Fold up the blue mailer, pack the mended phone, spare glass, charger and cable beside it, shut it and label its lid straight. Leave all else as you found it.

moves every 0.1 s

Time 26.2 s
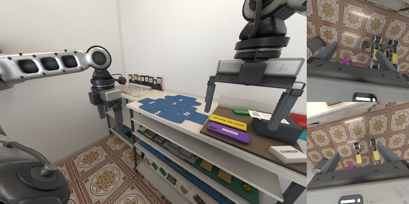C520 R552529304500600500577500436110e579486239 L464550332500600500577500436110e402507298 E540521

hold
R500499500 L500499500
R500495500e500495500 L500495500e500495500
R500489500e500488500 L500489500e500488500
R500483500e500482500 L500483500e500482500
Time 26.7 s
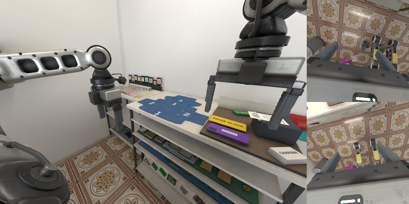C520 R552529304500600500577500436110e578486238 L464549332500600500577500436110e402507298 E540521

R500479500e500480500 L500479500e500480500
R500475500e499478500 L500475500e501478500
R500474500e498478500 L500474500e501477500
R499476500e499479500 L500476500e500478500
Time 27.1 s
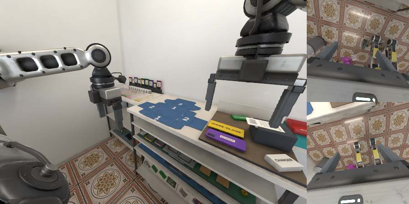C520 R552527304500600500577500436110e578486239 L464548332500600500577500436110e402506298 E540521

R500479500e500479500 L500479500e500479500
R500479500e500479500 L500479500e500479500
R500480500e500479500 L500480500e500480500
R500480500e500479500 L500480500e500480500
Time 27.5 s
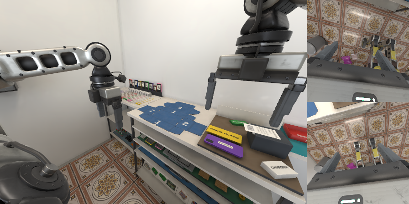C520 R552527305500600500577500436110e578486239 L464548332500600500577500436110e402506298 E540521

R500481500e501480500 L500481500e500480500
R500479500e500480500 L500480500e500479500
R500480500e500480500 L500480500e500480500
R500479500e500479500 L500479500e500480500
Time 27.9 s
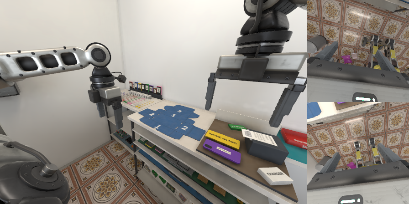C520 R552527304500600500577500436110e578486239 L464548332500600500577500436110e402506297 E540521

R500480500e500479500 L500479500e500479500
R500480500e500479500 L500480500e500479500
R500479500e500479500 L500480500e500479500
R500479500e500479500 L500479500e500479500
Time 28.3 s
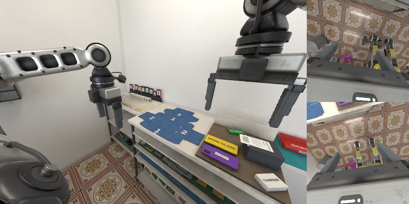C520 R552527304500600500577500436110e578486239 L464548332500600500577500436110e402506297 E540521

R500480500e501480500 L500480500e500480500
R500480500e501480500 L500480500e500480500
R500481500e501479500 L500481500e500480500
R500484500e501479500 L500483500e499480500
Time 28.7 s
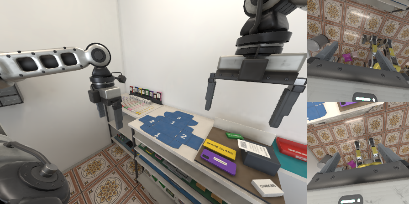C520 R552528304500600500577500436110e578486239 L464548332500600500577500436110e402507298 E540521

R500489500e502484500 L500489500e499485500
R500494500e501492500 L500494500
hold
hold
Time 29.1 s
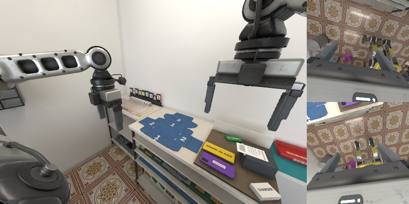C520 R552529304500600500577500436110e579486238 L464550332500600500577500436110e402507298 E540521

B500500501
L500500500 B500500508
B500500519
B500500532
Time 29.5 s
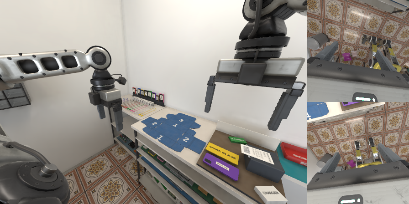C520 R552529304500600500577500436110e579486238 L464550332500600500577500436110e403507299 E540521

R499500501 L499500500 B500500544
B500500555
R499500500 B500500563
L499499500 B500500570
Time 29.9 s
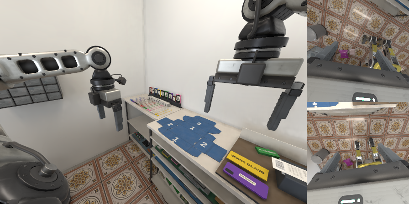C520 R552529305500600500577500436110e579487237 L464550332500600500577500436110e404507300 E540521

B500500575
B500500578
B500500579
B500500578
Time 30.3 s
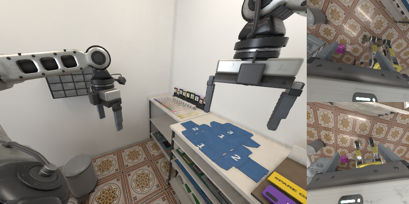C520 R552529305500600500577500436110e579486236 L464550332500600500577500436110e404507300 E540521

L500500499 B500500575
B500500570
B500500563
B500500554
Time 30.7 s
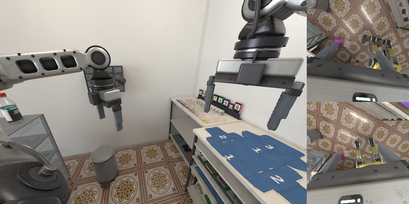C520 R552529305500600500577500436110e579486237 L464550332500600500577500436110e403507299 E540521

B500500544
B500500533
L501500501 B500500521
R501500500 B501500510
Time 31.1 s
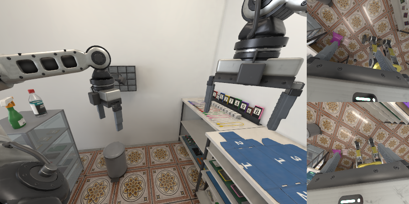C520 R552529305500600500577500436110e578486238 L464550332500600500577500436110e402507298 E540521

B506500508
L501500500 B515500518
B527501532
B538502546
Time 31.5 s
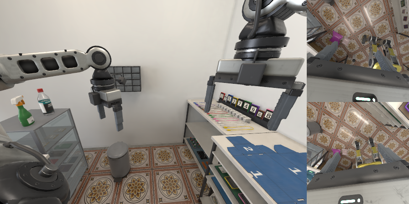C520 R552529305500600500577500436110e578487236 L464550332500600500577500436110e402507298 E540521

L500501501 B547502557
B553503566
R499500501 L499500500 B558504572
R499500501 B562504576
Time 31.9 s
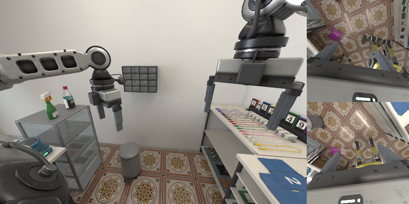C520 R552529305500600500577500436110e577487234 L464550332500600500577500436110e402507298 E540521

B563504577
B561504575
B557504570
B552504564
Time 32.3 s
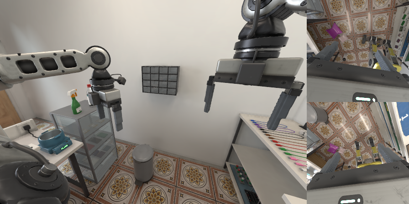C520 R552529305500600500577500436110e577486235 L464550332500600500577500436110e402507297 E540521

B545503555
B536502544
L500499499 B525501531
L500499499 B514500518
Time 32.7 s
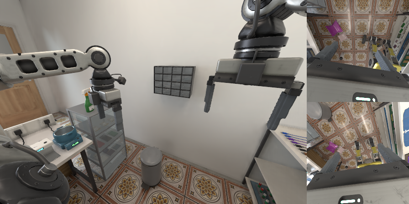C520 R552529305500600500577500436110e578486237 L464550332500600500577500436110e402507297 E540521

R500499498 B504500504
L500500499 B501500493
B502500484
B506499477
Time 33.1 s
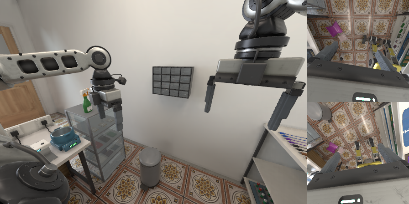C520 R552529304500600500577500436110e578486239 L464550332500600500577500436110e401507297 E540521

R502501501 L502500501 B508499468
B511500460
B512500453
R500500500 B514499447
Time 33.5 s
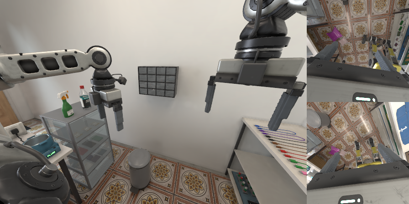C520 R552529304500600500577500436110e578486239 L464550332500600500577500436110e400507295 E540521

L501500501 B515499440
B516499434
R501500500 B517499429
B518499424
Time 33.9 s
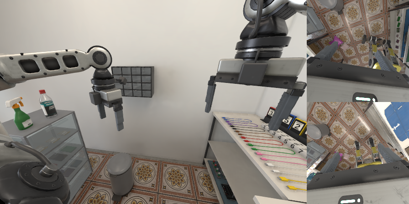C520 R552529304500600500577500436110e578486240 L465550332500600500577500436110e400507295 E540521

B519499421
B520498418
B520498416
L501500499 B520498415
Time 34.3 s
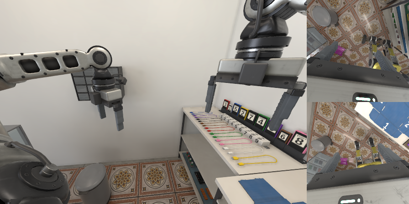C520 R552529304500600500577500436110e577486240 L465550332500600500577500436110e399507294 E540521

B520499415
B520499416
B520499418
B520498420
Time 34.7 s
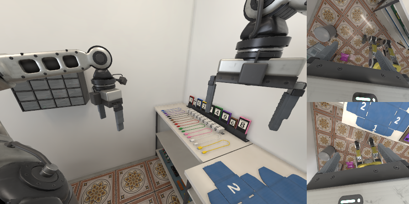C520 R552529304500600500577500436110e578486240 L465550332500600500577500436110e399507294 E540521

B519498423
B517499427
B516499432
L499500500 B515499438
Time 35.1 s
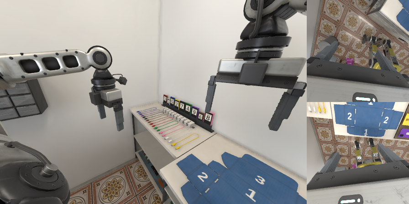C520 R552529304500600500577500436110e578486240 L465550332500600500577500436110e400507295 E540521

B514499444
B512500450
B510500458
B508500466
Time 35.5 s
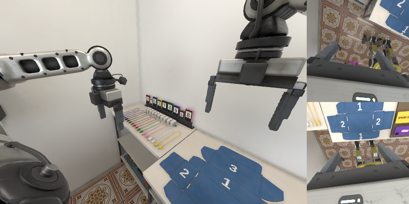C520 R552529304500600500577500436110e578486239 L465550332500600500577500436110e401507296 E540521

R499500500 L499500499 B507500474
B505500481
L499500500 B502500490
R499500500
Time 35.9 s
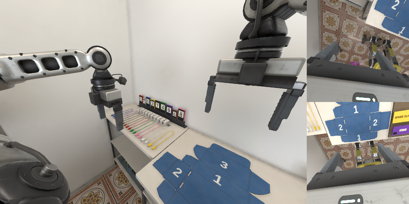C520 R552529304500600500577500436110e579486238 L464550332500600500577500436110e402507298 E540521

hold
L499500500
hold
hold
hold
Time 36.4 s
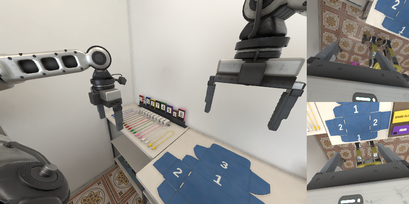C520 R552529304500600500577500436110e579487239 L464550332500600500577500436110e402507298 E540521

E492504
E470514
E438530
E405546
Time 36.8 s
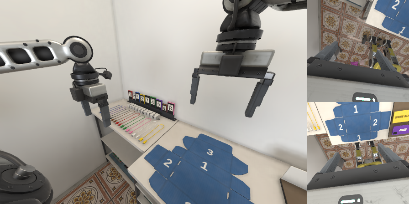C524 R540527311500600500585500448110e576485250 L449548326500600500585500448110e393506282 E531525

E378559
E365565
E366564
E383556
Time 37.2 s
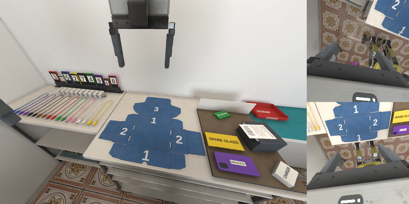C540 R491522321500600500600500501110e554479288 L406543285500600500600500500110e381500219 E500540

E413542
hold
hold
hold
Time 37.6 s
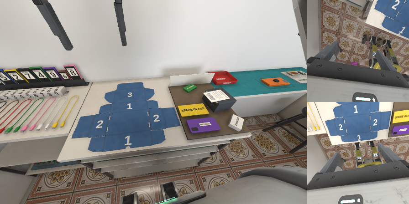C546 R471520317500600500597500524110e539477299 L396541263500600500597500523110e387498192 E486547

hold
hold
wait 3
L500502501
L499506502501498498500
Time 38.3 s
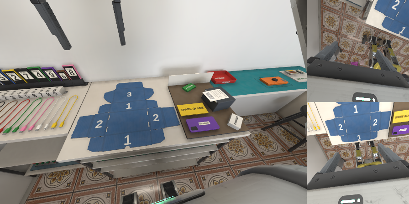C546 R470520317500600500597500524110e539477300 L396541263500600500597500524110e387498192 E486547

L498512503501497497500e494513501
L498516506501496496500e490519503
L499522508501496495500e488524506
L501527512502495494500e487528508
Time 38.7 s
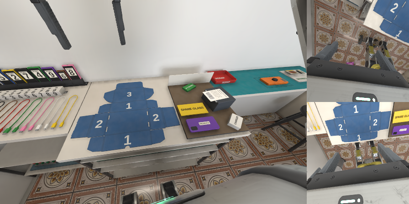C546 R470520317500600500597500524110e539477299 L395549265507600502595493530110e383505193 E486547

L505531515502496493500e486532511
L510534518501497493500e486533516
L515536521500498493500e486535522
L520537524500499494500e488533528
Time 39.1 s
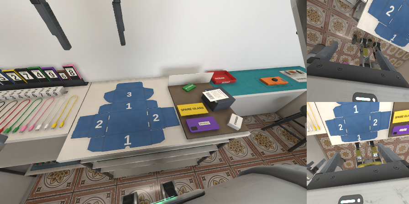C546 R470520317500600500597500524110e539477300 L400564274517598504592482534110e378520200 E486547

L525536527500500495500
L530535527499502497500e491530537
L534532527499503498500e494525542
L536529526499505500500e498520544
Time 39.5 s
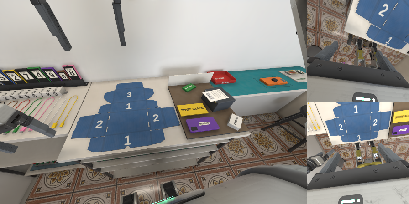C546 R470520317500600500597500524110e539477300 L414578285522598502593479531110e374532216 E486547

L536525524500506503500e501515545
L535523520500506504500e503509542
L532519517500507505500e504503539
L528516514501507505500e507500537
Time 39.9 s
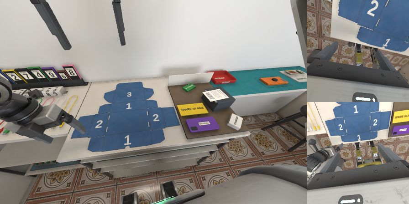C546 R470520317500600500597500524110e539477300 L428587293515599499597485522110e375536234 E486547

L524514511501506505500e508498533
L520511508501505505500e507497527
L515508507502504505500e507497522
L510506505501503504500e505496516
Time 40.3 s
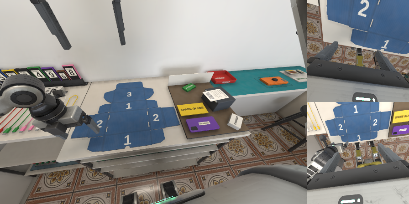C546 R470520317500600500597500524110e539477299 L436592297508600500599492515110e378535246 E486547

L506504502501503503500e503498509
L503502501e502498505
L501501500
hold
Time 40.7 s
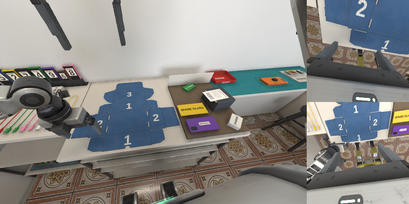C546 R470520317500600500597500524110e539477300 L437593297506600501599494513110e380534249 E486547

hold
hold
R511521497500501500500 L500504500
R522542495500502501494 L500512500500499499460
R528551494 L501531500
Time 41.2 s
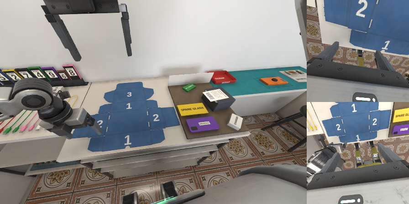C546 R475529316500600500597500523104e546479303 L437595297507600501599493513089e380535249 E486547

R527550493499502502495e532508511 L500545500
R526550493499503501500 L500534499
R527550493500503501494 L500513500
R527550493500502501500
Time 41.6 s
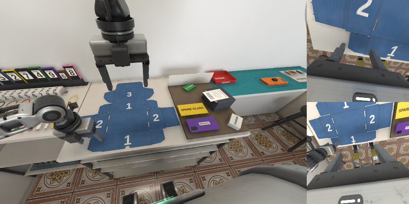C546 R486550313498600500598502519093e558483307 L437608297507600501599493513070e380540249 E486547

R527550493500502501494e520513508
R526550493499502501500e518513507
R526550493499502501495e516514507
R527550494500502501500e514516507
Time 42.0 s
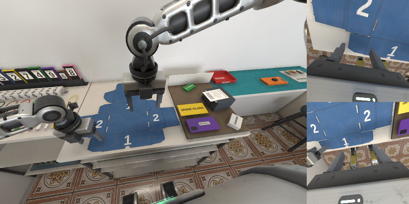C546 R497571310496600499599504516082e566489310 L437608297507600501599493513070e380540249 E486547

R527550493500502501494e512517508
R525551493500502501500e510521510
R523552494500502501494e512534514
R515554497e510547517
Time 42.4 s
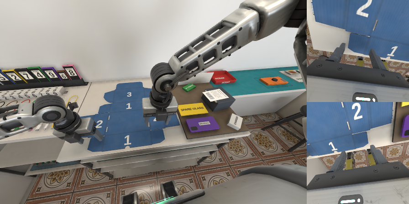C546 R508593307494600499599506513070e571499315 L437608297507600501599493513070e380540249 E486547

R508552499e503549515 L500500500
R502533500e500532509
R500511500
hold
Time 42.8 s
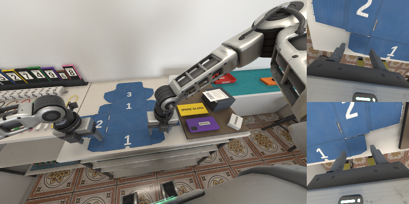C546 R510608307494600499599506513070e572513319 L437608297507600501599493513070e380540249 E486547

hold
hold
hold
R499510503e501512502 L500511502
R497519505e502523504 L500521504
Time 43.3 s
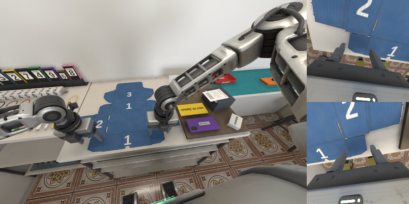C546 R509609307494600500599506513070e572515320 L437609298507600501599493513070e380541250 E486547

R498521504e498523503 L500522503
R498516501 L501516501
R497510499 L502510500
R496504500 L503504501
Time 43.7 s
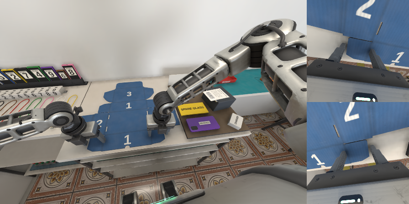C546 R508615308494600499599506513070e571521321 L437615298507600501599493513070e382544251 E486547

R495502500 L505502501
R494500500 L507502501500501500500
R496498499 L507499501
R498494500 L505495501
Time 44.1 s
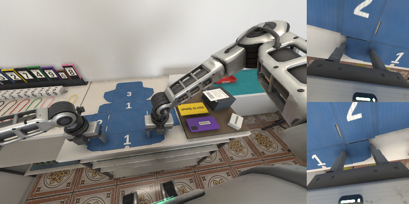C546 R507615308495600499599505513070e569521321 L438616299505600500599495513071e383544253 E486547

R497489499 L505489501
R495485499 L506485500e500491502
R492482499 L508482501
R488480499 L512480501
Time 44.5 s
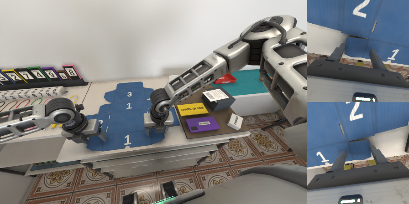C546 R506611308495600499599505513071e569518321 L439611299505600501599495513071e382542253 E486547

R484480498 L516480502500500498500
R485483498499500503500 L515483502500500497500
R507492501499500508500 L494493499501500493500
R529504504499500512496 L472504496502500489495
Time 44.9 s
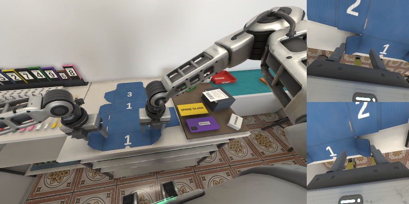C546 R504604308491600499599509513070e572515320 L442605299509600501599491513070e382540253 E486547

R529517503498500513500 L472516495502500487500
R513525501498500511488 L487525498502500488493
R496523500499500507500 L503523501501500492500
R486513499500500504494 L513513502500500496494
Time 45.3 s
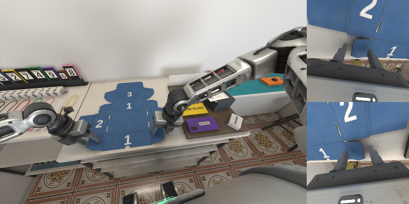C546 R510613308476597497596524512058e586523316 L435613298524597503596475513058e378542242 E486547

R486499498500500502500 L514499502
R491489499500500501494 L509489501500500499494
R489484498 L511484502
R488485498500500500496 L513485502500500500495
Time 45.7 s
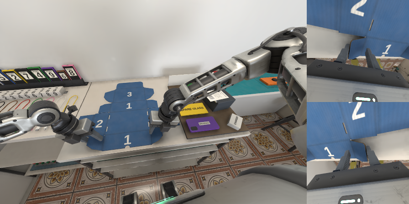C546 R506610308474597497596526512046e583523317 L440610299526597503596474513047e379542244 E486547

R483486498 L517486502
R479489498500500500494 L521489503500500500494e504496515
R476495497 L523495503
R475501496500500500494 L525501504500500500494
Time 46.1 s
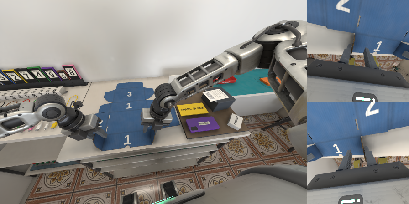C546 R498605307475597497596526512036e576521319 L448606300526597503596474513036e381541251 E486547

R476510496500500501500 L525510503500500499500
R478517497500500502500 L522517503501500498500
R484520498 L516520502
R491517499502500501500 L509517501502500500500
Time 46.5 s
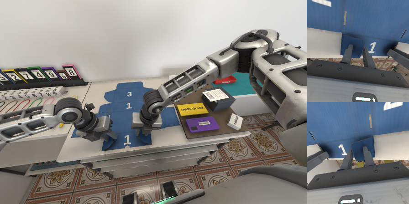C546 R488611305473596497595527512030e566526322 L457611301527596504595473513030e385546257 E486547

R500502500512502498500 L500502500511497505500
R508487501523505495500 L493487499521495511500
R516483502529506493500 L483483497526494515500
R523488503530505491500 L477488497527495516500
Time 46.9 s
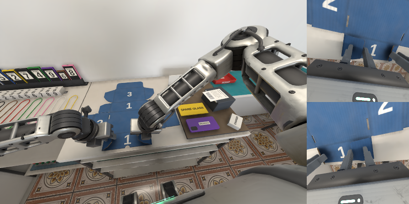C546 R491609306480595525598517514030e559523322 L454609301513595529598483512030e383546253 E486547

R526497505531504490500 L474498498527496517500
R523503504529503491492 L476503498526498517492
R514504502519501494500 L485503499517499511500
hold
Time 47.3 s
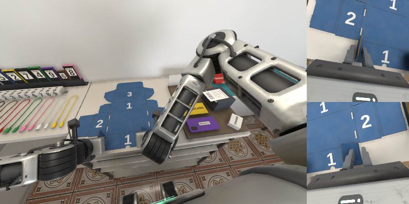C546 R500608307491580559599501513022e544526321 L446609299493581559599499513022e382551246 E486547

hold
R501501501499500500478 L500500501500500500478
hold
R500500500
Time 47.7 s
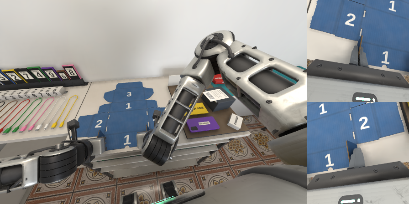C546 R501609307492580559599500513000e544526321 L445609299492580560599500513002e382551246 E486547

hold
hold
hold
R503482486
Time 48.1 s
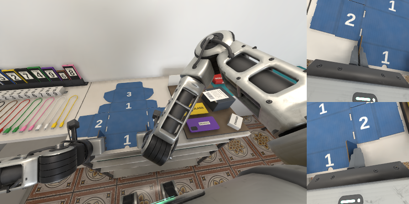C546 R500609307492580559599500513000e544526321 L445609299492580560599500513002e382551246 E486547

R505466475
R504472480
R500488491500501500540
R497496498500501500540
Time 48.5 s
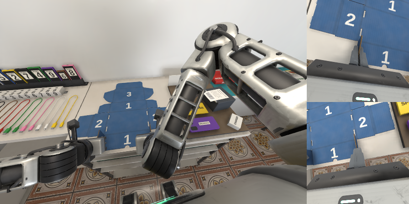C546 R502599300492580559599500513012e542522321 L445609300492580560599500513002e382551246 E486547

R496498500501500500540
R498499500501500500520
R500500500500500500500
hold
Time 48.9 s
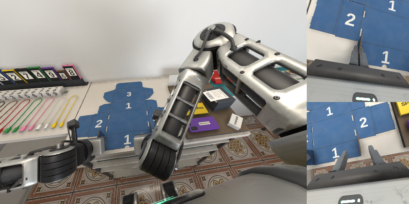C546 R501598299492580560599500513060e541522320 L445609300492580560599500513002e382551246 E486547

R500500500
R500502501
R499510508
R498520515500500500485
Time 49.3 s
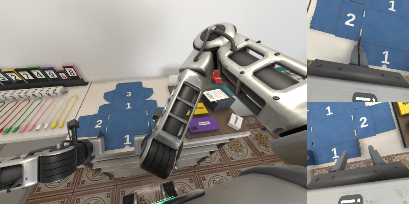C546 R501600301492580560599500513060e541523321 L445609300492580560599500513002e382551246 E486547

R498525518
R499523517
R500514511
R500505504
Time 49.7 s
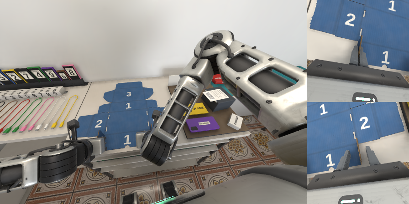C546 R500609307492580560599500513045e544526321 L445609299492580560599500513002e382551246 E486547

hold
R500500500500500500485
R500500500
R500500500500500500470
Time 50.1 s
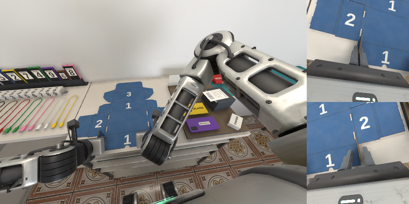C546 R500609308492580560599500513030e544526321 L445609300492580560599500513002e382551246 E486547

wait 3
R501500500500500499500
hold
hold
R500498502491500498500 L498498502491500500500e500489509
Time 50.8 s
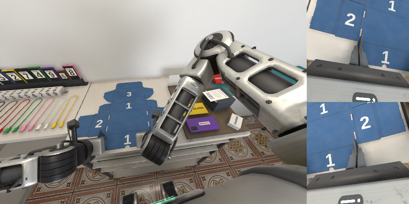C546 R500609307492580560599500513002e544526321 L445609300493580560599499513002e382551246 E486547

R500496505482500497500 L498496505482500499500
R500495508475500496500 L497495508475500498500
R499495508471500495500 L496495508471500497500
R498496509468501495500 L495496509468500496500
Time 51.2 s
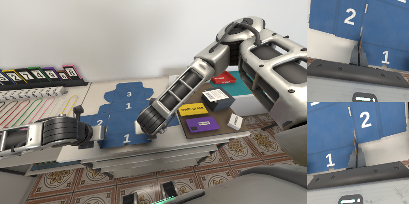C546 R499607310496595532599500514002e557519322 L445607302496595531599499513002e383544253 E486547

R497496510466501495500 L494497509466499496500
R497498510466500495500 L495499509465500496500
R497499510466500495500 L495500509465500497500
R497501510466500495500 L495502509466500497500
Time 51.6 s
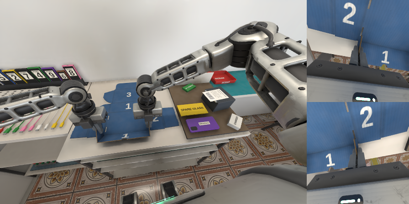C546 R498606314502599484599500513002e562523322 L443605307503599484599499513002e390542266 E486547

R496503510467500495500 L494504509466500496500
R496504508469500495500 L495505508468501496500
R497505507471500496500 L495506506471501497500e541509533
R498505506475501497500 L497507505475501497500e542505529
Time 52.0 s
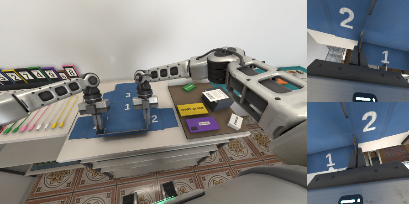C546 R496607318508580441599500514002e553537322 L442606310509581441599499514002e405545280 E486547

R498505505480500497500 L497507504479501498500e542505524
R498504504483500497500 L497507502482501498500e544504522
R498503502489500498500 L497505501488501499500e534499515
R498501500 L497503499496500500500e511494505
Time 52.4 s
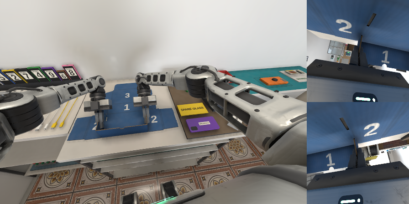C546 R495608319510562422599500513002e540547318 L441608312511562422599499514002e422546289 E486547

R498499497506500500500 L497501496506501501500e483485497
R499497495514500501500 L498499493514501502500
R500496494519500502500 L499498492518500503500
R501496494521500503500 L499498491520500503500
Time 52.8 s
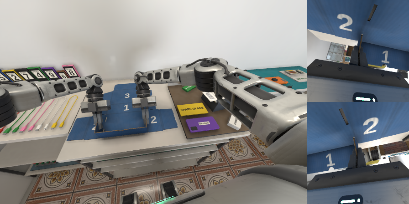C546 R495608317509574434599500513002e548540321 L440607310509574434599500513002e411538285 E486547

R501496492524500503500 L499499489524500504500
R501496491528500503500 L499499488527500504500
R502498489530500504500 L499500487530500504500
R502498489531499504528 L500501487531500505528
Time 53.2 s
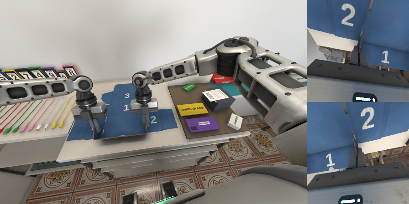C546 R495606313504594468599500512002e559527323 L441605306505594467599500513002e394528273 E486547

R501499492521499503500e502473498 L500502490521500503500
R500500497508500501500e498487499 L502500496509500500500
R500500500501500500500
R501500502 L501499502
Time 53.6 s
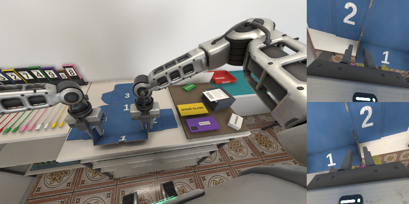C546 R496605311502599486599500513030e560520322 L441605303502599486599500513030e389526266 E486547

R501496518507500501500 L494496517506500501500
R502491539515500503503 L486492536515500502503
R515493543512500504500 L473494537513500500500
R532500534504500504521 L461501525506500497520
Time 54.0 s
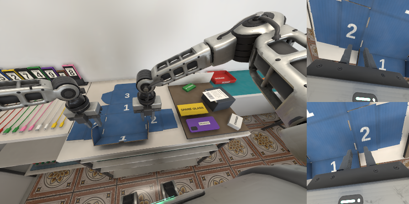C546 R498603323499600500599501513033e564517321 L435603315501600500599499513033e388526264 E486547

R543505523500500504500 L452506512501500496500
R548507516499500503517 L449507504500500496518
R550508511e543502486 L449506498
R549507508 L450507495
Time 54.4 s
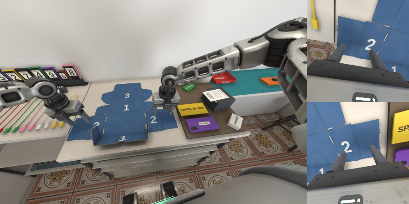C546 R518606331494600500599506513069e584519316 L414606318507600501599493513069e382528255 E486547

R533504505 L466505495
R514502502 L486502498
hold
hold
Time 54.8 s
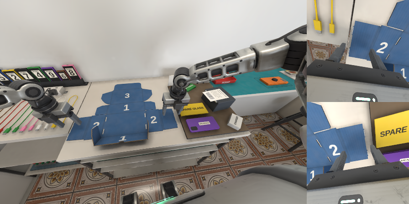C546 R526607332494600500599506513069e591519313 L405607316507600501599493513069e380529251 E486547

hold
hold
R499511500 L503512501e503501507
R499522500 L505522502499501500500
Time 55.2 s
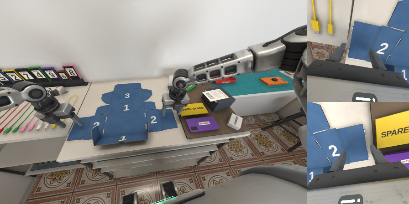C546 R526610332494600500599506513069e590520314 L406610317506600501599494513069e380529252 E486547

R498524500 L505523502
R497517500 L504517501
R496509499 L504510501
R496505500 L504505501
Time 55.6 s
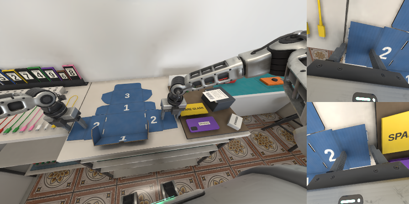C546 R525616332494600499599506513069e588524315 L407617317506600500599494513070e382532255 E486547

R495502500 L506502501501500500500
R494500500 L508502501
R495498500 L507499501
R496494500 L505495501
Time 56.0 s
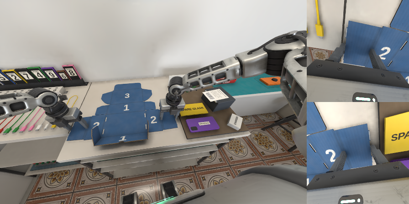C546 R524616332495600499599505513070e586524316 L409616317505600500599495513070e382532255 E486547

R496488499 L505489501
R495484499500500502500 L506484501
R491480499 L510480501
R487478499 L514478502
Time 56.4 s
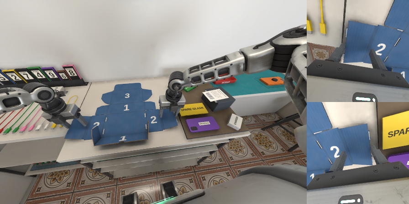C546 R522609332495600500599505512071e587522316 L410610317505600500599495513071e382530255 E486547

R483477498 L517478503
R483481497 L518482503
R497492499e502494498 L504492501e499494499
R514503501 L487503499
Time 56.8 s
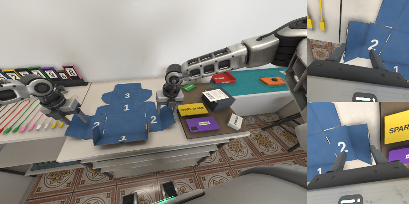C546 R520604332495600500599505513069e585518316 L412604318505600500599495513069e382527255 E486547

R522509503 L479509497
R520510502 L481509497
R512507501 L488506498
hold
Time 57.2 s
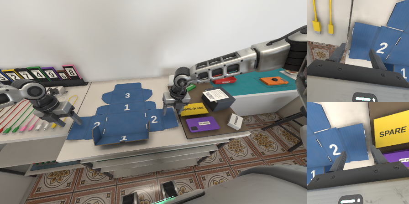C546 R527607332494600499599506513069e592519313 L406607317506600501599494512069e380528252 E486547

hold
hold
R500513501 L504513501
R499525501 L507525501
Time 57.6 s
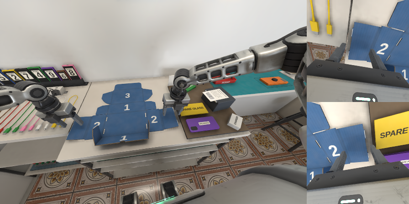C546 R527610333494600499599506513069e591520313 L407611317506600501599494512069e381529253 E486547

R495523500 L510523501
R490511499 L511511502
R488495498500500500500 L512496501
R488483498 L512484502
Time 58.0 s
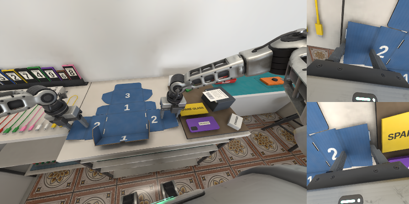C546 R524613332495600499599505512071e588523315 L410613317505600500599495513071e382531255 E486547

R483476498 L517477503
R480476497500499502489e489488503 L521476503500500499489e502488505
R478482497e490490503 L523482503500501497500e503490506
R478490497499500504477e491495503 L523490503500501496476
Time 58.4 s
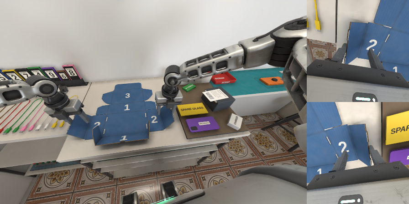C546 R518604332495600499599505513046e584518316 L416604319505600500599495513046e383527257 E486547

R489495499 L511495502
R496497500500500502460 L505497500501500498460
hold
L500501500
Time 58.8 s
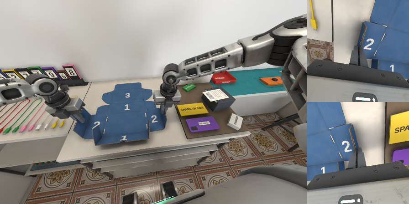C546 R516603332493600499599507513002e583518317 L418603319507600501599493513002e383526257 E486547

hold
R499499500 L501500500500500500500
R497494499500500499500 L503494501500500501500
R494488499500500498500 L506488501500500502500
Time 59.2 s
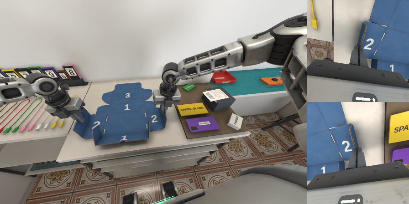C546 R516601331495600499599505513002e583517317 L419602319505600501599495513002e383526257 E486547

R490482499501500496500 L509481502499500504500
R487477498501500495500 L513477502499500505500
R481474498501500494500 L518474503499500506500
R478475498501500493500 L522475503499500507500
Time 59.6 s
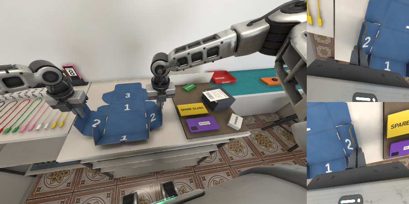C546 R510592331505600500599495513002e575512318 L424592320496600499599504513002e386522261 E486547

R474478497501500493500 L525478503499500508500
R475482497501500494500 L525482503499500507500
R483489498501500496500 L518489503
R495497499500500500500 L506497501
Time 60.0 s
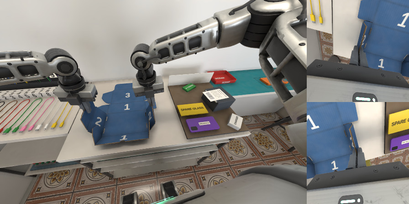C546 R502586330513599501598487513002e563508319 L433586321488599498598512513002e392517269 E486547

R511504502499500508500 L489504499501500492500e488502485
R523510503498500516500e551507493 L477509497502500484500
R528514503498500520500e562514488 L472514496502500480500
R525515503498500519528 L475516496503500481528
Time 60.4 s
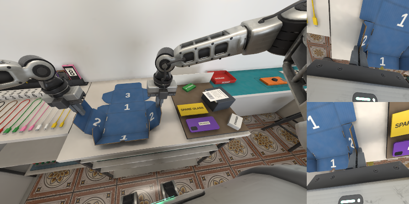C546 R511590331490599498599511513002e580511317 L424591320510599501599490512002e384521259 E486547

R516511502499501512500 L484511497502499488500
R506504501
R500500500500500500500 L499500501500500500500
R501497501500500500500 L498498500
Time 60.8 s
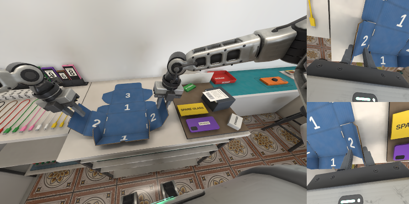C546 R513592331483598498598518513030e589515314 L421592319517598503598482513030e381524254 E486547

R509483502499500504500 L491483499500500496500
R515471506499500508510 L485470501501500492510
R506478522500500503500 L488478520500500496500
R492495540500500496509 L498496541499500504509
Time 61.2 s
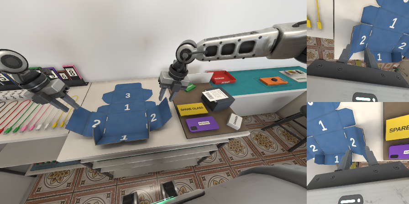C546 R516584338477597498597523513049e595514311 L416584325523597503597477513049e380523253 E486547

R482508551500500492500 L504508554498500508500
R480513548501500491509e450503521 L507513552499500509509e535500551
R478524532502500492500e451508518 L512524537499500508500e533506541
R477538518501500493512e456516514 L517538523500500507512e527514530
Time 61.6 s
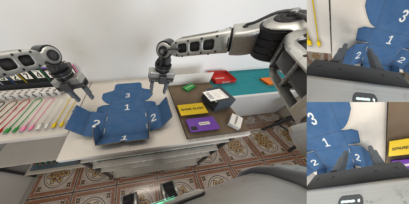C546 R508591354489599498599511512070e575516319 L420592343512599500598488513070e394524272 E486547

R477548507501500495500e463522510 L520549512500500506500e520519522
R479546500501500496500 L521547506500500505500
R487530498 L514529502
R495511499501500499500 L505510501
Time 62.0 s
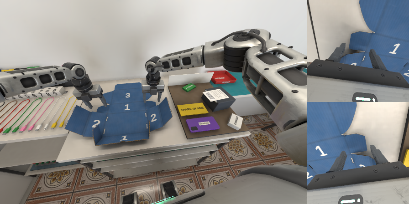C546 R501607355494600498599506512070e562525322 L427607345506600500599494513070e402531279 E486547

hold
L500500499
R500500500
R500502500 L500502500
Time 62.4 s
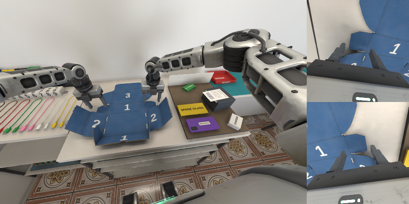C546 R501607355494600499599506513070e562525322 L427607345506600501599494513070e402531279 E486547

R499511500 L501511501
R499522501 L503521501
R499523501 L503522501
R498516501 L502517501
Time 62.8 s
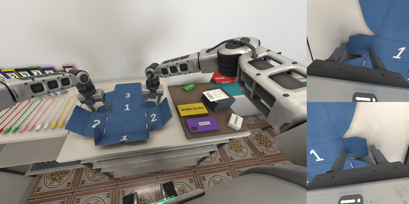C546 R500615355494600499599506513070e560529322 L428615345506600500599494513070e403535280 E486547

R497509500 L502509501
R497505499 L503505500
R496503499 L505502501
R494501500 L507502501
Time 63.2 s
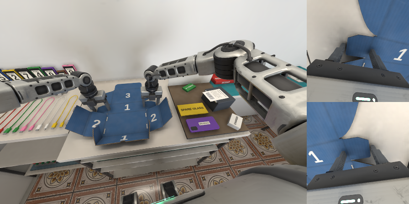C546 R499616355495600499599506513071e558531322 L429616346505600501599495513070e404537281 E486547

R495498500 L506499501
R497494500 L504496500
R496489499 L505490500
R495485499 L506484501
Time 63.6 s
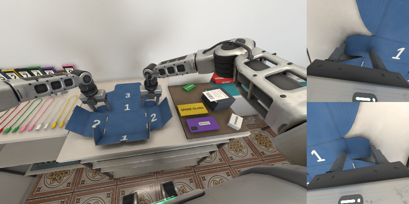C546 R498614355495600499599505513071e558530322 L430614346505600500599495513071e404536281 E486547

R492481498 L509481501
R488479498 L512480501e501486502
R484479497500500502500 L516480502
R486483497500500503500 L515483502501501497500
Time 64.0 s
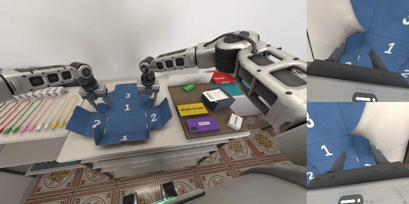C546 R494606355495600500599505512071e557526322 L434606346505600501599495513071e405531282 E486547

R507493500499500507500 L494493499501501493500
R529504504498500511495 L472504496501500489495
R529517505498500512500 L471516496501499488500
R513525501498499512492 L487525498502500488492
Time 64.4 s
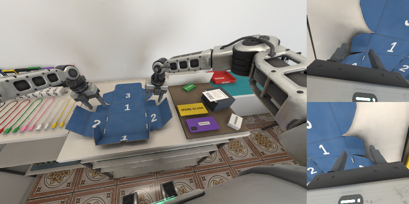C546 R502609355480598497597520513058e569528321 L426609345520598502597480513057e399534277 E486547

R496523499499500508500 L504523500501500492500
R487512499500500504494 L513513502501500496495
R486498498500500502500 L514498502
R490489499500500501494e495491501 L509489501500500499493
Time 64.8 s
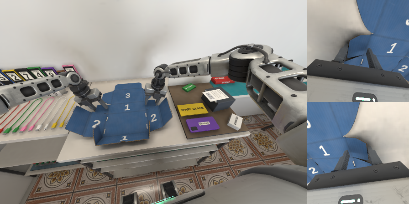C546 R499612355475597497596526512046e570533321 L429613346525597504596475513046e399539277 E486547

R489485498 L511485502
R487486497500500500496 L514486502500500500496
R482486497 L518486502
R477488497 L523488503e507492508
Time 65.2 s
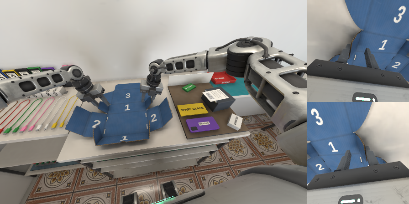C546 R492606354474597497596526512042e566529322 L436607346525597503596474512042e400536278 E486547

R474494497 L526494504e510493509
R473501497500500500496 L527501504500500500496
R474509497500500501500 L526509503500500499500
R477516497500500502500 L523517502500500498500
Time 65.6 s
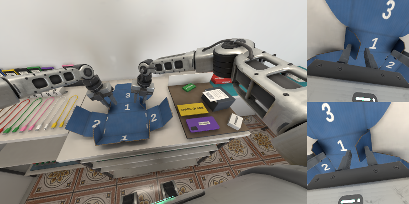C546 R482608353474596497596527512038e557530322 L447608348526596503596474512038e405535282 E486547

R484520498 L516520502500500498500
R491517499499500500500 L509518501499500500500
R500503500496499496500 L500503501495501503500
R508488501493498491500 L492488499490503506500
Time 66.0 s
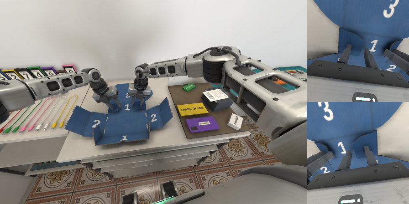C546 R479611352477597493596524512038e551534322 L449612348524597498596476513038e410538284 E486547

R518484503491498488500 L481483498487503509500
R525488504491498486482 L474488497485502512494
R527494509491499484500 L472494498485501513500
R524498511491499485500 L475498499487501512500
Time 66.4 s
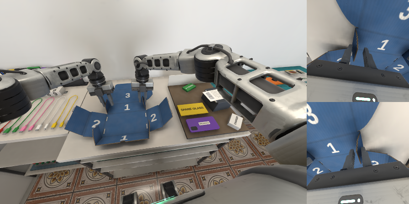C546 R489607355498598479599505512020e544533321 L439607347508597477599495513032e420536290 E486547

R515500507494499491500 L484500498492501507500
L494500499497500503500
hold
L500500500500500500490
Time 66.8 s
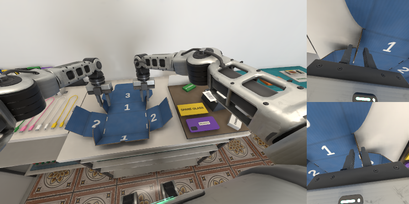C546 R491607356503597476599500513020e539535320 L436607347503596473599500513032e427538292 E486547

hold
hold
hold
L500500501500500500478
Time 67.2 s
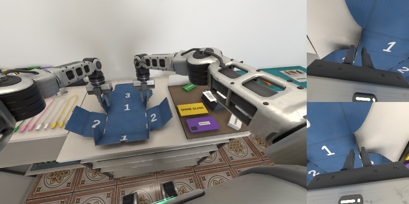C546 R491607356503597476599500513020e539535320 L436607347504596473599500513007e427538292 E486547

hold
hold
hold
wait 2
R501498498 L500499498505500501500
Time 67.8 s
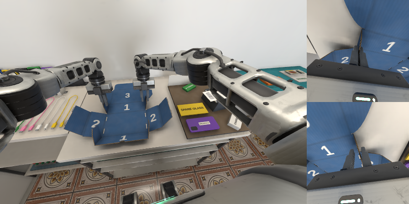C546 R491607356503597476599500513020e539535320 L436607347503596473599500513002e427538292 E486547

R501497497 L501498496510500502500e462483487
R500496496 L500497495513500502500e460481484
R500496495 L500497495513500501500e466482483
R501495494 L500497494516500502500
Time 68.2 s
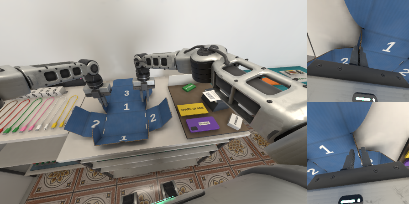C546 R492605354503597476599500513020e541533321 L436606345501600491599501513002e412531286 E486547

R501495492 L501497492521500503500
R501495490 L501497490526501503500
R501495488 L502498489528501503500
R502496487 L502499487529501504500
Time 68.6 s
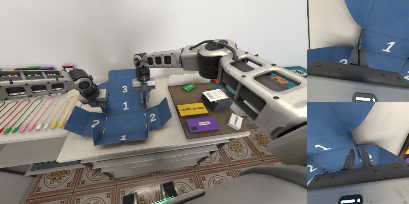C546 R492603350503597476599500513020e546530322 L437604341496596529599501513002e397524276 E486547

R502498486 L503501486529501504500
R502499488 L504501488526501503500
R501500493 L503501493515500501500
R501500498500500500480
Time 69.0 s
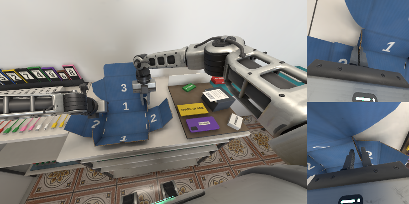C546 R493603345503597476599500513015e550528322 L438604337493583555599500513002e390527268 E486547

hold
hold
hold
L498501500501499501522
R501500501500501499500
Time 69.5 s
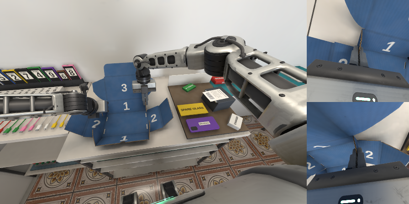C546 R493603345502597476599501513002e550528322 L438604337493583555599500512010e390527268 E486547

hold
hold
L501493497497500500500
L502474486488500499500
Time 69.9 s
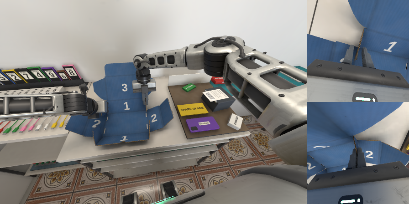C546 R493603345503597475599500512002e550529322 L438604336493584554599500513024e390526267 E486547

R500501499503499500500 L503459475481505499505
R500501496511500501500 L505463472480518502500
R501502493517500502500e519478500 L505476475483531504516e497479490
R502502491520500502500 L504487479486539506500e498487493
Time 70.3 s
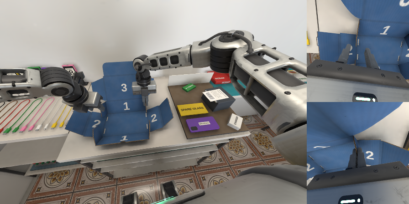C546 R493603344501599488599500512002e554524322 L439590326500595532599504489042e388515263 E486547

R502503491520500502500 L502493482489543507514e498494495
R501504491519499502500 L501497483490544506500e499497497
R501505492519499502500 L501497483491544506515e501498500
R501506492519500502500 L501498484491544507500e502497502
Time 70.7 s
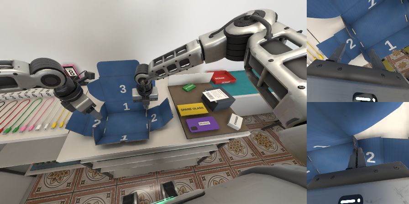C546 R494604340498598517599500513002e558516321 L440587318506599515573506432071e387513262 E486547

R501506492519500502500 L500502486491544507538e504499506
R502507492518500502500 L498509489491544506500e507501510
R501506493516500502500 L497512492492539505500e506504510
R500505496509500501500 L498508496495523503500
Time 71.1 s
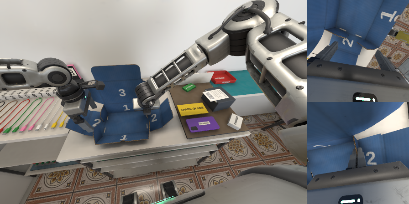C546 R494606337494590543599500513002e555513321 L439590313501600500520500402109e390513265 E486547

hold
hold
L500512501497501500500
L501522502494502500500
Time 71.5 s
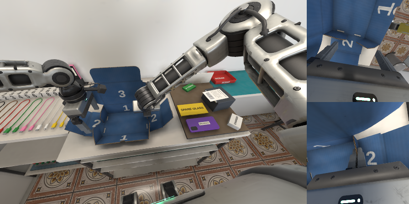C546 R494606337494589545599500513002e554513321 L439592313500600497512497401109e391515267 E486547

L501522502495502500500
R500502500500500500500 L500516501
L500509501
L499506503499499499495
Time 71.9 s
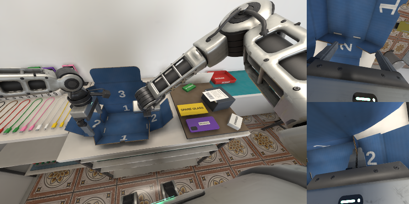C546 R494606337494589545599500513002e554513321 L440598314500600493510493401109e392518270 E486547

L499505506498499499500
L498504508499500500484
L498503511504500501500
L498503513509500501482
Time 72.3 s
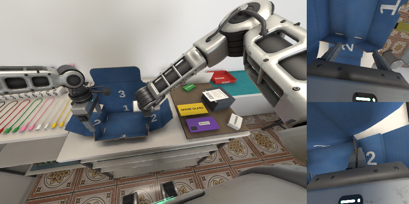C546 R494606337494589545599500513002e554513321 L439598317501600491510491401091e393518271 E486547

L498505515511500501500
L497507515511500501488
L497510513509500501500e500500500
L498510509507500501486
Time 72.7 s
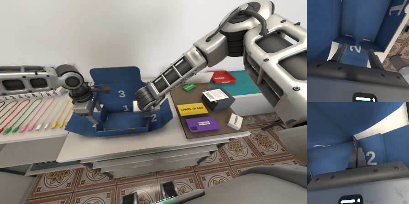C546 R494606337494589545599500513002e554513321 L439598323500600505511505401061e393518271 E486547

L498511504499500501500
R499502501499500500534 L499509501492500500496
L499507500493500499500
R499501502500500500500
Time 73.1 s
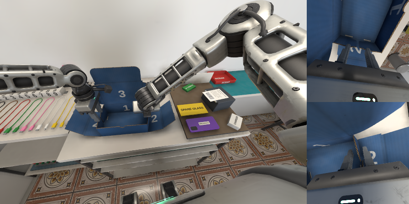C546 R494607337494589545599500513036e554514321 L439599324500600499510499401043e395519273 E486547

hold
R501501500501500500500
R504510493505501500500
R507518487508502501500
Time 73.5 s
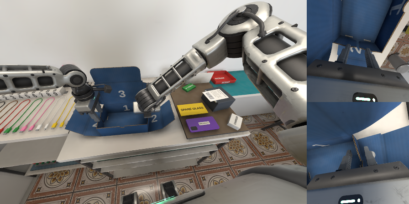C546 R495608336494588548599500512036e553515321 L439599324500600499510499401043e395519273 E486547

R503514490506502501500
R499505497503501500464
hold
hold
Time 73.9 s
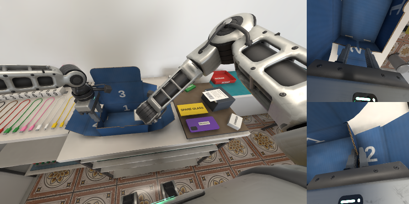C546 R495612333494584553599500511003e550519322 L439599324501600499510499401043e395519273 E486547

R500500500499500500500
L497503500499498501500
L492487499499492500500
R501501500 L485471498499483498492
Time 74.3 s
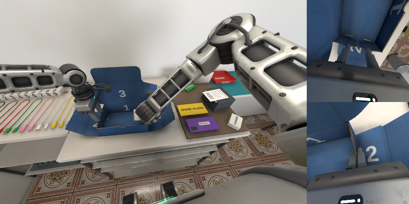C546 R495611333494585553599500511002e550518321 L438597323500600499515499401043e394518272 E486547

L480469497500471496500e485487479
L476479495500462495490e483490475
L473487495501459494500e482495473
L470489496501458494490
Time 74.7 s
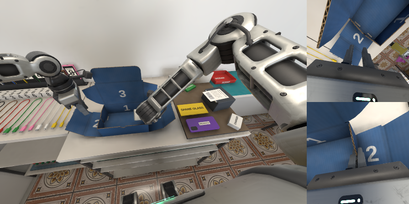C546 R495611333494585553599500511002e551518321 L428587322508600502560497420025e387514261 E486547

L468492497500458494500
L465495498500458494494
L461500500501458495500e488503475
L459507500501459495500e490505478
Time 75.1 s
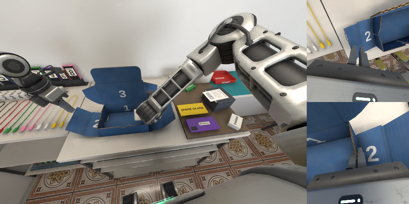C546 R495611333494585553599500511002e551518322 L413585321513599509595490470008e381515250 E486547

L464521500500464495500e492510484
L472536500500472496492e495514492
L487548501500484498500e499517503
L499552501e503517513
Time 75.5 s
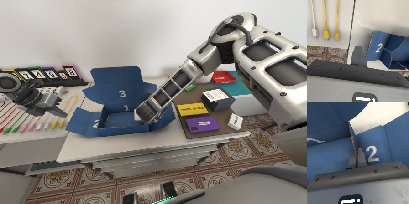C546 R495611333494585553599500511002e551518322 L401599321514598515598484510000e379521247 E486547

L504535501
hold
hold
hold
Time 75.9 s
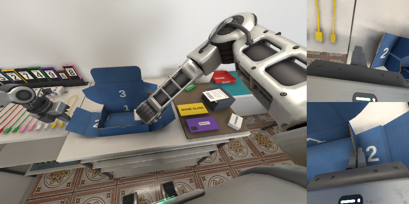C546 R495611333494585553599500511002e551518322 L402607321514598515598484511000e379523249 E486547

L514509502503499493500
L527517504506499485500
L532515503507499482500
L530505504507499482500
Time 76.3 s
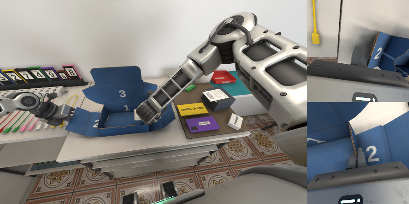C546 R495611333494585553599500511002e551518321 L411612322530593522594467510000e379528248 E486547

L529496504507498483500
L527488504508497486510
L526481504508496489506
L529477504509496492508
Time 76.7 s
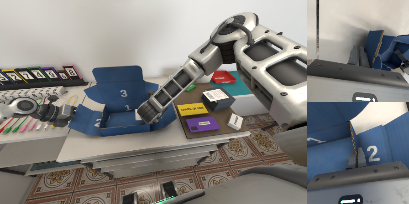C546 R496611333494584553599500511003e552518322 L421607324547582532585448510001e377532244 E486547

L529479503510495496500e497491492
L531481502510495499504
L528486501509495502500
L524488501509495504505
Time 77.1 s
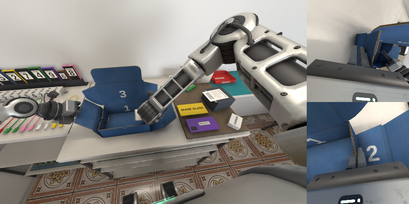C546 R495611333493584553599501512003e551518322 L432598325546577545582444510008e377527242 E486547

L520492501508496507500
L517495502507496511503e503498510
L516499502505497514500
L517503502504498515518
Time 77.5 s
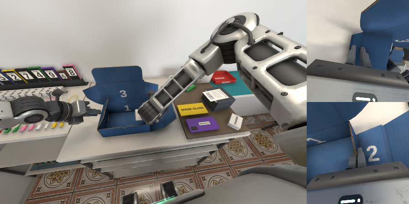C546 R496611333493585553599501512003e552518322 L439596326531578554590457511014e378526246 E486547

L517508502502500516500
L513514501499500517514
L509522501498501517500
L504527501498500517507
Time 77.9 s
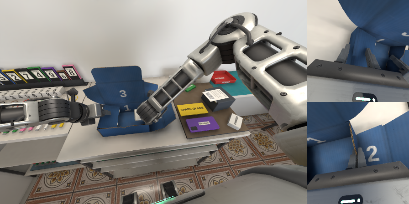C546 R495611333494585553599500511002e551518322 L444601326513583555597479510046e383528257 E486547

L498527500498500517500
L494523499498500516486e516506523
L493519500499500511500e512504516
L493515500499499505489
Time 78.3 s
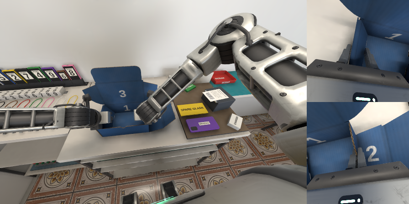C546 R495612333494585553599500511002e550518321 L443610326495584553599499510039e389531267 E486547

L492508499
L492502499500500500500
L494499499
hold
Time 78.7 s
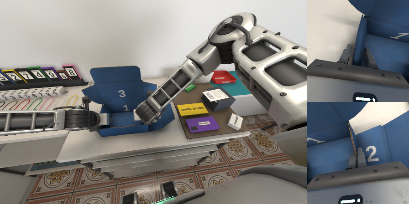C546 R495611332494585553599500511002e550518321 L441612326495585553599500510038e388531266 E486547

hold
L497500501500500501482
hold
hold
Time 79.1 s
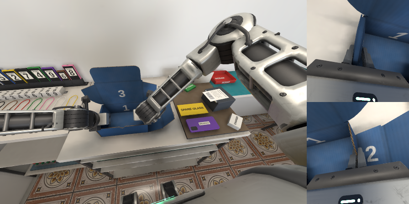C546 R495611332494585553599500511003e550518322 L441612326496585553600499510022e388531265 E486547

hold
L497501500500499502490
L497501500500499502490
L499501500499500501492
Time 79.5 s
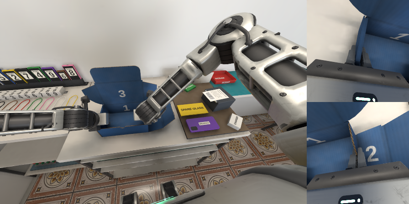C546 R495611333494585553599500511002e550518322 L441612326495585553599499511014e388531265 E486547

L499501500499500501493
L501501500500500501495
L501501500500500500495
hold
hold
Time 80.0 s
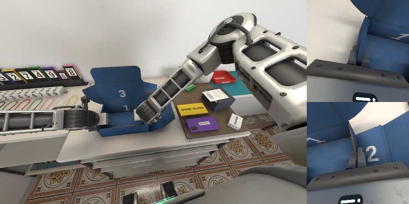C546 R495611333494585553599500511002e550518322 L440612326494585553599500511009e388531265 E486547

L500501500500500500507
hold
L500504500
L500508501
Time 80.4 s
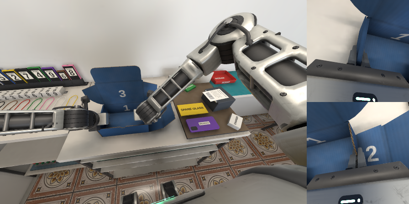C546 R495611333494585553599500511002e550518322 L440612326494585553599500511009e388531265 E486547

L500512500
L500516500
L500517500
hold
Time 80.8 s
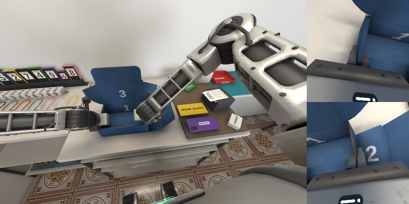C546 R495612333494585553599500511002e550519322 L440613326494585553599500511009e388532266 E486547

hold
hold
hold
hold
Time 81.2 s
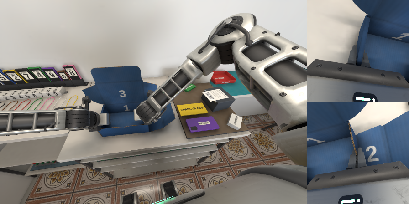C546 R495612333494585553599500511002e550519322 L440613326494585553599500511009e388532266 E486547

R500501501500500500526
hold
hold
hold
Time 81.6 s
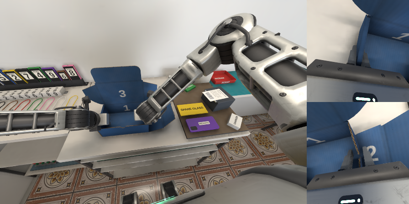C546 R495612333494585553599500511028e550519322 L440613326494585553599500511009e388532266 E486547

R499499501499500500500
R500482498495500499500 L500513500
R503457494489500499500 L499510500
R512445493485500500500
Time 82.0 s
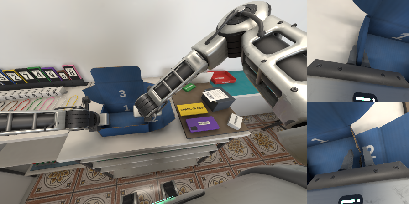C546 R496603331495588547599500511028e555511321 L440613326494585553599500511009e388532266 E486547

R524447496484499501493
R538456501485499503500
R548466505486499505488
R556481509487499506500
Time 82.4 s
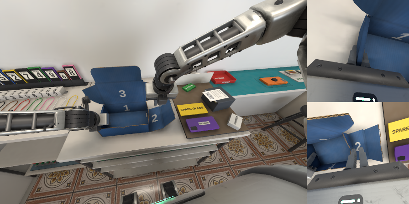C546 R511584331490596527599507511009e581501313 L440613326494585553599500511009e388532266 E486547

R559495512488499506497e572524469
R550517512490500504500e552533477
R535538510493500502495e530533488
R517554507e508531502
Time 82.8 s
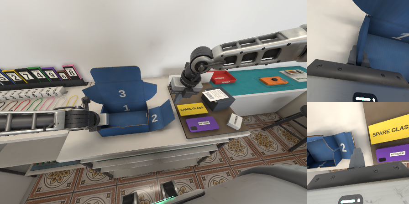C546 R531589335483598513598516511000e604513303 L440613326494585553599500511009e388532266 E486547

R503561503499500500500e496534510
R497546500e493525510
R497521500e496512505
hold
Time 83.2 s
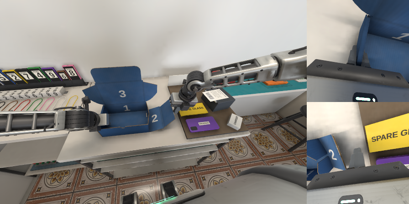C546 R532607335483598512598516511000e602523306 L440613326494585553599500511009e388532266 E486547

hold
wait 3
R499501502
hold
hold
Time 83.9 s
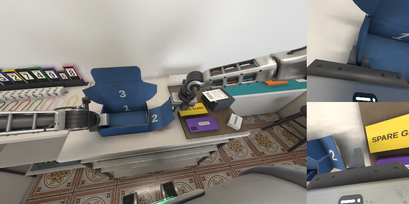C546 R532607336483598513598516510000e602523307 L440613326494585553599500511009e388532266 E486547

hold
R490510500500500508500
R480518499501500516500
R474516499502501519500
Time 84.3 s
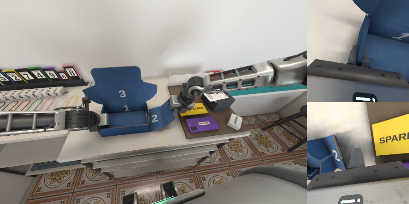C546 R526612335469594513595530511000e603526306 L440613326494585552599500511009e388532266 E486547

R471506499503502519500
R471496499504503518500
R473488498504503516510
R474482498505503512506
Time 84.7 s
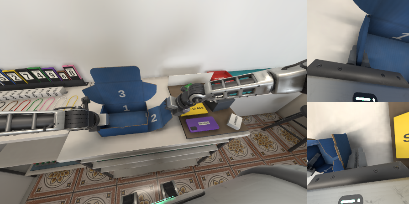C546 R516609335449584520586551508007e605531304 L439613326494585552599501511009e388532266 E486547

R469477497507504510500 L502509501
R468478497509505506503
R470481496510505504509
R472485497511505500500
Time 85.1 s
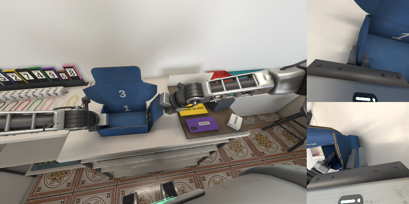C546 R505599333444576531582557508008e604533305 L440613326495585552600500509009e388532266 E486547

R476488498511505497504 L501509500
R479491498510505494500e474505518
R483494499509504492504e469500519
R485499499508503488500
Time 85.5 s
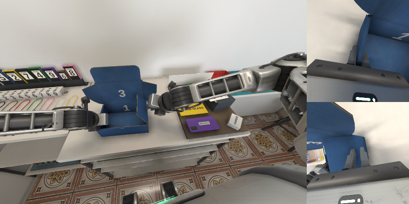C546 R498595333455577545588547509014e594535312 L440613326495585552599499510009e388532265 E486547

R484504498507501486517
R483509497504500484500
R488515499502500482515 L502509500501500500500
R492522500502499482500
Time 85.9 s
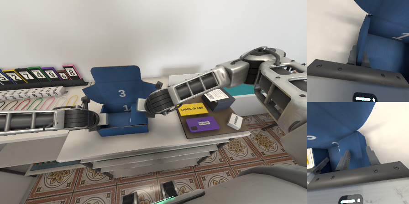C546 R492599332473582551596525511046e577534320 L440613326494585552599500511009e388532266 E486547

R496527500502500482506
R501527500501500482500
R506523501501500484487
R507520502501500490500
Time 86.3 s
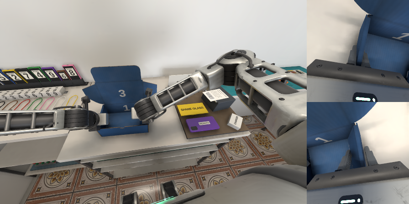C546 R493609332492585553599502511039e562536322 L440613326494585552599500511009e388532266 E486547

R507517502
R507509502499500499497
R508502502
R508501502
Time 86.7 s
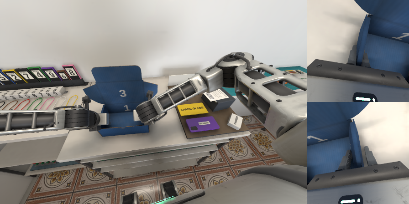C546 R494612332493585552599501512037e563538322 L441613326495585552599500510009e388532266 E486547

R506501502500501499483 L499509500
hold
hold
hold
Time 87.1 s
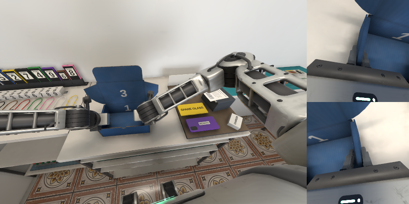C546 R495611332492585552599502512022e563538322 L441613326495585552600499510009e389532266 E486547

R504501503500501498490
R504501503500501498490
R501502502500500498492
R501502502500500498493
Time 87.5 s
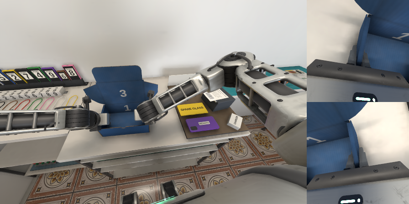C546 R496611332495585552599500510009e563538322 L441613326495585552599500510009e388532266 E486547

R499502501500499500495
R499502501500499500495
R499502501500499500495
hold
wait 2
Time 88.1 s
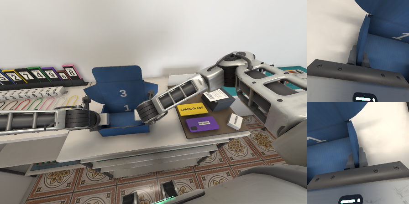C546 R496611332495585552599500511009e563538322 L441613326495585552599500510009e388532266 E486547

R499502501500499500507
hold
R499505501
R499509501
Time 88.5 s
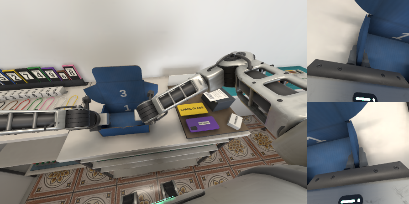C546 R496611332495585553599500511009e563538322 L441613326495585552599500510009e388532266 E486547

R499513501
R499516501
R499516501
hold
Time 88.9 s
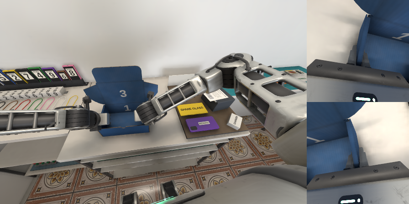C546 R495613333495585553599500510009e562539322 L441613326495585552599500510009e388532267 E486547

R499514501
hold
R499514501
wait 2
R499514501501499501513 L497509500501500501513
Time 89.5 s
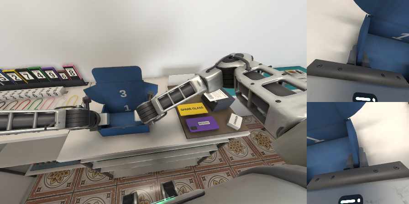C546 R495613333495585552599500510009e562539322 L441613326495585552599500510009e388532267 E486547

hold
hold
hold
R501506502502500499500 L497504501
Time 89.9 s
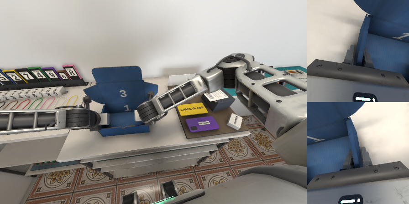C546 R495613332493586551599501511022e563539322 L441613326494585552599500510022e388532267 E486547

R503495502 L498496502
R503482501498501499508 L498484501496500500508
R502469498487501498500 L500471499486500498500e498483499
R501461494479501498516e506481500 L501462495479500497510e499483499
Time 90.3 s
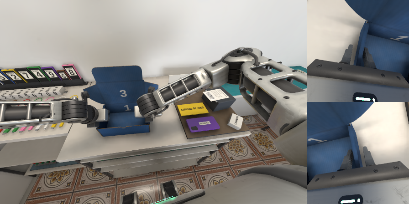C546 R497607331496590543599499510030e566534322 L441607326494590543599501511030e388528266 E486547

R504456493477503498500e514473499 L499457494477501497500e501482500
R511454492478505499500 L494454494480503497500e500479498
R529465494485515502500 L479460495491506497500e490482483
R547485495491525502511 L462474494503509498507
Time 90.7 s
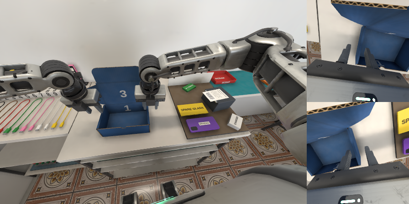C546 R503589328499599515600501499040e574524320 L437589323500598519600499506040e387521263 E486547

R556497496495531502500 L453481494509511498500
R557500496497533502508 L451483495511511498513
R558503495497534502500 L451483495512511498500
R557504493497536501508 L454485495511511499500
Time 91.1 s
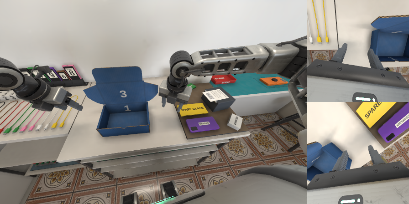C546 R527589326501600509589503454059e597525310 L416581321507594533599496490060e377522240 E486547

R557505492497538501500 L471491497507507499500
R556506491497539502507
R557506491497540502500 L500501500
R555507491497539502510 L500501500
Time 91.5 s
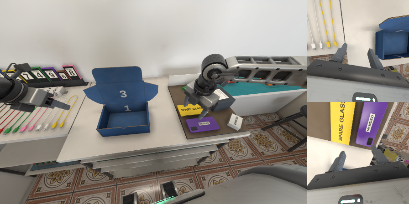C546 R550591323501600504549502413074e616528293 L409578320511592539599496483060e375524233 E486547

R546516492497533502500
R534525494497525501500
R519519497499514500500
R507507499
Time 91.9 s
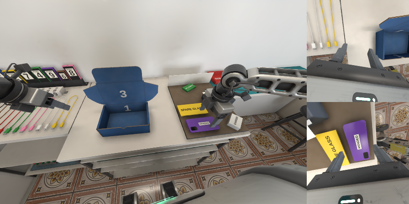C546 R566598320500600500513500401084e624530279 L409579320510592538599496484060e375524233 E486547

hold
hold
R497514501
R496526500
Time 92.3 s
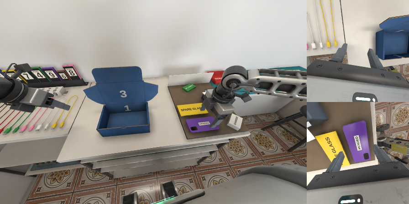C546 R565600320500600500513500401084e624530280 L409579320510592538599496484060e375524233 E486547

R497530499
R499525500
R500518500
R500511500
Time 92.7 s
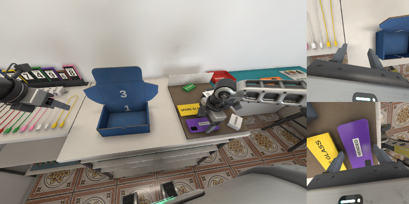C546 R565611320500600500513500401084e622532283 L409579320510592538599496484060e375524233 E486547

R500505500
R500502500
hold
R500500500499500500485
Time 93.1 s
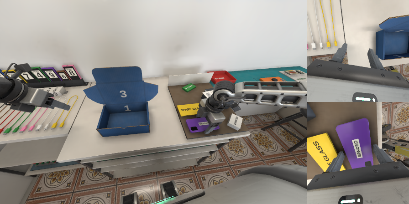C546 R565612320500600500513500401084e622533283 L409579320510592538599496484060e375524233 E486547

hold
R500500501500500500500
hold
hold
R500500500500500500497
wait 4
R500499499
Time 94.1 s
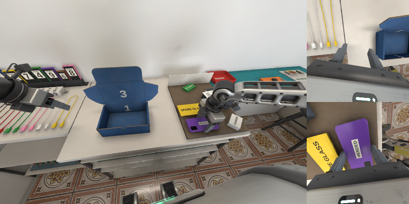C546 R565612320500600499513499401072e622533283 L409579320510592538599496484060e375524233 E486547

hold
hold
hold
R500476500
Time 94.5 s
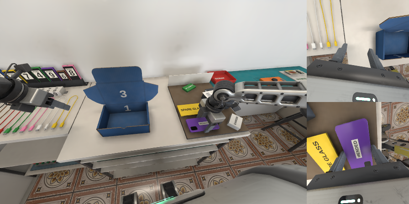C546 R565612319500600499513499401072e622533283 L409579320510592538599496484060e375524233 E486547

R497453501
R484447503e497488506 Le501500500
R469458506500501500500e486489524
R455474509e474491540
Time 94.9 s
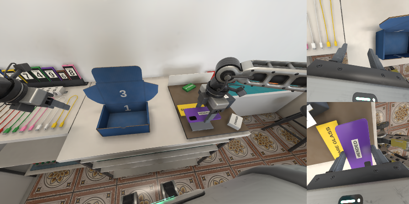C546 R556592321500600500512500401072e620528286 L409578320510592538599496484060e375523233 E486547

R446488510500501500500e464495548
R442495510500501500500e458497548
R441497508e453497544 L500500500
R441498505500501501500e451497538
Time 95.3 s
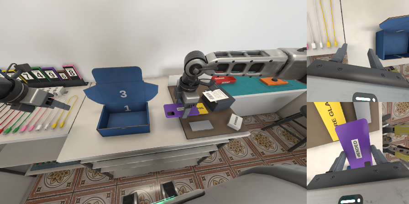C546 R532590325501600499511499401072e603527306 L409579320510592538599496484060e375523233 E486547

R441499503e448497533
R441500501
R441501499
R442503498
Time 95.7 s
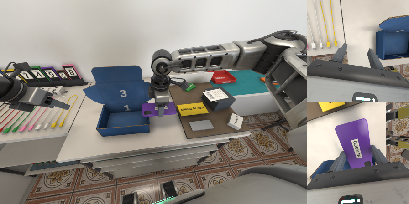C546 R507590325500600499511499401072e581525318 L409578320510592538599496484060e375523233 E486547

R441502498501500500500
R441502498
R441502498
R442502498
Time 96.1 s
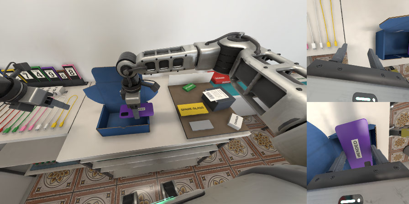C546 R482591325501600500510500401072e556527322 L409578320510592538599496484060e375523233 E486547

R445502499
R465501499
hold
hold
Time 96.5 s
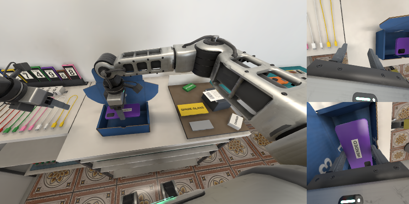C546 R470591324500600500510500401072e541528321 L409578320510592538599496484060e375523233 E486547

hold
hold
hold
R500508501500501500500
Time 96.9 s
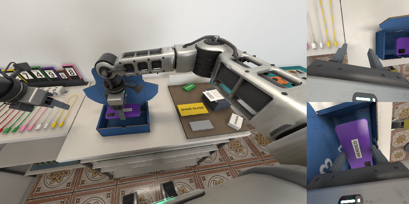C546 R470591324500600500510500401072e541529321 L409578320510592538599496484060e375523233 E486547

R500518502
R500532502
R500540501
R500541500
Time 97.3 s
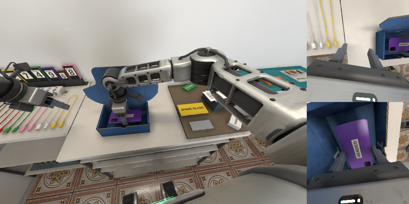C546 R470606325500600500510500400072e540535320 L409578320510592538599496484060e375523233 E486547

R500535499
R500525500
R500515500
R500505500
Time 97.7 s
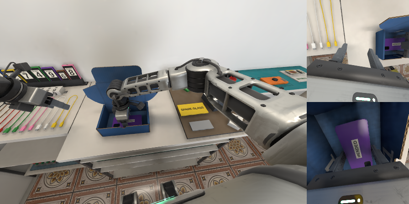C546 R470615325500600500510500400072e539541319 L409578320510592538599496484060e375523233 E486547

hold
R500499500
hold
R500500500500500500510
hold
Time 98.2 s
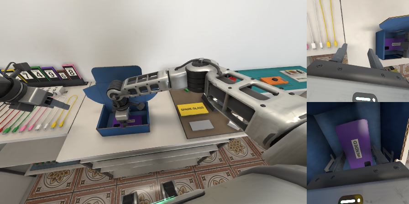C546 R470615325500600500510500400080e539541319 L409578320510592538599496484060e375523233 E486547

hold
hold
R500496500
R500474500
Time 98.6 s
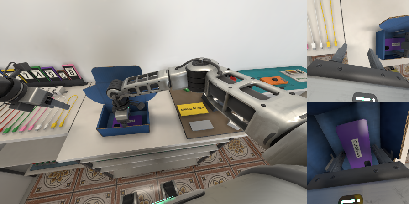C546 R470614325500600500510500400082e539541319 L409578320510592538599496484060e375523233 E486547

R501449500
R505438500
R513442500
R533462501
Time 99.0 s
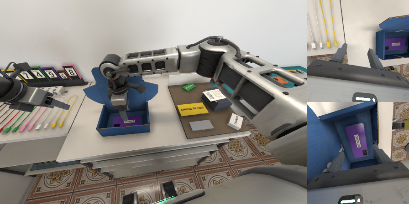C546 R474590325500600500510501400082e544529321 L409578320510592538599496484060e375523233 E486547

R553484502499499500503e553485504
R564497503e562493500 Le500497500
R565500502
R565501502
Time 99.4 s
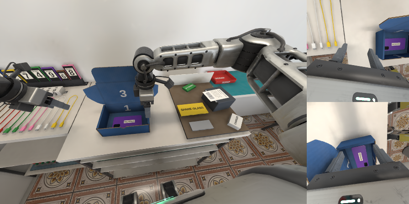C546 R500588326499600500511500401085e568525321 L409578320510592538599496484060e375523233 E486547

R565502503
R565502507
R564503511500499499504
R562505517
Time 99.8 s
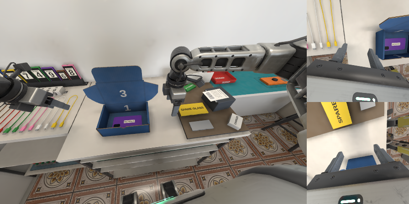C546 R527588329500600500511500401089e594526312 L409578320510592538599496484060e375523233 E486547

R560506522e542501471
R559506526500499500500e533500473
R556508528500499500505e526500476
R548518525e518506483
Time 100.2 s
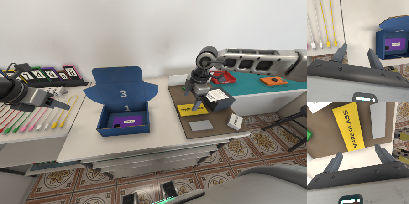C546 R551592340499600500512500401094e609527300 L409578320510592538599496484060e375523233 E486547

R537526520500499499500
R521519512
R507507504
hold
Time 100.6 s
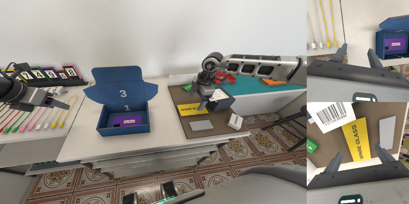C546 R559598344500600500513500401094e612529298 L409578320510592538599496484060e375523233 E486547

hold
R500513500
R500526500
R500529499
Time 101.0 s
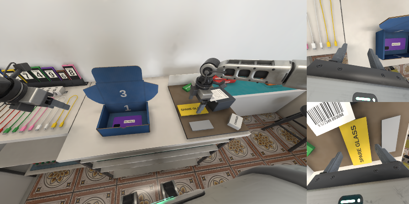C546 R559605344500600499513499401094e611531298 L409578320510592538599496484060e375523233 E486547

R499524500
R499518500
R500512500
hold
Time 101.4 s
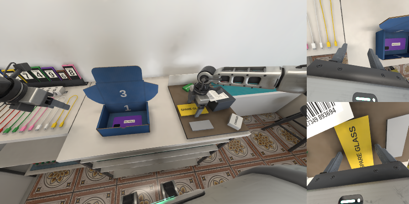C546 R559612344500600500513500401094e610533299 L409578320510592538599496484060e375523233 E486547

R500501500
hold
R500500500500500500479
hold
hold
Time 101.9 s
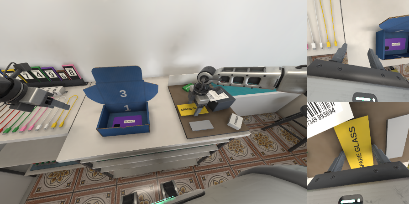C546 R559612344500600500513500401075e610534299 L409578320510592538599496484060e375523233 E486547

hold
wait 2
R500474500
R500449500
R500436501e507479493 Le500500500
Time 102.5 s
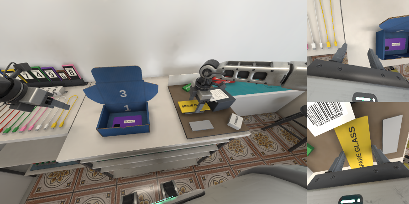C546 R559602344500600500513500401075e612531298 L409578320510592538599496484060e375523233 E486547

R498440497e504479495
R486454485e503486497
R474471470500501500500e500492500
R465485459
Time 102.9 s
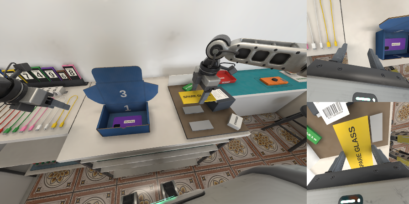C546 R553582338500600500513500401075e613525297 L409578320510592538599496484060e375523233 E486547

R460492455499501500500
R456497456499502500500
R453499461
R448503472e462493531
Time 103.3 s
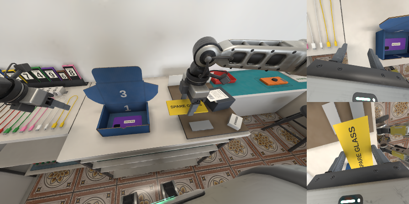C546 R535580320500600500511500401075e605523304 L409579320510592538599496484060e375523233 E486547

R443506486
R440509499
R439511507
R440512511500501501500
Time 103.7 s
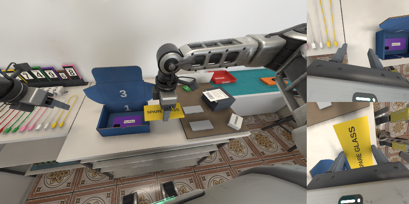C546 R510583317501600500511499401075e582522317 L409578320510592538599496484060e375523233 E486547

R440512512
R440512512
R440512513
R440513513
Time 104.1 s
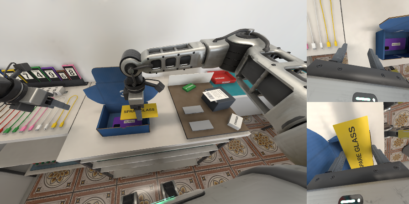C546 R485588322500600499510499400075e557526322 L409578320510592538599496484060e375523233 E486547

R444512512
R465507508
R488502504
R500500503
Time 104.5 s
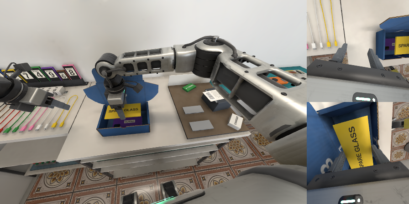C546 R470592325500600499510499400075e541529321 L409578320510592538599496484060e375523233 E486547

hold
R500502501
R501509502
R502518502
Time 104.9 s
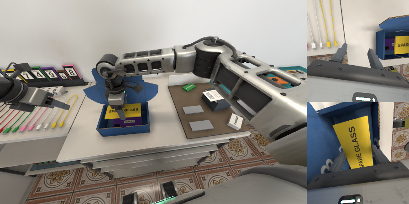C546 R470593325500600500510500400075e541530321 L409578320510592538599496484060e375523233 E486547

R501529502
R500537501
R500537500
R500531500
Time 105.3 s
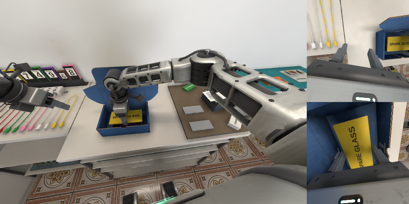C546 R470607326500600500510500400075e540537320 L409578320510592538599496484060e375523233 E486547

R500522499
R500514500
R500506500
hold
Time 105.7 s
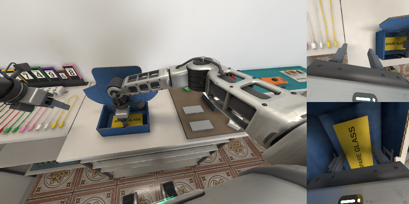C546 R470614326500600500510500400075e539541319 L409578320510592538599496484060e375523233 E486547

hold
hold
R500500500500500500511
hold
hold
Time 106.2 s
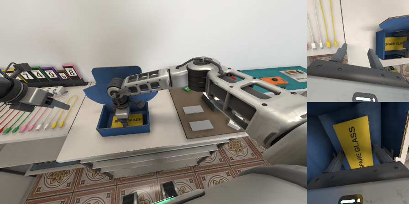C546 R470614326500600500510500400086e540541319 L409578320510592538599496484060e375523233 E486547

hold
R500485500
R500460500
R505443500500499500500e511466505
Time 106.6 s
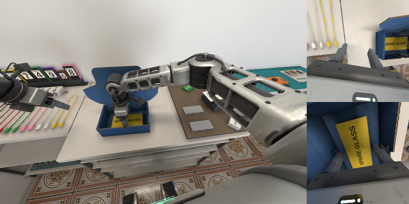C546 R470606326500600500510500400086e541537320 L409578320510592538599496484060e375523233 E486547

R514441500500498500500 Le500501500
R530456501500496500500e532473505
R550480501500493499500
R562494502500491499497
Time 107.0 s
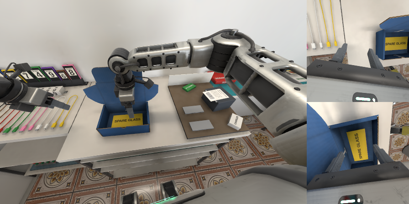C546 R482588326500600501516501401086e554525322 L409578320510592538599496484060e375523233 E486547

R566501501499491500500
R566501501499491500500
R566501501500491499500
R567501501500490499496
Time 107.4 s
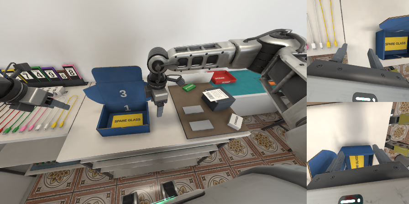C546 R510588326499600501529501404083e581525318 L409578320510592538599496484060e375523233 E486547

R567502501499490499500
R566503500499490499500
R565504499500489499500e552500461
R565504498500489500496e548500456
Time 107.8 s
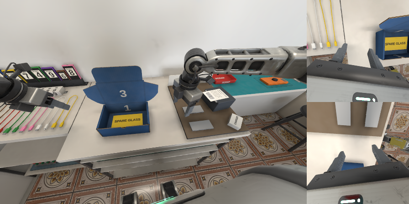C546 R538589326500600500543500410079e606526303 L409578320510592538599496484060e375523233 E486547

R565503498500489500500
R566504498500488500500
R565505498500488499500
R565504498500488499497
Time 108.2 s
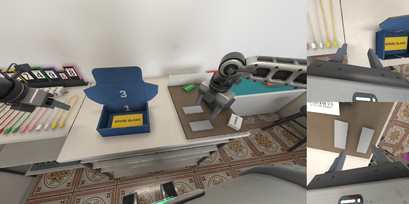C546 R565591325499600500558501418075e623528282 L409579320510592538599496484060e375523233 E486547

R565504498500488499500
R565504498500488500500
R565504498500488500500e509504461
R560510498500489499496e505504469
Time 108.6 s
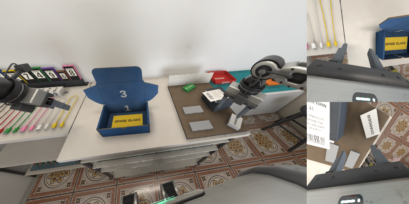C546 R593592325499600500571501430072e630529262 L409578320510592538599496484060e375523233 E486547

R550521498500491499500e503504480
R534522499500493499500
R516513500
R504503500
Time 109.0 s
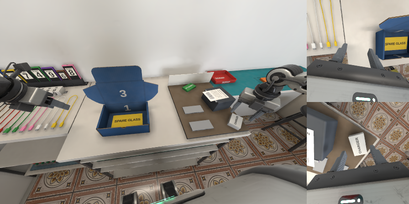C546 R608599324500600500578500437068e630530257 L409578320510592538599496484060e375523233 E486547

hold
hold
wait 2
R499500501
hold
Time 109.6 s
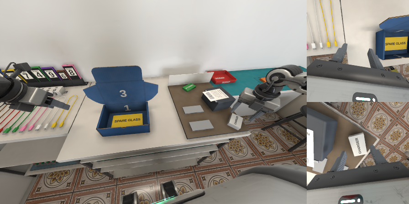C546 R608599324500600500578500437068e630530257 L409578320510592538599496484060e375523233 E486547

hold
hold
R500512499
R500525499
R501528499
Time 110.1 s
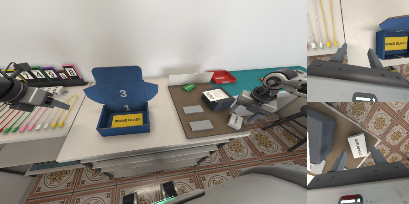C546 R608604324500600500578500437068e630529258 L409578320510592538599496484060e375523233 E486547

R500524499
R500518499
R500512500
hold
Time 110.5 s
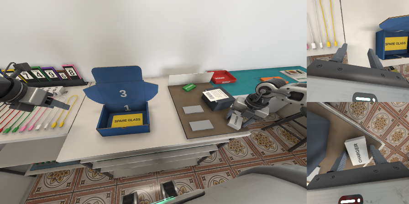C546 R608612324500600500578500437068e630529260 L409578320510592538599496484060e375523233 E486547

hold
hold
R500500501500500500479
hold
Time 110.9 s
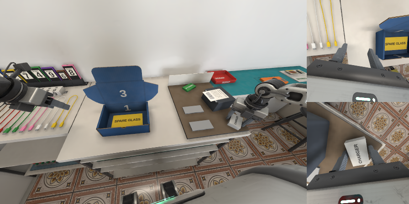C546 R608613324500600500578500437049e630529261 L409578320510592538599496484060e375523233 E486547

R500500500
hold
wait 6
R500475500
R498451500
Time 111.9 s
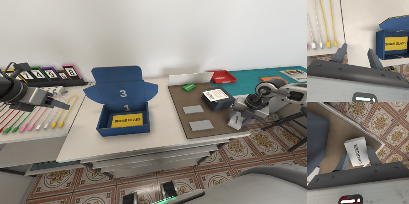C546 R608609324500600500578500437049e630529259 L409578320510592538599496484060e375523233 E486547

R485445500500504500500
R469455500499508500500
R453473502499512500500
R443489502500515500500
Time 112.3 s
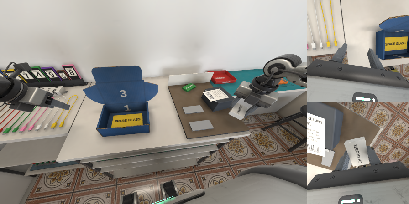C546 R597591324500600500570500429049e630529260 L409578320510592538599496484060e375523233 E486547

R439497502500516500500
R438498502500517501500
R438498502500517501500e483495546 Le501500500
R438499502500517500500e477494548
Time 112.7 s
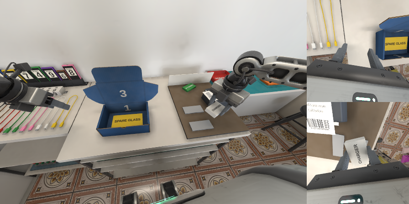C546 R571590325500600500552500414049e625528278 L409578320510592538599496484060e375524233 E486547

R438498503500517500500e473493549
R439499502500517501500
R439497502500516501500
R438498501500514500500
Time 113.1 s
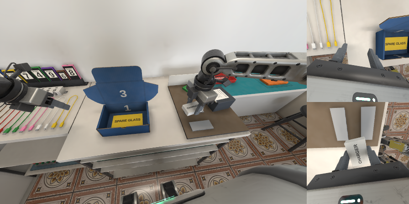C546 R545589326500600500530500405049e611526299 L409578320510592538599496484060e375524233 E486547

R438499500500512500500
R438500499500509501500e448496536
R439501499500506501500 Le500496499
R439501499500504500500
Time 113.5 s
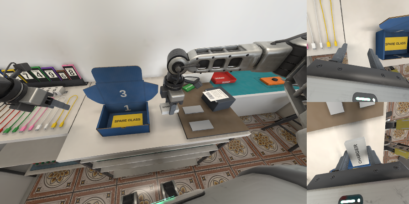C546 R518589326500600500517500401049e589525315 L409578320510592538599496484060e375523233 E486547

R438501497
R438501497501502501500
R438501497501502501500
R438502497
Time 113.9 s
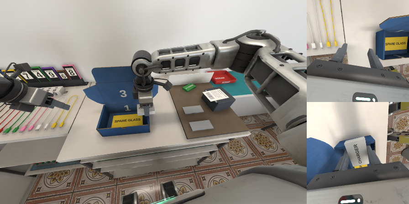C546 R492590325500600500513500401049e563526322 L409578320510592538599496484060e375523233 E486547

R438502497500501501500
R439501498500502501500
R439501498
R443501498501501500500
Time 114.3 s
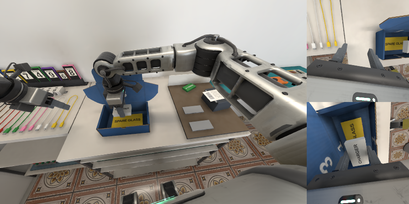C546 R466590324500600499511499401049e537528320 L409578320510592538599496484060e375523233 E486547

R464501499501501500500
R487500500
R500500502
hold
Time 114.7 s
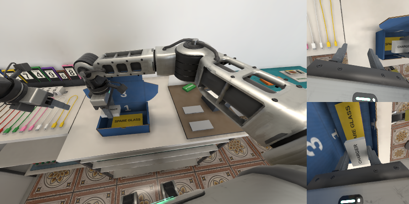C546 R456591323500600500510500400049e528529317 L409578320510592538599496484060e375523233 E486547

hold
hold
R500509501
R499519502
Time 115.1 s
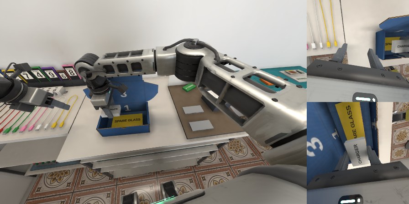C546 R456592323500600500510500400049e528530317 L409578320510592538599496484060e375523233 E486547

R498528501
R499532500500500501500
R500533499
R500529501
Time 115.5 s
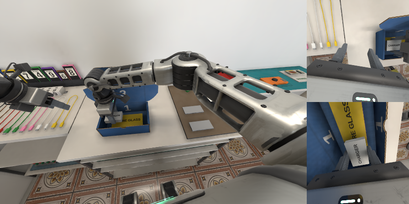C546 R456605324500600500510500400049e527537316 L409578320510592538599496484060e375523233 E486547

R500521500
R500513500
hold
hold
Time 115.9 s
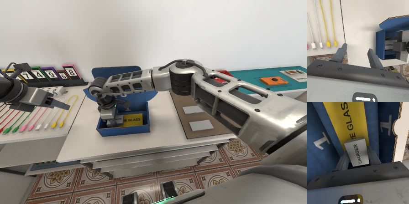C546 R456611324500600500510500400049e526540315 L409578320510592538599496484060e375523233 E486547

R500500500
hold
R500500500500500500511
hold
hold
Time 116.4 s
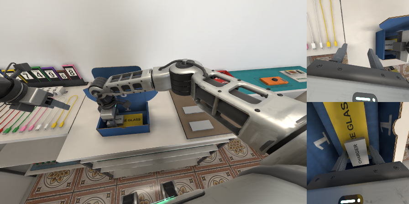C546 R456611324500600500510500400060e526540315 L409578320510592538599496484060e375523233 E486547

hold
R500496500
R500475500
R502452500
R511444500500499499500
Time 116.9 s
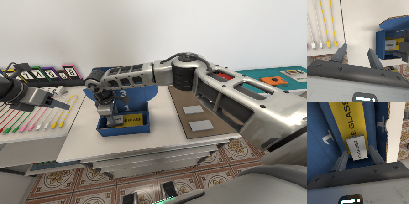C546 R456601324499600500510500400060e528535316 L409578320510592538599496484060e375523233 E486547

R523452500500498499500
R541472502500497498500
R555490503501496498500
R562500504501495498500
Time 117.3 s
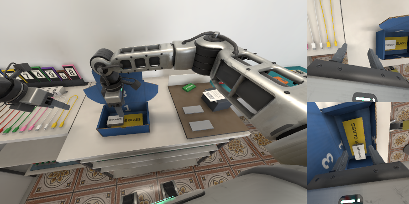C546 R472588324501600501514501401060e543526321 L409578320510592538599496484060e375523233 E486547

R563501504500495497500
R563502503500495497500
R562501503500495497497e557493495
R562501504501495497500
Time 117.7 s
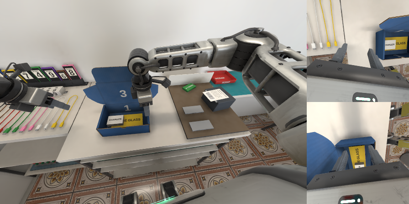C546 R498587325504600503522502402057e568524321 L409578320510592538599496484060e375523233 E486547

R562501507501494497500
R560502514501494497500
R557503522500493496500
R550503534501493496500
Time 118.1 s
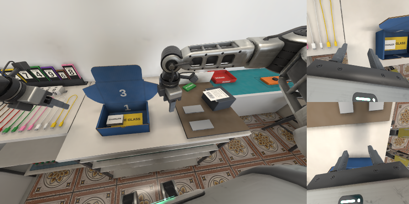C546 R523587331508600505530502405057e589523315 L409577320510592538599496484060e375522233 E486547

R544503543501492496500e523499488
R538503549501492496500e511499494
R534504552502492496500e503498498
R532505553502491496500e498500501
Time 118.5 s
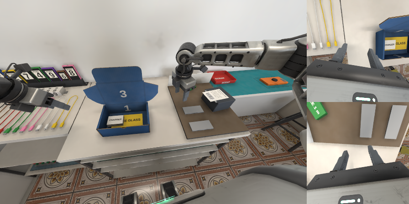C546 R541590351512599507541502409057e595524311 L409578320510592538599496484060e375523233 E486547

R532503554502491496500e495502503
R532502554502491496500
R531503554502492496497
R531504555502492496500
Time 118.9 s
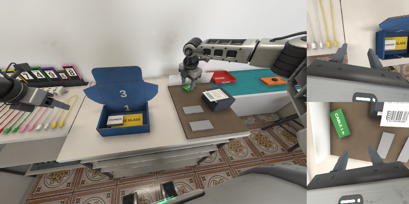C546 R555591373517598511552501415054e592525313 L409578320510592538599496484060e375523233 E486547

R530505553503491496500
R525515546503492497500
R519523536502494498500
R510518520
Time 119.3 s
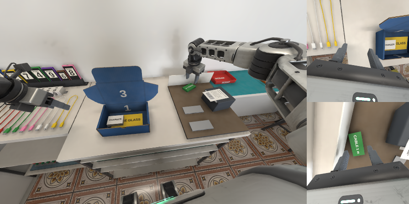C546 R566597392520597515561500421054e581531318 L409578320510592538599496484060e375523233 E486547

R502507507501499499500
hold
hold
hold
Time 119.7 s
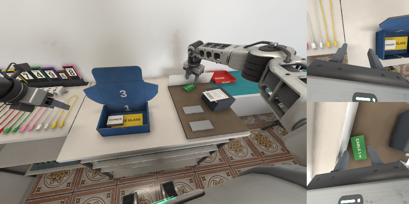C546 R567599394520597516562500421054e579532319 L409578320510592538599496484060e375523233 E486547

hold
R500512501500502500500
R500525501500504500500
R499529500500503500500
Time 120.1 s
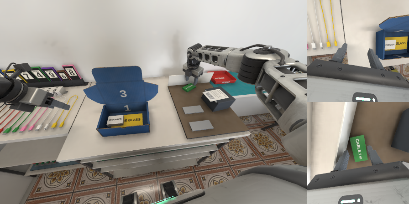C546 R567604394521597515559500419054e577535319 L409578320510592538599496484060e375523233 E486547

R499524500
R500518500
R500512500
R500505500
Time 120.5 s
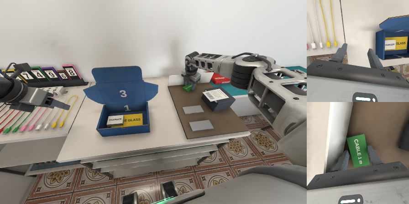C546 R567612394521597515559500419054e575539319 L409578320510592538599496484060e375523233 E486547

hold
R500500500500500500491
hold
hold
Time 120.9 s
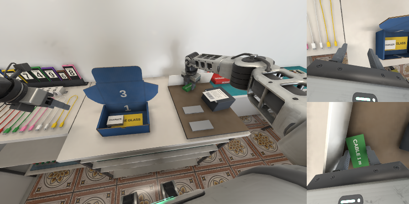C546 R567612394521597515559500419047e574539319 L409578320510592538599496484060e375523233 E486547

hold
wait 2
R501476495
R500452488500501500500
R496444478501503500500
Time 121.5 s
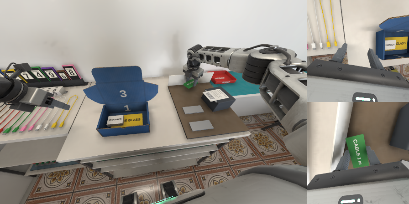C546 R567600391521597515558500418047e581533318 L409578320510592538599496484060e375523233 E486547

R488455467500505500500
R480473457499508500500
R474488450499510500500
R470497446500511500500
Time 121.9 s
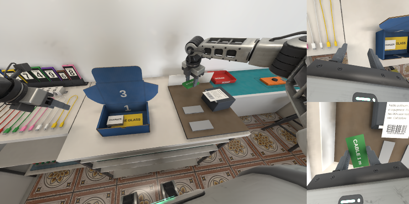C546 R558590372523597513548500412047e592525313 L409578320510592538599496484060e375523233 E486547

R469499445500512500500e508493495
R469499445499512500500
R470499445499512500500
R470499445499512501500
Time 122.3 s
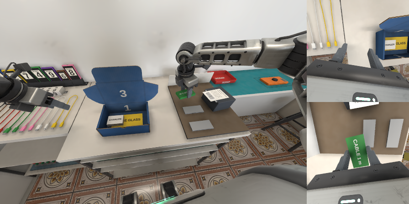C546 R545589349525596509533500406047e594523312 L409578320510592538599496484060e375523233 E486547

R469498445500512501500
R464499448499511500500
R459500454499510500500
R451500466499508500500
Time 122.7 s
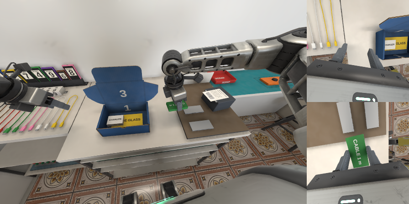C546 R529589329525597505518500402047e588523315 L409578320510592538599496484060e375523233 E486547

R444501478500506500500e449498518
R440501490500504500500
R439501497500503500500
R438502500
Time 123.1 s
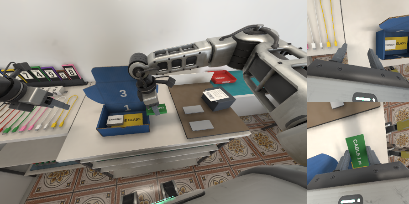C546 R504589325526596503512500401047e564523322 L409578320510592538599496484060e375523233 E486547

R438502501500501501500
R438502501500501501500
R443501501500502501500
R464501501
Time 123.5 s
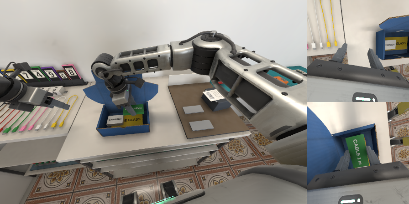C546 R479590325526597502510500400047e539526320 L409578320510592538599496484060e375523233 E486547

R487500502
R500500502
hold
hold
hold
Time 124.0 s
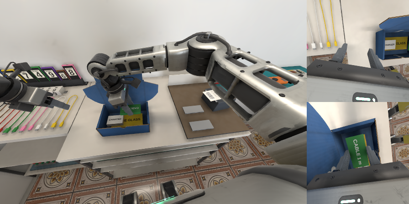C546 R478590326525597503510500400047e536526319 L409578320510592538599496484060e375523233 E486547

R500509501
R501519501
R501529500
R500533500
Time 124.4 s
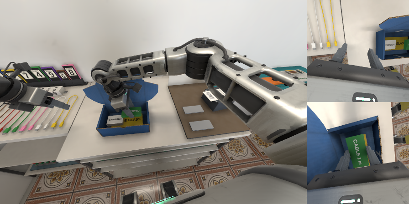C546 R479597326525597503510500400047e535530319 L409578320510592538599496484060e375523233 E486547

R500533499
R500529500
R500521500
R499513500
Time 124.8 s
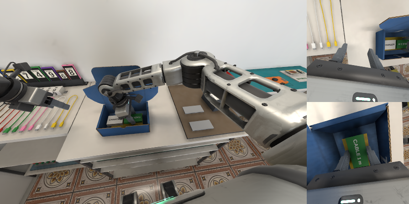C546 R478609326526597503510500400047e534536318 L409578320510592538599496484060e375523233 E486547

R500506500
hold
hold
R500500500500500500511
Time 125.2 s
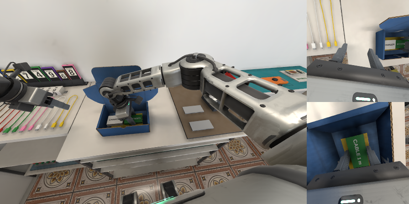C546 R478610326525597503510500400047e534537318 L409578320510592538599496484060e375523233 E486547

hold
hold
R500500500
R500486500
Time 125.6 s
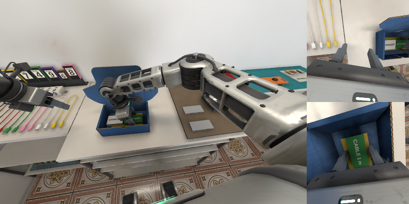C546 R478610326526597503510500400058e534537318 L409578320510592538599496484060e375523233 E486547

R500462500
R503445500500500503500
R508441500499500508500
R517447503497500517497
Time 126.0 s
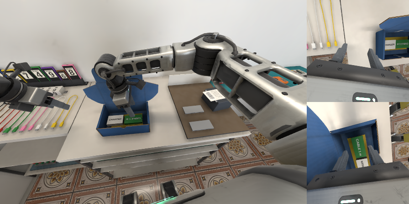C546 R481588326517599502510500401057e540527321 L409578320510592538599496484060e375523233 E486547

R527456505496500527500
R535461506495500534495
R537460506495500537500
R532459511495500539494
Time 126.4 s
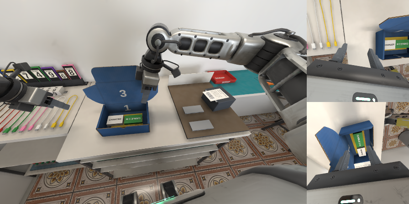C546 R494570328468595496510499401044e578526319 L409578320510592538599496484060e375523233 E486547

R522457522494501541500
R511457536494501542491e548520472
R498459547495501541500
R492469544496501532500
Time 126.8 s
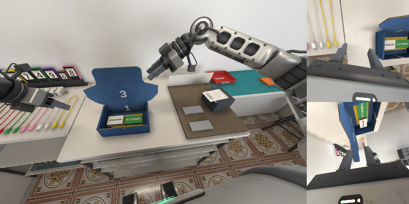C546 R498553344421560491510498401035e599535308 L409579320510592538599496484060e375523233 E486547

R494486525498501517500
hold
R500500500
hold
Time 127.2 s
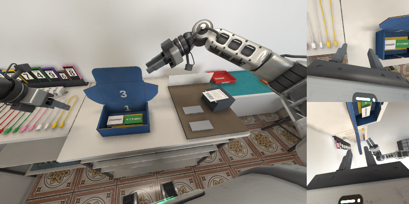C546 R497551347415553491510498400035e598538308 L409579320510592538599496484060e375523233 E486547

hold
hold
R499501499
hold
R499501500
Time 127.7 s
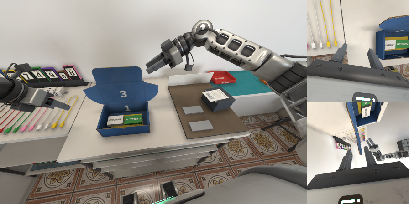C546 R497551347416553491510498400035e598538308 L409579320510592538599496484060e375523233 E486547

hold
hold
R484510497500499500500
R468519495500499500495
R463522495
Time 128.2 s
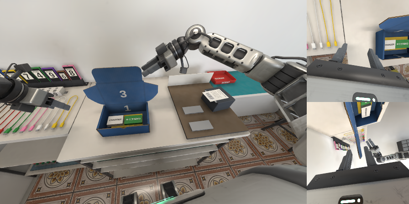C546 R490555346416553490511498401030e594540311 L409579320510592538599496484060e375523233 E486547

R470518497501500500486
R483511498
R495504499500500500484
R500500500
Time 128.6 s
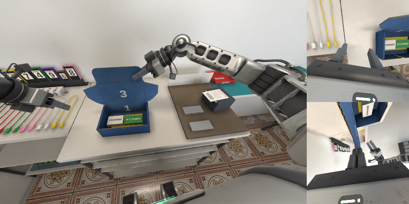C546 R482560345416553490511499401002e589543313 L409579320510592538599496484060e375523233 E486547

R501500499502500500500
R501501493515500501500
R502502486528500503500
R503503484534500503500e524495487
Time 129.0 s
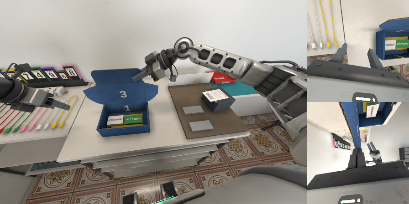C546 R482560343414552501510519402002e594542311 L409579320510592538599496484060e375523233 E486547

R503504486534500503500e521493488
R502505488534500503500
R501506490535499503500e513516487
R501506492536499504500e508536483
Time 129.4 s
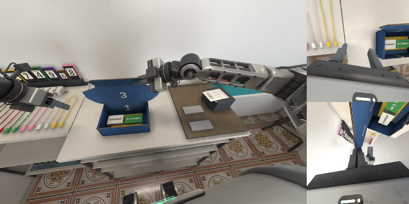C546 R483561337412541525508564423002e601543306 L409578320510592538599496484060e375523233 E486547

R500506494537499504500e504547479
R500506497535500504500
R499505499533500504500
R499505500531499503500e497540476
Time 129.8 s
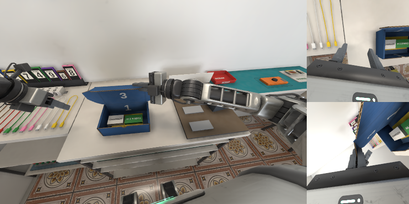C546 R483563335410519540504593464002e602560297 L409578320510592538599496484060e375523233 E486547

R499505500532499504500e491551466
R500505501536501504500e485555458
R501505501538502505514e485545461
R501504501526502503500
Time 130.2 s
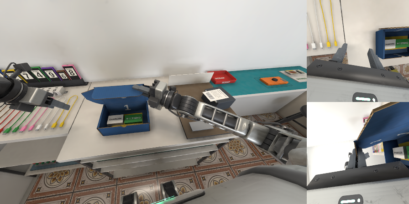C546 R483565335410493543498599514016e598580282 L409578320510592538599496484060e375523233 E486547

R500504501511501501500
hold
R500502502497500500500
R499498506477500497500
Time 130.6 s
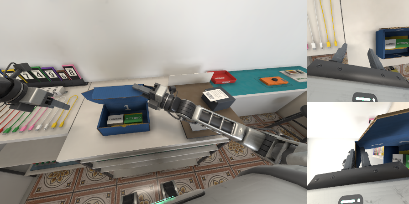C546 R483565335410488542497597522016e597582280 L409578320510592538599496484060e375523233 E486547

R501493509455500495524
R517488502449500494500
R535485494454501495532
R542489502461511500500
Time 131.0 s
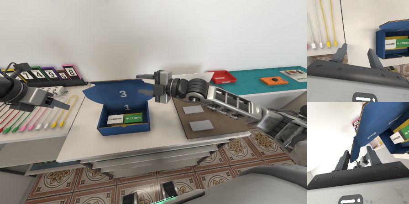C546 R490560336411522540504591459050e605566290 L409578320510592538599496484060e375523233 E486547

R539498518466523505503
R536506528468531506500
R536507530469533506500 L500500502501500500500
R537507529469533506500e494504504 L502499517505503500500
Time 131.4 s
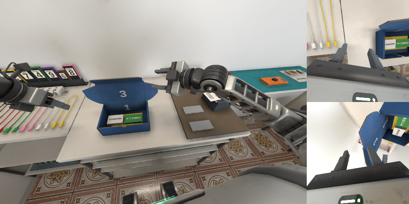C546 R506561345428539557474561425053e607566287 L409578320510592539599496484060e375523233 E486547

R537508527469533506505 L505499534509506499500
R533512526469533506500 L506499544512507499500
R525518523469533506500 L506498546513507499500
R512528520469532505500 L505497546513507498500
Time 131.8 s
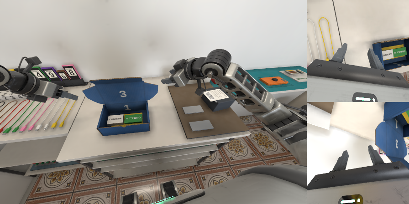C546 R520566356452562562434521428058e602567292 L411577337516584551597498474060e377524242 E486547

R501536516470531505500 L505497543513507498500
R497527509480521503500 L503499528509505499500
R498511502492508501503 L502499511
hold
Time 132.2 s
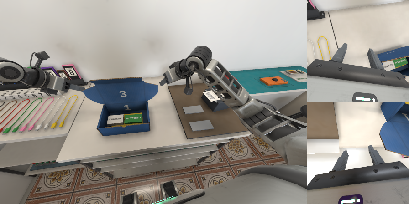C546 R520577360467578554414499448061e591571298 L413577349521577560594499467060e379526248 E486547

R500500500
hold
hold
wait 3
R501499500
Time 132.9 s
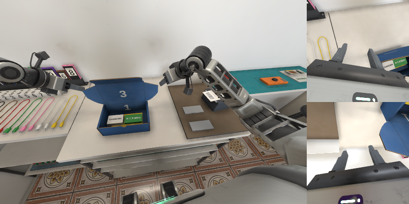C546 R520577360467577554415499448061e591571298 L413577349521577560594500467060e379526248 E486547

hold
hold
hold
R494500493505500500500 L505499492504499501500
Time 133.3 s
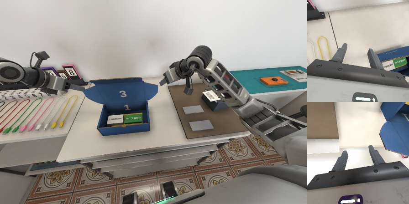C546 R520576360467577554414499448061e591571298 L413577349521577560595500467060e379526248 E486547

R489499487509499501500 L510499486508499501500
R489499487507499501500 L510498487507499500500e495498484
R493500492503500500500 L507499493
R497501493 L505500494
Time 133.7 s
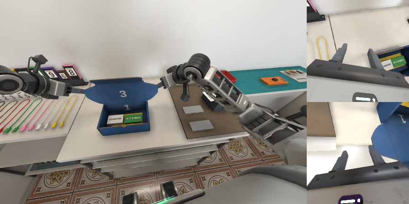C546 R516576355466572561415503448061e591573296 L417576344520572567595503469060e377525242 E486547

R499501490 L503502489
R499501484 L505502484
R496502480 L509502482
R491502478 L514502481
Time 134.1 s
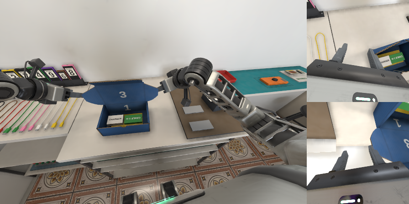C546 R516576349467572561415504448060e592574294 L418577337519572566595503469059e376526238 E486547

R486502478500498501500 L518502482501502500500
R479501482502489502500 L524502488503512499500
R476501489505479503500 L526503495506521498500
R479501496507475505500 L522502501507525497500
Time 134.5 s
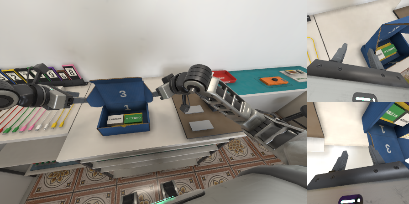C546 R508577342452568556427504432061e593575293 L428577333534568565587504451060e375527235 E486547

R484502500507476506500 L516501504507524496500
R485501501506476506500 L513500505508523496500
R485501501505475506493 L513500506508525495494e503521509
R484500501505473508500 L516500506507528494500e506530517
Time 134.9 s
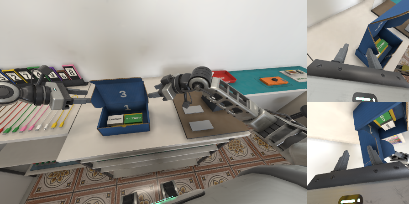C546 R501577343429558539455506411053e599573290 L433578335560558555565505424054e376532237 E486547

R484501502505471509494 L517501505507529493494e509533521
R483501501504469510500 L518501504507531491500e514531531
R482501500503467511500 L518500503506534489500e520525541
R481499498502471510494 L519499503504530491494
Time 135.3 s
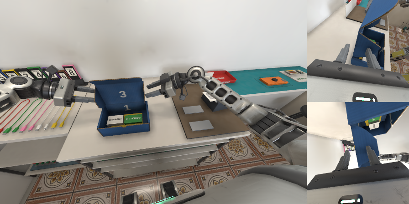C546 R495578343411545505498506400041e597572293 L440578337586544525525507403041e381545249 E486547

R483498497501480506500 L518499502502520495500
R484499497501489502493 L515500501501511499493
R485499500 L509500502500504501500
R487500503500499499489 L505501502
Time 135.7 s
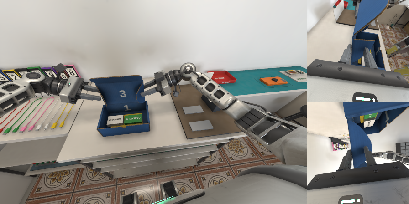C546 R488577343409542493512508401025e588573298 L445578338590541513511507401035e387548259 E486547

R489500506
R492500506500500500490 L501500500
R495500503500500500490 L501500500500500501497
R499500500500501500493
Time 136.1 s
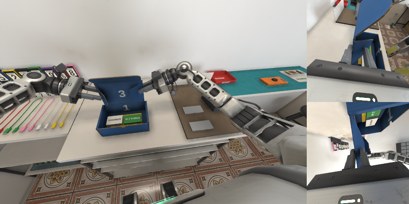C546 R486577345410542492512507401007e585573300 L446578338590542513511507401032e387547259 E486547

R500500499500501500493
hold
hold
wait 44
R500500499503500500500 L500500498503500500500
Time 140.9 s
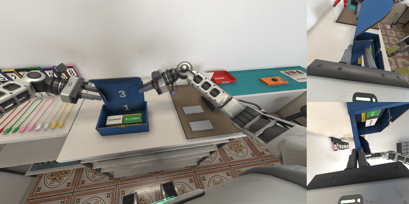C546 R486577345410542493512507401006e585573300 L446578338589543514511508401032e387547259 E486547

R500501496507500501500 L501501495507500500500
R501502491514500502500 L501503490514500501500
R502504485522500502500 L502506485521500503500
R502507481528501503500e518513475 L502509482527500504500e487506466
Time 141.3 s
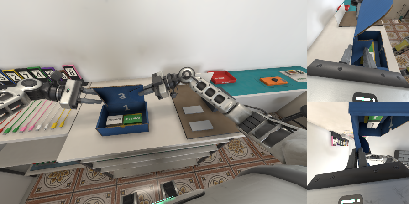C546 R486578340408540502511531406007e589575296 L446579333588541524511532406032e384549252 E486547

R502510481530501503500 L503512481530500503500e489508465
R502513482530500503500 L503514482530500503500
R502515484529500503500 L502515485529500503500
R502513488523500503500 L498513489522500503500
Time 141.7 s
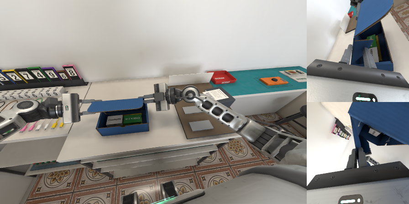C546 R487582332407531518509568427007e596580284 L447585326587531539508568427032e380554238 E486547

L490508493
R500503500503501500500 L479501494503499501508
L468496492500497503500
L471488491494495508500
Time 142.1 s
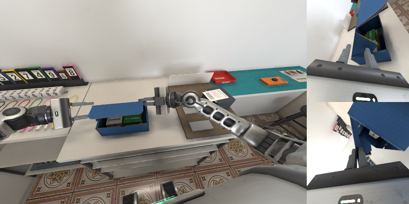C546 R487583332406529520508572431006e597581281 L437585323584533543507572431040e379553231 E486547

L487477493485494515500
L500470496480493520515
L505470497477492523500
L508472497475491523500
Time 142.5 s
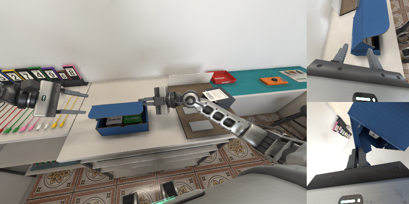C546 R487583332407530520508572431006e597581281 L437573320565567536497549413055e376540232 E486547

L514476498473490525514
L529484500471489527500
L544491503470489529507e537471588
L551496503471489529500e554463588
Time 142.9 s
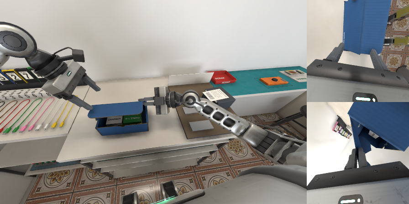C546 R487583332407529520508572431006e597581281 L451566321528596508500509400076e384530259 E486547

L551499502473490527508e565464576
L552506503479492520500e566479559
L551513504486495513500e562494544
L534511502493498507500
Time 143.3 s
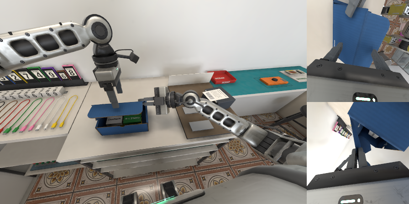C546 R487583332406529520508572431006e597581281 L472570322502599483511483402084e411521286 E486547

R501501500500500500495 L514505500
R500500500
L500500500
hold
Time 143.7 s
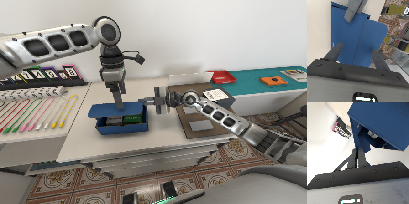C546 R487583332407530520509571431005e597581281 L473570322501598482512482402084e415521288 E486547

hold
L497508499500502499500
L495517498
R500500500 L496520498499502500500
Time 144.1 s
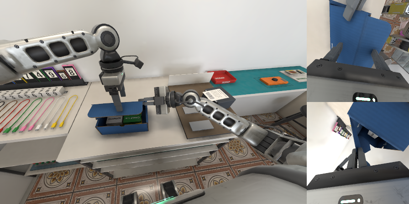C546 R487583332407530520509571431005e597581281 L472574321502598482510482402084e414523287 E486547

L499518499499501500497
L500517501501500500500
L499516504504500500493
R500499501500500501500 L499513506511500501500
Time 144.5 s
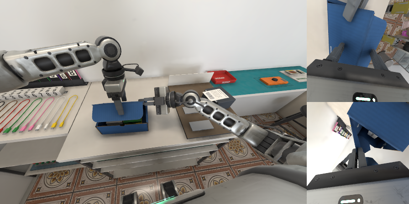C546 R487584332407530520509572431005e597581281 L472581322502599485509485402076e413526287 E486547

L499510507517500502488
L499507507519500502500
R499499499501500501500 L499506507518500502490
R499502496506500501500 L499509503517500502487e489497493
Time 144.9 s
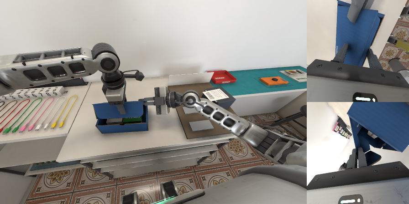C546 R487584332407529521508573432005e597581281 L471583324499599510509511401052e409526285 E486547

R500506493512500502500 L500511498517500502500
R500508492515499502500 L500512495516499501497
R500509492516499502500 L500512495516499501500
R500510493516499502500 L500513495515500501500
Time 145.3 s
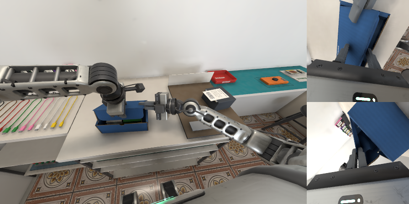C546 R488587329406522526506586450005e599582276 L471588322497594533509534406050e405526282 E486547

R501510494515500502510 L501512495512500501503
R500507496509500501508 L500507497507500501500
L500503499
hold
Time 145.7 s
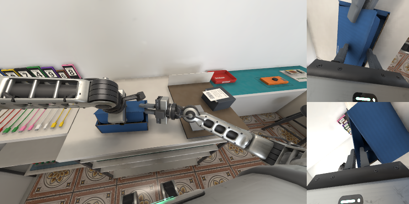C546 R488589328406518529505592460013e600583273 L471590321496591542508542410053e404528282 E486547

R500501500
R502503499
R506504498500500500511
R517502494
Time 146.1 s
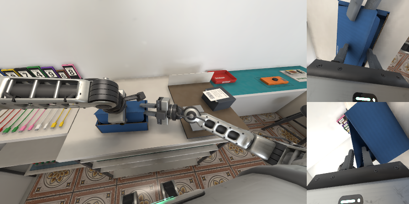C546 R489590327406518529505591460024e601582273 L472590321496591542508542410053e405528282 E486547

R527497492 L500501500499500500500
R533494490 L500503497495500499500
R532493491499500500506 L501507493492500499508
R523493495494501497500e523467501 L501509491491500499500
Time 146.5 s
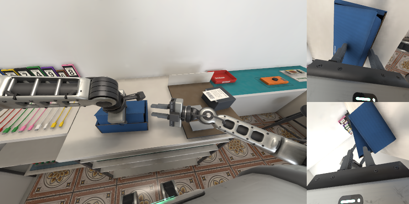C546 R502587323406519529506591458030e612574267 L472592319497594535508535407062e404529282 E486547

R512494499488503494500e520459519 L501508492492500499500
R508493501485504492500e513468519 L501508492493500499500
R508493500483505491500e506485509 L501509492494500500514
R511490501478507488500e502491508 L501510494496500500500
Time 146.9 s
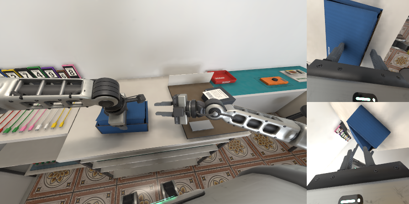C546 R506585323411537528513578439030e618562272 L472595317497596527509527404076e405530282 E486547

R514488502473509486504 L500512497
R515487501470510484500 L500513498
R514486499470509484504 L500510498
R514485498470509485500 L500506499
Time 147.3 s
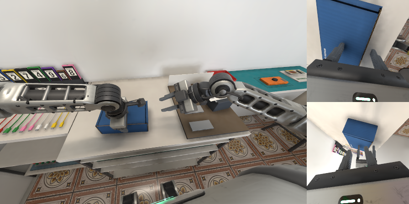C546 R512579323426565517517542411036e616558280 L472600316498596526509527404076e405533282 E486547

R515486498470509485504 L500496499
R516486497471509484500 L499474500
R514486497475507486500 L494455499
R508491498485504491500 L481454493
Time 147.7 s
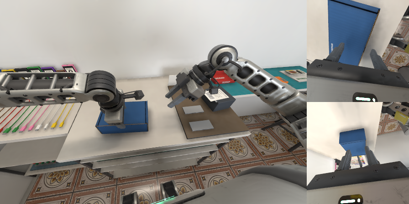C546 R518573322442581496510502400040e610556292 L470588315498596526509526404076e403528281 E486547

L468462487500500500474
L458470484e465482464
L460477485
L476488491
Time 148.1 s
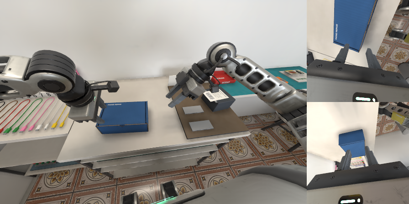C546 R519573322443582495509500400040e608556294 L454576309498596527509527404050e390521268 E486547

hold
L500500500
hold
hold
hold
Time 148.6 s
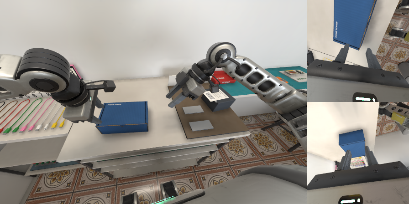C546 R519573322443582495509500400040e608556293 L454576309498596526509526404050e389521266 E486547

hold
R500500499499500500500
R500501496498500500500
R500502493496500501500
R500503488492500501500
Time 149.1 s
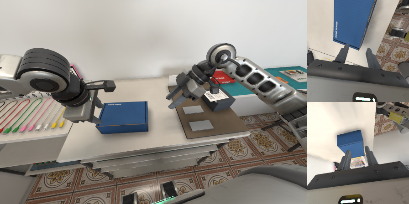C546 R519574320443581491509496401040e609556293 L454576309498596526509526404050e389521266 E486547

R500503483489501500500e503497498
R500503479486501500500e505496497
R501503475483501501500e505496496
R501502471480501501500e506497495
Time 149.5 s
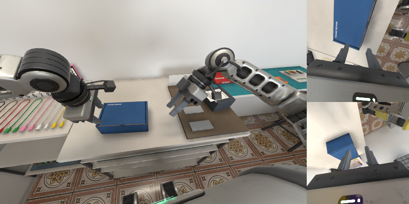C546 R519575311442577474508474404040e610555292 L454576309498596526509526404050e389521266 E486547

R502499468477502500500e506496495
R502496465474502499500e508495494
R503494463471503499500e507495493
R504490463468504499500e507495492
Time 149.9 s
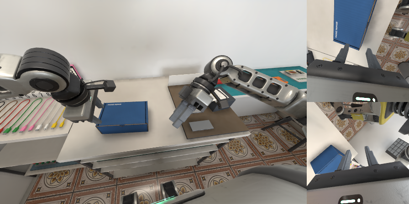C546 R520573296441562449504439421040e613553289 L454576309498596526509526404050e389521266 E486547

R504485464466504498500e508494492
R504480467464505497500e508493492
R504475470461505496500e509493491
R505471474459506495500e509492490
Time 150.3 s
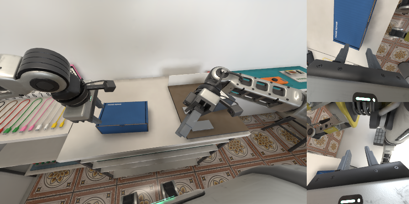C546 R521564282438530428496407465040e617550285 L454576309498596526509526404050e389521266 E486547

R504467481457506495500e509491490
R504465489455506495500e509491490
R504464499454506494500e509490490
R504464508453507494500e508490489
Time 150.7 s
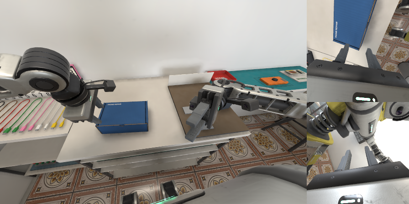C546 R523549279432487428487406530040e621546281 L454576309498596526509526404050e389521266 E486547

R504466516452507495500e508488489
R505470525451507496500
R507476534451507496500
R509483540451507497500
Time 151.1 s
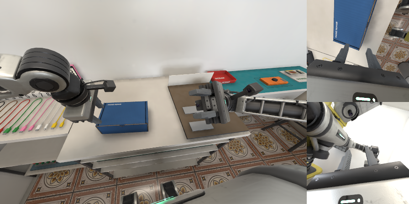C546 R526538290423450460488450586040e624541276 L454576309498596526509526404050e389521266 E486547

R512490545452507499500
R515497548453508501500
R519506550453509502500
R523514549455510503500
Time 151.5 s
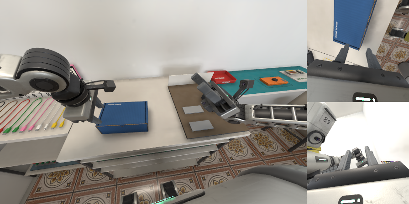C546 R533538311422438510499517599040e627536271 L454576309498596526509526404050e389521266 E486547

R527521547457510505500
R531526544459511506500
R534530539461512507500
R536533533464513508500
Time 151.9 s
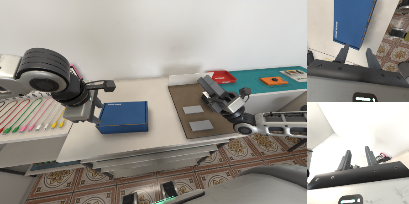C546 R546549328433451556508569572040e628530268 L454576309498596526509526404050e389521266 E486547

R537535528467514508500e503491492
R538535522470514508500
R538534516474513508500
R536533511476513508500
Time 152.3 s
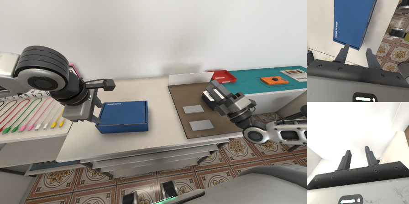C546 R562564337451474583509593535040e629524265 L454575309498596526509526404050e389520266 E486547

R534530507479513507500
R530527504482512506500
R527524501485510506500
R523519500488509505500
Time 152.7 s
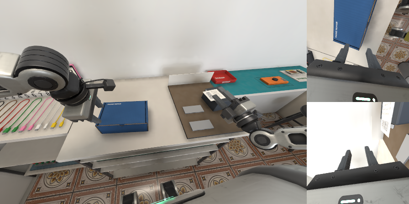C546 R575575338467492594503600509040e629521263 L454575309498596526509526404050e389520266 E486547

R519515499491507503500
R513511498493505503500
R508507499496504502500
R504503499498502501500
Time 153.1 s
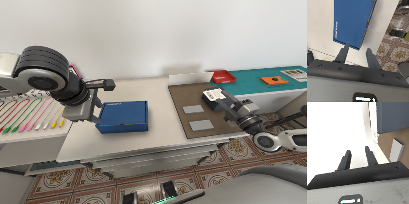C546 R580579337474500597500600500040e629520263 L454575309498596526509526404050e389520266 E486547

hold
hold
R499502501500500500490
R499518501
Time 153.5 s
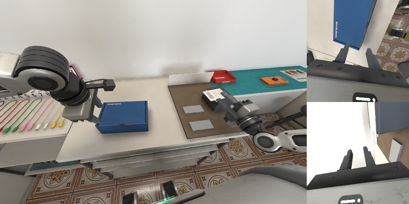C546 R580580337474500597500600500030e629520263 L454575309498596526509526404050e389520266 E486547

R499533501
R500527500501500499500
R500511500
L500500500
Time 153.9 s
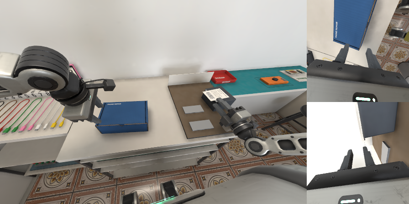C546 R580589337474499597501600501030e629528266 L454575309498596526509526404050e389520266 E486547

hold
hold
hold
R499506509
R498513519499500500497
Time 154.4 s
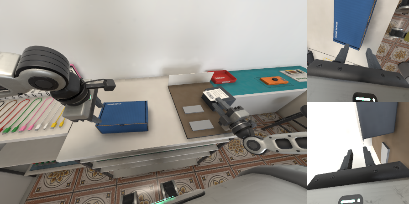C546 R579590340474499597501600501029e629530266 L454575309498596526509526404050e389520266 E486547

R498514523
R497509521
R497504519
R497502517
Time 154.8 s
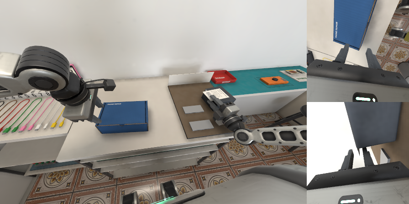C546 R578594349474500597501600500027e627536269 L454575309498596526509526404050e389520266 E486547

R499501511
hold
R500500500
R500500500500500501497
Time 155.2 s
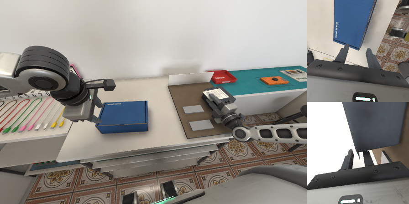C546 R578594351474500597500600500026e627537270 L454575309498596526509526404050e389520266 E486547

hold
hold
hold
R499500499500500500476
hold
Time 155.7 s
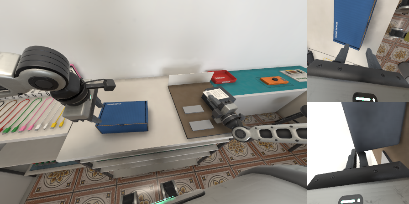C546 R578594351474500597500600500000e627537270 L454575309498596526509526404050e389520266 E486547

hold
R500500500
hold
hold
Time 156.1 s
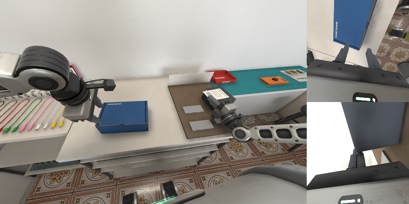C546 R578594351474500597500600500000e627537270 L454575309498596526509526404050e389520266 E486547

R494493498
R490485497
R495472498
R502462501
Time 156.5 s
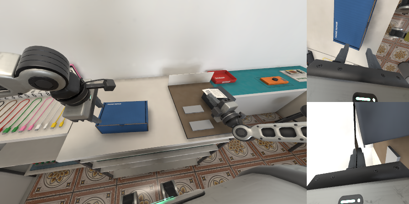C546 R576588350474500597500600500000e628533268 L454575309498596526509526404050e389520266 E486547

R493462499500501501500
R476470496500502502500
R458483492500502503500
R446494489500503503500
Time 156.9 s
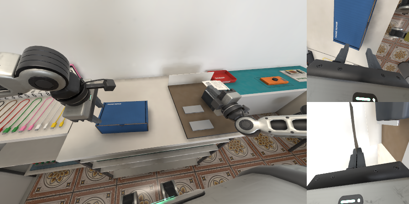C546 R567575349476500597497600500000e628530267 L454575309498596526509526404050e389520266 E486547

R441500488499503504500e486545528
R441500488499503504500
R440499488500502503500
R441501486500503503500
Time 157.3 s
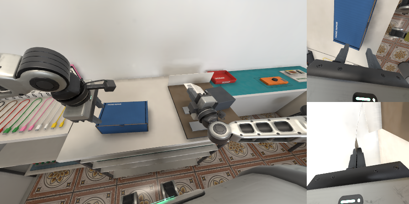C546 R542575343481499598492600499000e620551280 L454576309498596526509526404050e389521266 E486547

R441501487500503503500
R441501487499503504500 L498499501499497499500
R440502487499503504500e438548520 L489495507498483497500
R440503487499502503500e434540516 L479490513496468495500
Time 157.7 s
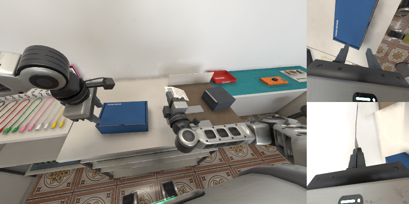C546 R517576338486500599486599498000e597574290 L452575310497597524519525405050e389521265 E486547

R440504487500502503500e432533510 L475487516495460494500
R440505487500502503500e432528503 L475488516495458494500
R440505487500502503500e432522498 L475490516495458495500
R440505487499502503500e434516494 L475491516495459495495
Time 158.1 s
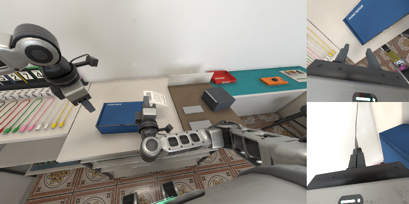C546 R492578333490499599482598499000e568587292 L442570317494599514571514431050e388519265 E486547

R440505486499502504500e436515483 L476493516495459494500
R441505486499502504500e438512477 L476495516495459494480
R441505487499502503500e439504478 L477496516495459494500
R445505488500502503500e444496482 L479496515495462495500
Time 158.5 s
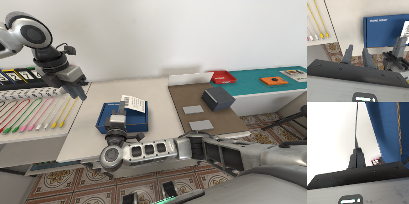C546 R467580327494500600478597499000e540591285 L431568324497600503599503484028e389519265 E486547

R465503492 L487498510497476497500
R487501497 L495500503499491499500
hold
R501500501499499500500
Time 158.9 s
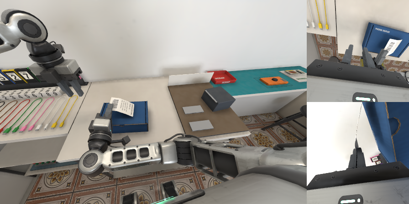C546 R458581325495499600476597499000e531590282 L428567326500600500600500506028e389519266 E486547

R500500500
R500500500
R500501500 L504500501
R497507500500499500500 L524503502
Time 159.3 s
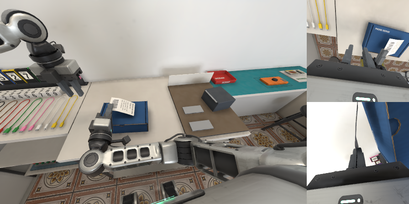C546 R458581325494500600476597498000e532590282 L429567326500600500600500505028e389519266 E486547

R495514499500498500500 L546507503
R496517499 L558509503e525500528
R498516499 L559509503e529497528
R498514499 L559509503
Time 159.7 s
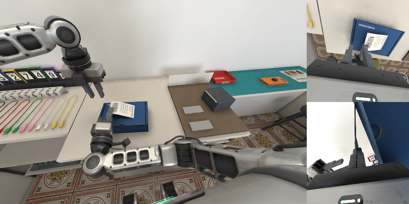C546 R456588325493500600476597498000e531591280 L450571327500600500600500505028e399519277 E486547

R498513500 L558509504
R499511500 L557512504501499499500
R500509500 L553520503
R500505500 L542534502500500500500
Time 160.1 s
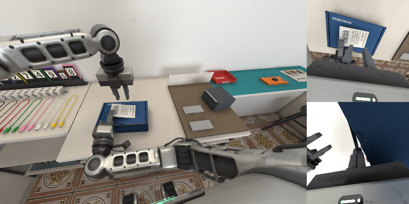C546 R456592325493500600476597498000e531591279 L474576329500600500600500506028e415521288 E486547

L528544502e523519512
L513540501
L504528500
L500520500
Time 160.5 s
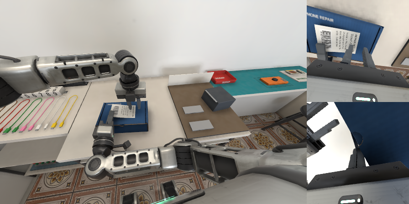C546 R456592325493500600476597498000e531591278 L482592329500600500600500506028e421528291 E486547

L499517501
L500515500
L500512500
L500507500
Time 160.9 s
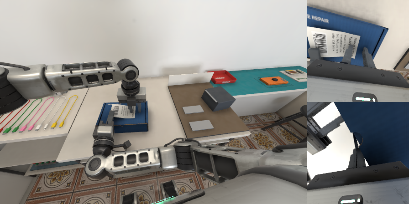C546 R456593325493500600476597498000e531591278 L482598329500600500600500506028e422532291 E486547

hold
R499499500
R499497500500500500510
R499497500500500500509
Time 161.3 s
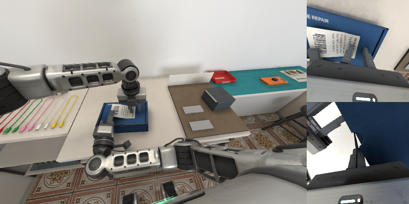C546 R456592325493500600476597498010e531591279 L482598329499600500600501506028e422532291 E486547

hold
hold
R500500500
R494499495e493497499
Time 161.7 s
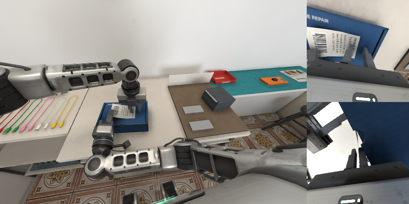C546 R455592325493500600476597498008e531591279 L482598329499600500600501506028e422532291 E486547

R487498490e486494496
R479494485e477491495
R473490482500500500540e471487495 L499502500
R473487490500500500540e472486497 L496491500
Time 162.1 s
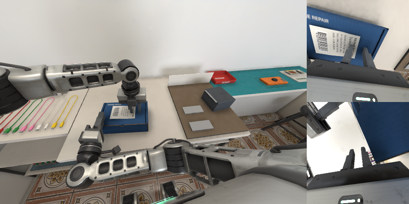C546 R446589318493500600476597499035e522588277 L482598329499600500600501506028e422532291 E486547

R480488499500500500530e480488498 L493480499
R490494503e490494500 L495481499
hold
R500500501
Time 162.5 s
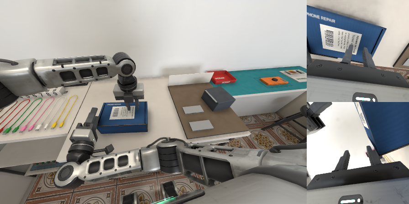C546 R442586319493500600476597498050e517585276 L480592329500600500600500506028e419529290 E486547

hold
hold
L500500500
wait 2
L480500499
L461501498
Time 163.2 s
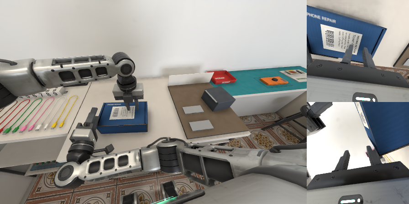C546 R442586319493500600476597498050e517585276 L477592329500600500600500506028e417529289 E486547

L455505497
L465510497e475500485
L480515499e488504492
L492518500e496508497
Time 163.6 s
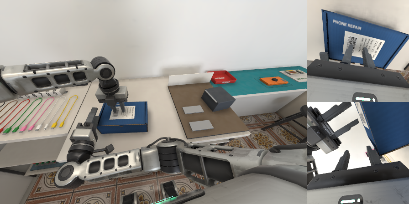C546 R442586319493500600476597498050e517585276 L462596328500600500600500506028e407530283 E486547

L499513500
hold
hold
hold
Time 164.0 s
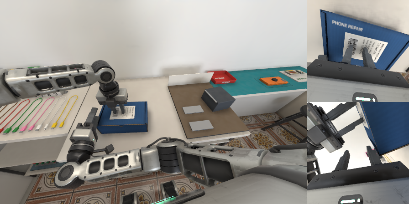C546 R442586319493500600476597499050e517585277 L462598328500600501600500506028e407531283 E486547

L497484499
L492463496499500500503
L477458491500499500503
L463469485500500500515
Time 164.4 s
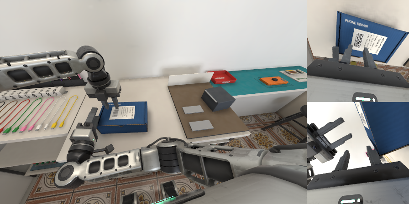C546 R442586319493500600476597498050e517585276 L455585325500600500600500507045e402526280 E486547

L454478483e467486468
L452480482500500500534
L452481481
L455482482
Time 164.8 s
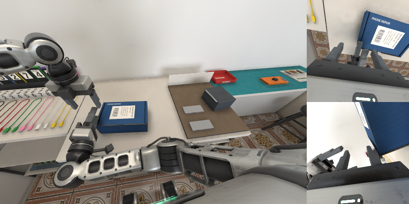C546 R442585319493500600476597498050e517585277 L435576318500600501600500506080e388521265 E486547

L471489489
hold
hold
hold
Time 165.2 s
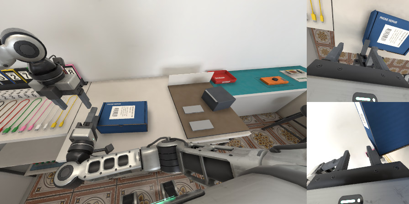C546 R442585319493500600476597498050e517585277 L430574316500600501600500506080e385520259 E486547

R508483496
R517467492500500500503
R528464489e520508503 L500500500
R535471488500500500519e525513497
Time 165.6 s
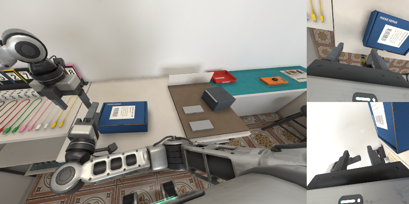C546 R450574315492500600476597498067e522587278 L430575316500600500600500506080e385521260 E486547

R538474487e526514496
R536476488e522512496
R523485493
R509495498
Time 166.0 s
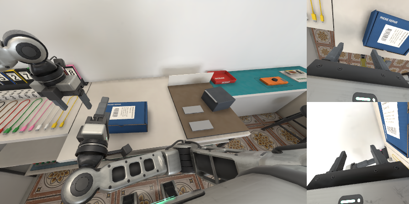C546 R462566311492500600476597498070e531592277 L430575316500600500600500506080e385521260 E486547

R501500500
hold
hold
hold
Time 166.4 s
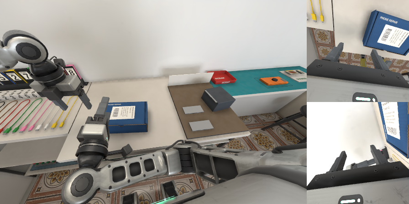C546 R463566311492500600476597498070e531592277 L430575316500600500600500506080e385521260 E486547

hold
hold
hold
hold
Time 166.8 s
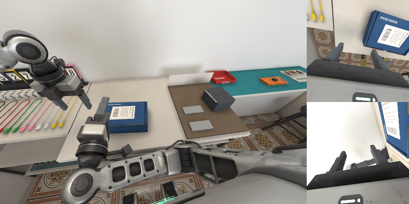C546 R462566311492500600476597498070e531592277 L430575316500600500600500506080e385521260 E486547

done
